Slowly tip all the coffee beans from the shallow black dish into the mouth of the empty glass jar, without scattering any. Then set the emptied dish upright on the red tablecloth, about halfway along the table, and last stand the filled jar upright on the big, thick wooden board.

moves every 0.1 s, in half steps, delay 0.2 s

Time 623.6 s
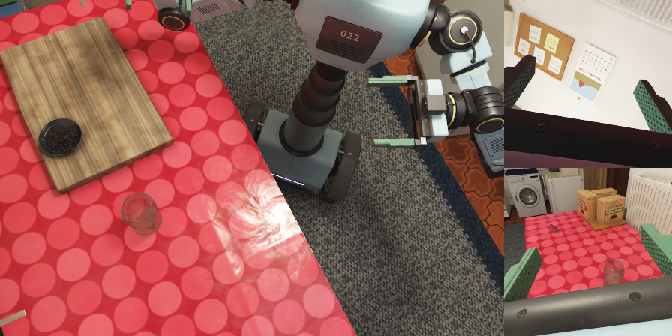C568 R465664403511511401403480487110e461732466 L569656346400506496504515401110e672711350

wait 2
R503496497497496501500
R510490492494492504500
R517486486491488505500e497498497
R523480482489484506500e497498497
R530474478483480508500e499498493
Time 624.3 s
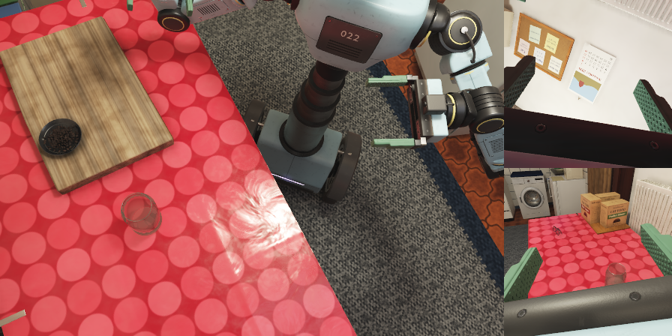C568 R467662401517508402404477482110e460731466 L569656346400506496504515401110e672711350

R535466476477476507500e499500488
R538462475473474507500e498500486
R538456475469472506500e498498486
R538450475466472502500e497496483
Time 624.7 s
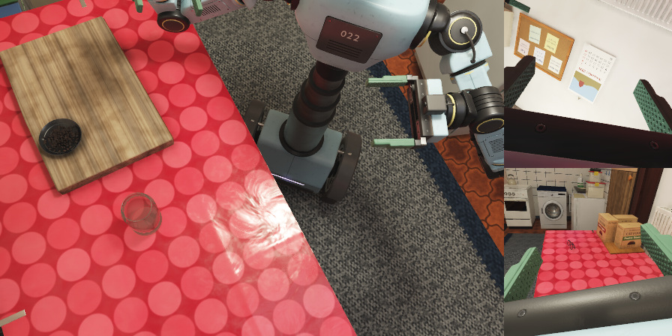C568 R474655396533494406410468470110e460731463 L569657346400506496504515401110e672711350

R533448475463474499500e497498481
R527444475460478495500e498498479
R519442473458482490500e498498479
R507444470459486484500e497498477
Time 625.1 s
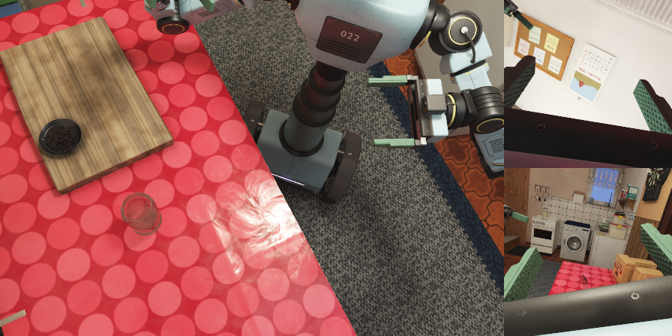C568 R482644390551470419417458463110e459730460 L569656346400506496504515401110e672711350

R492448464460492477500e497500477
R477456454464502473500e499498478
R462466443471510467500e499496478
R450482431479516464500e499496478
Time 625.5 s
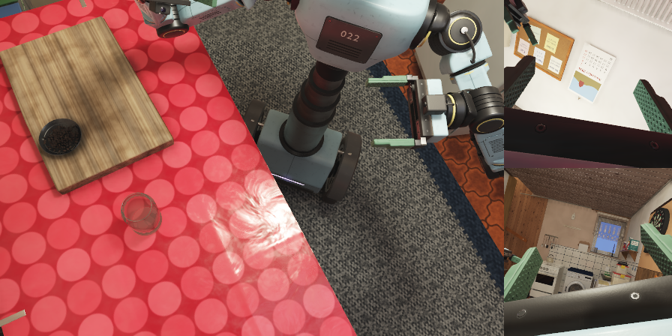C568 R481632382549441435413461470110e458729455 L569656346400506496504515401110e672711350

R439502416490524463500e498496479
R434524402502532461500e498494479
R433548395512536464500e497494481
R435574392524538467500e496492485
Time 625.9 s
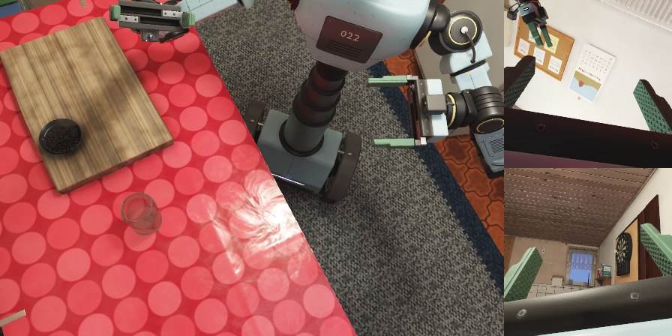C568 R468632364519426436402484489110e457728450 L569656346400506496504515401110e672711350

R438604389537540471500e495490487
R445626394546542477500e495488487
R456646403555538481500e492484488
R467660417564532480500e490480489
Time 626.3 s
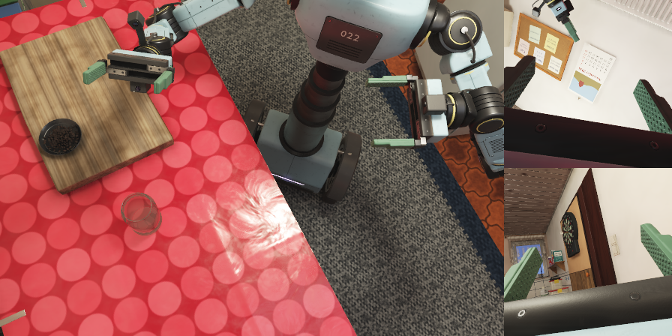C568 R455653341483443420402505518110e457726446 L569656346400506496505515401110e672711350

R478668437571524479500e486474492
R491656461567514478500
R499640482561506477500
R504624500554504478500
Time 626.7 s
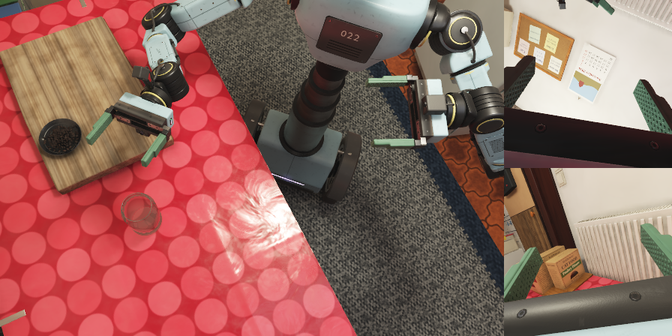C568 R450687326462490408408505538110e455722444 L569656346400506496504515401110e672711350

R505610513549502478500e482468505
R507600523547502479500e484468506
R507590529543504482500e487472505
R508580532539502487500e491480505
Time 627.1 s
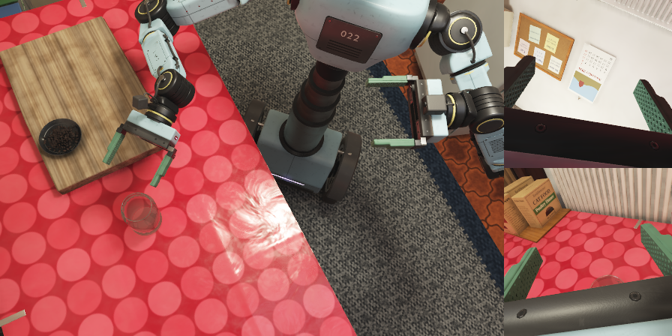C568 R451712328461531413409505542110e451715445 L569657346400506496504515401110e672711350

R505570533534502487500e492480503
R506556531531502490500e492480503
R505544528526502492500
R503534523519502493500
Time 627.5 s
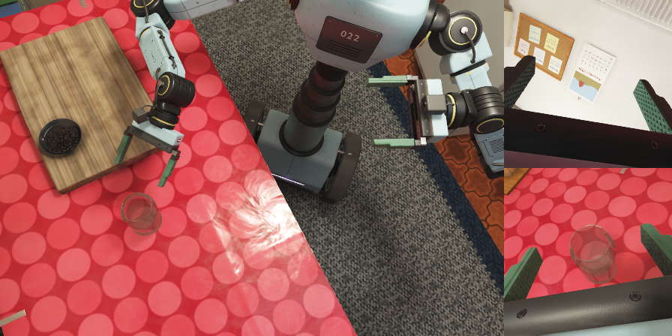C568 R453728335464556425411502545110e449711446 L569656346400506496504515401110e672711350

R502522516512500497500
R501512507507500499500
R501504503
hold
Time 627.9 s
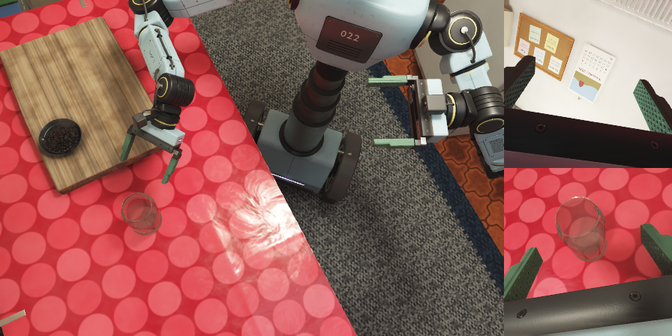C568 R453733339465564432411500545110e449710447 L569656346400506496504515401110e672711350

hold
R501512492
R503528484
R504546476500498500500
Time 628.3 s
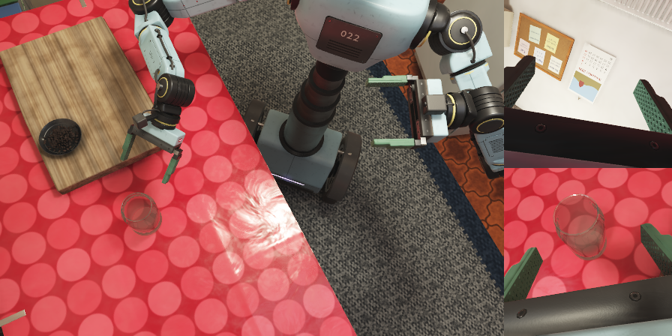C568 R453734338465564432411500545110e449711446 L569656346400506496504515401110e672711350

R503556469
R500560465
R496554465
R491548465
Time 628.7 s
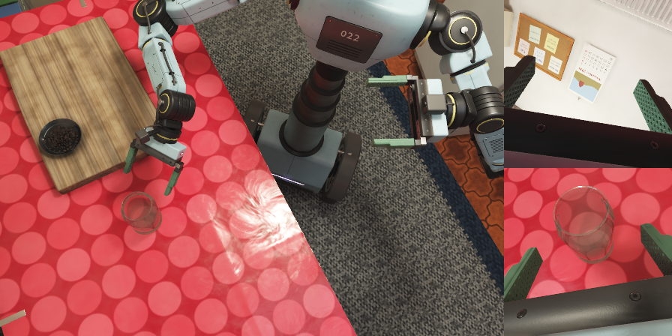C568 R454745332466564432411500545110e452717441 L569656346400506496504515401110e672711350

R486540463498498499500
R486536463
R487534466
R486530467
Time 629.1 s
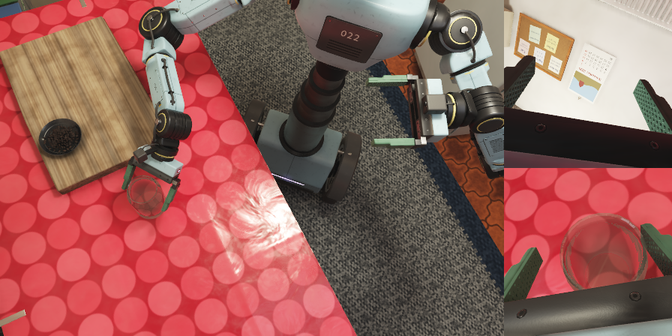C568 R451754324466564431410500544110e456721436 L569656346400506496504515401110e672711350

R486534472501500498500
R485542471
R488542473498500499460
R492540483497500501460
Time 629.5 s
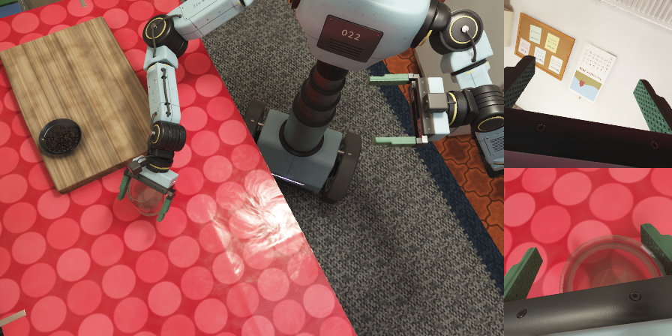C568 R448757318466565432410500544110e458721430 L570656346400506496504515401110e672711350

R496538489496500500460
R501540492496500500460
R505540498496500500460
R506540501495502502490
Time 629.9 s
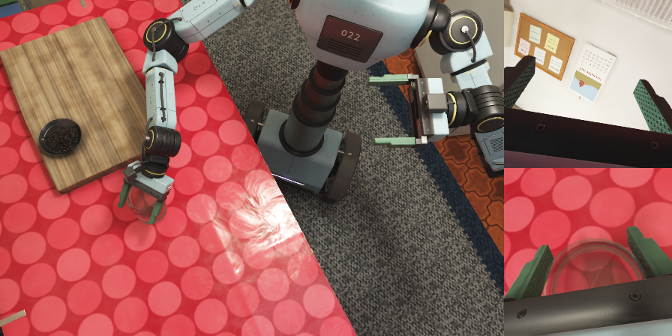C568 R446757317467566432410500544077e459721428 L569656346400506496504515401110e672711350

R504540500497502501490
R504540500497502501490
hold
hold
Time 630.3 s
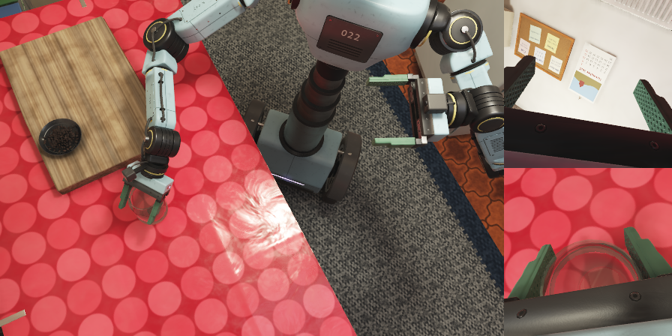C568 R446757317467566432410500544077e459721428 L570656346400506496504515401110e672711350

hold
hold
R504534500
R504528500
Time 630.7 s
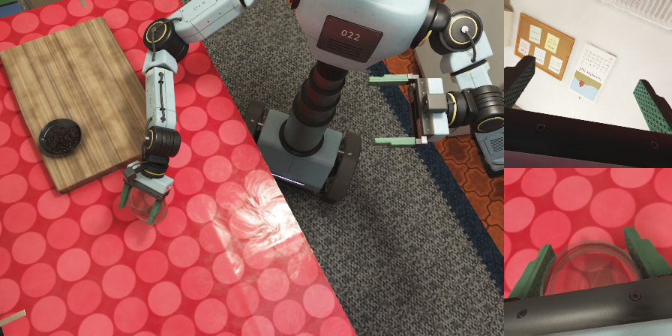C568 R446757317467566432410500544077e459721428 L570656346400506496504515401110e672711350

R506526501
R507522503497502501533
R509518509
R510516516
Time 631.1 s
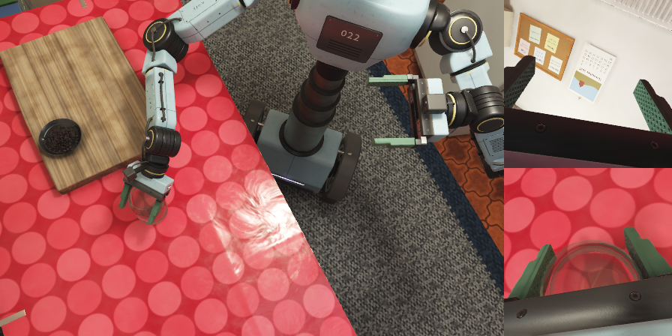C568 R447756317467566432410500544081e458721428 L569656346400506496504515401110e672711350

R511518520495502502500
R514522528
R515526535
R515530535495502502500
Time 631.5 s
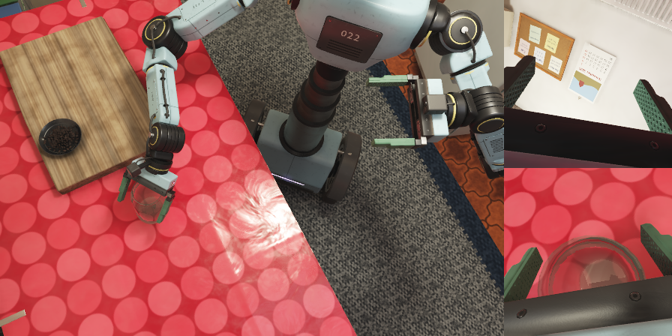C568 R450757321467565432410500544110e457721433 L569656346400506496504515401110e672711350

R514532533494502504500
R510532526
R503530512
hold
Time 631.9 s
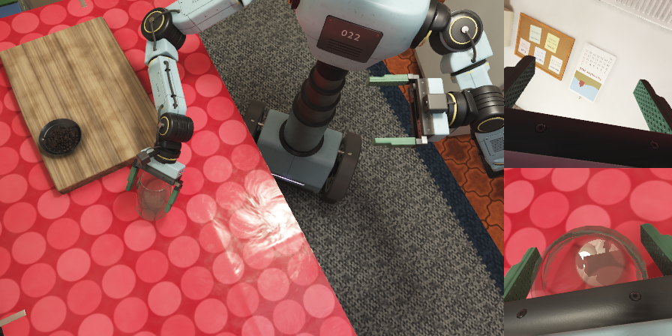C568 R453758329466564431410500545110e456722439 L570656346400506497504515401110e672711350

hold
hold
R491520491
R489516486
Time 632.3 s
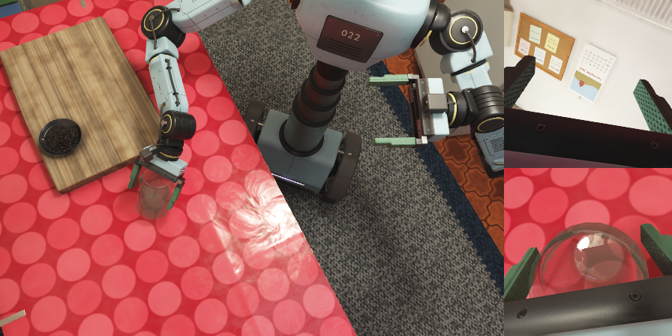C568 R454759329466565432410500545110e456722440 L570656346400506496504515401110e672711350

R487512481
R486508478
R483506475
R482504472
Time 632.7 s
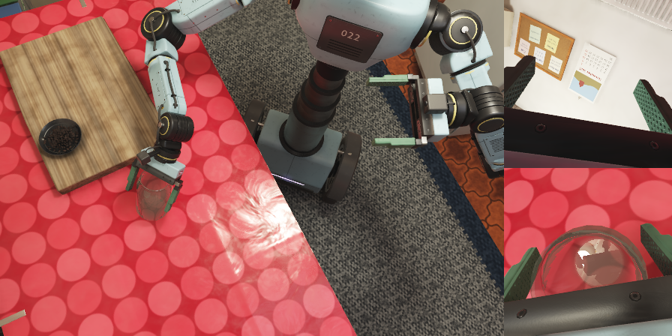C568 R452757326466565432411500545110e456722437 L569656346400506496504515401110e672711350

R482502472
R485502476
R485500480
R488498483
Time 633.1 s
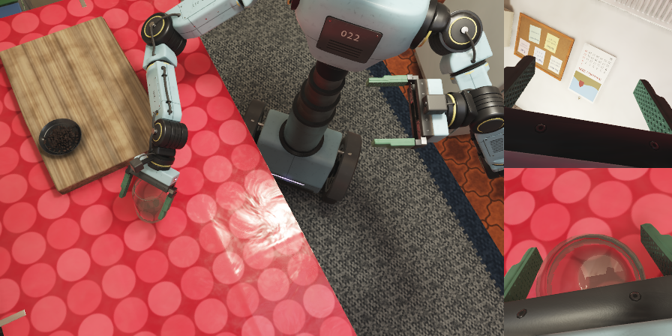C568 R449756321466564431411500545110e457721432 L569656346400506496504515401110e672711350

R491496485
R493492490
R497486497
R499482502
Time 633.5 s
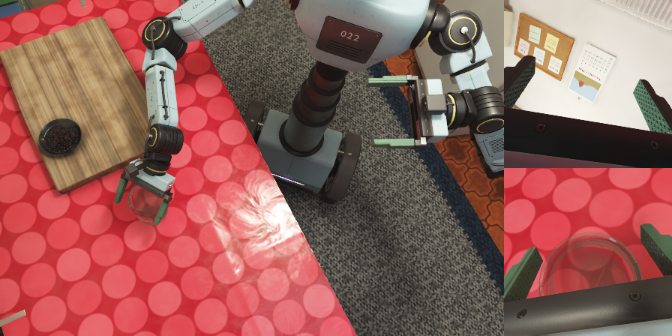C568 R447755317465563431411500545110e458721430 L569656346400506496504515401110e672711350

R502480505
R506482511
R514490522
R518498532
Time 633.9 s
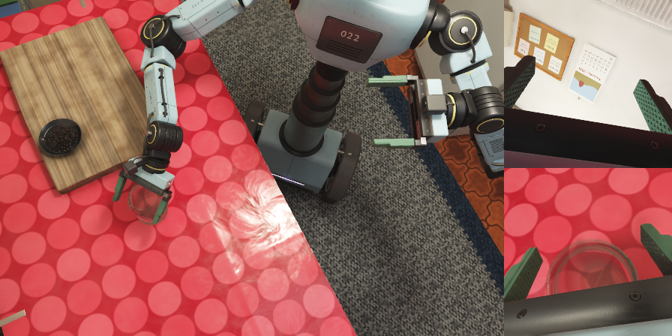C568 R447751319465563431411500545110e457719431 L569656346400506496504515401110e672711350

R518510537
R517518536
R513522530
R509518519
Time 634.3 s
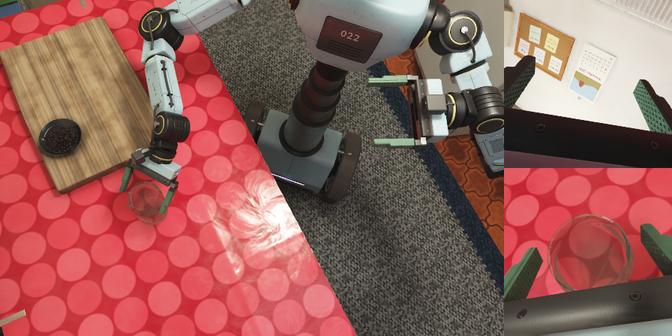C568 R451753326465563430411500545110e455720438 L569656346400506496504515401110e672711350

R504512511
hold
hold
hold
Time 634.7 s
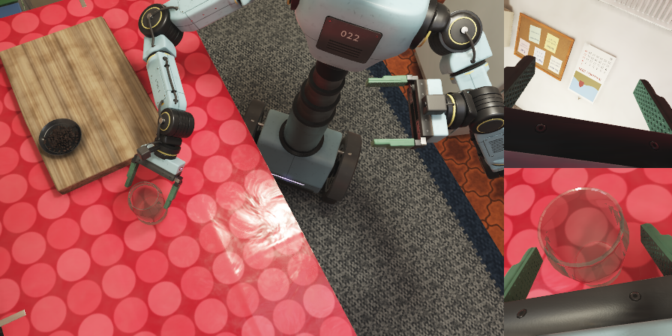C568 R452756329465563431411500545110e454720440 L569656346400506496504515401110e672711350

R499506493
R497514488
R494518484503498499500
R493518486
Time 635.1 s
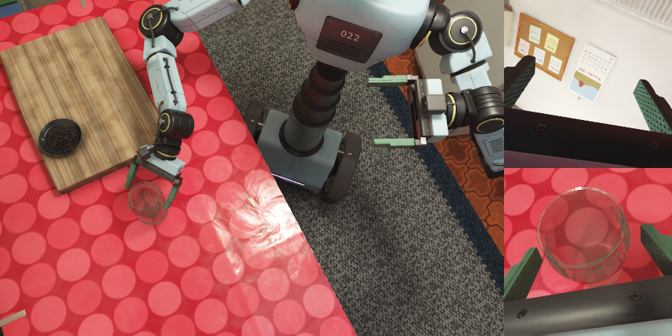C568 R452757328465563431411500545110e455721439 L569656346400506496504515401110e672711350

R493518486
R495516487
R497508492
hold
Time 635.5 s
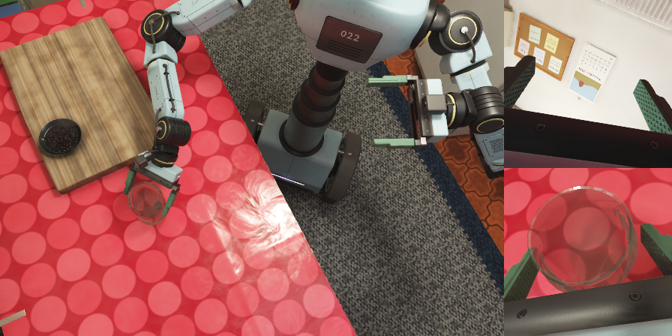C568 R451761325466564431410500544110e457722436 L569656346400506496504515401110e672711350

hold
R500500500500500500460
R500500500500500500460
R500500500500500500460
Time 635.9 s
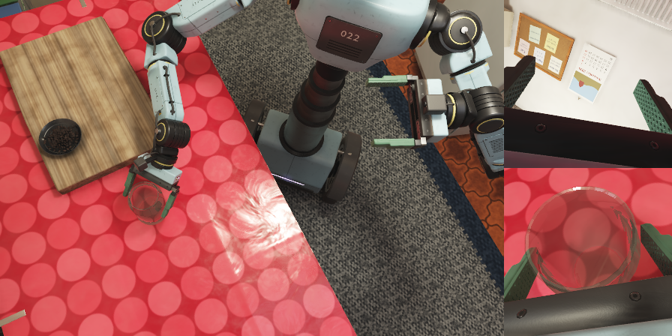C568 R451761324466564431410500544107e457722436 L569656346400506496504515401110e672711350

R500500500500500500460
R500500500500500500490
R500500500500500500490
R500500500500500500490
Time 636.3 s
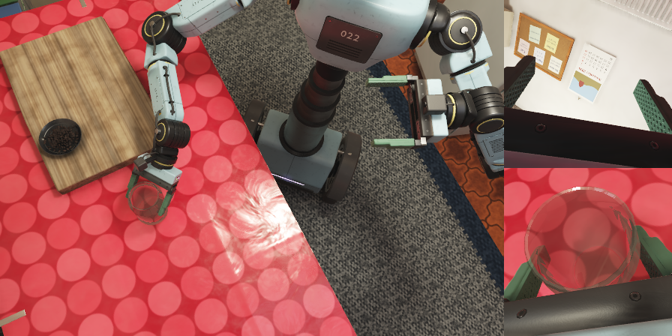C568 R451761324466564431410500544091e457722436 L569656346400506496504515401110e672711350

hold
hold
hold
hold
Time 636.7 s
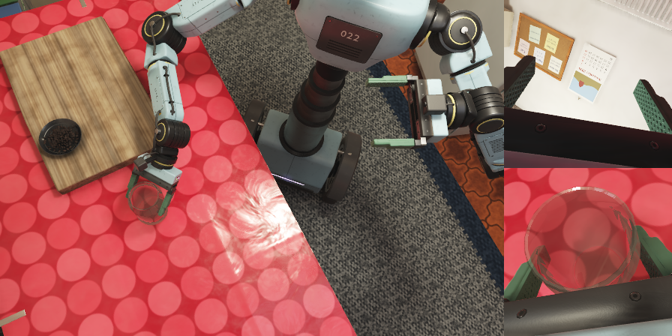C568 R451761324466564431410500544091e457722436 L569656346400506496504515401110e672711350

R503484499
R511466496500498500500
R538456489500492500500
R567464482500486500500
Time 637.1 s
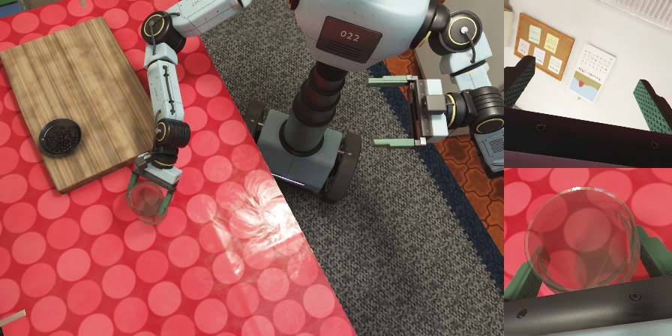C568 R451758324467564431410500544091e456721436 L569657346400506496504515401110e672711350

R590478475500484500500e518514469
R600492473500482500500
R603500472500480500500
R605498471500480500500
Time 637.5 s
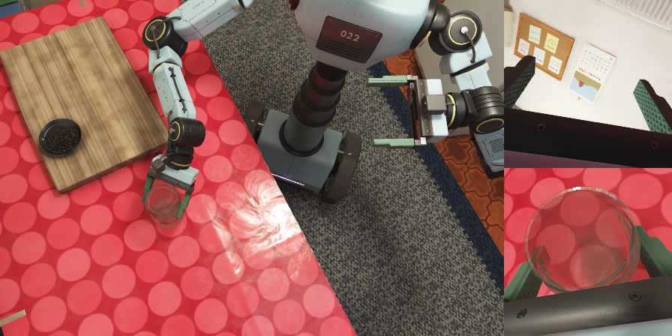C568 R469753319475565428406500533091e459723430 L569657346400506496504515401110e672711350

R605498473500480500500
R605500473500480500500
R603498472500480500500
R605498473500480500500
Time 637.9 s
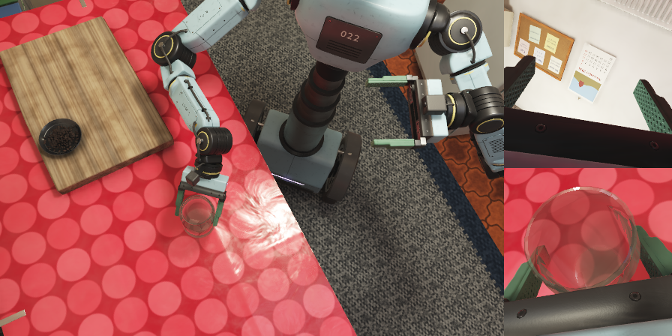C568 R492753313486565425402500519091e466726420 L569656346400506496504515401110e672711350

R604500474500480500500
R604500474500480500500e548514458
R594510477500482500500
R577520480500486500500
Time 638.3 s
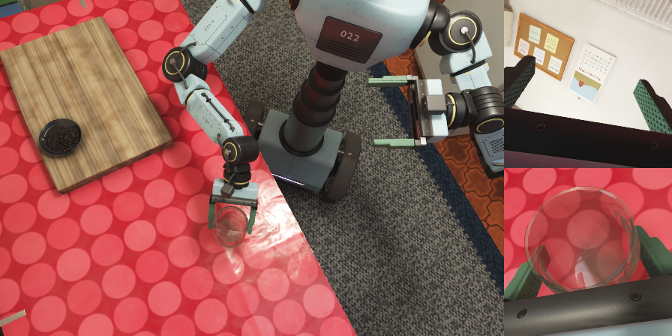C568 R515753307497565424400499503091e475728410 L569656346400506496504515401110e672711350

R550530487498490499500
R521530496
R504520502501498498500
hold
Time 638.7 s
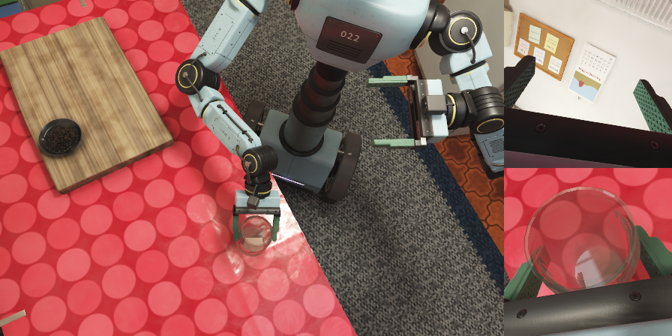C568 R526759304503564423400500496091e482731407 L569656346400506496504515401110e672711350

hold
hold
R500500500
R500502500
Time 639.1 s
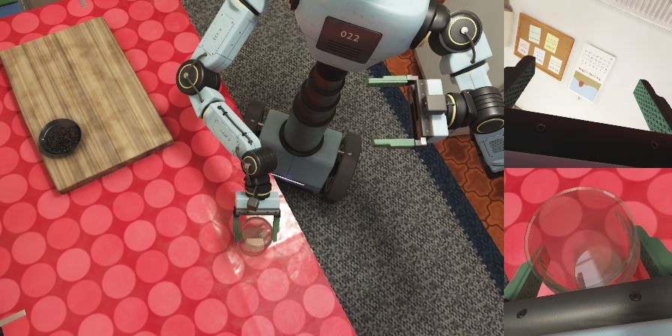C568 R526760304504565424400500495091e481731407 L569656346400506496504515401110e672711350

R502506501
R501508503
R500498500
R500498500
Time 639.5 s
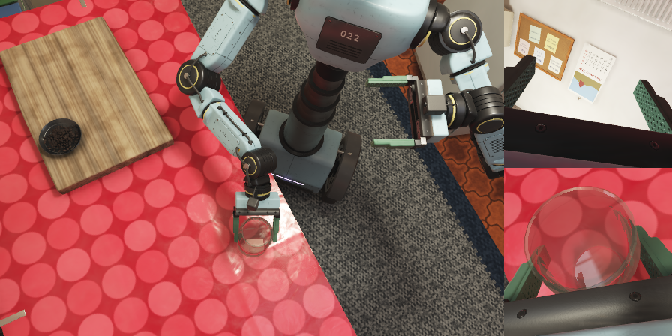C568 R526761304503564423400500496091e482732407 L569656346400506496504515401110e672711350

hold
hold
hold
hold
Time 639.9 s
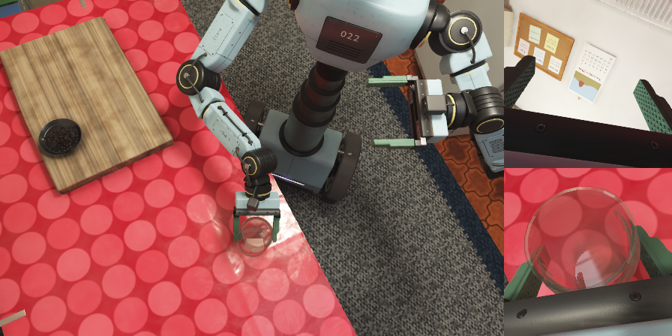C568 R526761304503565424400500496091e482731407 L569656346400506496504515401110e672711350

R500498500500500500519 L498504499495504498496
R499498502 L496510498488508497486
R499488513 L493518497481512494500
R498480528 L490524493475514491489
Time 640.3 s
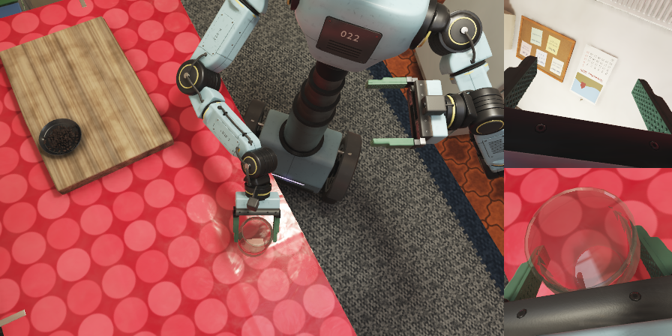C568 R526760304504565424400500495106e482731407 L569657346400507499502511401096e672711350

R497468540 L488526492472516489500
R497460549 L488530492470518489490
R497454556 L488530492468520488500
R491454559500504500494 L489528491468520488489
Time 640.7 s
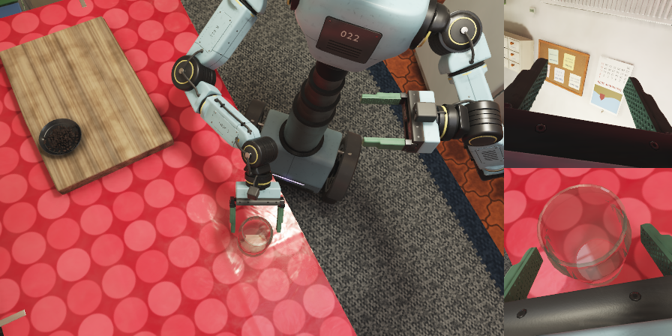C568 R526753312503564424400500496110e477730411 L566663344402515509490491401075e668712349

R470460557498512495500 L488528492470518489500
R446470550497518488486 L490530493470518489490
R432484539497524483500 L491530491470518489500
R425494530495528482493e473506556 L490530489470518489489
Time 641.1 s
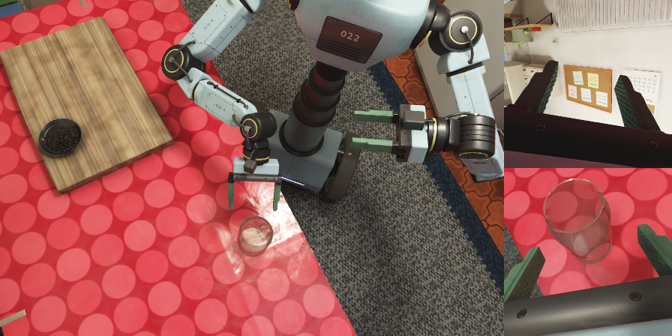C568 R519745324500563423400505503096e469729419 L564669342405526518474469408054e664712347

R425498525495530482500 L490530489470518489500
R421500528495530482492 L489530491468518488490
R424498527495530482500 L491528491470518489500
R422498526493530481492 L492528490470518489490
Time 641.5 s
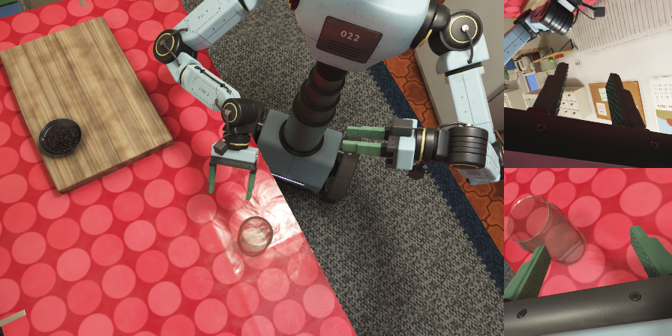C568 R503744331492561421405519524081e463729431 L561676340411539523459452422033e659710345

R422498526493530481500 L491528487469518490500
R421500528495530482492 L490530489470518489489
R421500530495530482500 L490530489470518489500
R422500531495530482492e484490550 L491530487470518489494
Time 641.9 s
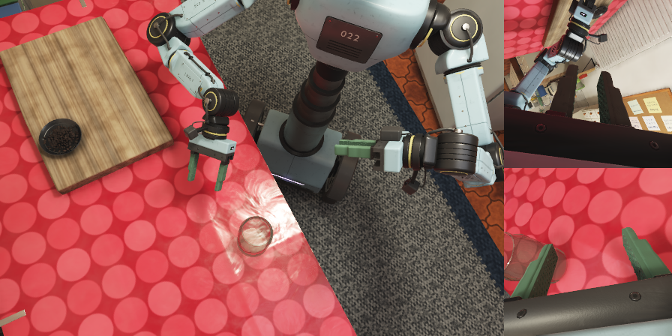C568 R484744337481559422418535545065e458727443 L559683338418552524444439444012e655707343

R422500531493530481500 L491530487468518488500
R423502533494530480492 L491528487468520488500
R423502535496532480500 L491528487470520489500
R424504536495532482494 L492528488470518489500
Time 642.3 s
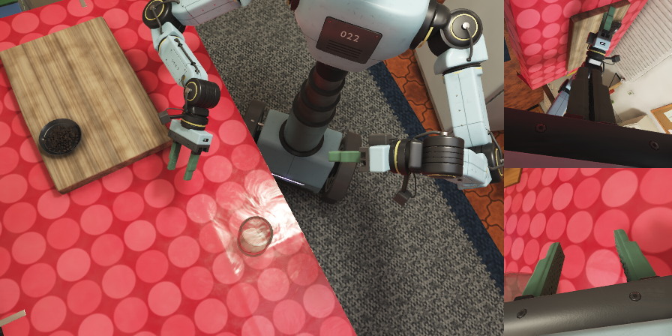C568 R467744345473559424436548560049e454723454 L557690335427564522432433469002e651705341

R425504539495530482500 L492530488469518490500
R427504540493530481496 L491528487469518490500
R429506540493532481500e493474541 L490528484470518489500
R428508542496532480497e493472539 L491528485468518488500
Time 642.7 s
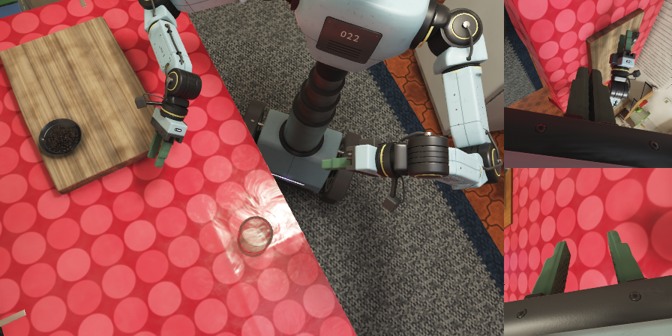C568 R453745352465560428456557569039e451717463 L555695332433573516426434491002e648703340

R429508545496530480500e492464538 L491528485468518488500
R433508547495530482496e492460538 L491526487470518489500
R435510547495530482500e493458534 L490528484470518489500
R437510546495530482497e493456534 L490526484469518490500
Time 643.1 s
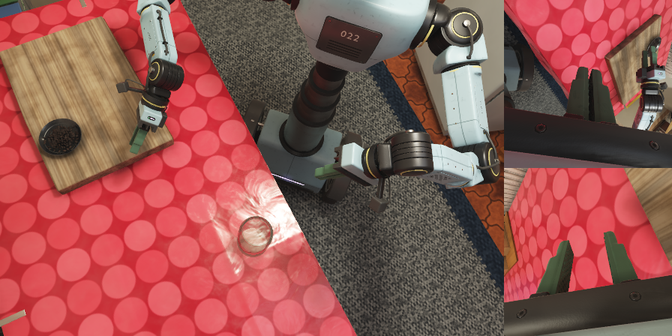C568 R438747362458563435482565574032e450709472 L553701329442581507421442517002e645700340

R437510548495530482500e496460529 L491526485469518490500
R439510547495528482496e501476527 L491526485470518489500
R442510546495528482500 L490526484470518489500
R443512549495528482497 L490526484470518489500
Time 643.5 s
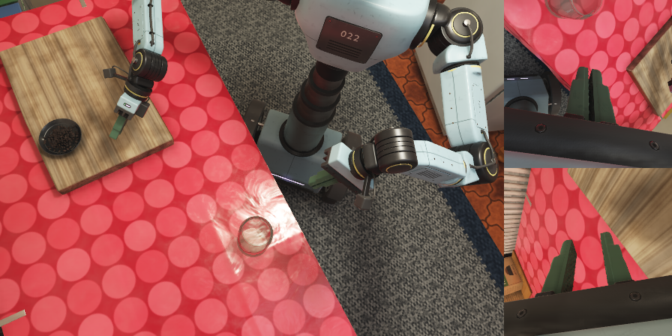C568 R424749372453567442508569572025e449701478 L551707326448585495421454540002e643699339

R443512549495528482500 L490526484470518489500
R443512549495528482497 L490524484469518490500
R444512547497528483500 L490524484469518490500
R444510545497526483497 L490524484470518489500
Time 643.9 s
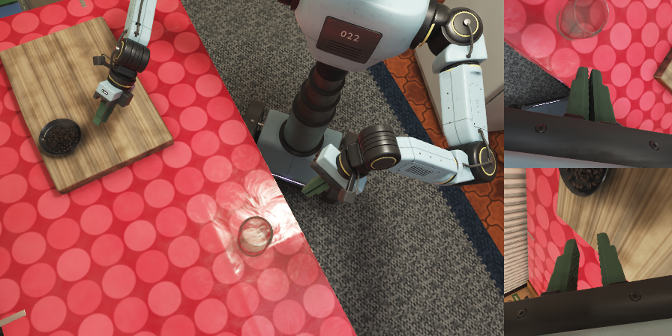C568 R411751383451571449532569565019e453706484 L548713322453587481425472560002e641699339

R447510544494526484500 L490524484470518489500
R448510542496526485500 L491522487472518489500
R458508534497520488500 L493516490479514493500
R471504524497514492500 L494512493486508496500
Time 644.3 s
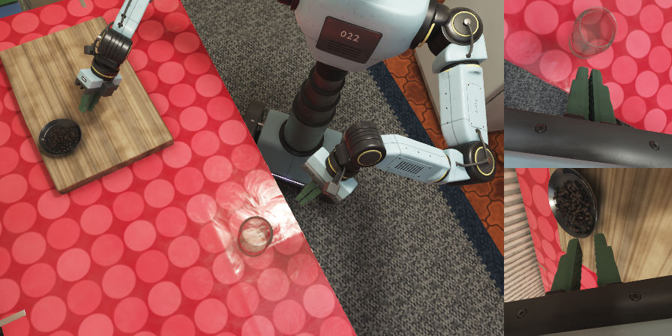C568 R400754393451575456552566555016e454709486 L546718319457584468432493573002e640699339

R485504513498508495500 L498506495492504499500
R496502505 L498502499
hold
L500500500
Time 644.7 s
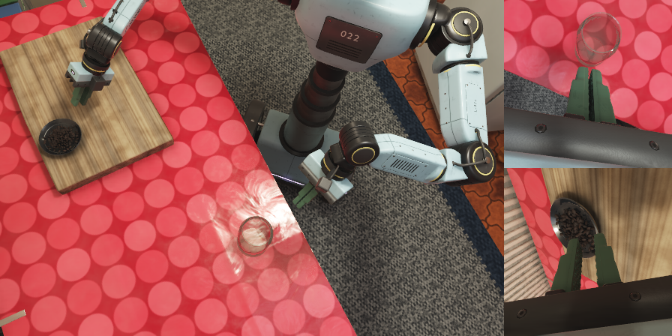C568 R396754396452577458559564550016e455710486 L545719318457583464436500576002e640699339

R501502498
R500512489
R503524479501502503500
R503536469
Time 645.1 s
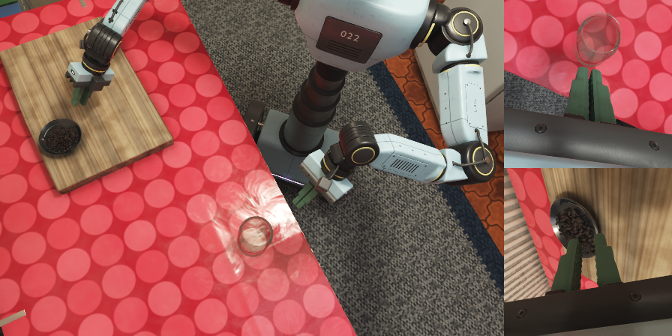C568 R396756395452577458559564550016e454710485 L545719318457583464435500576002e640699339

R501544463
R493540471
R488534479
R487526485
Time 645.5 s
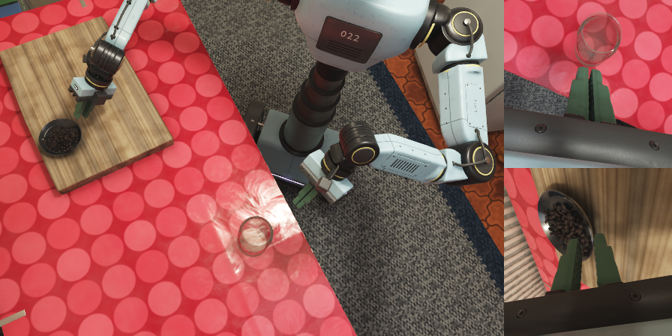C568 R396764389450577459558564550016e452709479 L545720318457583464435500576002e640699339

R489518491
R492514494
R492512494
R494510493
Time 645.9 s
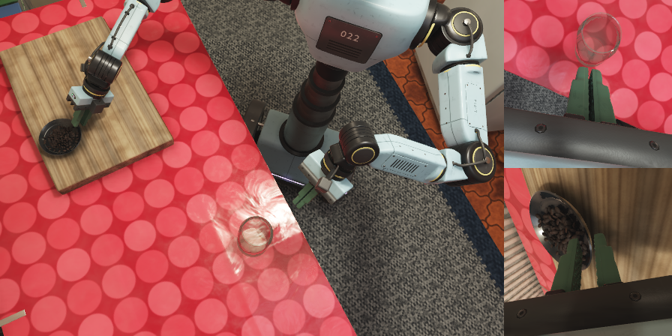C568 R393769386451577459558564550016e452713475 L545719318457583464435500576002e640699339

R495508496
R496504498
hold
hold
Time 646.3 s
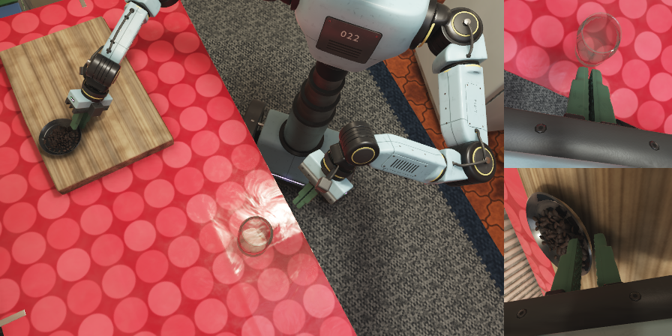C568 R392770385451577459558564550016e452715473 L545719318457583464435500576002e640699339

R500500500500500500484
hold
hold
hold
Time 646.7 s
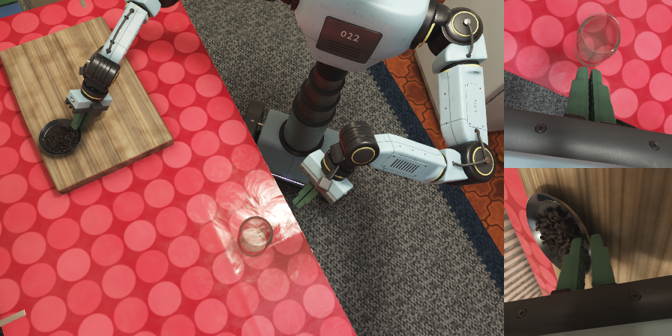C568 R392770385451577459558564550004e452715473 L545719318457583464435500576002e640699339

hold
hold
hold
hold
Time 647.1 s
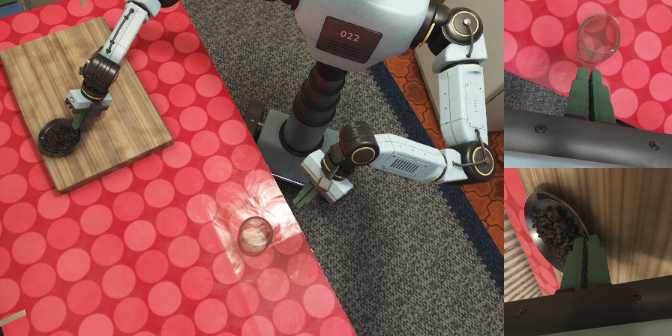C568 R392770385451577459558564550003e452715473 L545719318457583464435500576002e640699339

hold
R500486500
R501470498
R503454497
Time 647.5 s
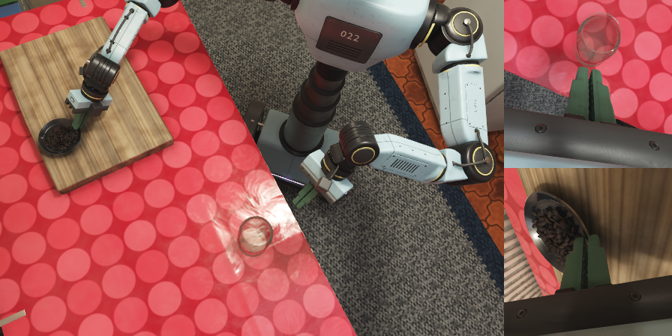C568 R392768385451577459558564550003e452714473 L545720318457583464435500576002e640699339

R509448495500498500500
R517444488499494502500
R524444480500488500500
R540454470500482500500
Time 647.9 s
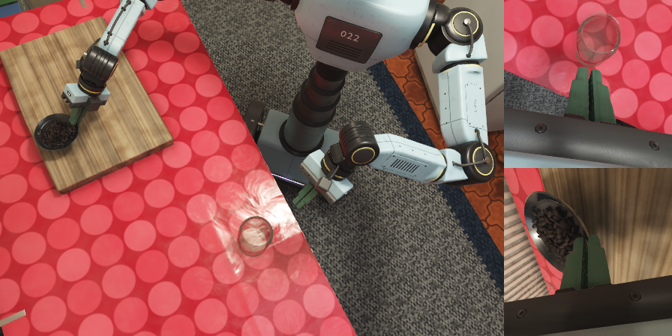C568 R394759384451577458557564551003e450708475 L545719318457583464435500576002e640699339

R553464460500478500500
R563474454499476502500
R567482449500472500500
R570488446500472500500
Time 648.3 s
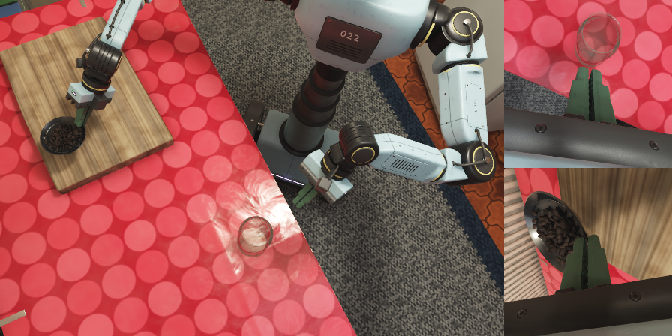C568 R405751376458577451548564559003e449704474 L545719318457583464435500576002e640699339

R570486446500472500500
R572486447500470500500
R574486448500470500500
R574486448499470502500
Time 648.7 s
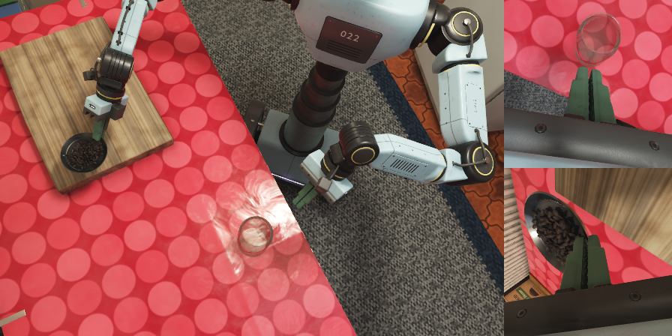C568 R420748364470577444534564569003e449708468 L545719318457583464435500576002e640699339

R575486446499470502500
R577486445500470500500
R577486445500470500500
R577486445500470500500
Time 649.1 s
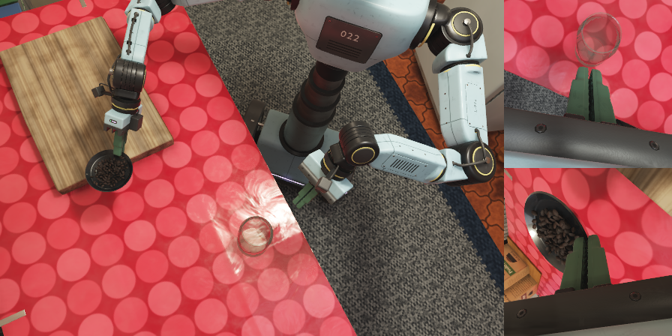C568 R439744351484577438515564576003e450714460 L545719318457583464435500576002e640699339

R577486447500468500500
R579486446500468500500
R579486446500470500500
R580484444498468499500
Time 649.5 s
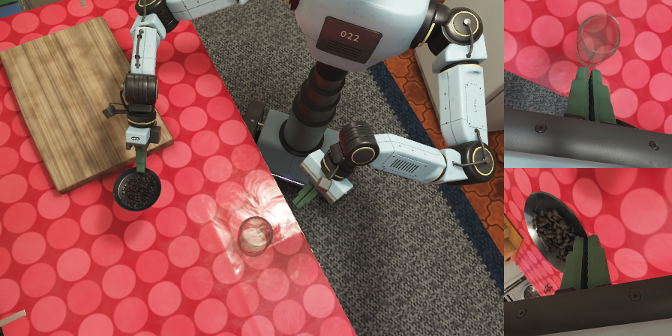C568 R453742340497578437499563578003e452718447 L545719318457583464435500576002e640699339

R579484446498468499500
R572486451500472500500
R563488458500476500500
R548490467500480500500
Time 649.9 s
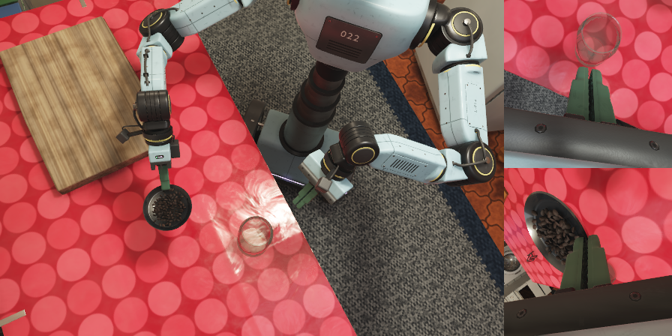C568 R470739328512578438481563575003e457720433 L545720318457583464435500576002e640699339

R532492477500486500500
R516496490
R505498498
R499500502498500499500
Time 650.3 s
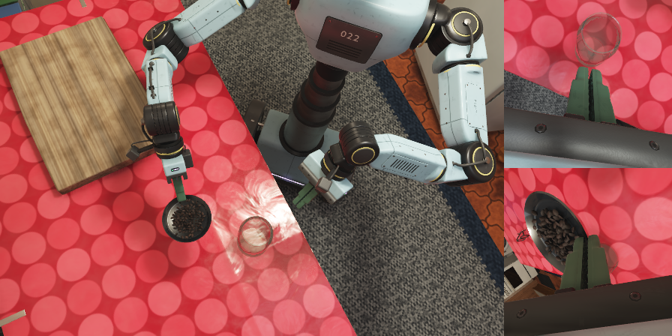C568 R478737323518578440473562573003e459720425 L545720318457583464435500576002e640699339

hold
R500500500
hold
hold
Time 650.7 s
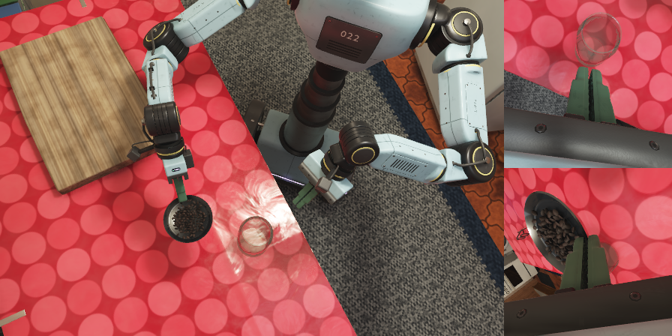C568 R478737323518578440473563573003e459720426 L545719318457583464435500576002e640699339

hold
R516498490500494500500
R535500476500486500500
R556502464500480500500
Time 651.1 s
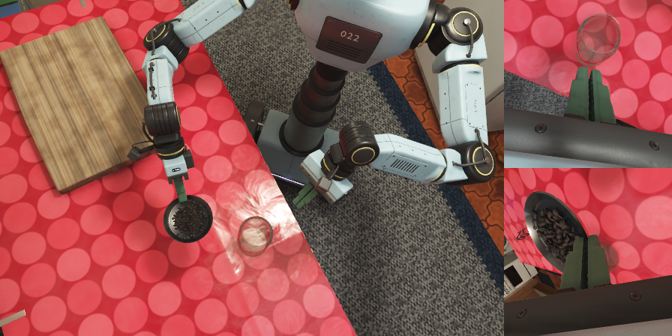C568 R479737322519578440472563572003e460720425 L545719318457583464435500576002e640699339

R566500455500474500500
R574500452500470500500
R572502451500472500500
R565502457498474505500 L493504497
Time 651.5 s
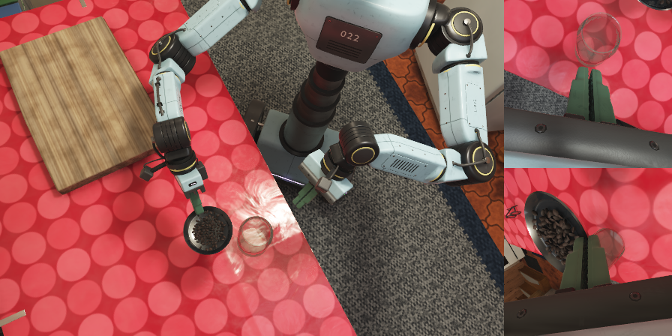C568 R493738313530578446458562566003e467720413 L545719318457583464435500576002e640699339

R556502464494478508500 L483508494
R534504478491486509500 L477510492
R515502491491494509500 L475512491
R503500499491500509500 L475510493
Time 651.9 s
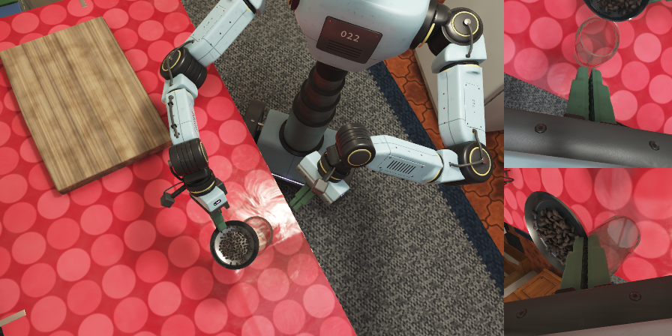C568 R504738305534578448445561557003e473718404 L542721317457583464435500576002e637699339

R500500500492500507500 L476510494
R498498499492500507500 L477510492
R500496500492500507500 L475512491
R499496502491500511500 L475512491498500499500
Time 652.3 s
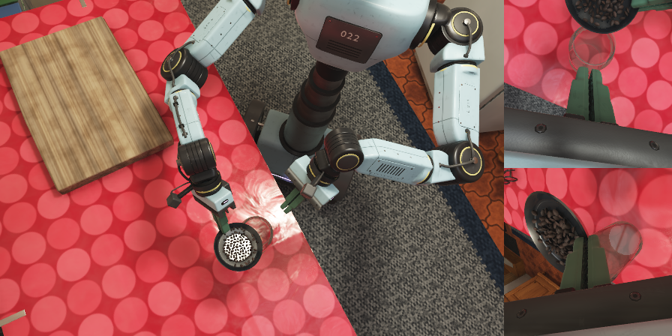C568 R505738305529577444441561553003e473719405 L537723315457583464435500576002e632700339

R502496501487500514500 L477510492
R502496501487500514500 L479508493
R502496501487500514500 L481508494
R501496503487500514500 L489506495
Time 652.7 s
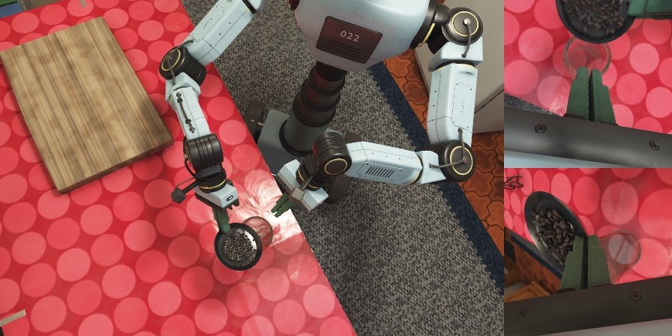C568 R505738305522575438435559548003e472720407 L531726313458583464435500576002e627700340

R503496503487500514500
R504496502487500514500 L500500500
R502496501487500514500
R501496503487500514500
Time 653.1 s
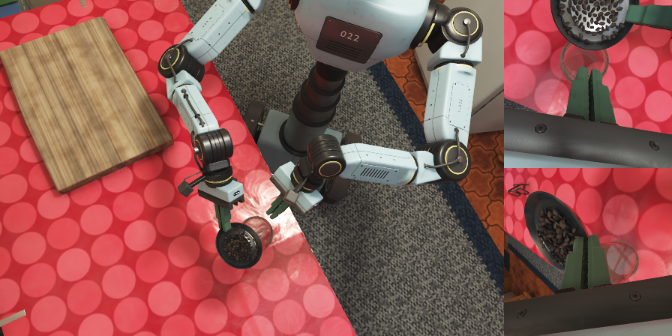C568 R506737306513570430428555542003e471722409 L530726313457583464435500576002e626700340

R503496503487500514500
R505494502487500514500
R505494502487500514500
R503496503489500515500
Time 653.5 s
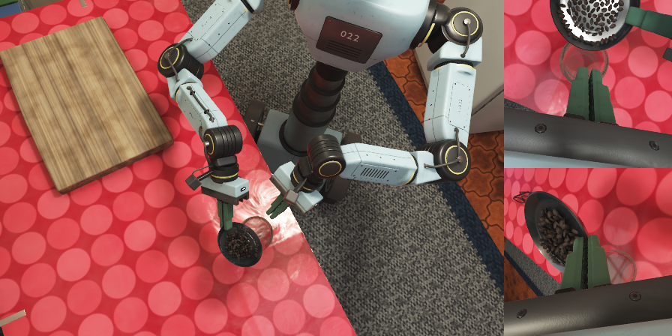C568 R506736306506565424423552538003e470723411 L530726313457583464435500576002e626700340

R503496503490500513500
R504496502491500509500
R502498501493500506500e505510504
R502498501496500505500
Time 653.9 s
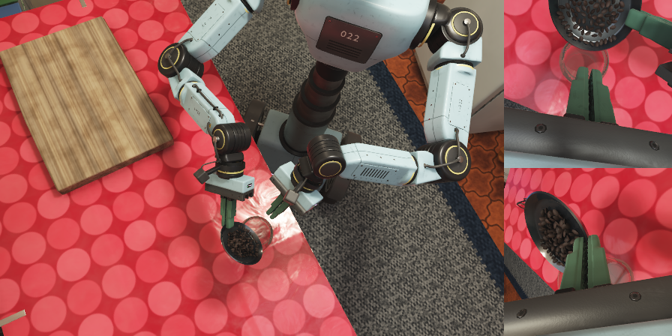C568 R507735307500559420418547534003e470724412 L530726313457583464435500576002e626700340

R502498501497500503500
hold
hold
R499500502499500502500
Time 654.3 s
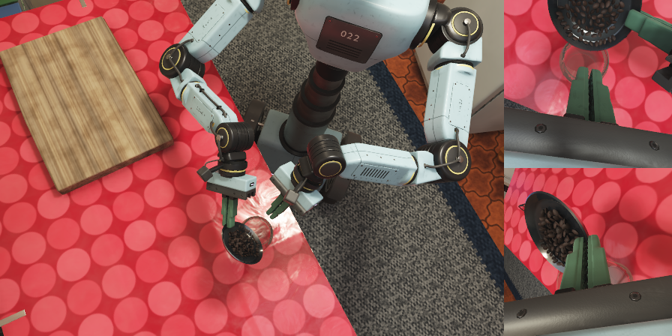C568 R507735307499557418417545533003e470725413 L530726313457583464435500576002e626700340

hold
hold
hold
hold
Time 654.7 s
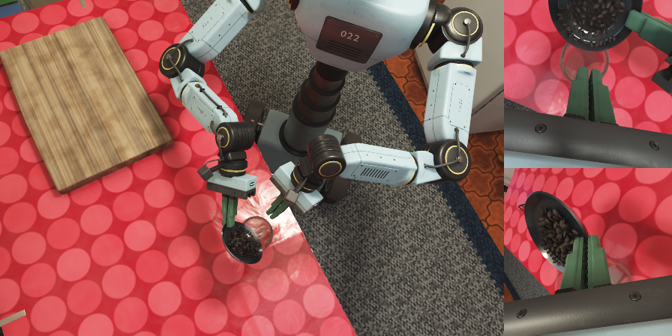C568 R507735307498557418417545533003e470725413 L530726313457583464435500576002e626700340

hold
R499500502497500501500
R498502504497498503500
R499502506495498506500
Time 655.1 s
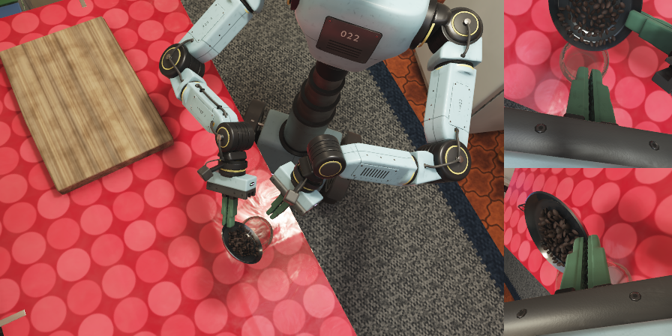C568 R507735307498557418417545533003e470726413 L530726313457583464435500576002e626700340

R501500507494500508500 L502500501502498501500
R502498505492500507500
R502498505491500509500
R502498505491500511500
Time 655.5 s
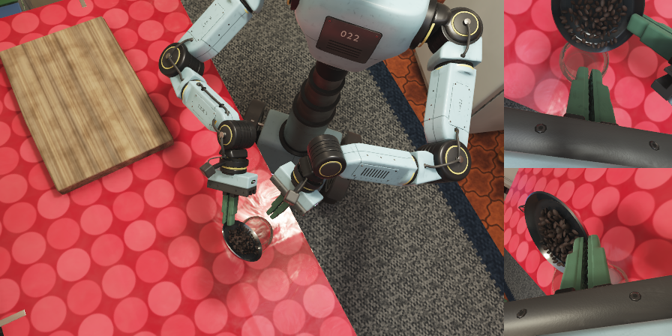C568 R507735308496553415414541530003e470727415 L530726313457583464435500576002e626700340

R503498503491500511500
R505498504491500511500
R505498504491500509500
R505496504490500508500
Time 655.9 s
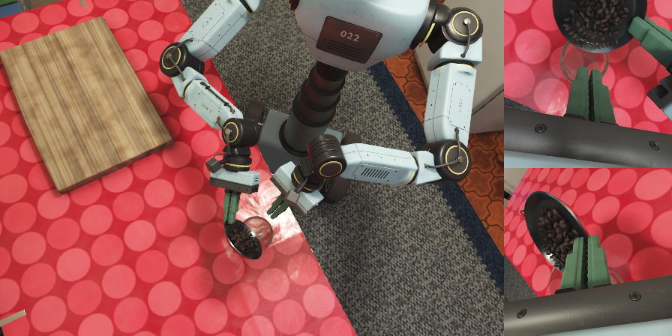C568 R508735309491547412411536528003e470728416 L530726313457583464435499576002e626700340

R505496504489500510500
R505496504491500511500
R505496502491500511500
R505496502491500511500
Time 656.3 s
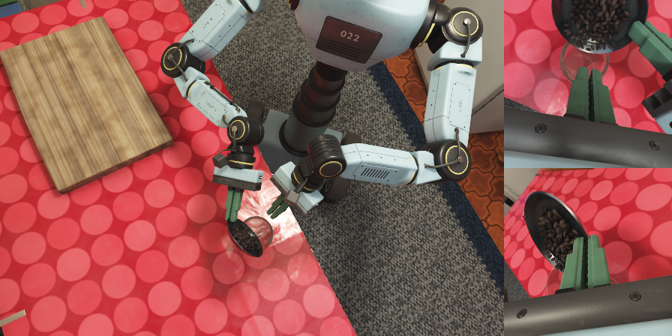C568 R509734310488540409408531526003e471730418 L530726313457583464435500576002e626700340

R505498504491500509500
R506496505491500509500
R506496505491500511500
R506498505491500511500
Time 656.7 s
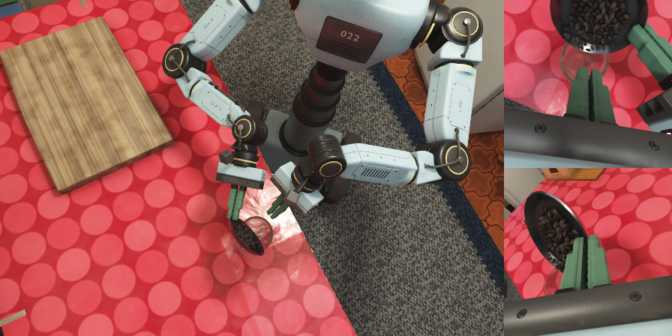C568 R510733311485533407406525524003e471732419 L530726313457583464435500576002e626700340

R505498504491500509500
R505496504491500509500
R505496504491500511500
R506498505489500510500
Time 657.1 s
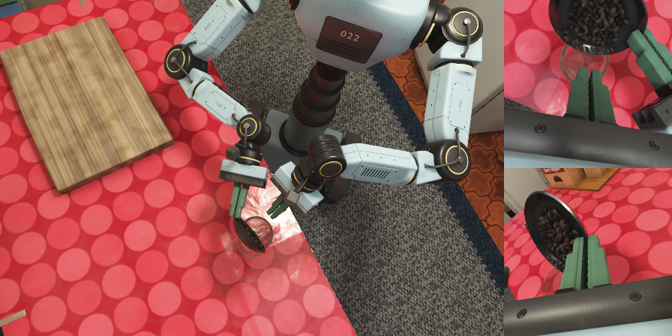C568 R511733312482524405404518522003e472733420 L530726313457583464435500576002e626700340

R506500505489498510500
R505500504491500511500
R505498504491500511500
R506498505491500509500
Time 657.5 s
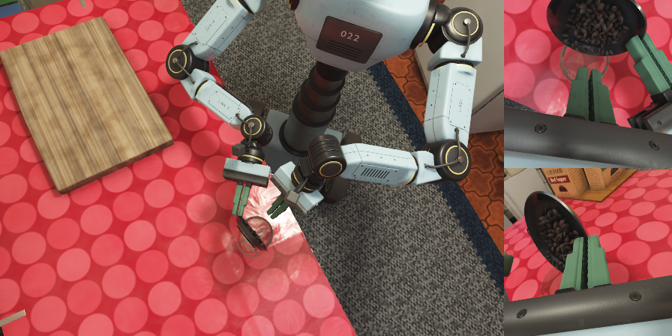C568 R512733313481517403403513521003e473735421 L530726313457583464435500576002e626700340

R506498505491500509500
R506498505491500511500
R505500504491500511500
R505500504491500509500
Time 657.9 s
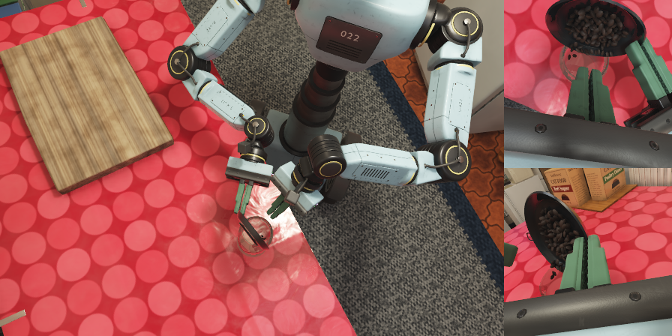C568 R514732314480508402402505520003e474737422 L530726313457583464435500576002e626700340

R506498505491500509500
R505498504492500507500
R503500503493500506500
hold
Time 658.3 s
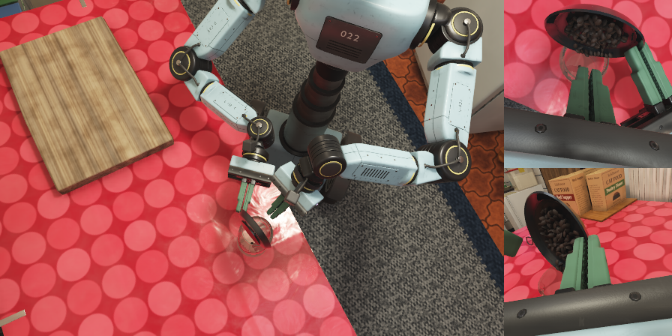C568 R515732315480502402402501520003e475738424 L530726313457583464435500576002e626700340

hold
R500498500499500502500
hold
hold
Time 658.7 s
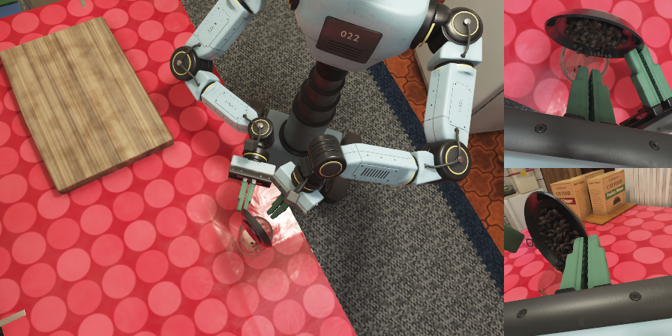C568 R515732316480500402402499520003e475739424 L530726313457583464435500576002e626700340

hold
hold
hold
hold
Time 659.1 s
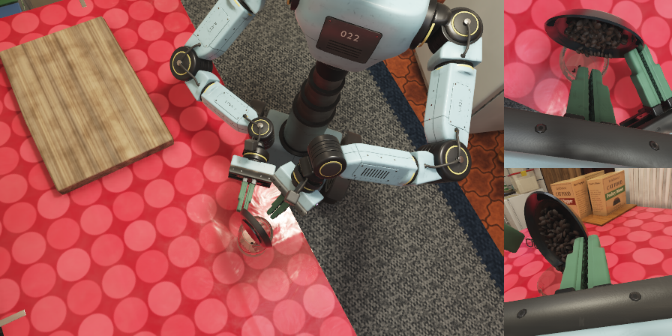C568 R515732316480500402402499520003e475739424 L530726313457583464435500576002e626700340

hold
hold
hold
hold
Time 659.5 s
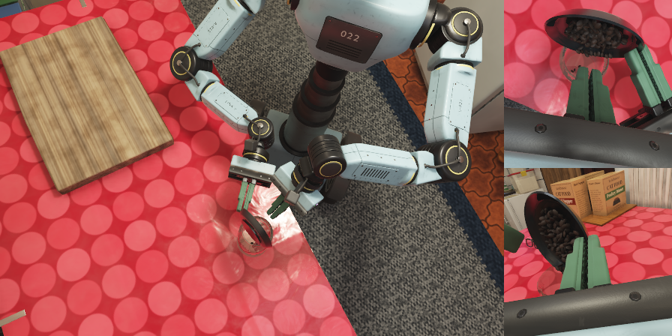C568 R515732316480500402402499520003e475739424 L530726313457583464435500576002e626700340

hold
R503498499 L493514490
R503498497 L485526480499502502500
R502500495 L478534475e483520508
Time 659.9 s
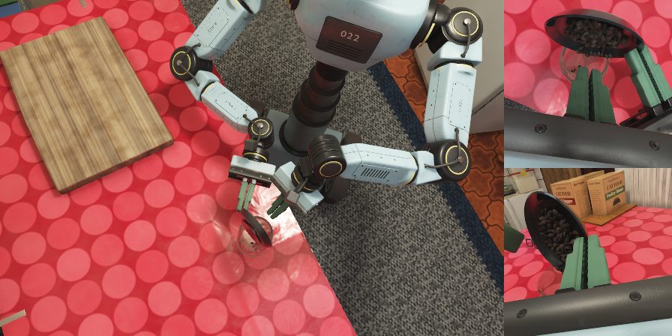C568 R515732316480500402402499520003e475739424 L530727312457583464435500576002e626700340

R502500496 L477532472497502501500
R503500497 L478518477
R503500497 L481508483
L489500491499500502500
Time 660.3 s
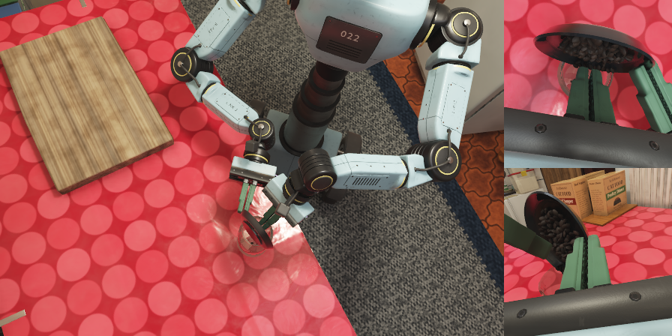C568 R516732314480500402402499520003e476739423 L524734306456582464436500577002e621703342

hold
hold
R500498500
hold
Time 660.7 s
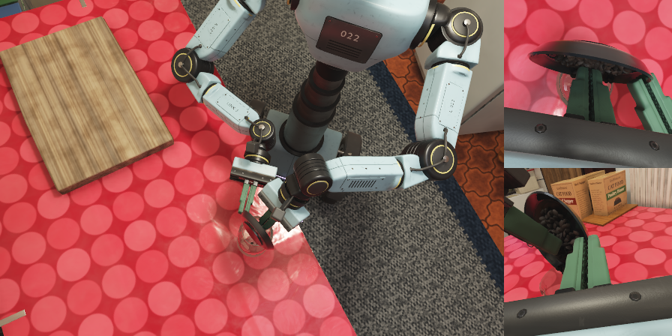C568 R516732314480500402402499520003e476739423 L523734305456582463436500577002e620703342

hold
hold
L498500499
L496500498
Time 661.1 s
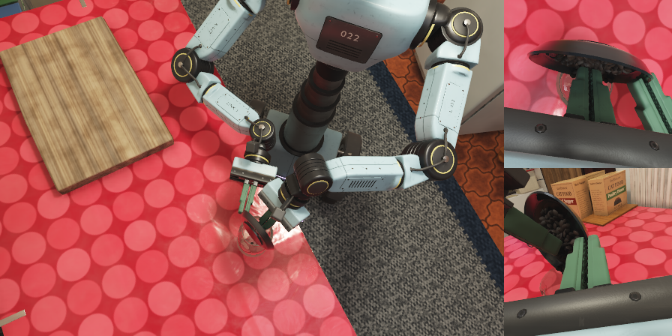C568 R516732314480500402402499520003e476739423 L523734305456582463436500577002e620703342

L495500498
L495500498
L495500496
L495500496500498500500
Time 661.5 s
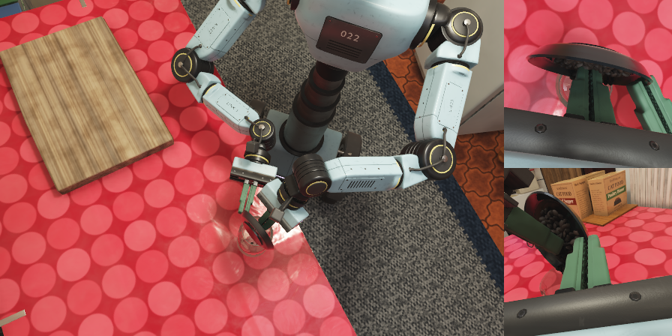C568 R516732314480500402402499520003e476739423 L523734305456582463436500577002e619703342

L495500496
L495500496
L502500501
hold
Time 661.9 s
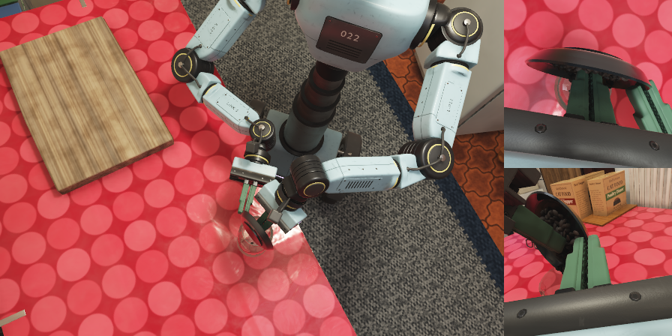C568 R515732314479500402402499521003e476739423 L522734304456582463435500576002e618702342

hold
hold
hold
R500500500
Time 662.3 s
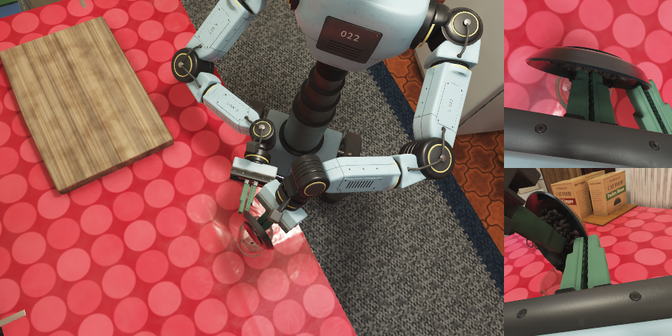C568 R516732314479500402402499521003e476739423 L522734304456582463435500576002e618702342

hold
hold
L498508499
L497518497
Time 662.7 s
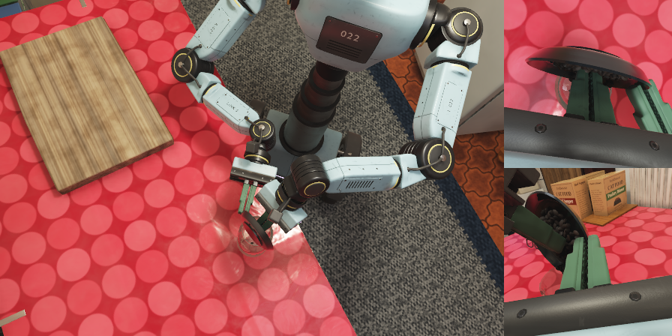C568 R516732314479500402402499521003e476739423 L522734304456582463435500576002e618702342

L499524497502502501500
L498526499
R502498501 L500526500
L500524500501500498500
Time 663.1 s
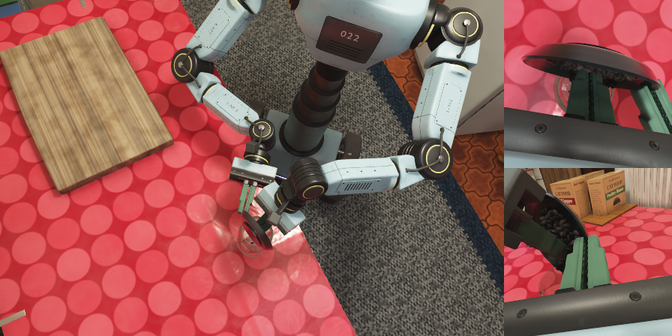C568 R515732314479500402402499521003e476739423 L522738304455582464436499577002e618704343

L500522500
L501520503
L511508509
L516492518498500499500
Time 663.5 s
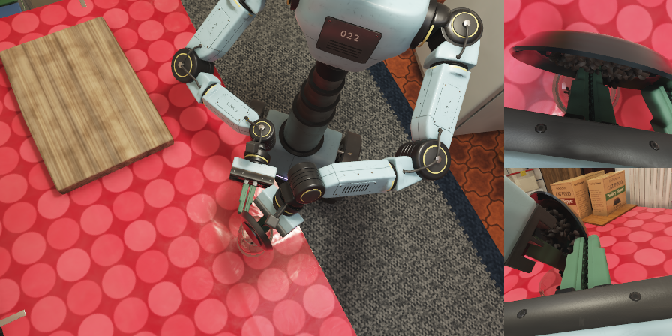C568 R515732314479500402402499521003e476739423 L522743304456583464436499577002e618706343

L502466525490500493500
L481450527483500488500
L467456516485500489500
L467472500490500493500
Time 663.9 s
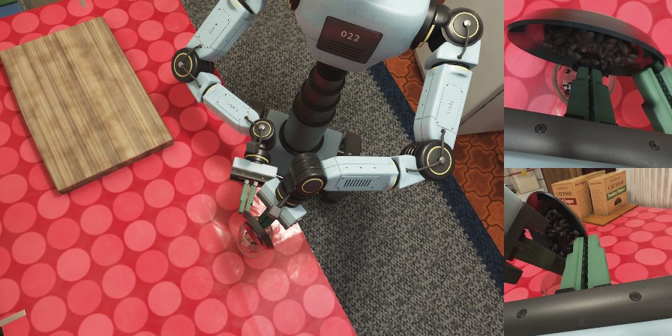C568 R516732314480500402402499520003e476739423 L522737309460582459436507576002e618703343

L482494492495500496500
L496512494499500497500
L504520495
L504522495501500498500
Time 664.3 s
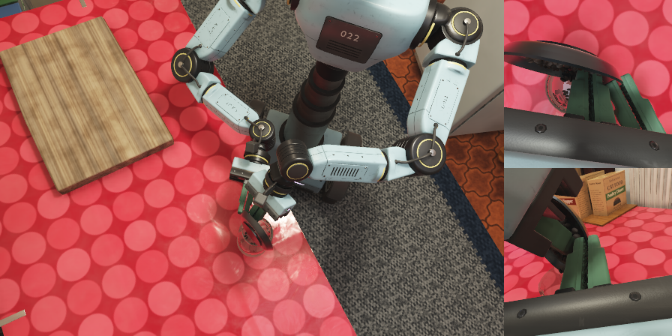C568 R515732314479500402402499521003e476739423 L518735309463581455436513576002e612700344

L505522494
L506522492
L509522489503500503500e508520501
L509518489505500504500
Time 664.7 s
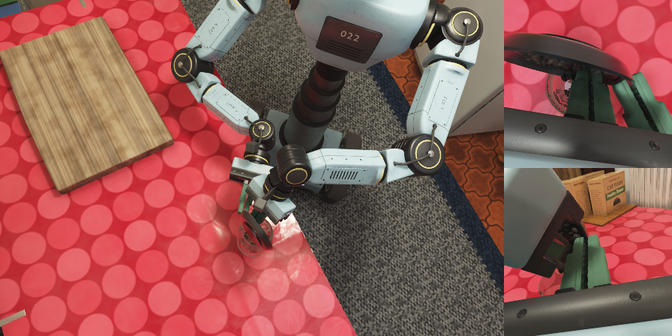C568 R515732314479500402402499521003e476739423 L519740307464582456436513576002e613702344

L509516491506500505500
L508510493507500508500
L514502504
L519494515
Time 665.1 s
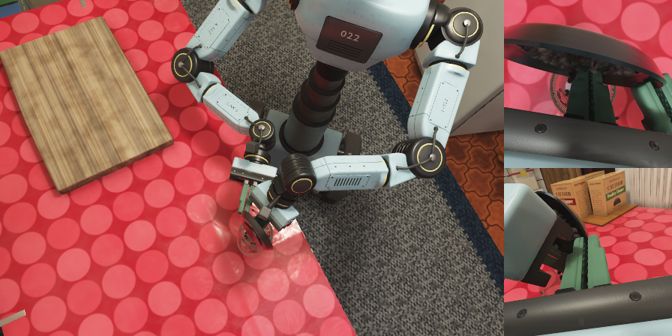C568 R516732314480500402402499520003e476739423 L521743305460582460436506576002e616705344

L514494513
hold
hold
hold
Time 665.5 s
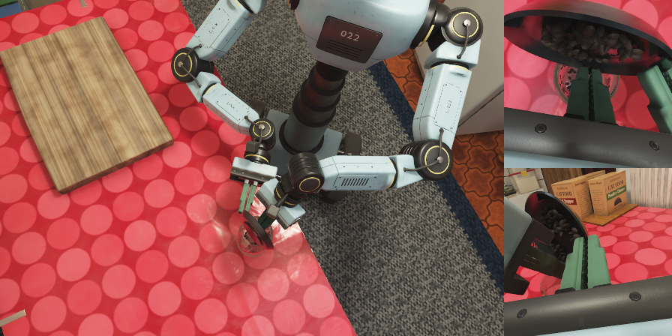C568 R516732314480500402402499520003e476739423 L524742307460582460436506576002e620706343

hold
L496474505497500507500
L492446507495498515500
L490430507493500521500
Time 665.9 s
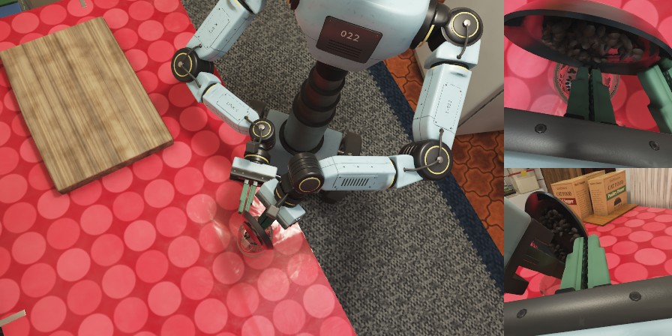C568 R516732314480500402402499520003e476739423 L523740308458581459436505576002e620705343

L489430506493500521500
L484450497495500515500
L479476488497500507500
L481500494502500501500
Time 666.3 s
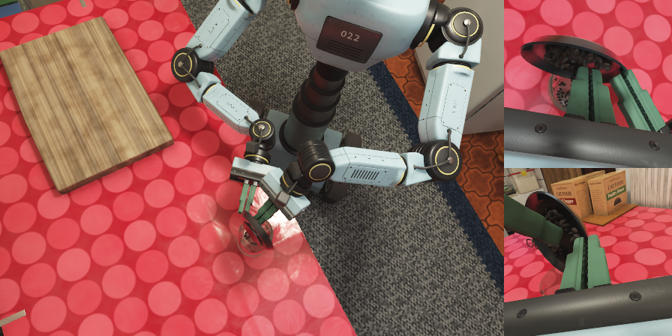C568 R516732314480500402402499520003e476739423 L521727309448573455435500576002e623703341

L488512503505500494500
L492520507507500490500
L494522508506500487500
L496526505499500482500
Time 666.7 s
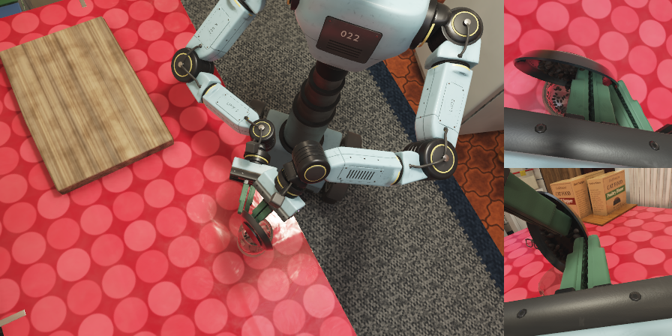C568 R515732314479500402402499521003e476739423 L518728309450576458435500576002e619702342

L497526501495500478500e465496509
L500526500494500480500
L503524497495500487500
L505524494499500493500
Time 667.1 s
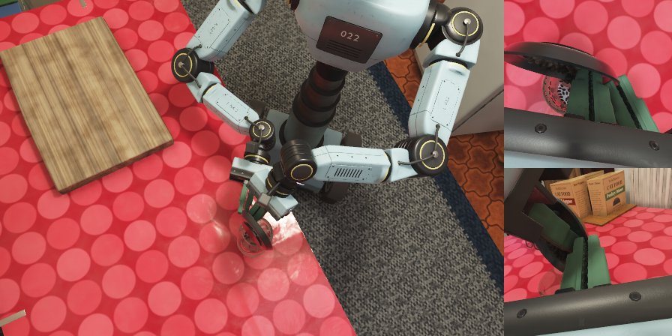C568 R515732314479500402402499521003e476739423 L517734309461581456436510576002e613701344

L505524494
L505524494
L509522491
L509520491502500501500
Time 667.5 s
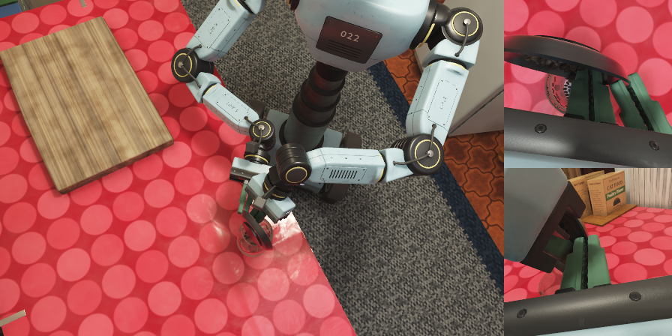C568 R515732314479500402402499521003e476739423 L519740308464582456436513576002e612702344

L508518488503498503500
L507516490506498507500
L508512493507500508500
L515502505
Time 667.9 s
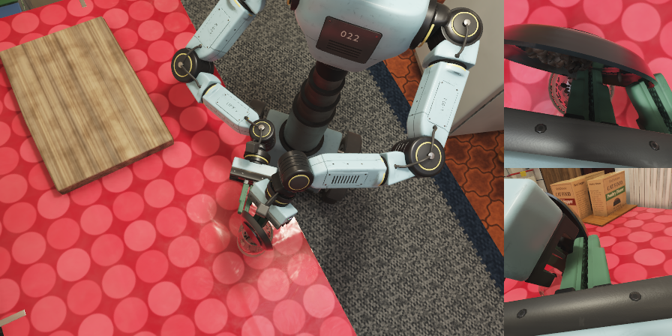C568 R515732314479499402402499521003e476739423 L520743306462582457435510576002e615704344

L520494514502500501500
L514494513
hold
hold
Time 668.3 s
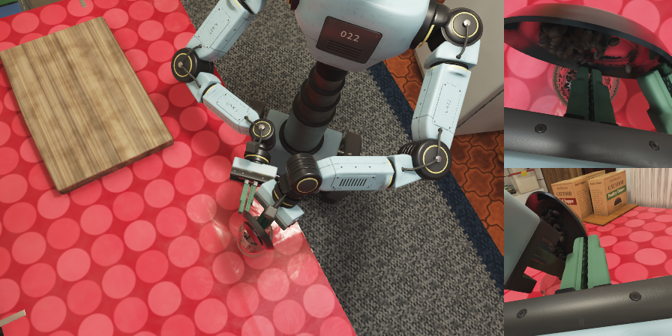C568 R516732314480500402402499520003e476739423 L524742308461583459435506576002e619705343

hold
hold
hold
hold
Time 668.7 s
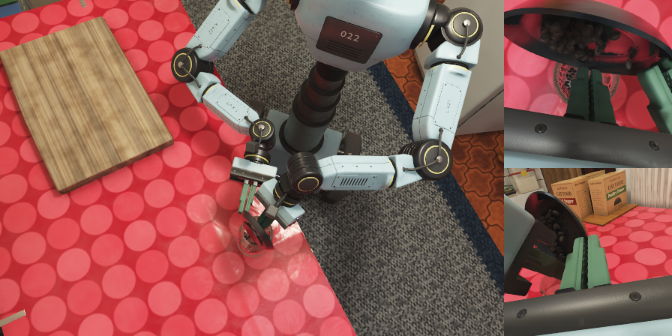C568 R516732314480500402402499520003e476739423 L524743307461583459435507576002e619705343

hold
hold
hold
hold
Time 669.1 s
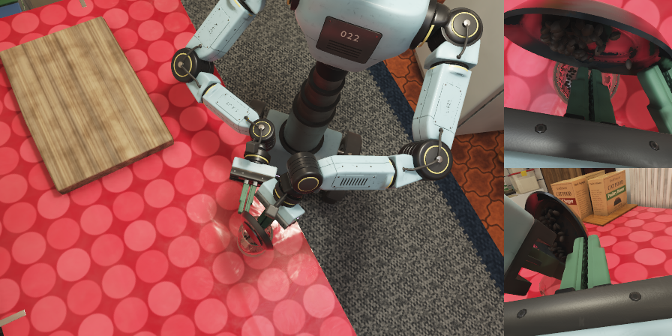C568 R516732314480500402402499520003e476739423 L524743307461583459435507576002e619705343

hold
R499498502 L503494497507500508500
R497498503 L504488495517500516500
R496500505 L506484492521500521500
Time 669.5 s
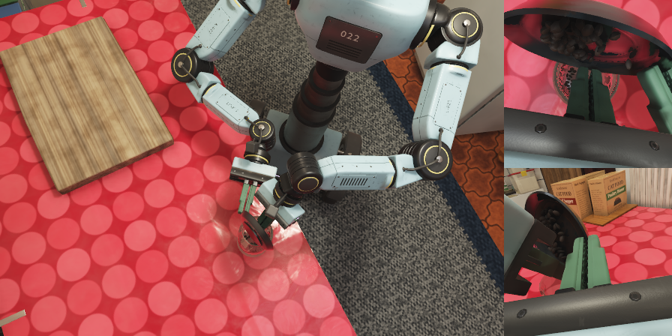C568 R515732314480500402402499520003e476739423 L524742307459583461435503576002e620705343

R496500505 L506484492521500521500
R496500505 L505484494521500521500
R498500504 L505482494521500521500
R498500504 L505482494521500521500
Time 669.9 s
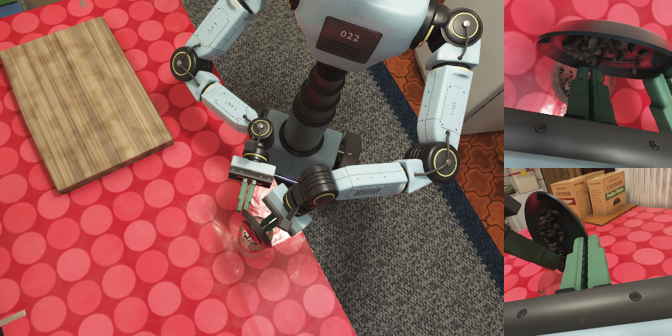C568 R515732315480500402402499520003e475739424 L525739306447581475436481575002e625707342

R498498505 L505484494520500520500
R496498505 L505484494518498519500e513520506
R496500505 L503484493517498516500e506516505
L493490486514500513500
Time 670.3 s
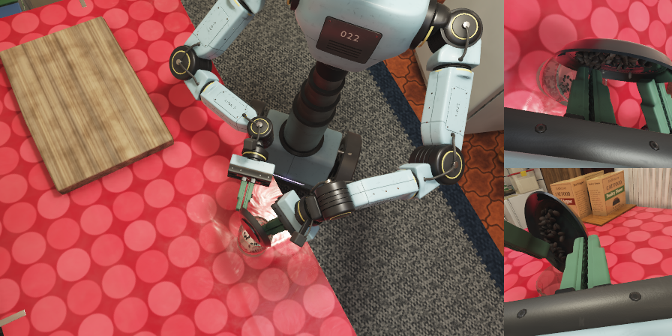C568 R514732316480500402402499520003e474739425 L526735304435575486440461570002e629710343

L482496481507500508500
L483506490504500502500
L491514500
L496520505501502498500
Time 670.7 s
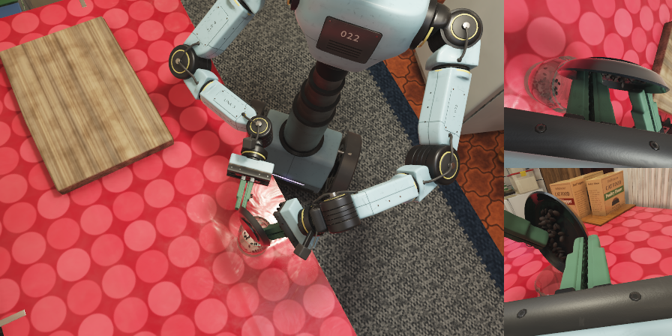C568 R513732317479500402402499521003e474739425 L524734301431572492443452567002e626710343

L495522506
L492522507496502494500
L491520509491500491500
L491518509487500490500
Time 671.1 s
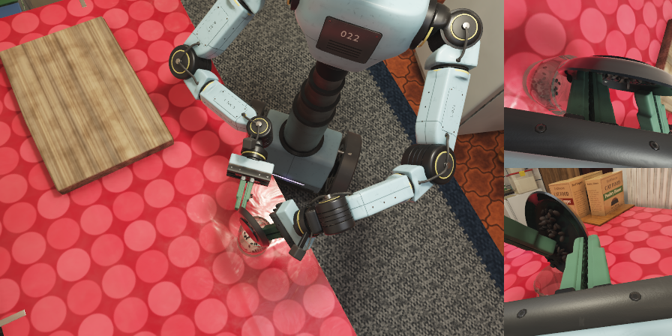C568 R513732317479500402402499521003e474739425 L523738303432573492443454568002e624711344

L491518509484500486500
L493514506481500483500
L496510505480500482500
L496508505480500482500
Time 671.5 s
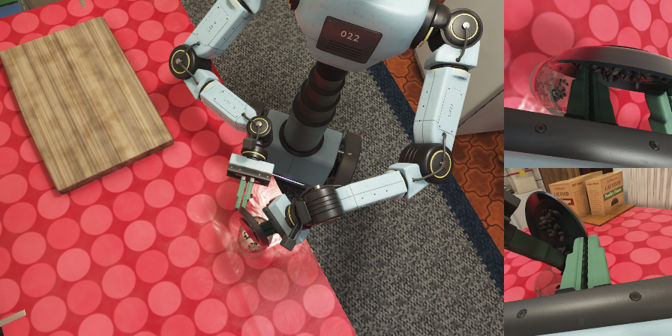C568 R513732317479500402402499521003e474739425 L521742305440578483439468572002e622710344

L498508505481500483500
L508500510487500490500
L519492517
L517494512
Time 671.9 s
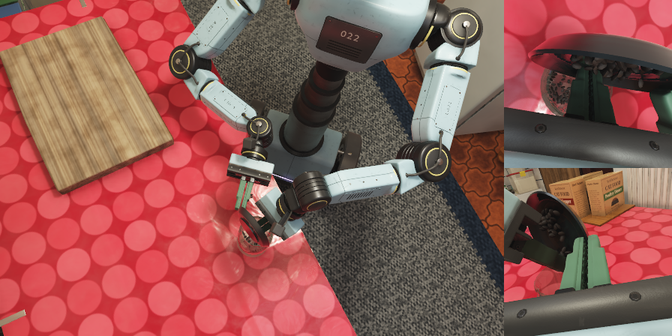C568 R514732317480500402402499520003e474739425 L521743306449582473436485575002e621708343

hold
hold
hold
hold
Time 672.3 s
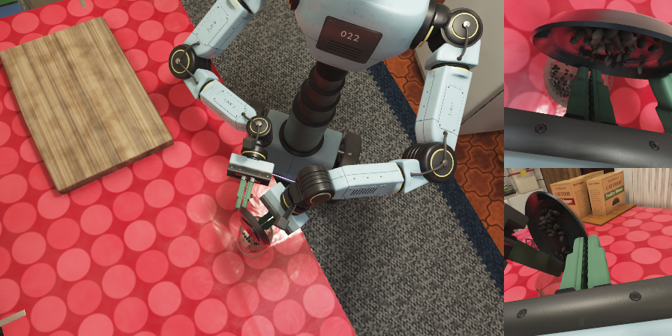C568 R514732317480500402402499520003e474739425 L523742308449581472436486575002e623708343

hold
L503474497490500502500
L506446492480500504500
L509432489476498505500
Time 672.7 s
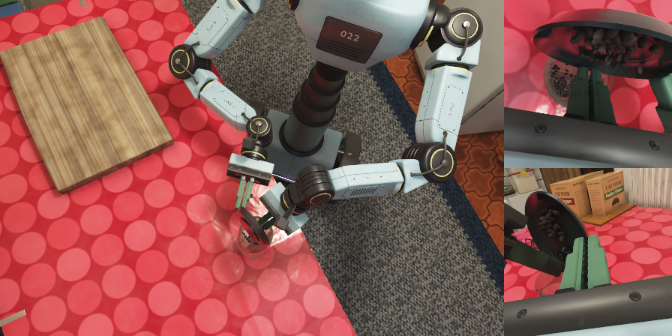C568 R514732317480500402402499520003e474739425 L523740308448580470436487576002e624708343

L505434489476498505500
L495450482480500504500
L486472478490500502500
L490494484506500505500
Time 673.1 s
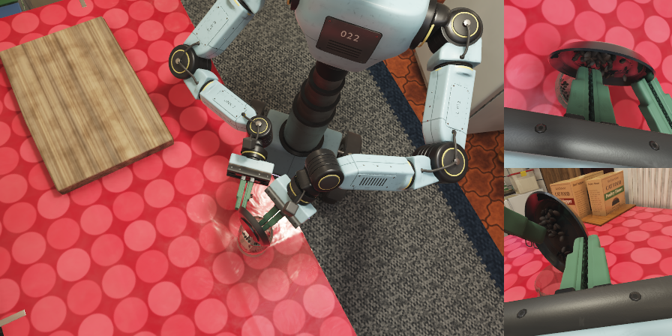C568 R514732317480500402402499520003e474739425 L524726304446572456436498577002e627703341

L498508490519500511500e500518504
L506516492527500512500e506522505
L506518492529500513500
L502514495528502515500
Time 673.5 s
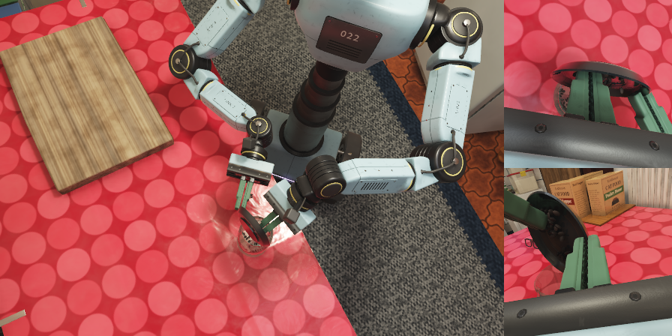C568 R514732317479500402402499521003e474739425 L523728302441574468437482575002e626705341

L503516497528502515500
L503514497527502514500
L501514498525502513500
L497516501520502509500
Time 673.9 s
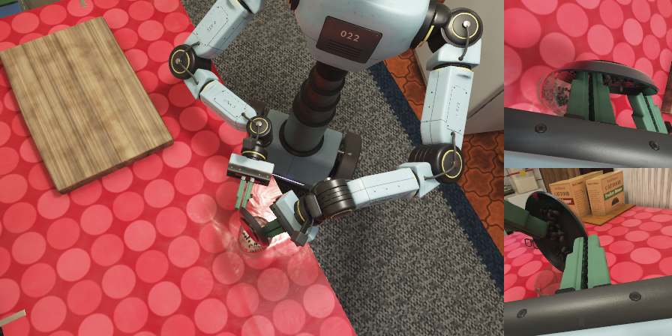C568 R514732317479500402402499521003e474739425 L524731301434573482440463571002e627708342

L496522505514502504500
L495524506509502500500
L495524506503502497500
L494524508498502495500
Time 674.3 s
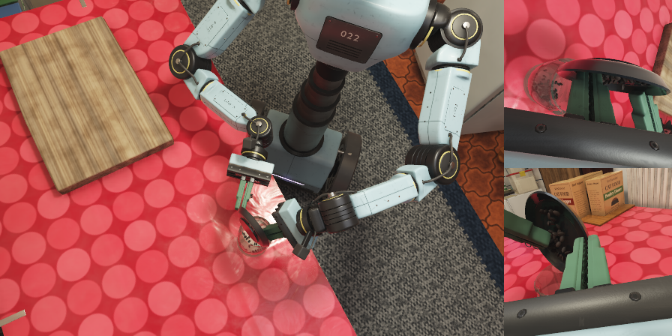C568 R514732317479500402402499521003e474739425 L523735302431572492443452567002e626710343

L493522510495502491500
L491520511490502489500
L491520509484500486500
L492516507481500485500
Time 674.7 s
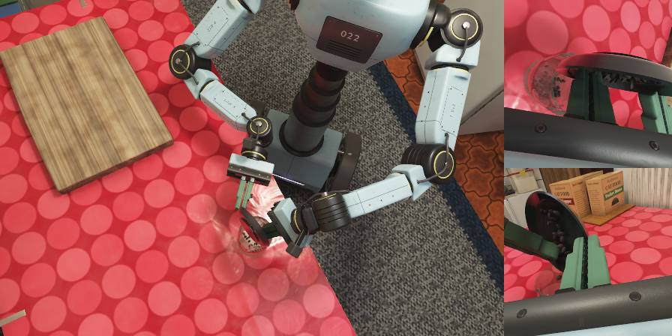C568 R514732317479500402402499521003e474739425 L522741304436576489441460570002e624711344

L495512506478500481500
L496508505479500479500
L498508505480500482500
L508500510487500490500
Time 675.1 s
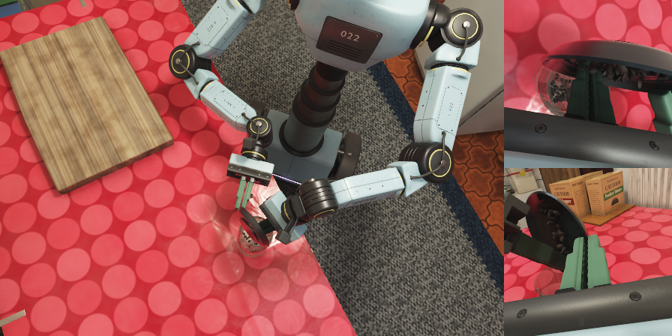C568 R514732317479500402402499521003e474739425 L521743305445581478437478574002e621708343

L519494517
L517494512
hold
hold
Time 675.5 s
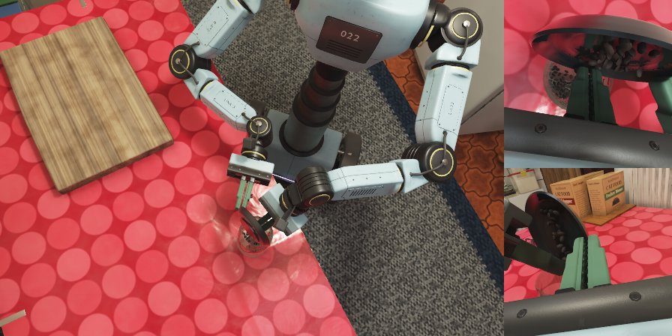C568 R514732317480500402402499520003e474739425 L523742308449582473436485575002e623708343

hold
hold
hold
R502500496 L500470500488500501500
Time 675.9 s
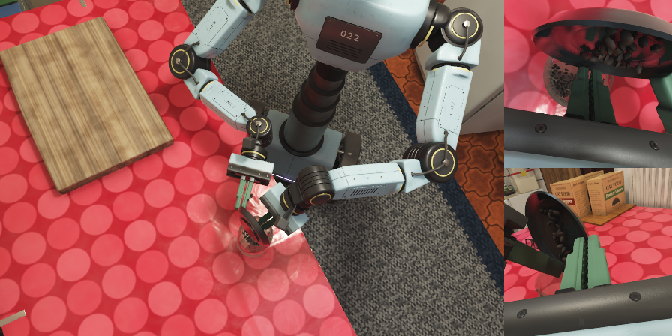C568 R514732317480500402402499520003e474739425 L523742308449582473436485575002e623708343

R504498495 L501440498476498505500
R506498496 L502424496470498508500e517484492
R506500496 L497428497472498509500
L490444489479498508500
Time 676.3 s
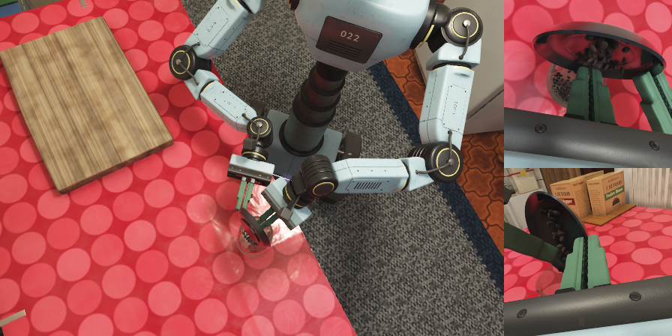C568 R514732316480500402402499520003e475739424 L523732308446575461436494576002e626705341

R501498498 L481466483488500503500
L486494487497500497500
L495516496506500492500
L498526499509500489500
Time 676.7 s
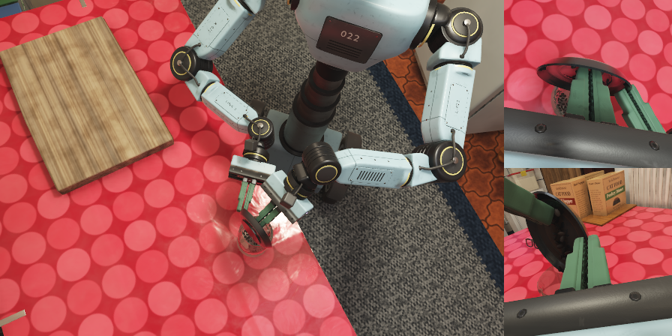C568 R515732315480500402402499520003e475739424 L521725305446570454435500576002e624702341

L500528500512500488500
L500532500513500486500
L500532500510500487500
L502530501509500489500
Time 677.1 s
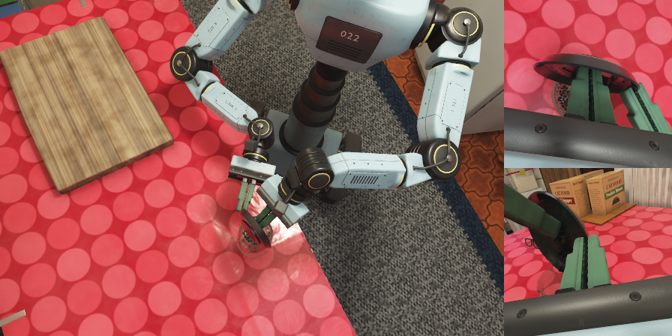C568 R515732315479500402402499521003e475739424 L521730305452578460435499576002e620701342

L501530503508500493500
L500528500504500495500
L500528500
L500528500
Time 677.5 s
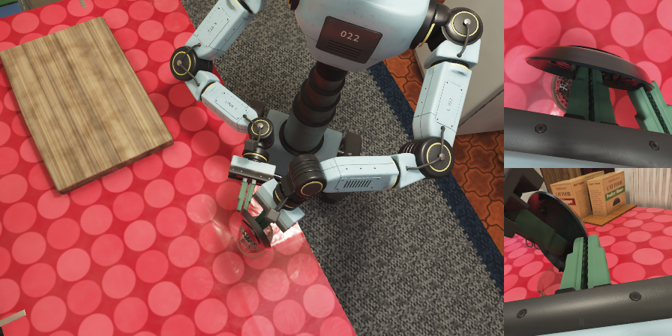C568 R515732315479500402402499521003e475739424 L521736305457583464435499576002e617702342

L500528500
L500524500
L501520503
L511508509
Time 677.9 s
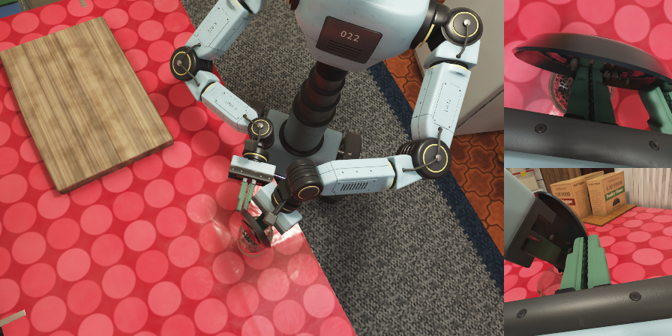C568 R515732315479500402402499521003e475739424 L521742305457583464435499576002e617704343

L519492517
L519472515496500505500
L511456509491500509500e528502495
L510442507488500512500e531496494
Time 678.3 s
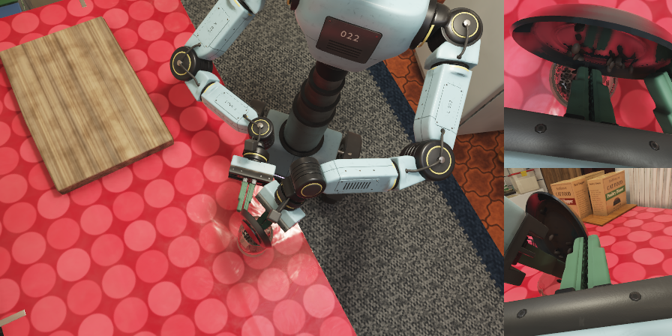C568 R515732315480500402402499520003e475739424 L524741308456582463435499576002e622705342

L511434509487500514500
L509442509490500513500
L506462505493500510500
L502480501496500505500
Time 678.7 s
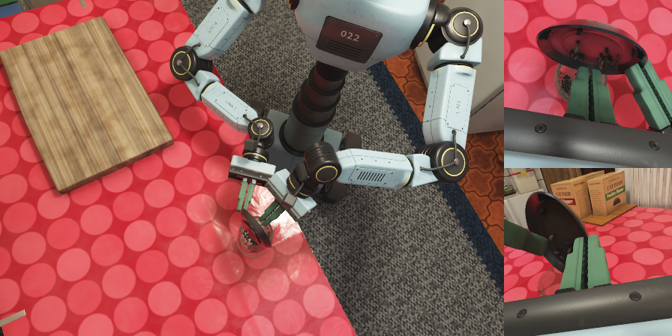C568 R515732315480500402402499520003e475739424 L526728310448573456435500576002e628703341

hold
L499500502
hold
hold
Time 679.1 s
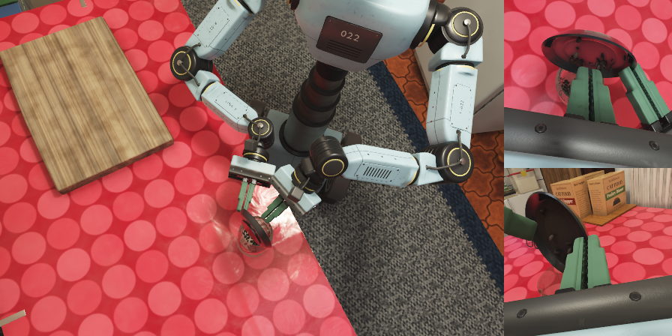C568 R515732315480500402402499520003e475739424 L527725310447571455435500576002e629703340

hold
hold
hold
hold
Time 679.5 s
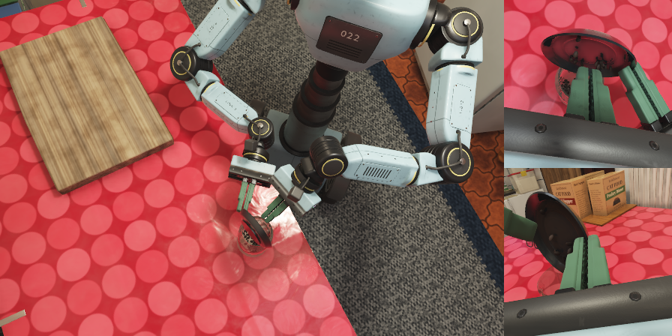C568 R515732315480500402402499520003e475739424 L527725310447571455435500576002e629703340

hold
hold
hold
hold
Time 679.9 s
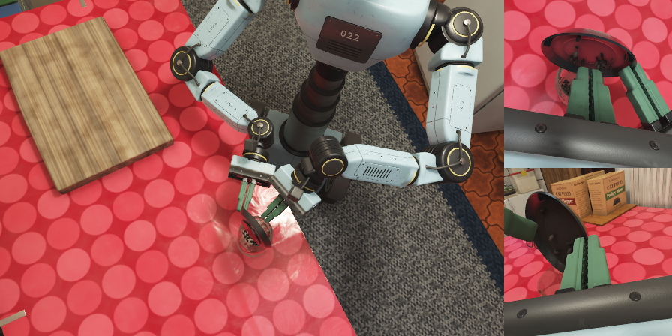C568 R515732315480500402402499520003e475739424 L527725310447572455435500576002e629703340

hold
hold
hold
hold
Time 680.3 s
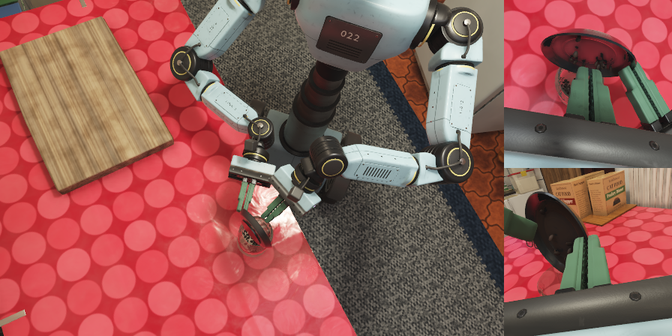C568 R515732315480500402402499520003e475739424 L527725310447572455435500576002e629703340

hold
hold
hold
hold
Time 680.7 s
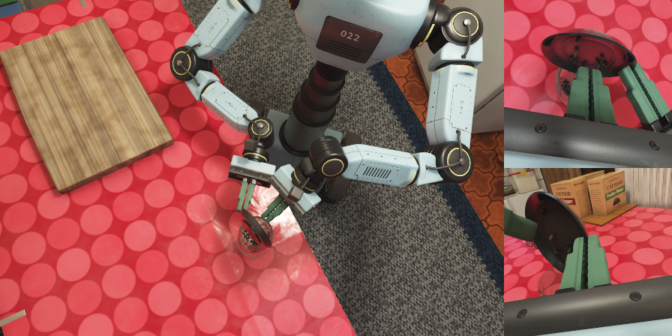C568 R515732315480500402402499520003e475739424 L527725310447572455435500576002e629703340

R502500496 L490516502500500489500
R504500495 L480530504503502479500
R504500495 L473536506503502473500
R504498495 L474534504503500473500
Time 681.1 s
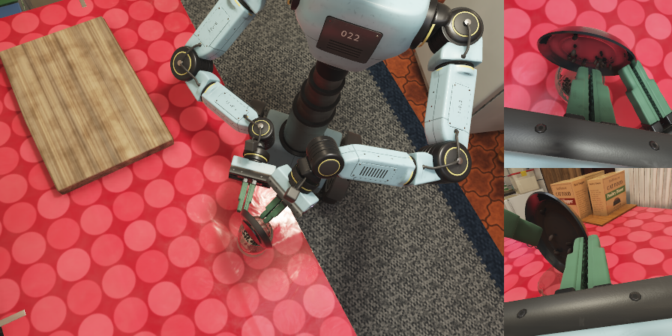C568 R515732315480500402402499520003e476739423 L524729311452576456436504577002e625702341

R503498497 L471526496503500479500
L470516489501500487500
L483514490497500492500
L496516498495502496500
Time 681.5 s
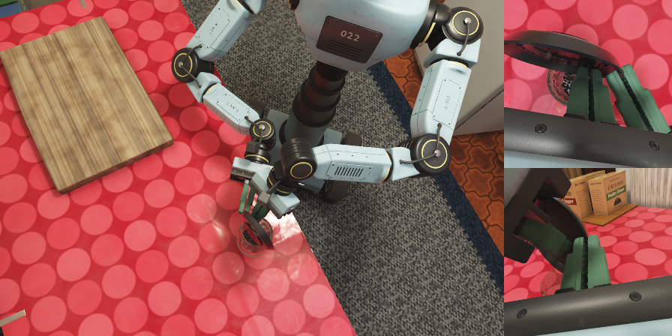C568 R516732314480500402402499520003e476739423 L518735310464583457437513577002e612698343

L503518497496502498500
L504524495498500499500
L508528493
L512532488
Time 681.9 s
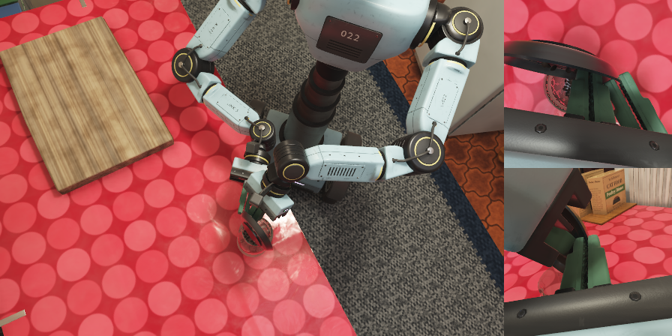C568 R515733314479501402402499521003e476739423 L518737309465583455438516577002e611699344

L511530485504500502500
L510516487506500505500
R502498501 L509514489508498506500
L510510492507498508500
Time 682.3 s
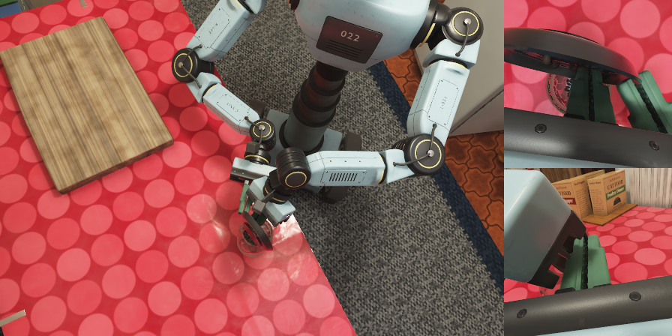C568 R516732314479500402402499521003e476739423 L520742307464583458438513577002e613702344

L514500502
L519488515501500503500e527508494
R497500503 L507462519503500508500e522500495
R497500503 L492442512504500515500
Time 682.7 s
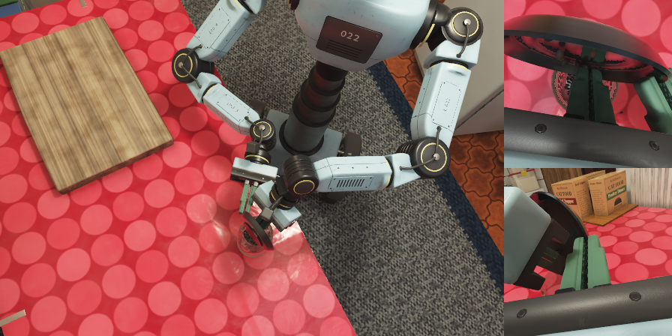C568 R516732314480500402402499520003e476739423 L523741308461583460437507577002e618704343

L478448499505500513500
L474470490503500508500
L482496492504500502500
L495514498
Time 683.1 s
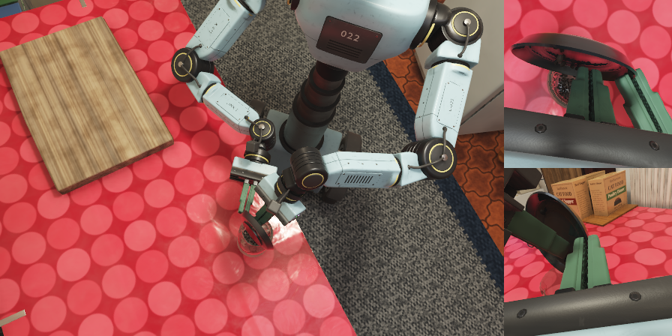C568 R516732314480500402402499520003e476739423 L520732308454581463437500577002e618701342

R502498501 L500524500503500497500
L499526502502500495500
L499526502501500494500
L503526499498500495500
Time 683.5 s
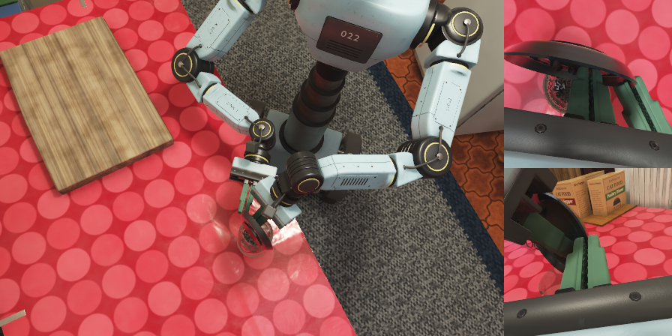C568 R515732314479500402402499521003e476739423 L519737308457583465437500577002e616702343

L505524494493500492500
L506522492491502491500
L506518492
L510514492504500502500
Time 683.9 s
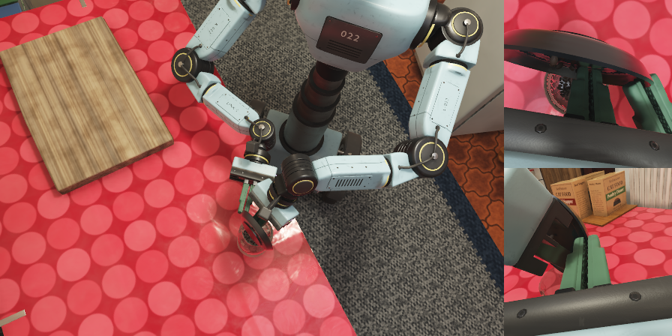C568 R515732314479499402402499521003e476739423 L520742307461584461438507578002e615703343

L517504501
L521496512
L514494513
hold
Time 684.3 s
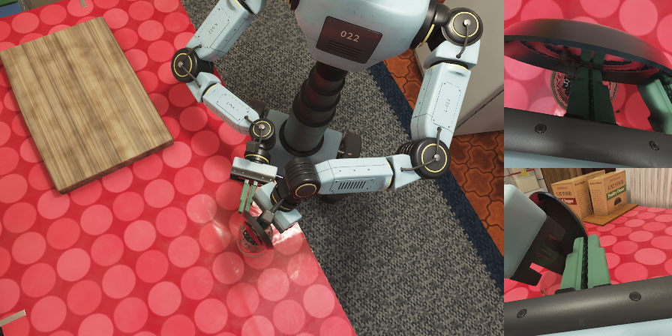C568 R516732314480500402402499520003e476739423 L523743307460584463437505578002e618704343

hold
L499500502
hold
hold
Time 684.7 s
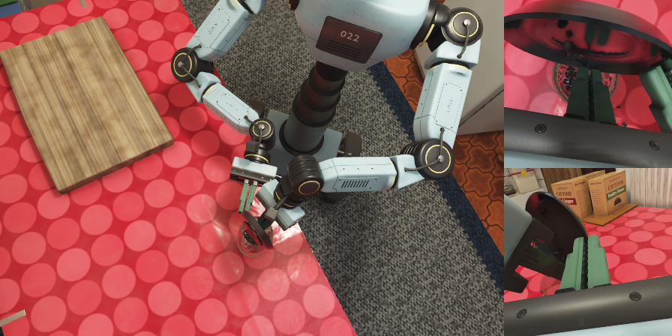C568 R516732315480500402402499520003e476739423 L524743308460584463437505578002e619704342

R497500501 L502486496504498511500
L504470495509496519500
R498500504 L505462494512496523500
L503460493513498525500e529512498
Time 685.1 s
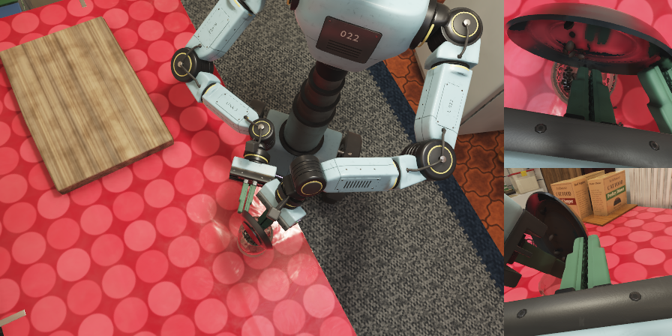C568 R515732315480500402402499520003e476739423 L524740307455582465436498577002e622704342

R497500503 L503462493513496525500
L503462493513496525500
R498498504 L503462493513498525500
R498498504 L503462493513498524500
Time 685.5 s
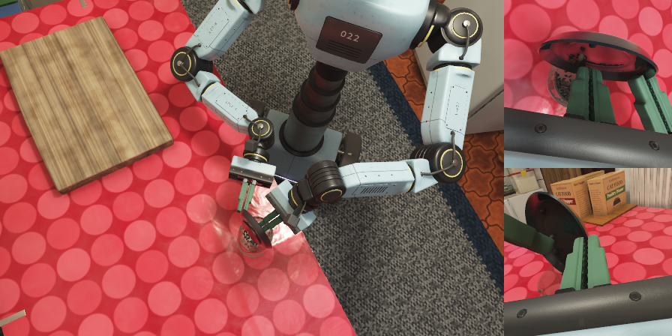C568 R515732315480500402402499520003e475739424 L525731306441576471436478574002e628706341

R497500503 L503464493512496523500
L501468494510496522500
R498498504 L494480493508498517500
R498498504 L488494492506500511500
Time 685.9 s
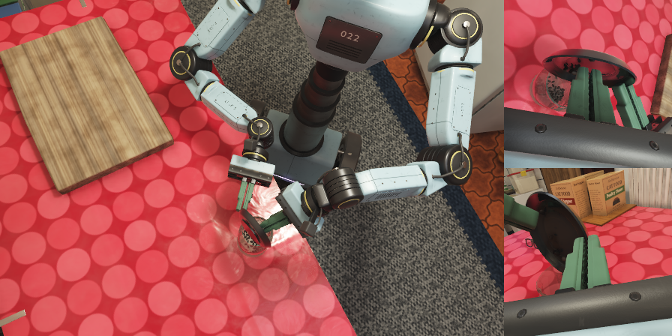C568 R514732316480500402402499520003e475739424 L525723304429567476440461570002e633708341

L485506493504500506500
L486510496500500500500
R500500500 L492512499493502490500
L496514500485502480500
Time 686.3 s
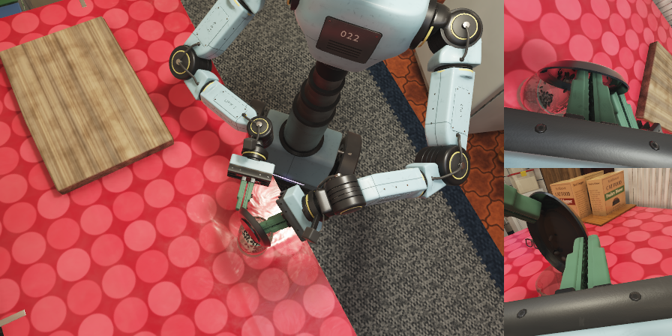C568 R514732316480500402402499520003e474739425 L523724303426564478442456569002e631709342

L497516503483504475500
L499516502482504472500
L501520498482504472500
L501522498486504474500
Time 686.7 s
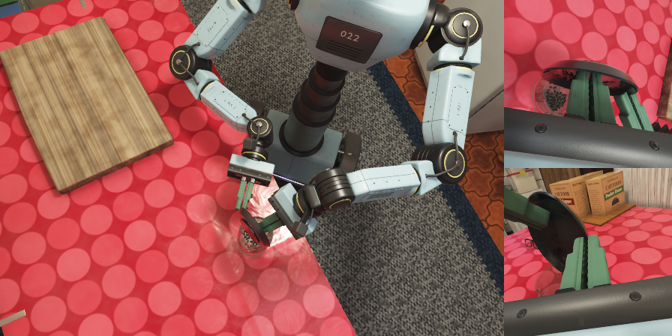C568 R514732316479500402402499521003e474739425 L522727303439574471438478575002e627704341

L503522497491502476500
L503524497496502480500
L503524499502500490500
L500524500510500498500
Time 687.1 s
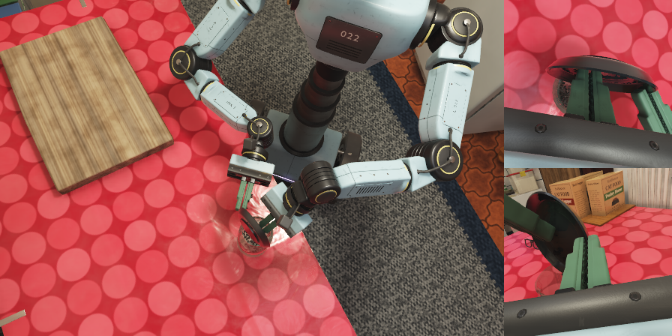C568 R514732316479500402402499521003e475739425 L523732303450580467437492577002e622701341

L503526499514500502500
L500524500515500507500
L498524504517500510500
L495522506518500513500
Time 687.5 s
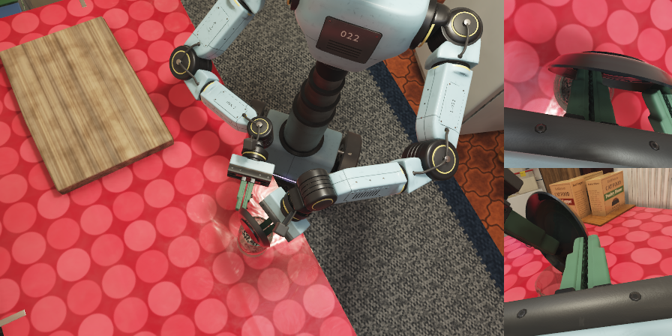C568 R514732316479500402402499521003e474739425 L523737303449582474437485576002e621703342

L494520508506500505500
L493518510493500497500
L491516511485500489500
L493514510484500486500
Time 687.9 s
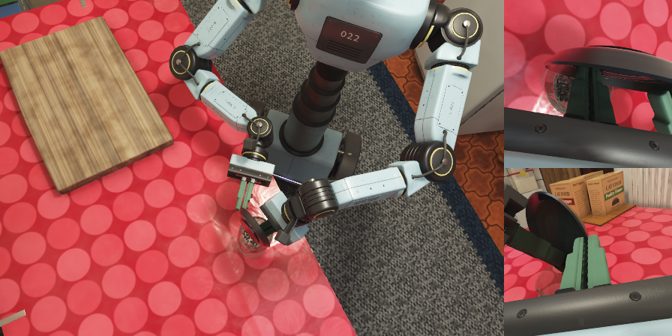C568 R514732316479500402402499521003e474739425 L522742304446582479438479575002e621706343

L507504514491500491500e502504501
L518492519495500498500
L519472515493500501500
L511456509487500505500
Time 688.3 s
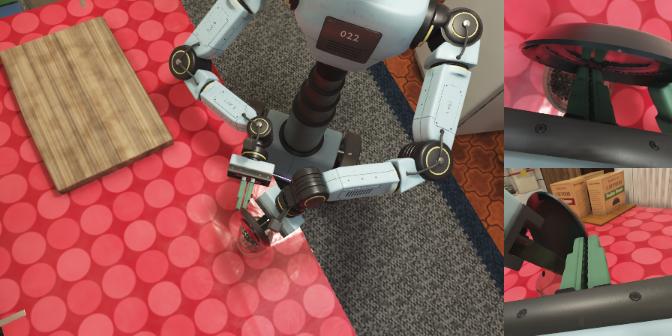C568 R514732316480500402402499520003e474739425 L523743308452583472437489577002e622707343

L507440510481500507500
L508434510480500506500
L507442510481500507500
L504460506487500505500
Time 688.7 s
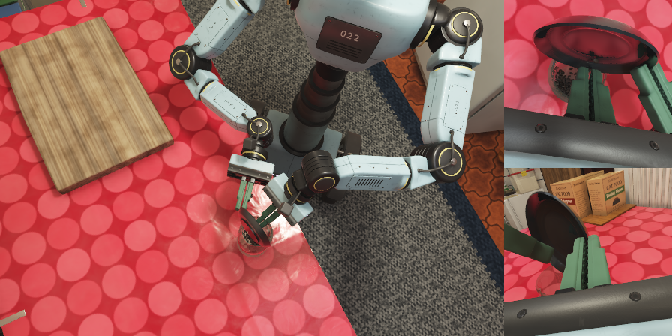C568 R514732316480500402402499520003e474739425 L525731310448577462437496577002e627703341

L501482503
L500494500
L500498500500500500500
hold
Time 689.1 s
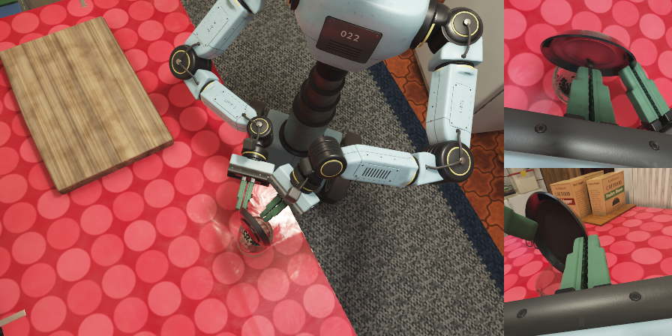C568 R514732316480500402402499520003e474739425 L526725311446573457437499578002e629701340

L500500500
hold
hold
hold
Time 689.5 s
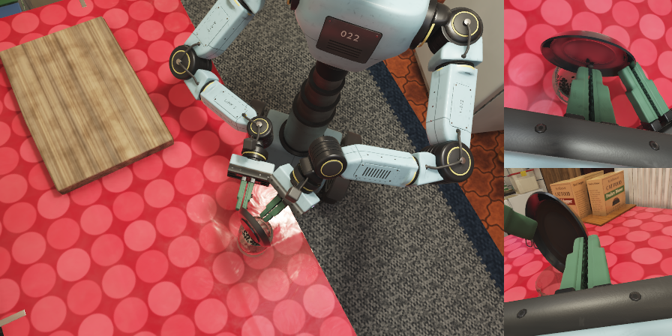C568 R514732316480500402402499520003e474739425 L526725311446573457437499577002e629701340

hold
hold
hold
hold
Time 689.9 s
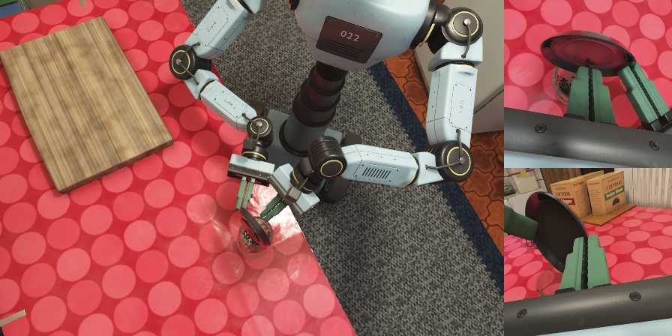C568 R514732316480500402402499520003e474739425 L526725311446573457437499578002e629701340

hold
hold
hold
hold
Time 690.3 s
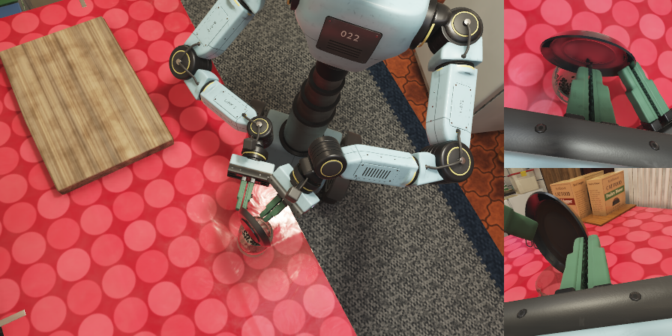C568 R514732316480500402402499520003e474739425 L526725311446573457437499578002e629701340

hold
hold
hold
hold
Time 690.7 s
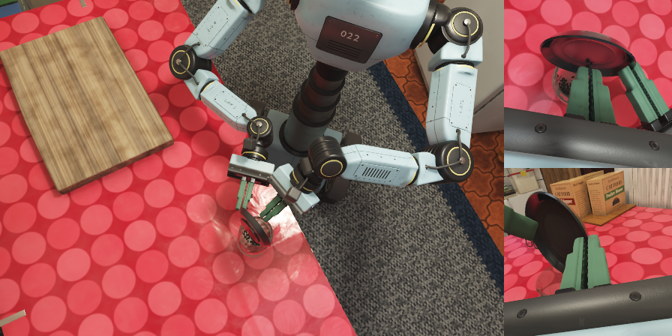C568 R514732316480500402402499520003e474739425 L526725311446573457437499578002e629701340

hold
hold
hold
hold
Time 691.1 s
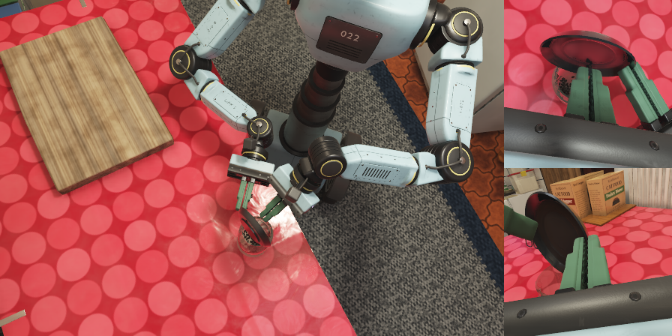C568 R514732316480500402402499520003e474739425 L526725311446573457437499578002e629701340

hold
hold
hold
hold
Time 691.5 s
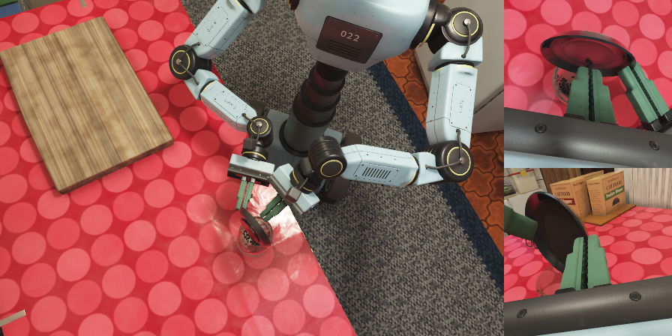C568 R514732316480500402402499520003e474739425 L526725311446573457437499578002e629701340

hold
hold
hold
hold
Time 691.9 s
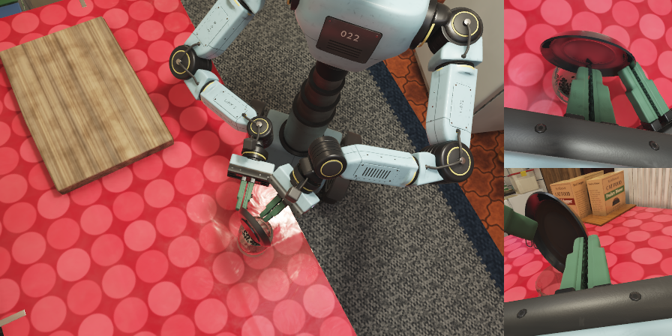C568 R514732316480500402402499520003e474739425 L526725311446573457437499578002e629701340

hold
hold
hold
hold
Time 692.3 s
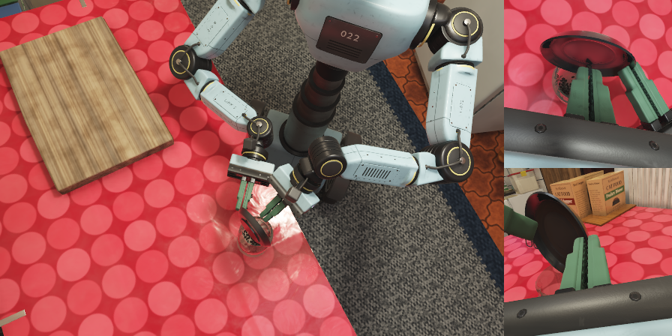C568 R514732316480500402402499520003e474739425 L526725311446573457437499578002e629701340

hold
hold
hold
hold
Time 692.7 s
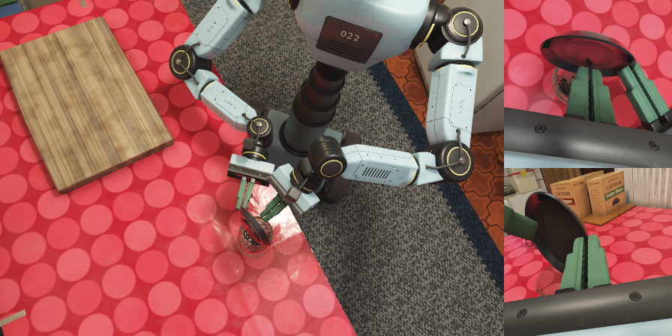C568 R514732316480500402402499520003e474739425 L526725311446573457437499578002e629701340

hold
hold
hold
hold
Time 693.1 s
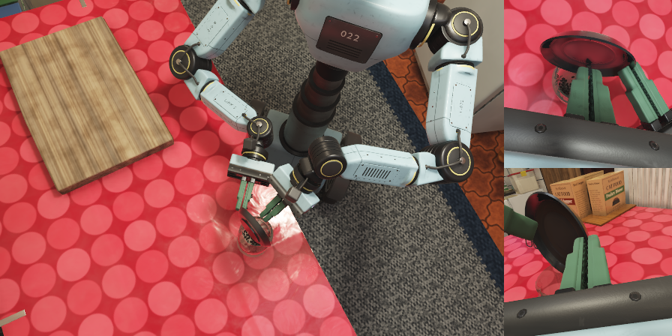C568 R514732316480500402402499520003e474739425 L526725311446573457437499578002e629701340

hold
hold
hold
hold
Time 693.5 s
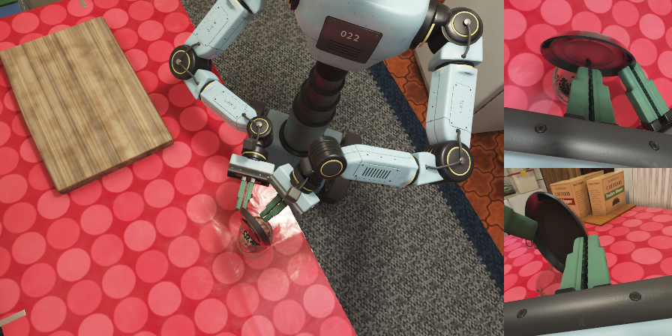C568 R514732316480500402402499520003e474739425 L526725311446573457437499578002e629701340

hold
hold
hold
R501500498 L495522498505500494500
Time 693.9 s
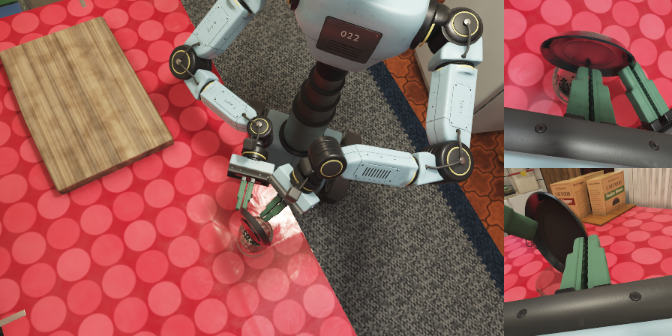C568 R514732316480500402402499520003e474739425 L526725311446573457437499578002e629701340

R503500497 L489546495510500487500
R504500495 L485558493514500484500
R504498495 L484554493514500484500
L480536486508500488500
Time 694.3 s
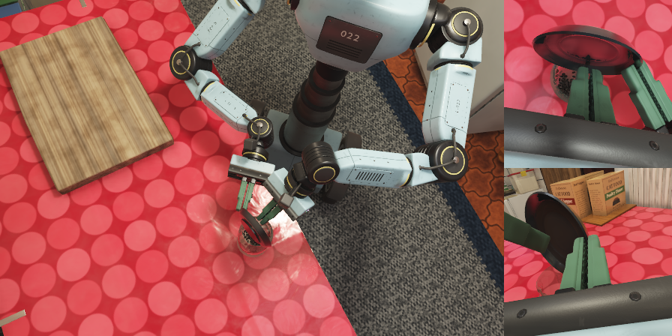C568 R514732316480500402402499520003e475739424 L524733310452580462437499577002e623702341

L478518481503500493500
L486512487e479508508
R500500500 L497516497e498514505
L503518499
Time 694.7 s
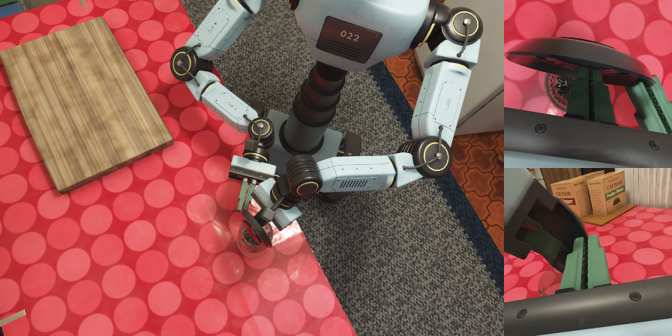C568 R514732315479500402402499521003e475739424 L520739307458584466437500578002e616702343

L502518496
L502518496
L505514498
L512504508
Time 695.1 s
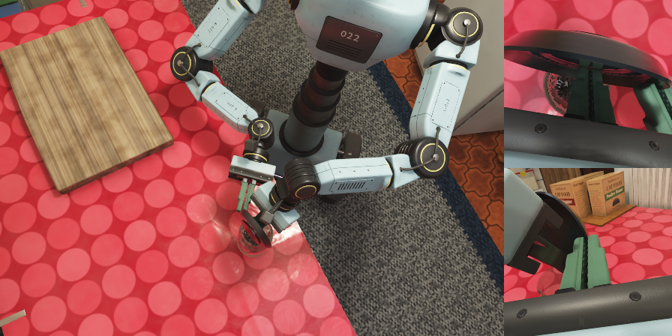C568 R515732315479499402402499521003e475739424 L520743307458584466437500577002e616704343

L519490515499500502500
L518472513496500505500
L515454507493500510500
L511438505489500515500
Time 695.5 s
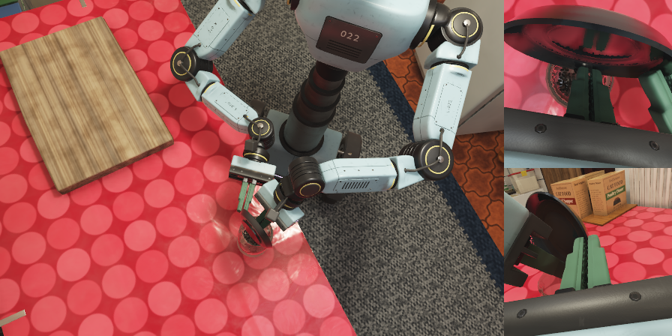C568 R515732315480500402402499520003e475739424 L523741309456582464437500577002e621705342

L511432505487500514500
L512444503490500513500
L508462501493500510500
L504480500
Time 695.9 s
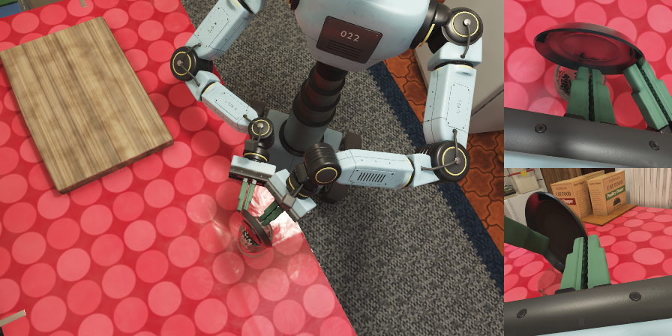C568 R515732315480500402402499520003e475739424 L526728310448574458437499577002e628702340

hold
hold
hold
R500498500497498501500 L510502511502500496500e504508502
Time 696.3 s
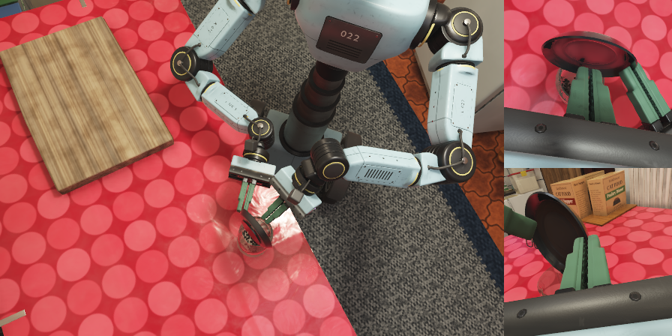C568 R515732315480500402402499520003e475739424 L527725309446573457437499577002e630701340

R502498501497496503500 L523504521505500494500e513504499
R501500503493498506500 L532504526506498492500e519496497
R504498502492498507500 L536504527507498490500e521496498
R505500502491500509500 L536504532507500490500
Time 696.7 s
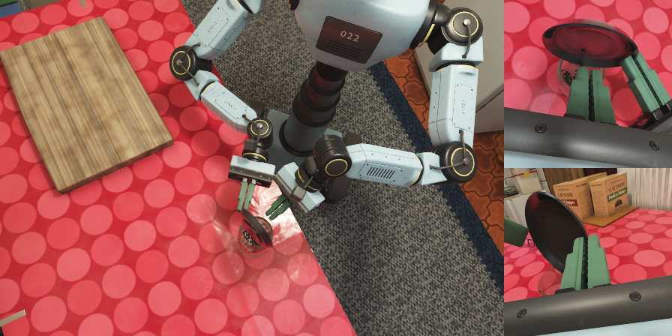C568 R515732316481496402402497519003e475739425 L531726313449576459436500577002e632701340

R506500505491500511500 L537506530509500491500
R508500506491500511500 L534506526509498491500
R505498504491500511500 L529504524506498492500
R505498504489500510500 L516502514
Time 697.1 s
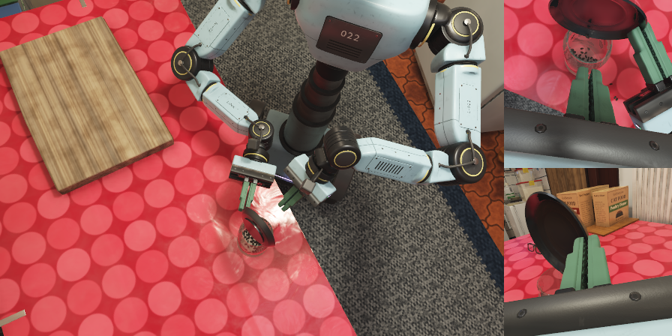C568 R517732317482488402402490519003e476740425 L540727320456582463435500576002e637701339

R505500504489500510500
R505500504491500511500 L500500500501500498500
R505500504491500511500
R503500503491500509500
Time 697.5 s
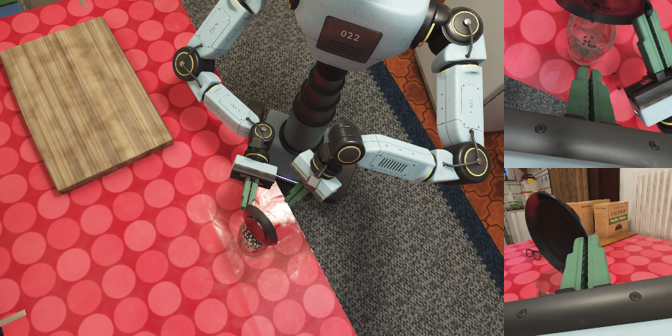C568 R517732317483480403403484520003e477741426 L541727321457583464435500576002e638700339

R504500502492500507500
R502500501495500506500
R501500503496500505500
R499498502497500503500
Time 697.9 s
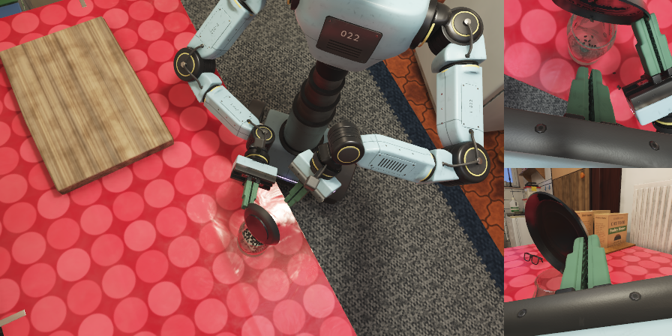C568 R518732318485474405405479521003e477742426 L541727321458583464435500576002e637700339

hold
hold
hold
R500500500
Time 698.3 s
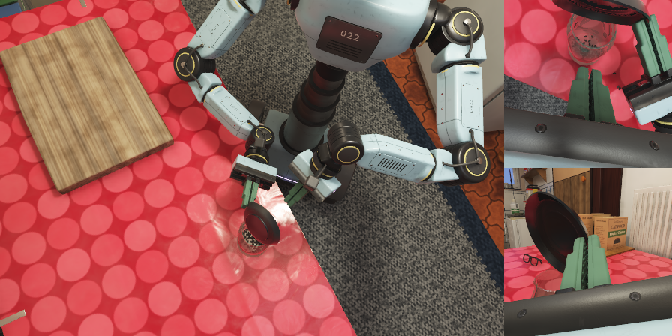C568 R518732318485473405405478521003e477742427 L541727321458583464435500576002e637700339

hold
hold
R496496500504502495500
R489494500508504488500
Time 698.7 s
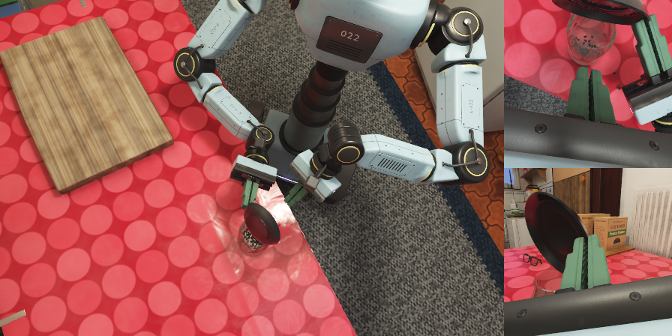C568 R518732318485473405405478521003e477742427 L541727321458583464435500576002e637700339

R482490501513508482500
R477490503515512476500
R474490504517514472500
R472492503517514472500
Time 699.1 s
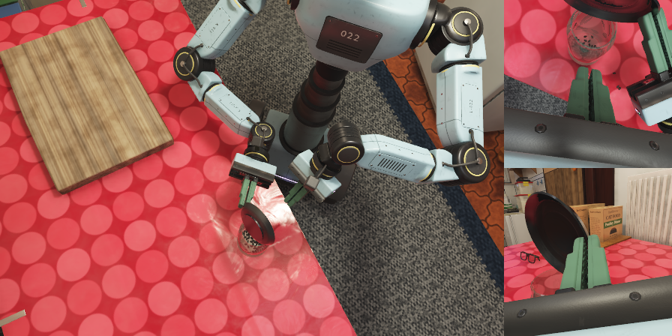C568 R514730318477484404404489525003e477742426 L541727321458583464435500576002e637700339

R469494501517514472500
R466496502516516470500
R466498502516518470500
R466500502516518470500
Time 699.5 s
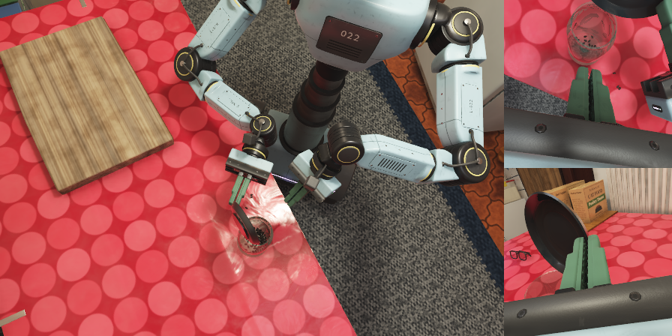C568 R507729319463505407407507537003e478741425 L541727321458583464435500576002e637700339

R463504503514518469500
R463506503511518470500
R463508503511520470500
R463512503510520469500
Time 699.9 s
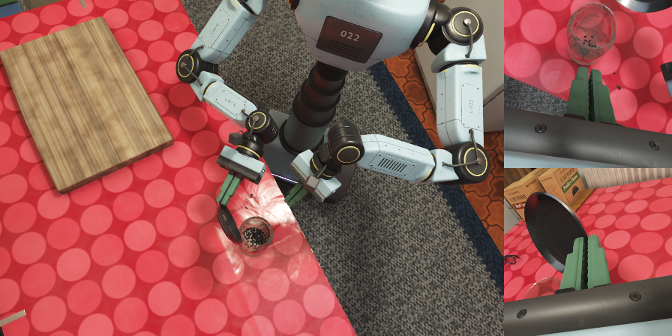C568 R499730319455524414417523551003e479741422 L541727321458583464435500576002e637700339

R464514501508518468500
R464518501508518468500
R464520501508518468500
R464522501506520468500
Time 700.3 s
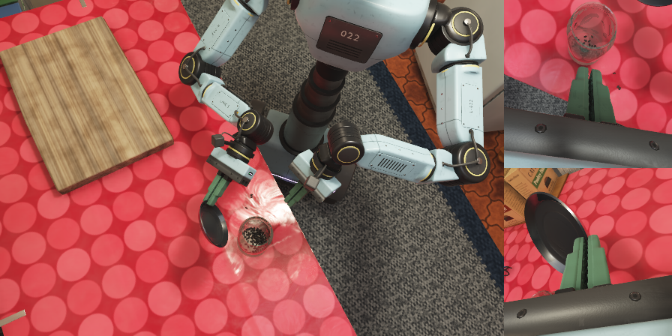C568 R492733320451539422430536562003e481742420 L541727321458583464435500576002e637700339

R464524501503520469500
R464526501501518468500 L499502502500500500505
R465526500501518468500 L496510505503496499500
R465528500501518468500 L493520510506490496505
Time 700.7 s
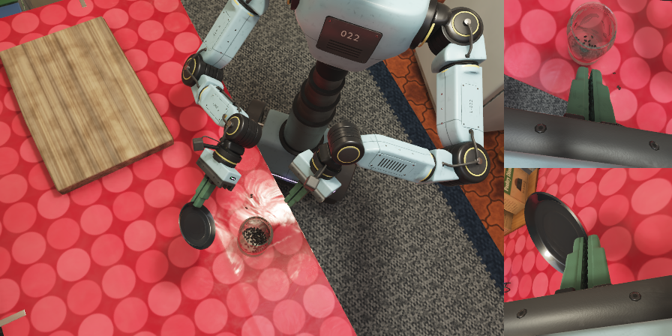C568 R483739320453555431453550573003e483742419 L541728321458583464435500576005e637700339

R468530499501518468500 L488532517511484496500
R468534499500518467500 L484542521513478495504
R470536499500518467500 L480546524514476493500
R471540500500516467500 L481550527515476491505
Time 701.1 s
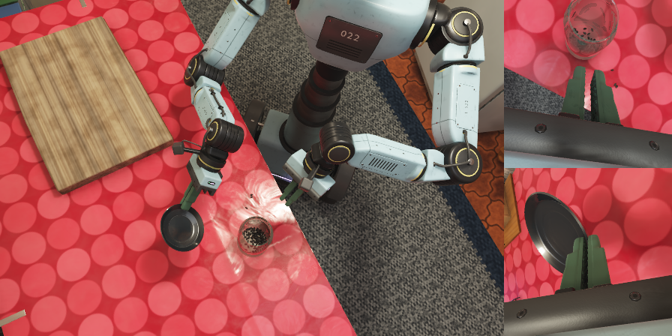C568 R476745320458566437474557578003e485743419 L538734324464587465427497568012e632703340

R474546499498514466500 L481550527517474492500
R474552499498514466500 L480550526517474492505
R477556498495512467500 L478554525518474490500
R481556498494510469500 L477554522517472492500e451528522
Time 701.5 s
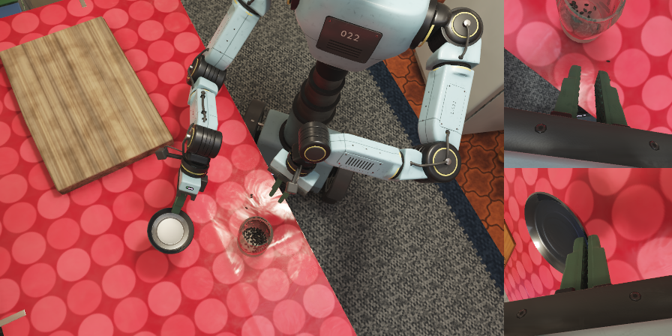C568 R470756319470575441499561579003e486745420 L534745330476593471415495553022e622707343

R487546501495508476500 L479552523517472492500e454528523
R491532500496506485500 L479548521517474492500e454522523
R496516498497504492500 L478546519514476493500
L477542516513478495503
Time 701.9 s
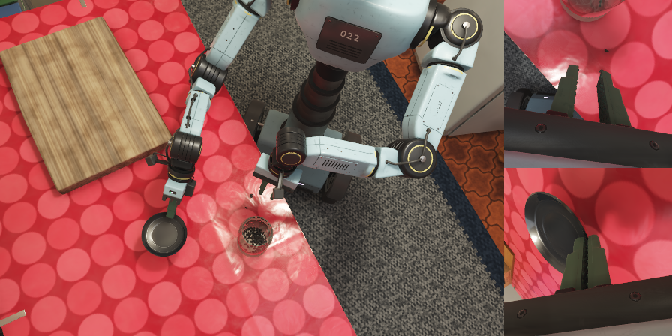C568 R467766319480577440515563576003e487747422 L529757335488597479406495533022e611712348

L481540513513480495500
L482538511511482494500
L482536511511482494500
L483532512511482496500
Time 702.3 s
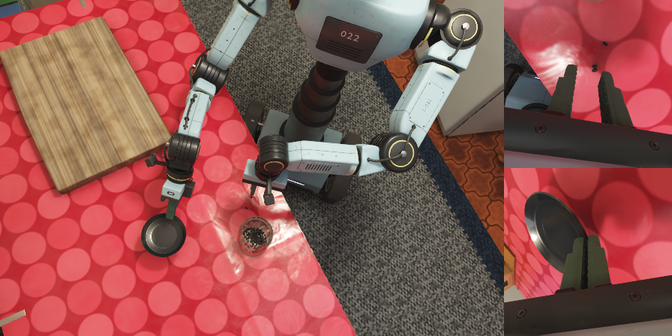C568 R467767319481578440517563576003e487747422 L525766338495599488402497517025e602715353

L485526509508486497500
L489520506506490496500
L494510504503494497500
hold
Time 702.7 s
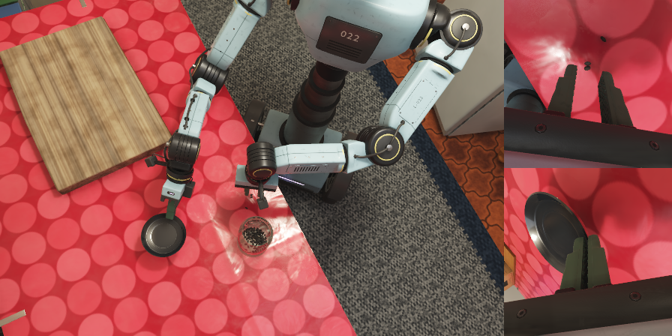C568 R467767319481578440517563576003e487747422 L522772340500600494400500506025e596716357

L500500500
hold
L500500500500500500497
L500502500502494501500
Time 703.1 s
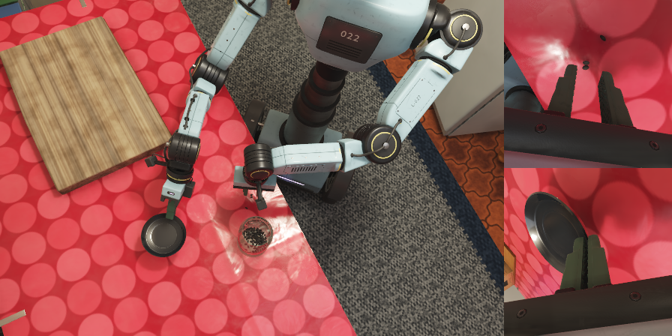C568 R467767319481577440517563576003e487747422 L521772340500600495400500505025e595716358

L500506500502488501500
L502508501502484501500
L502510501500482500500
L502512501500482500500
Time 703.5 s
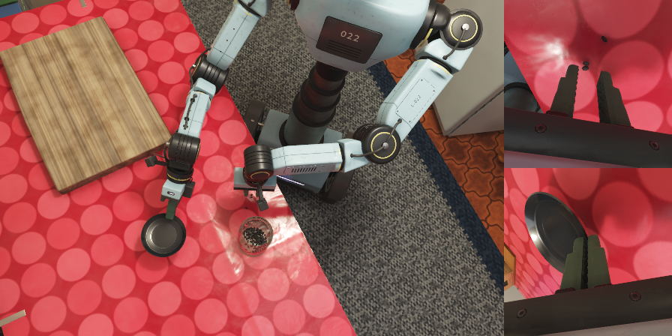C568 R467767319481578440517563576003e487747422 L522773340500600496400500496022e595716358

L499512502502482501500
L500510500502480501500
L502510501502480501500
L502512501502480501500
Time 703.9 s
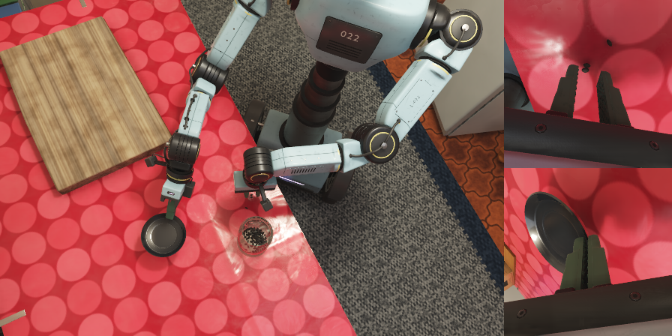C568 R467767319481578440517563576003e487747422 L522776341500600497401500483022e595718359

L503514499502480501500
L502522501500486500500
L502526501500492500500
L499518502
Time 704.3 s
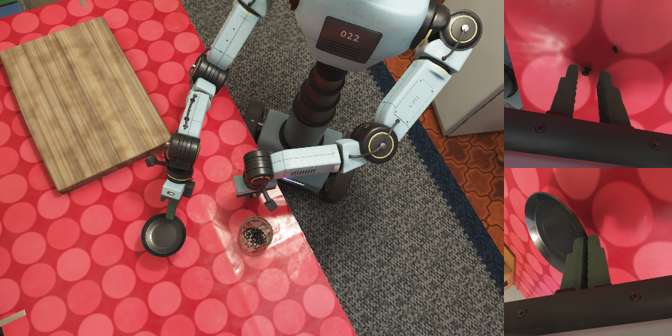C568 R467767319481578440517563576003e487747422 L522779341500600498405500470022e595719360

L500506500500498500500
hold
hold
L500502500
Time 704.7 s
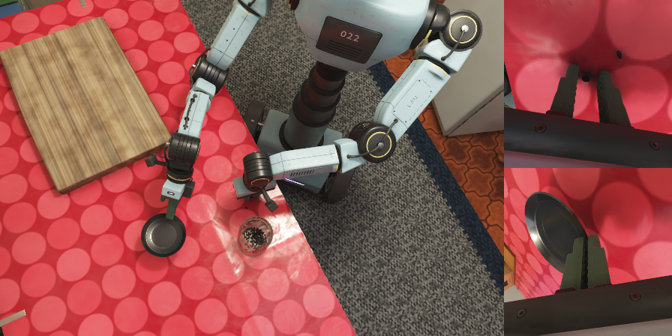C568 R467767319481578440517563576003e487747422 L522781341500600498405500468022e595720361

L500504500
L500506500
L498506499
L498506499
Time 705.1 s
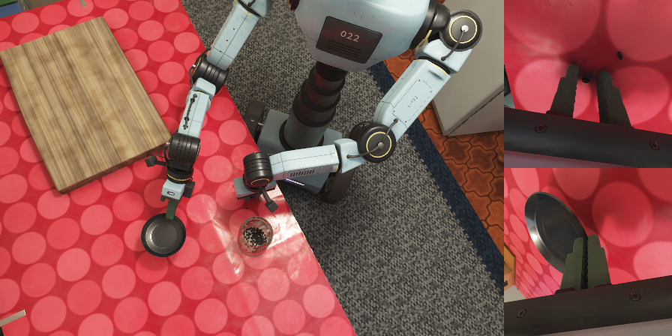C568 R467767319481578440517563576003e487747422 L522782341500600498405500468022e594720361

L500506500
L500506500
L500500500
hold
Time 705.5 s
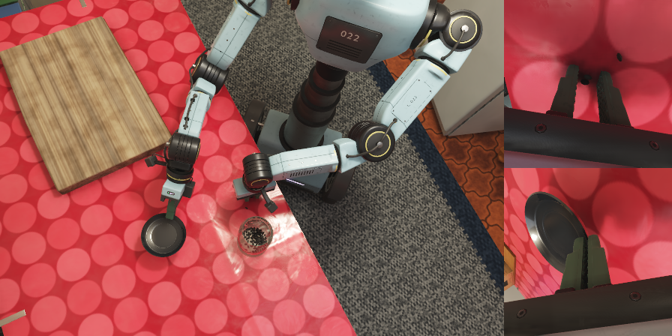C568 R467766319481577440517563576003e487747422 L522783341500600498405499468022e594720361

hold
hold
hold
hold
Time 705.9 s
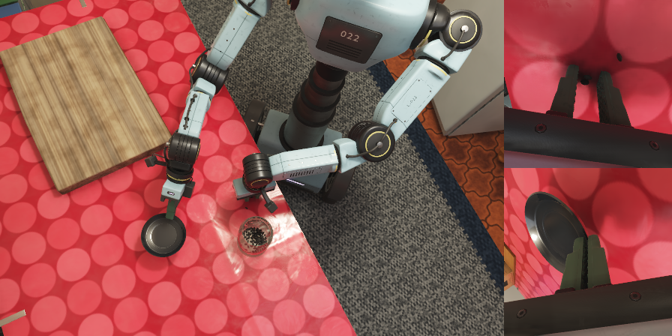C568 R467767319481578440517563576003e487747422 L522783341500600498405500468022e594720361

L501500503500500500497
hold
L499500502500500500497
hold
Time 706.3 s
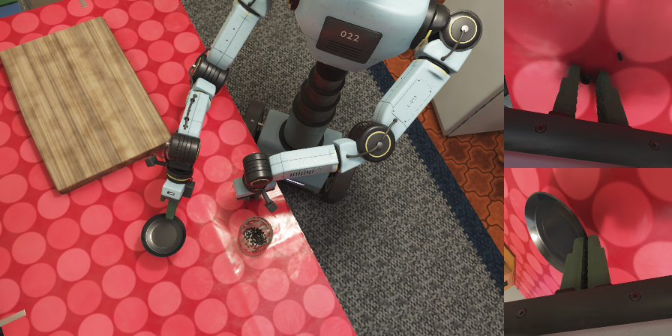C568 R467767319481578440517563576003e487747422 L522783341500600498405500468019e594720361

L500500500500500500497
L500500500
L500500500500500500497
hold
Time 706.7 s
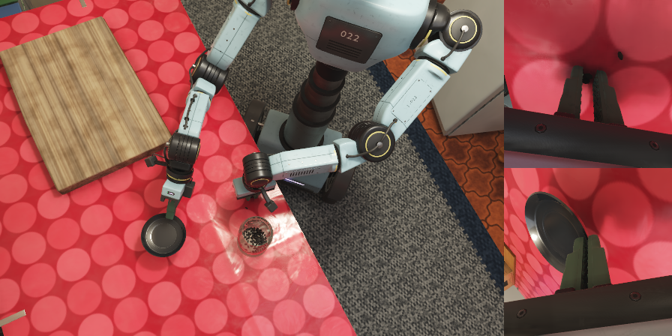C568 R467767319481578440517563576003e487747422 L522783341500600498405500468010e594720361

L500500500500500500497
hold
hold
hold
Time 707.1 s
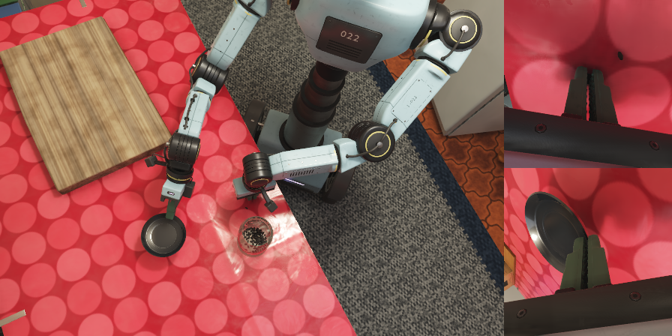C568 R467767319481578440517563576003e487747422 L522783341500600498405500468005e594720361

hold
hold
hold
L500498500
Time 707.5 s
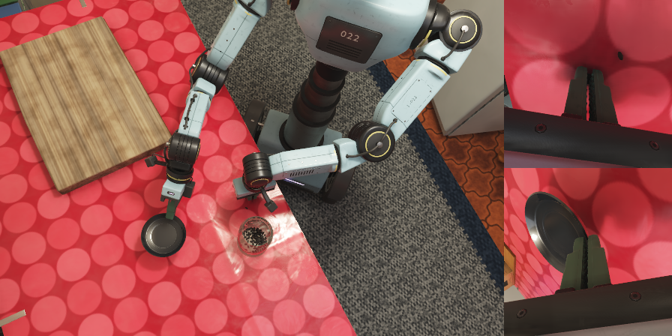C568 R467767319481578440517563576003e487747422 L522783341500600498405500468005e594720361

L500486500
L500472500
L500464500
L500466500
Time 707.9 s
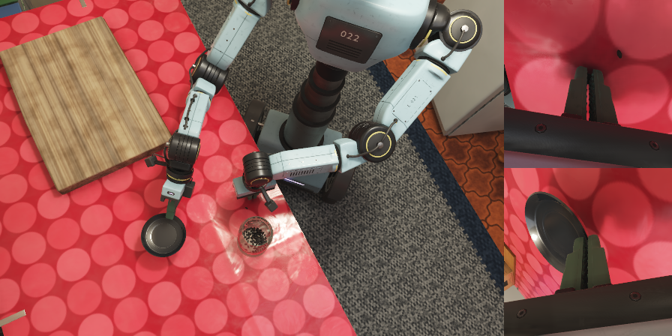C568 R467767319481578440517563576003e487747422 L522780341500600498405499468005e595719360

L500482500
hold
hold
hold
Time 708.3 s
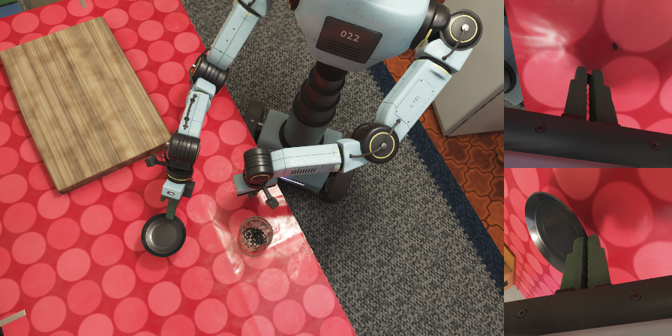C568 R467767319481578440517563576003e487747422 L522775341500600498405500468005e595718359

hold
hold
hold
hold
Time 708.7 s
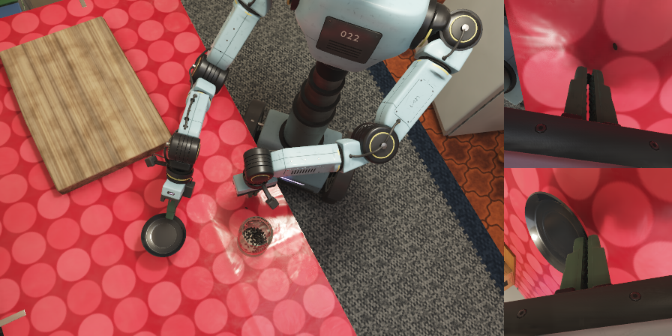C568 R467767319481578440517563576003e487747422 L522775341500600498405500468005e595718359

hold
hold
hold
hold
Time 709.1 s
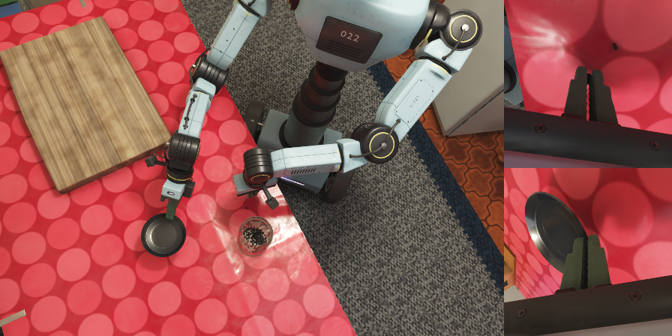C568 R467767319481578440517563576003e487747422 L522775341500600498405500468005e595718359

hold
hold
hold
hold
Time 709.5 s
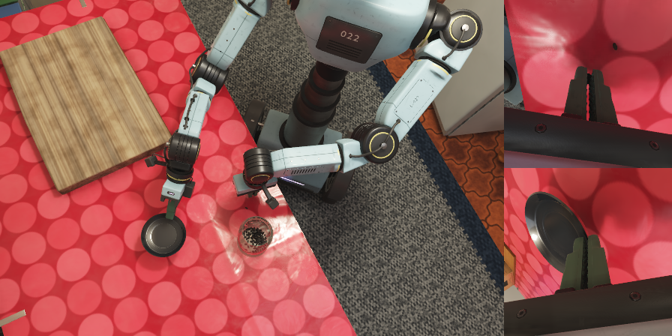C568 R467767319481578440517563576003e487747422 L522775341500600498405500468005e595718359

hold
hold
hold
hold
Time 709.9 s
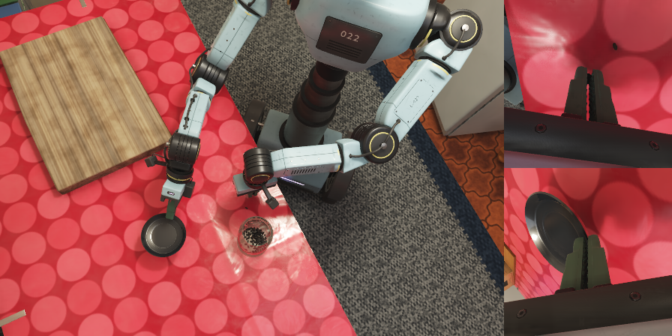C568 R467767319481578440517563576003e487747422 L522775341500600498405500468005e595718359

hold
hold
hold
hold
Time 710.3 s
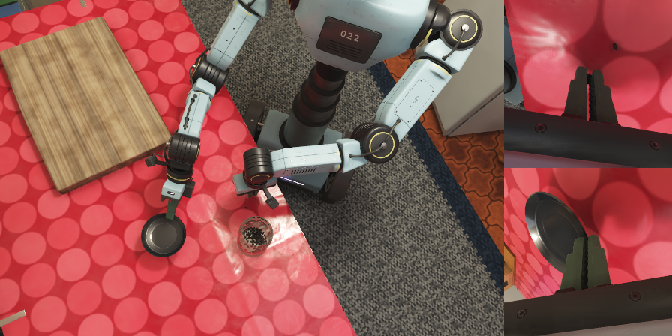C568 R467767319481578440517563576003e487747422 L522775341500600498405500468005e595718359

hold
hold
hold
hold
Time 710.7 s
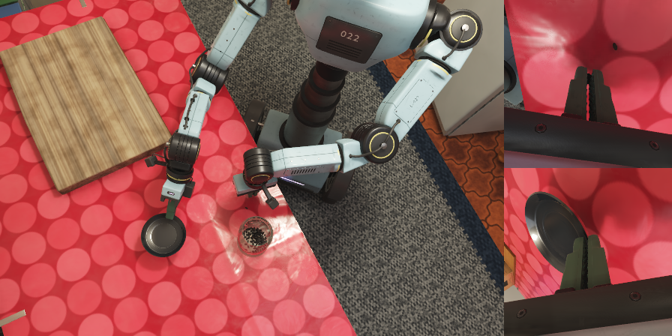C568 R467767319481578440517563576003e487747422 L522775341500600498405500468005e595718359

hold
hold
hold
hold
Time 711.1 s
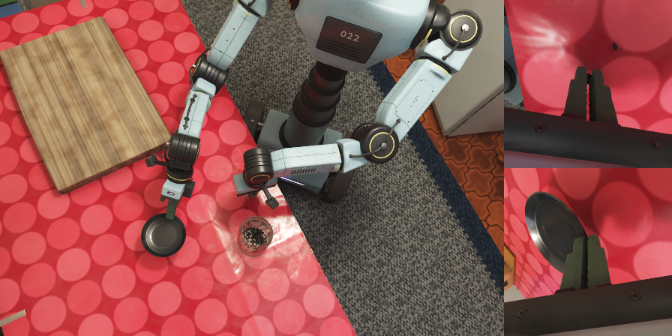C568 R467767319481578440517563576003e487747422 L522775341500600498405500468005e595718359

hold
hold
L501480498499500502500
L500460496496500505500
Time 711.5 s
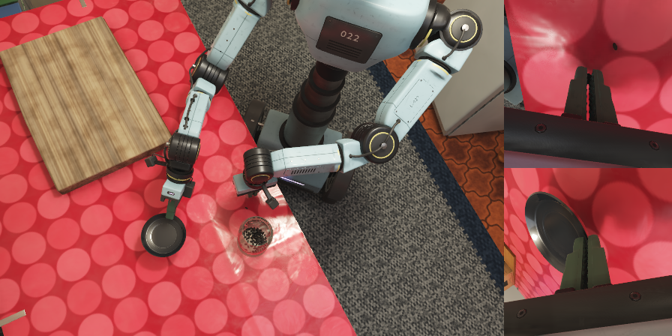C568 R467767319481578440517563576003e487747422 L522775341500600498405500468005e595718359

L499436493492500507500
L498422490492500507500
L497410488491500509500e514472478
L499410488491500509500e513474482
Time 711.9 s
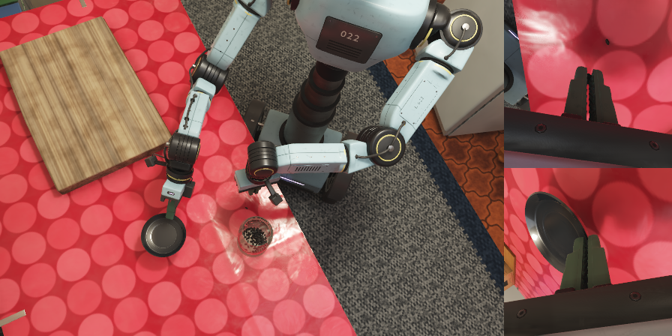C568 R467767319481577440517563576003e487747422 L521762340495600493405493468005e598714355

L499408487489500510500
L499412478489500510500
L500432452489500510500
L503456425489500510500
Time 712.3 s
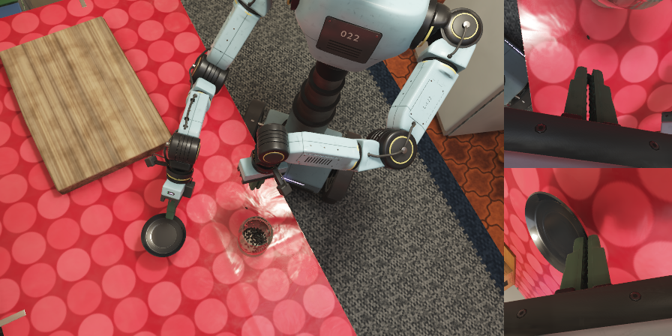C568 R467767319481577440517563576003e487747422 L521743336487598485406483469005e601707350

L505482410491500511500
L506498408491500511500
L507510411491500509500
L506516419492500507500
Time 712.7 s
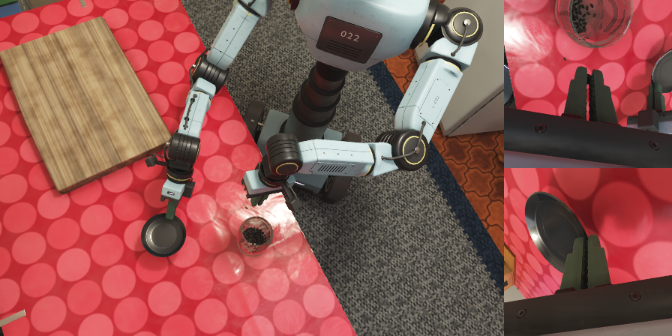C568 R467767319481578440517563576003e487747422 L522737318479595478408474471005e605702347

L503526449493500506500e499514502
L500534480
L499526497
L500508500
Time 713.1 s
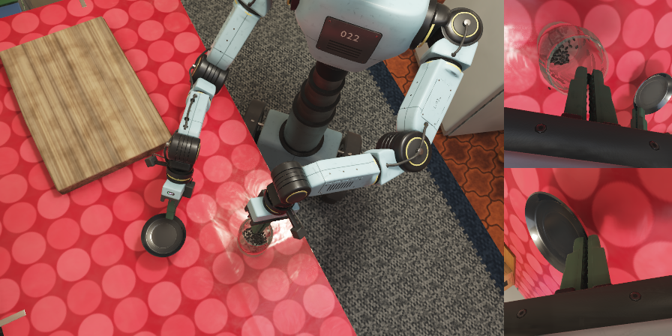C568 R467767319481578440517563576003e487747422 L523742307476594475409469472005e605703347

L500500500
hold
hold
hold
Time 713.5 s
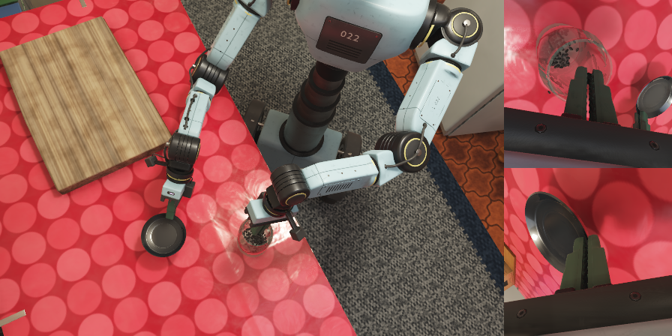C568 R467767319481577440517563576003e487747422 L523743306476594474409469472005e605704347

hold
L499508502
L501516503
L501514503
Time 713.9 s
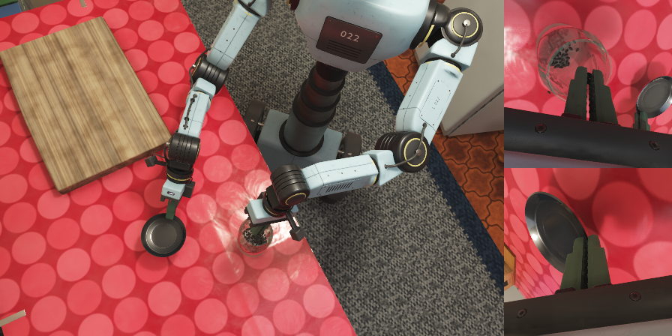C568 R467767319481577440517563576003e487747422 L523744306476594474409469472005e605704347

L502504501500500500519
L500500500
hold
hold
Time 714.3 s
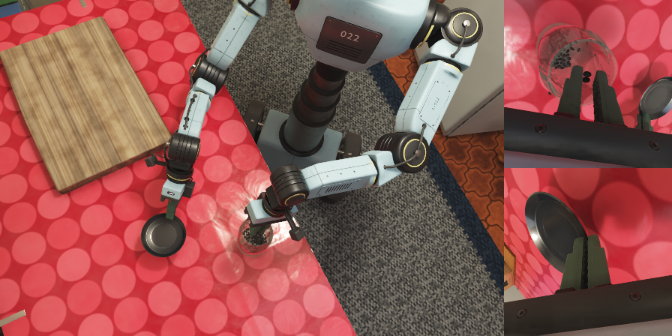C568 R467767319481578440517563576003e487747422 L523746307476594474409469472024e606705348

hold
hold
hold
hold
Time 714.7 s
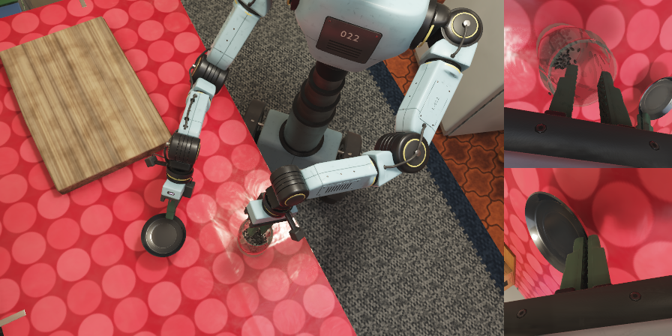C568 R467767319481578440517563576003e487747422 L523746307476594474409469472024e606705348

hold
L500482500500500500497
L499464506501500498500
L494462532501504492500
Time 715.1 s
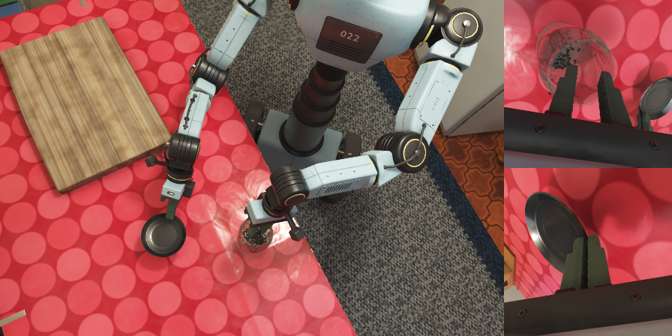C568 R467767319481578440517563576003e487747422 L523744307476594474409469472024e606704347

L487474562503508484500
L482492584504512477500
L480508592505512474500
L483540580505512474500
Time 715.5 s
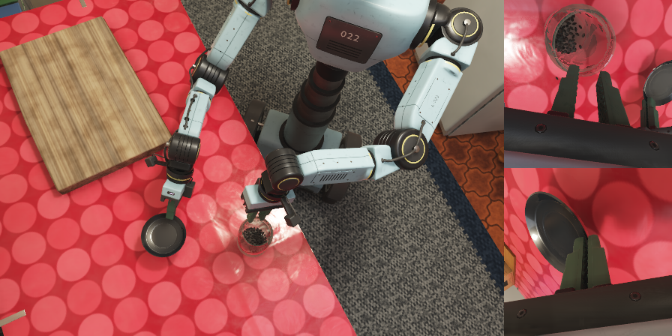C568 R467767319481578440517563576003e487747422 L520739319484596477405479477021e601701349

L489570559505510478500
L496588529504508486500
L501592507501504492500e487542523
L503590497501502494500e489540524
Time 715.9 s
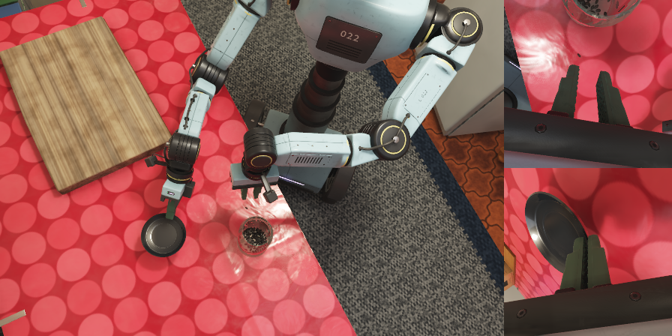C568 R467767319481578440517563576003e487747422 L518752332498598480401495484021e593704355

L502586496502504495500e487532525
L502576496502504496500
L503572497
L501558498498500499500
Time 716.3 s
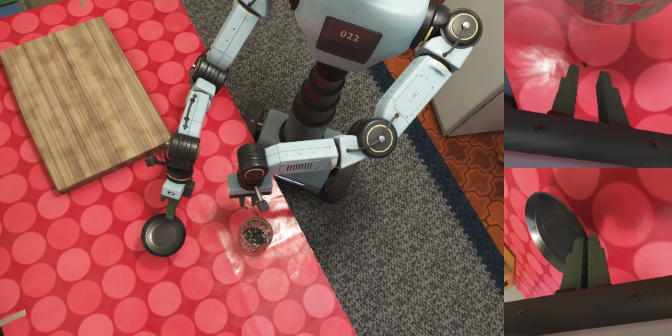C568 R467767319481578440517563576003e487747422 L519771331502598482401500486021e590712360

L501544498
L499522502
hold
hold
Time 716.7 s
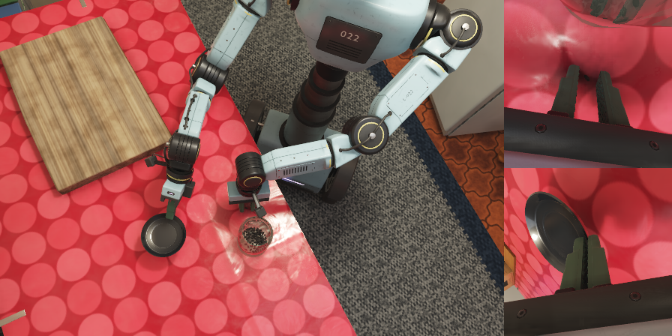C568 R467767319481578440517563576003e487747422 L519781331503598481401500486021e588715363

hold
L501500498
L501504498
L498506499
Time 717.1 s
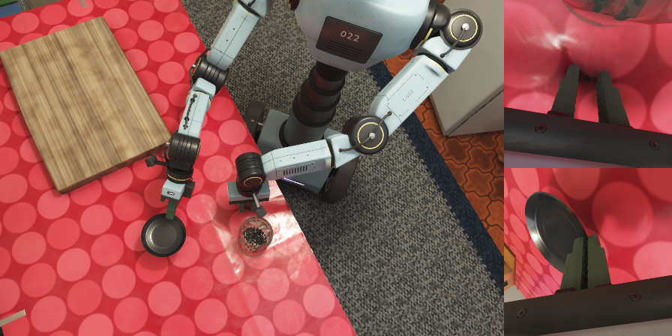C568 R467767319481578440517563576003e487747422 L519781331502598481401500486021e588715363

L497506501
L500506500
L501506498
L501506498
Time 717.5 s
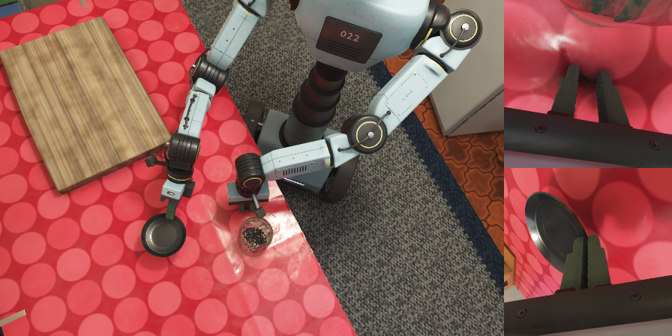C568 R467767319481578440517563576003e487747422 L518782331502598481401500486021e588715364

L499506502
L500500500
hold
hold
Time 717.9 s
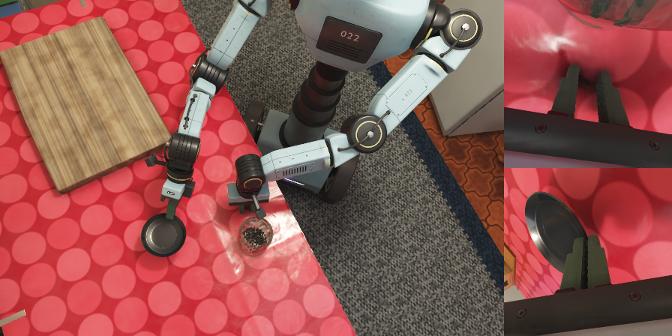C568 R467767319481577440517563576003e487747422 L519782330502598481401500486021e587715364

hold
L499500502
hold
L499500502500500500497
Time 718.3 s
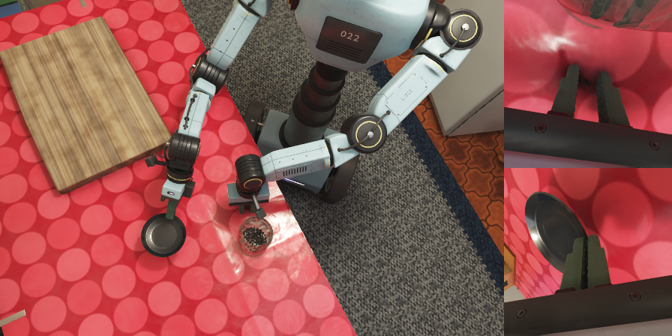C568 R467767319481578440517563576003e487747422 L519782330502598481401500486021e587715364

L500500504501502498500
L500500504
L498500504500500500497
L499500502
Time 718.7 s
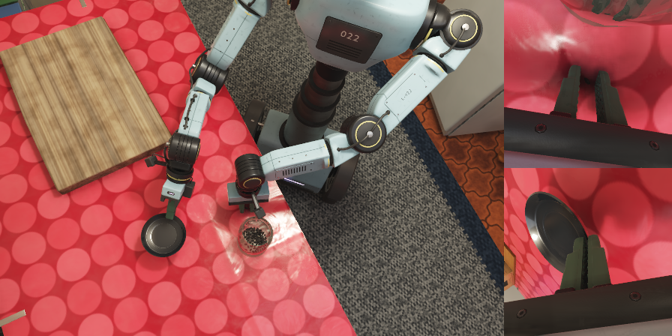C568 R467767319481578440517563576003e487747422 L519782331503598481401501487018e587715364

L500500500500500500497
hold
L500500500500500500497
hold
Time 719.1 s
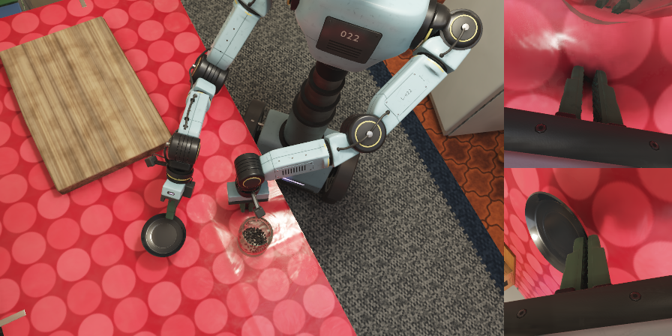C568 R467767319481578440517563576003e487747422 L518782331503598481401500487008e587715364

L500500500500500500497
hold
L500500500500500500507
hold
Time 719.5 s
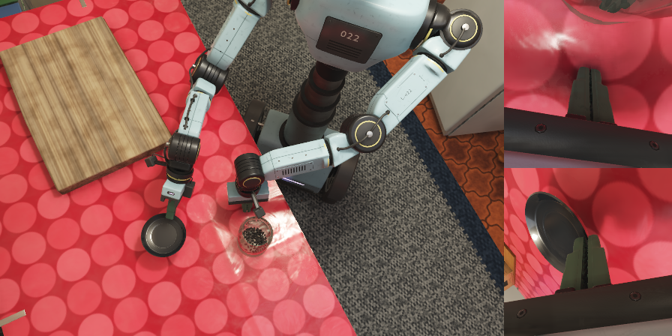C568 R467767319481578440517563576003e487747422 L518782331503598481401500487000e587715364

hold
hold
hold
L500498500
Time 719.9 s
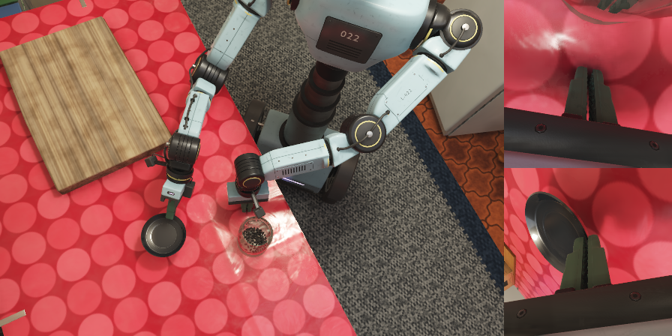C568 R467767319481578440517563576003e487747422 L518782331503598481401500487005e587715364

L500488500
L500472500
L501456498499500502500
L501442498
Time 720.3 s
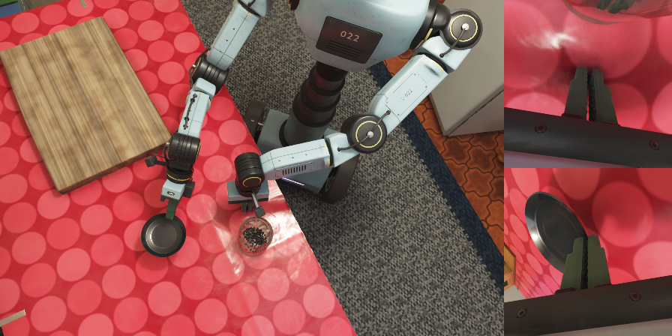C568 R467767319481578440517563576003e487747422 L518779331503598481401500487005e588714363

L501432498497500503500
L498426499496500505500
L498424499496500505500
L499422497497500503500
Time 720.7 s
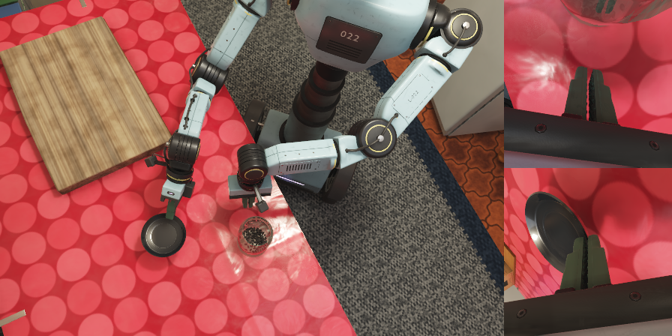C568 R467767319481577440517563576003e487747422 L518765331500598479401497487005e592709357

L498416499496500505500e507470484
L500416496496500505500e507470485
L504422477495498506500
L508432458491500509500
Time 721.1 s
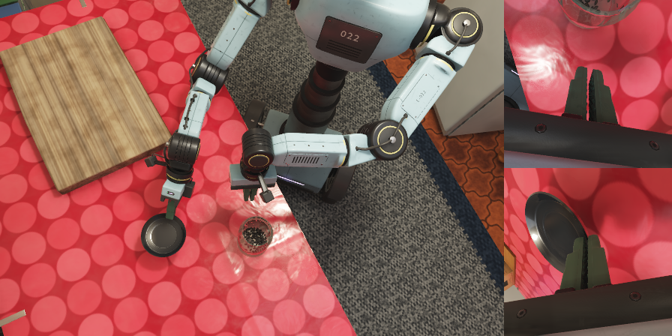C568 R467767319481577440517563576003e487747422 L518747330497597476401493487005e594703353

L514460436489500510500
L519490419489500510500
L520514417491500509500
L517524429492500507500
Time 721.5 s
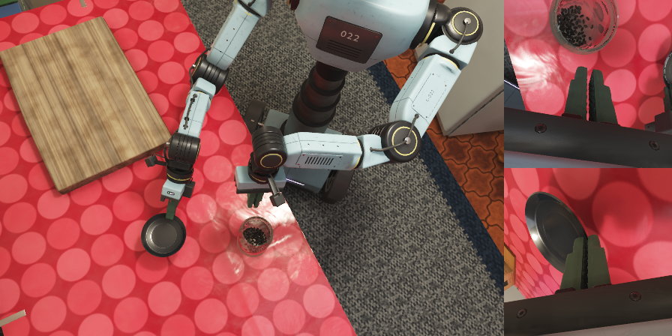C568 R467767319481577440517563576003e487747422 L521738315489594468402484488005e599698349

L511534457493500506500
L504536482497500503500
L499526497
hold
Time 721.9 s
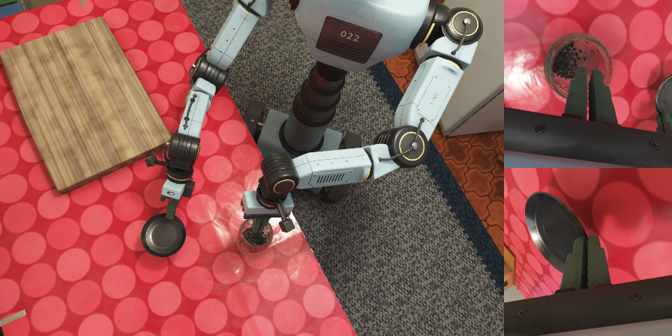C568 R467767319481578440517563576003e487747422 L523745307486593465403481488005e603700348

hold
hold
L501494498
L502490496500500500528
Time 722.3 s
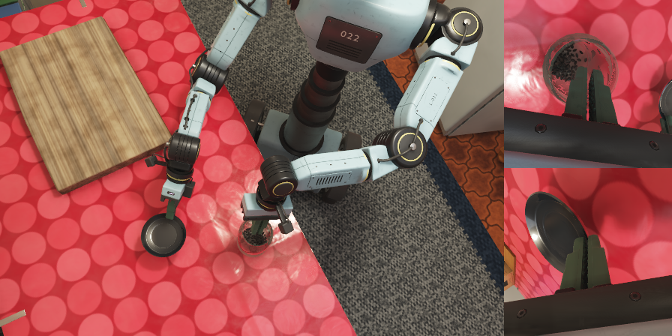C568 R467767319481578440517563576003e487747422 L523746307486593465403481488005e602701348

hold
hold
hold
hold
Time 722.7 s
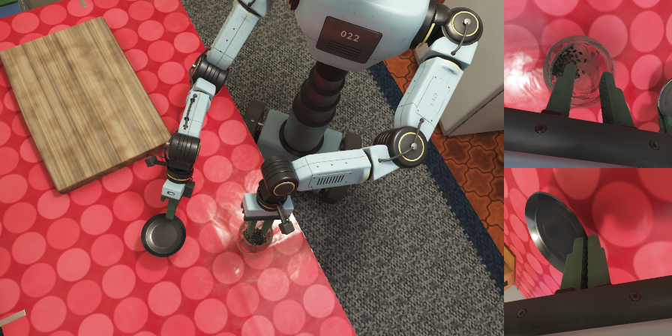C568 R467767319481577440517563576003e487747422 L523745306486593465403481488033e602700348

hold
R500514500 L500482500
R499530502 L500460500
R499540502501500498500 L509438500e508478493
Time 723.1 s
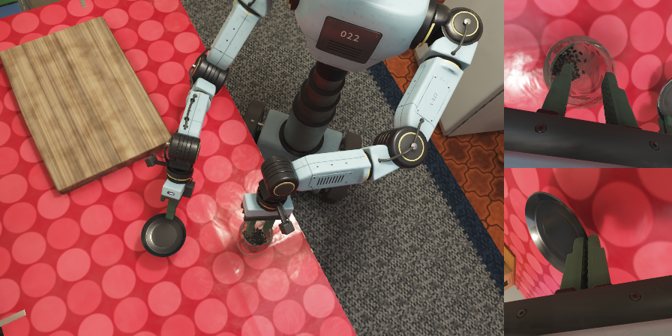C568 R467768319481578440517563576003e488747422 L523743306486593465403481488033e602700348

R499540502 L523428504497498501500
R502538501 L552436506495496502500
R501534503502500501500 L579450509491496500500
R500518500 L595466512490496502500
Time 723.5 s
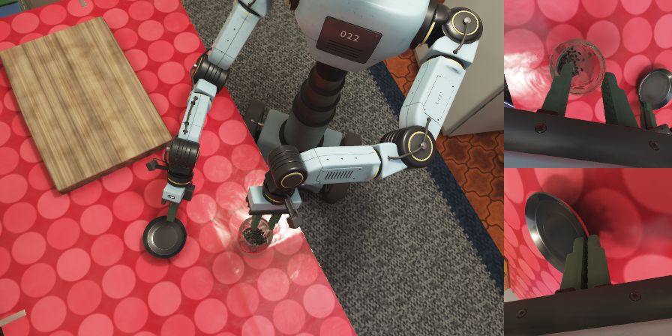C568 R466777319482578440517562576003e489749424 L529729307485592463403479487033e609695344

R500506500 L602472513490494502500
L603476514490494502500e598514487
L602476513490494502500
L603476514490494502500
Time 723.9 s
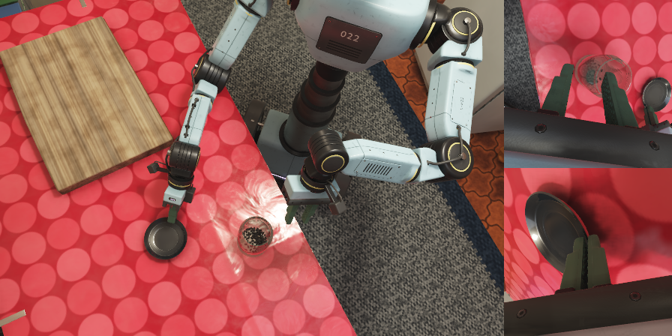C568 R467779319481579441517562577003e489749424 L550722310485588455404476486033e630697339

R500498500 L603476514491494500500e602478502
L602476513491494500500e601474509
L602474513488494501500e600482517
L599478514490494502500
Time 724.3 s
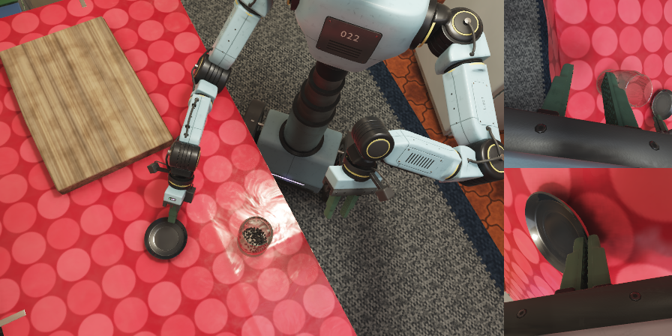C568 R466779319481579441517562577003e489749424 L575715312485583446405473484033e652694339

L591478513493494501500
L570482510493496501500
L548488506496496500500
L525496503
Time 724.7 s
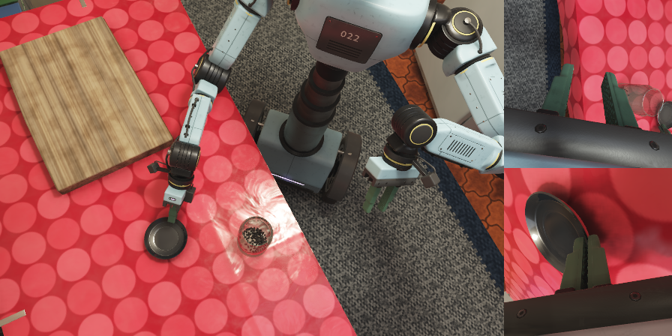C568 R467779319481579441517562577003e489749424 L591711314486579440406470482033e670692345

hold
hold
L500500500
R500500500
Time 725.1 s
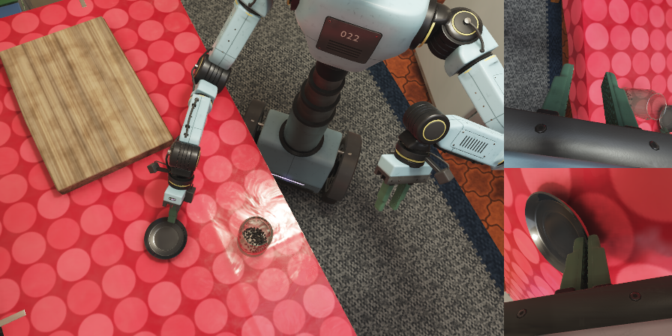C568 R467779319481579441517562577003e489749424 L594711315487579440406470481033e673691346

R500504500
R500506500
R500508500
R500510500
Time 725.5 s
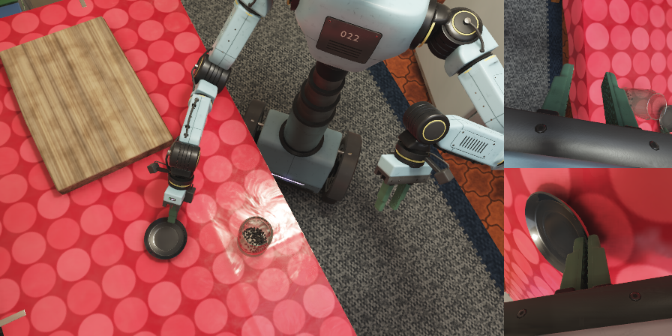C568 R466780319481579441517562577003e489749424 L594711315487579440406470481033e673691346

R500510500
R500498500
hold
hold
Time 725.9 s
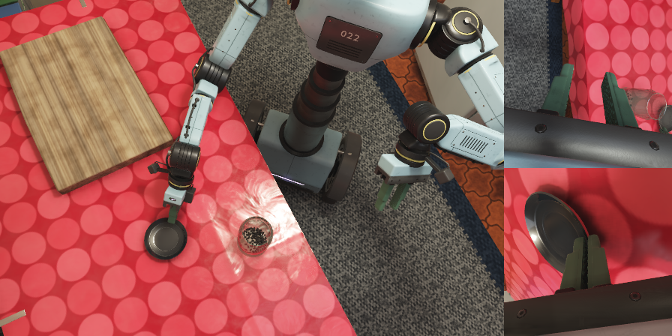C568 R466780319481578441517562576003e489749424 L594711315487579440406470481033e673691346

hold
hold
R500500500
R500500500500500500511
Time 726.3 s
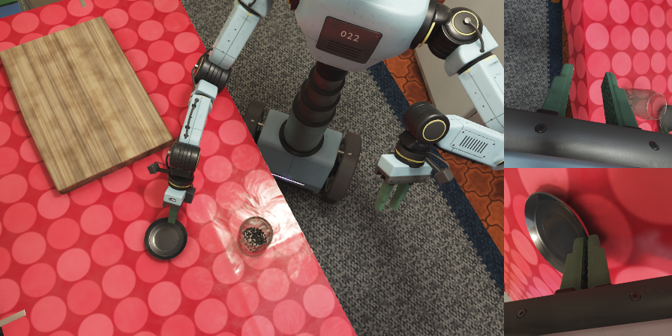C568 R466780319481579441517562577003e489749424 L594711315487579440406470481033e673691346

hold
R501492503
R503482512
R507470523500498500500
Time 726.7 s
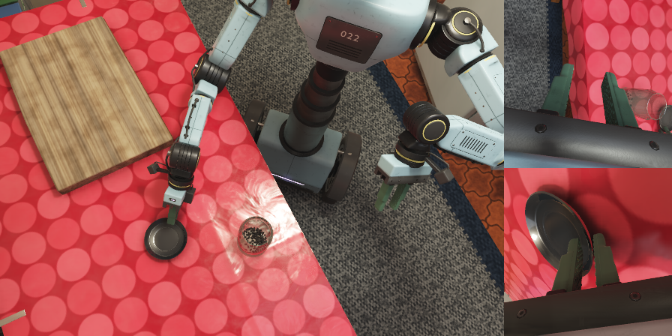C568 R467779319481579441517562577014e489749424 L594711315487579440406470481033e673691346

R511458529499496502500
R512454527499492506505
R513454519501486512500
R516456514502480516504
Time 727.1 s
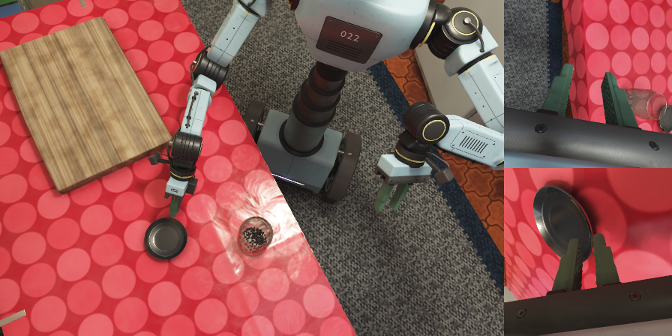C568 R469771325481578440513562577019e487750429 L594711315487579440406470481033e673691346

R517456510501478518500
R517456510500476520504
R518454508500474520500
R521456507500474520504e483490503
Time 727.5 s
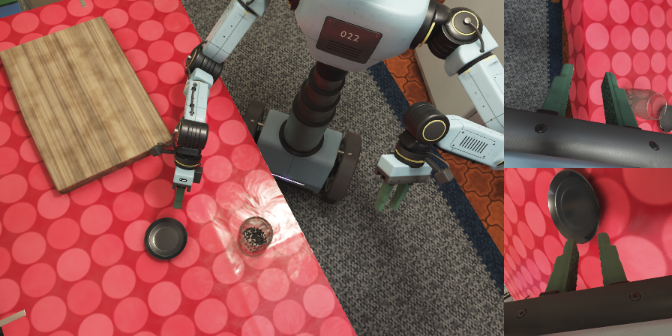C568 R472761328481576438492562578027e482748431 L594711315487579440406470481033e673691346

R525458507499474522500
R532462506501472522509
R538464504500470524500
R543468502500470524515
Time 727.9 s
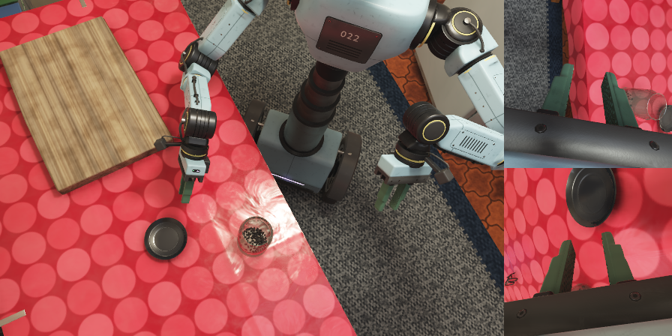C568 R478752329482573434467559574040e478745432 L594711315487579440406470481033e673691346

R547472504500470524500
R550474501501470522514
R553478500501470522500
R555478499500470524512
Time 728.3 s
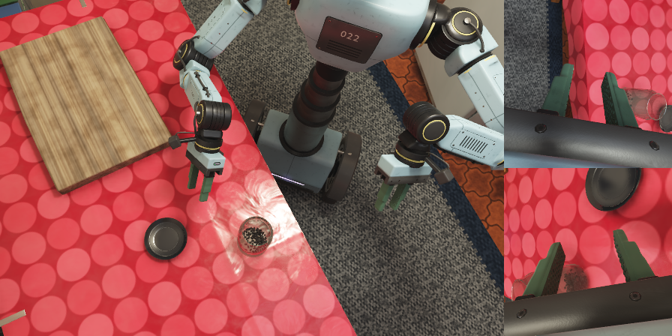C568 R488746330484570430441550563068e475742430 L594711315487579440406470481033e673691346

R555482501500470524500e504494482
R555480499500470524511
R555480499500470524500
R556480497500470524519
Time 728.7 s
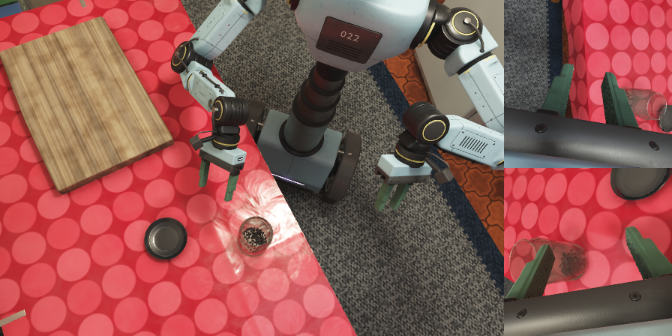C568 R502741330488567427418535545091e475741427 L594711315487579440406470481033e673691346

R556484497500470524500
R557490495500470524500
R556496492501470522500
R552502491501472522500
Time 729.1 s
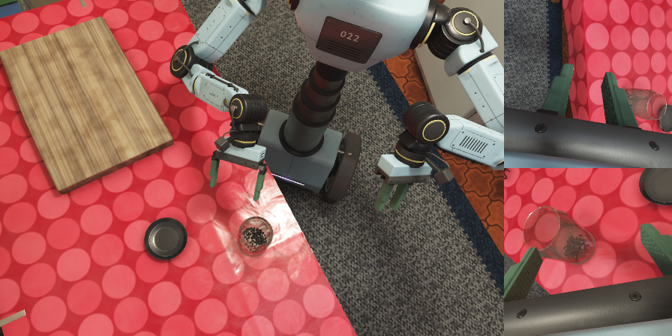C568 R514738329492565424405518525110e475737421 L594711315487579440406470481033e673691346

R550510487501472522500
R543516487501476518500
R534514487501482513500e515502487
R521510492500488509500
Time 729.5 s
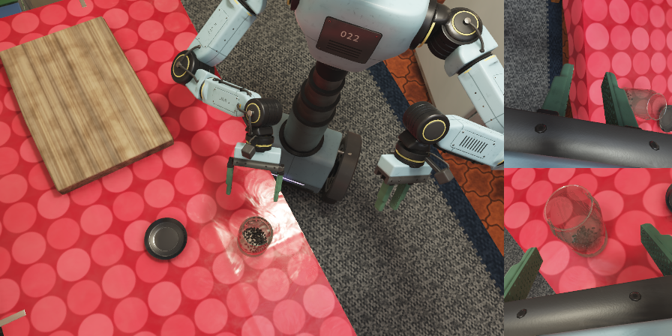C568 R523739326496565424400504508110e477736416 L594711315487579440406470481033e673691346

R511506496
hold
hold
R498512490
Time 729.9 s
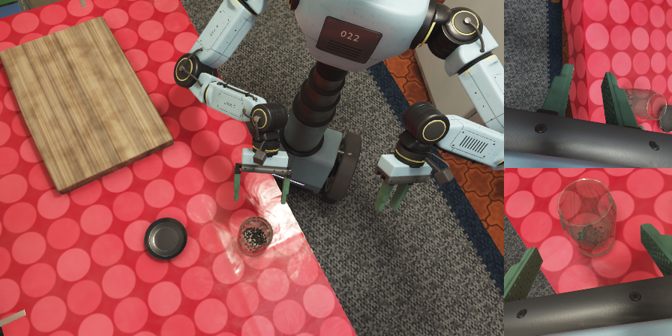C568 R526741325498565424400500503110e479736415 L594711315487579440406470481033e673691346

R497526481
R498538471
R498542462498500499500
R499542458
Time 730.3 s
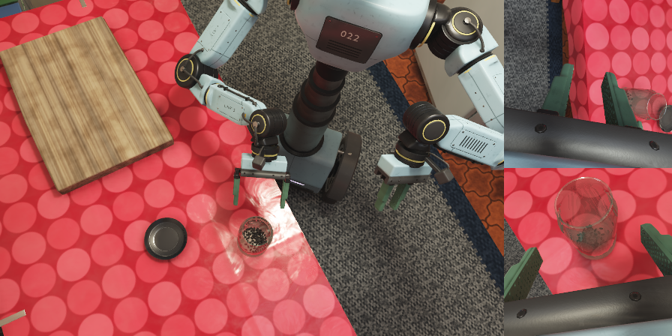C568 R526746321498565424400500503110e480737414 L594711315487579440406470481033e673691346

R500538461
R498532462
R497528463
R500526467
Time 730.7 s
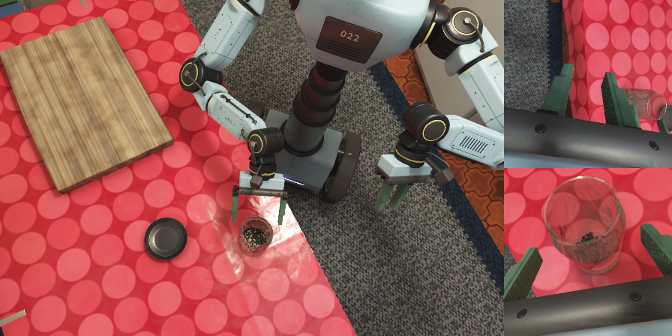C568 R526754312498564423400500503110e483738412 L594711315487579440406470481033e673691346

R500524471
R501522474
R499518478
R499510487
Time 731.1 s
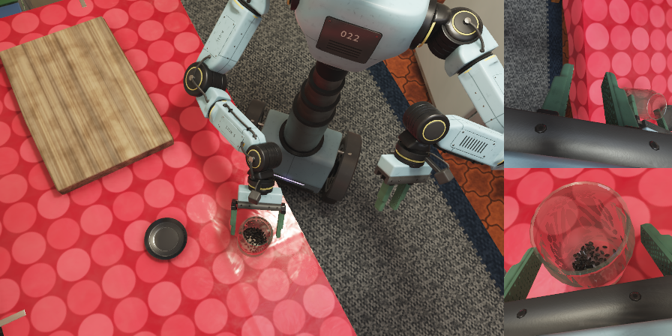C568 R526760305498564423400500503110e486738409 L594711315487579440406470481033e673691346

hold
hold
R499500502500500500460
R499502502500500500460
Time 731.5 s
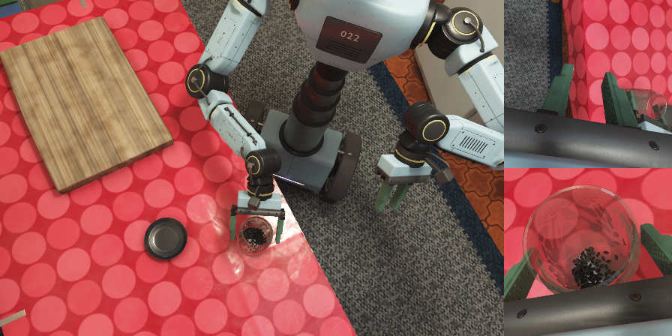C568 R526761304498564423400500503110e487737408 L594711315487579440406470481033e673691346

R500502500500500500460
R500500500500500500460
R500500500500500500490
R500500500500500500490
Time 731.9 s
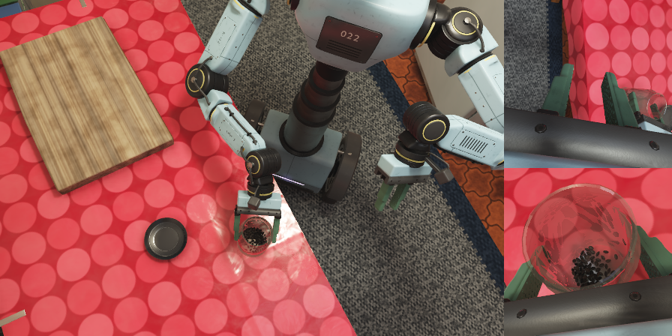C568 R526761304498564423400500503090e487737409 L594711315487579440406470481033e673691346

R500500500500500500490
hold
hold
hold
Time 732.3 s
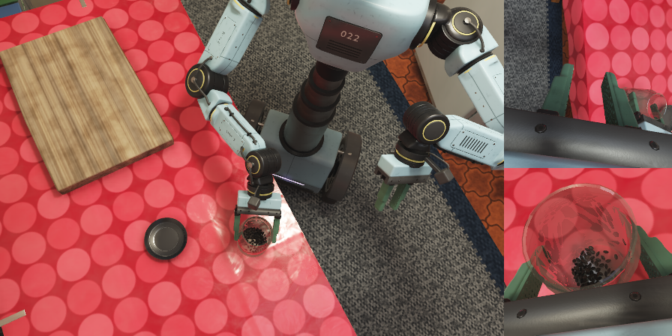C568 R526761304498564423400500503089e487737409 L594711315487579440406470481033e673691346

hold
R500480500
R500460500e500492491
R496436500500502500500
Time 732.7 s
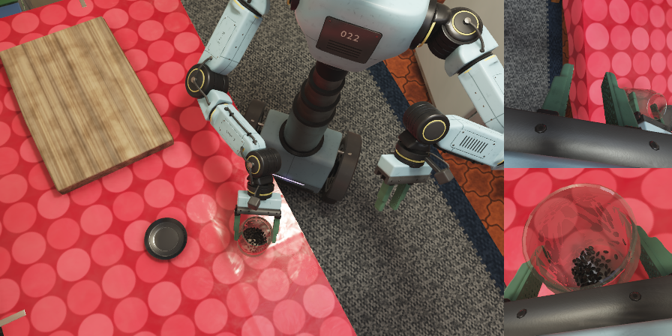C568 R526760304498564423400500503089e487737408 L594711315487579440406470481033e673691346

R488424508
R459428517498506499500
R437452528500510500500
R418474535500514500500
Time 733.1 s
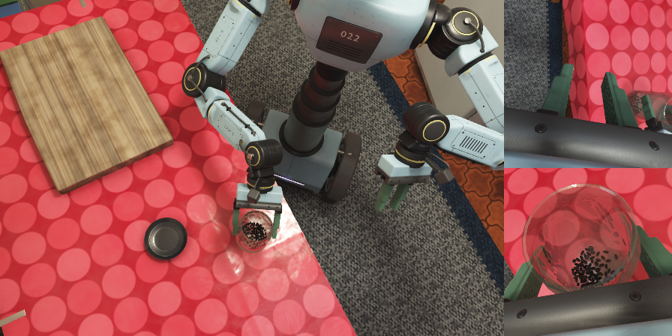C568 R522746306496564424400500505089e483733407 L594711315487579440406470481033e673691346

R408490539500514500500e451500550
R404498542500514500500
R403498544499516502500
R406498543499516502500
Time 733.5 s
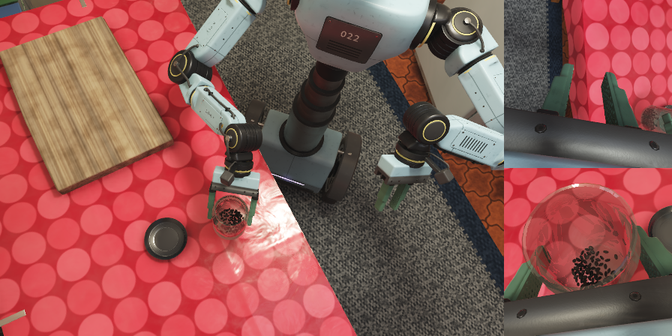C568 R502743314489565425401501515089e473732417 L594711315487579440406470481033e673691346

R405500545500516500500
R404498547500516500500
R403498549500516500500e462484564
R405498554500516500500e465482568
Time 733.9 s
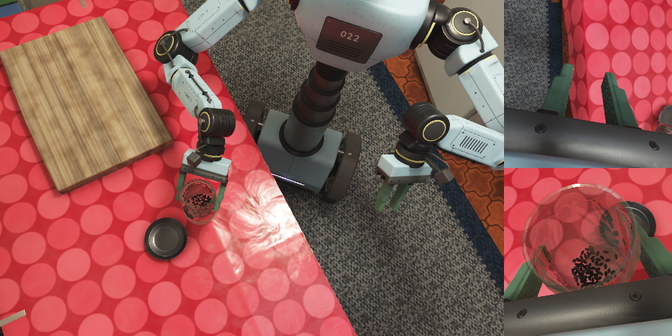C568 R479743326478564427404500528089e462728430 L594711315487579440406470481033e673691346

R406498557500516500500
R407498559499516502500
R409498564500516500500
R412498568500516500500
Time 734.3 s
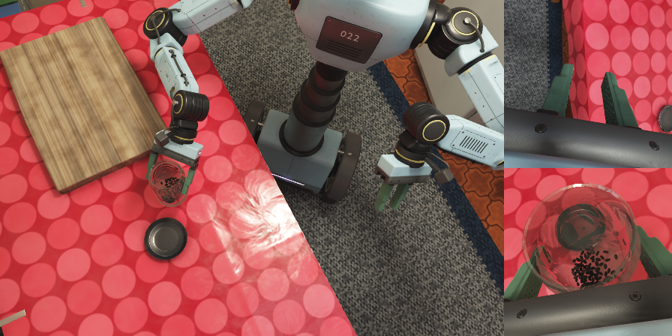C568 R461743337471564429408500538089e455723445 L594711315487579440406470481033e673691346

R413498571500516500500
R416498574501516503500e477440575
R420498576501516503500e480428572
R423498577500516500500e483406567
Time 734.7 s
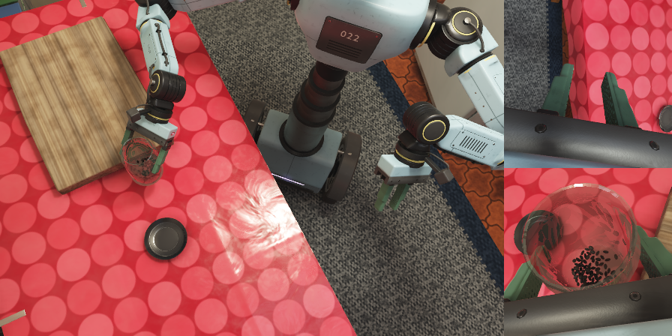C568 R442743352463564433413500549089e449711462 L594711315487579440406470481033e673691346

R425496578500516500500
R430494578499514502500
R432494577499514502500
R431496581502516501500
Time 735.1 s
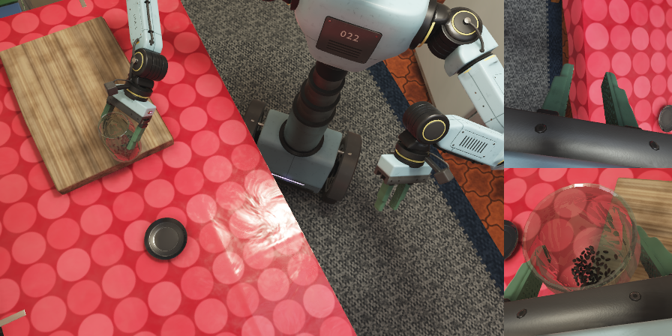C568 R426743369456564437419500558089e446684474 L594711315487579440406470481033e673691346

R429496584502516501500
R429496584500516500500
R432498581499516502500
R437504577501514503500
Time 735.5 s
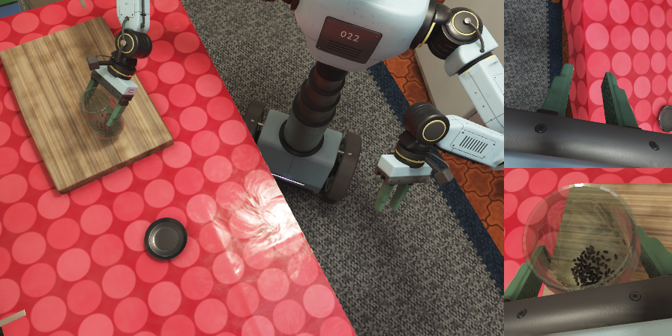C568 R412743387450565443425500567089e450662477 L594711315487579440406470481033e673691346

R445514568500512500500
R463524543500508500500
R484532517
R496522505
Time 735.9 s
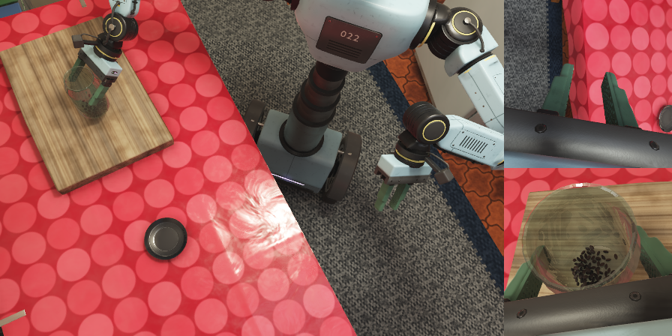C568 R400746400445565447431500573089e452660481 L594711315487579440406470481033e673691346

hold
R502498501
hold
hold
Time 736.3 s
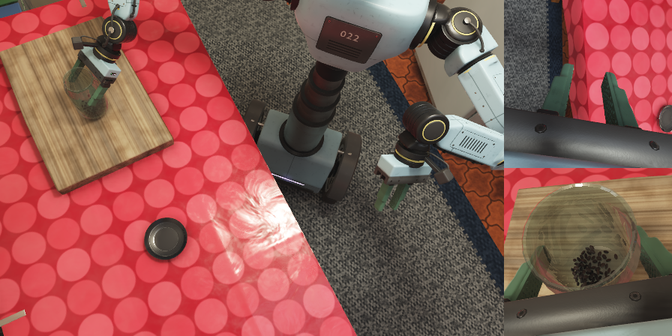C568 R400749401444565448432500573089e451663481 L594711315487579440406470481033e673691346

hold
R502502501
R500506500
R500508500
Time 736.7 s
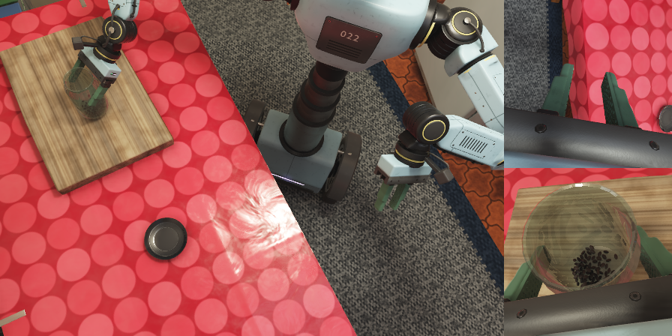C568 R400749401444565448431500573089e451663481 L594711315487579440406470481033e673691346

R500508500
R502508501
R500506500
R500506500
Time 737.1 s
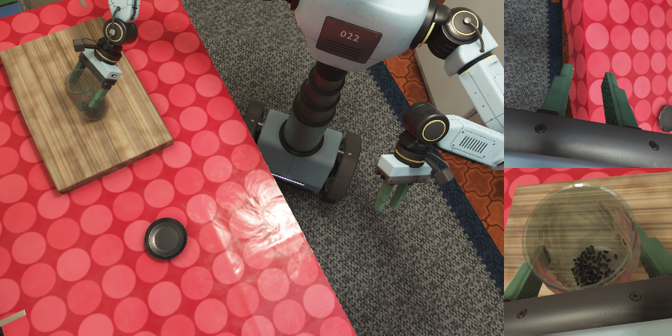C568 R400752401444565448431500573089e450665481 L594711315487579440406470481033e673691346

R502498501
R500498500
hold
R500498500
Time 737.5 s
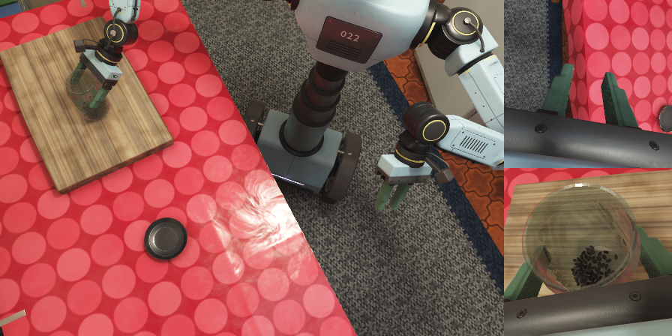C568 R400752401444565448431500573089e450665481 L594711315487579440406470481033e673691346

hold
hold
hold
R500500500500500500521
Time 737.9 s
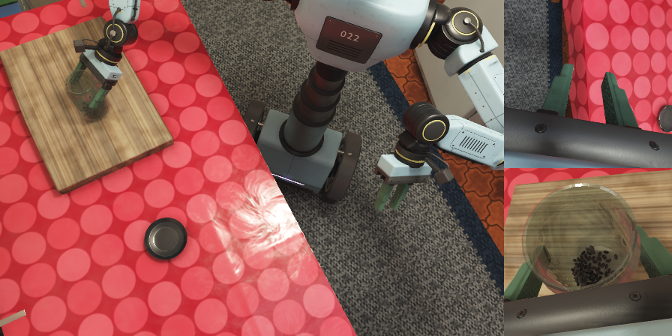C568 R400752401444565448431500573089e450665481 L594711315487579440406470481033e673691346

hold
hold
R500502500
R502500501
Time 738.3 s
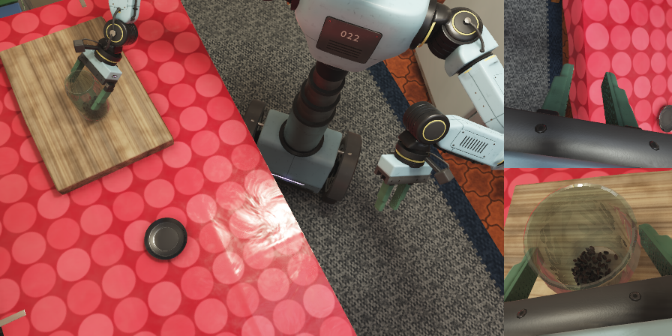C568 R400752401444565448431500573110e450665481 L594711315487579440406470481033e673691346

R507492508
R515482516
R525472522
R530466527
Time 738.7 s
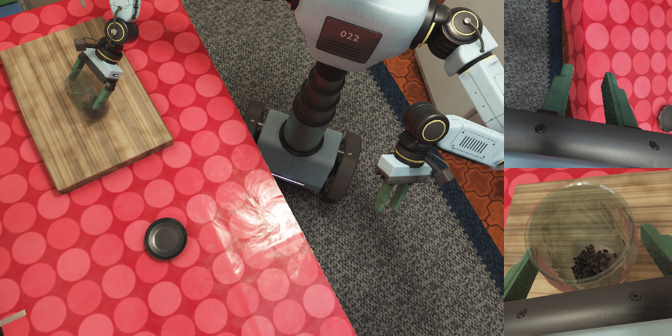C568 R402750403444565448431500573110e451663482 L594711315487579440406470481033e673691346

R533464530
R534460533
R535454535
R535450534
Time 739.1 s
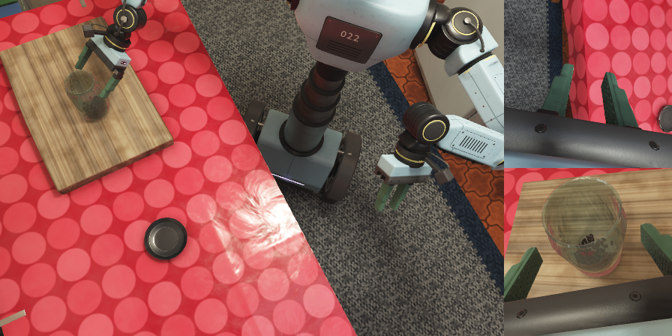C568 R409742409444565448431500573110e457653487 L594711315487579440406470481033e673691346

R533446530
R528442526
R520452520
R512466512
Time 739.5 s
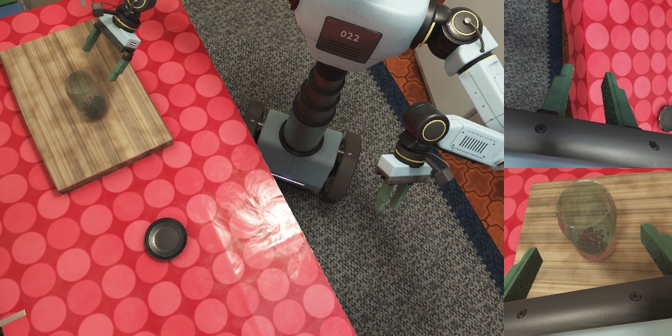C568 R416729416444565448432500573110e467640492 L594711315487579440406470481033e673691346

R506484505
hold
hold
hold
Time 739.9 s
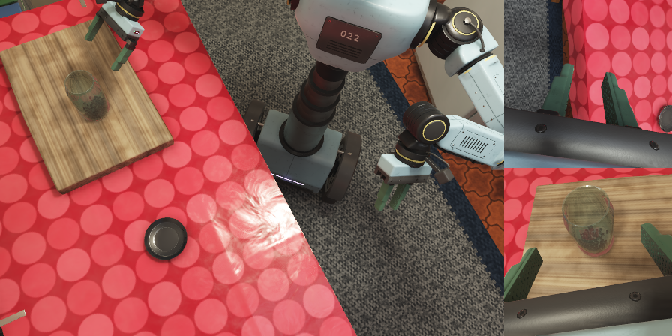C568 R417726417444565448431500573110e471636493 L594711315487579440406470481033e673691346

hold
hold
hold
hold
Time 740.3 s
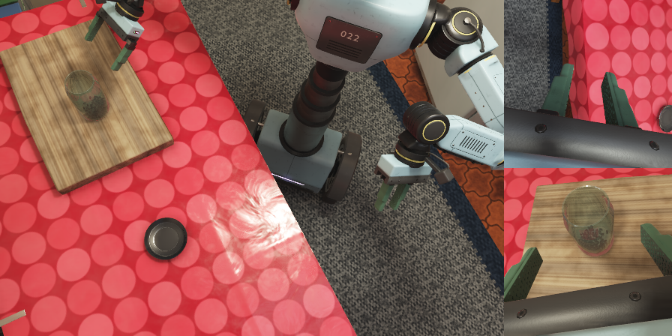C568 R417726417444565448431500573110e471636493 L594711315487579440406470481033e673691346

hold
hold
hold
hold
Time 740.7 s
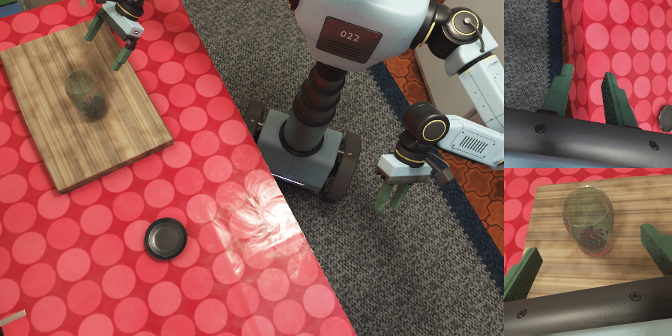C568 R417726417444565448431500573110e471636493 L594711315487579440406470481033e673691346

hold
hold
hold
hold
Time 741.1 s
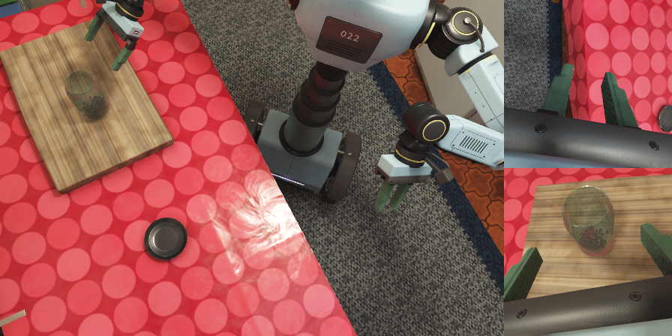C568 R417726417444565448431500573110e471636493 L594711315487579440406470481033e673691346

hold
hold
hold
hold
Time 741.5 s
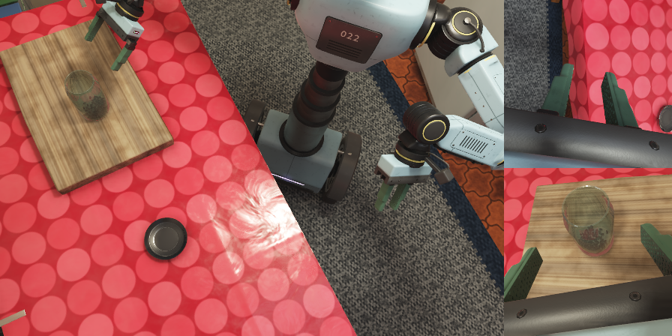C568 R417726417444565448431500573110e471636493 L594711315487579440406470481033e673691346

done
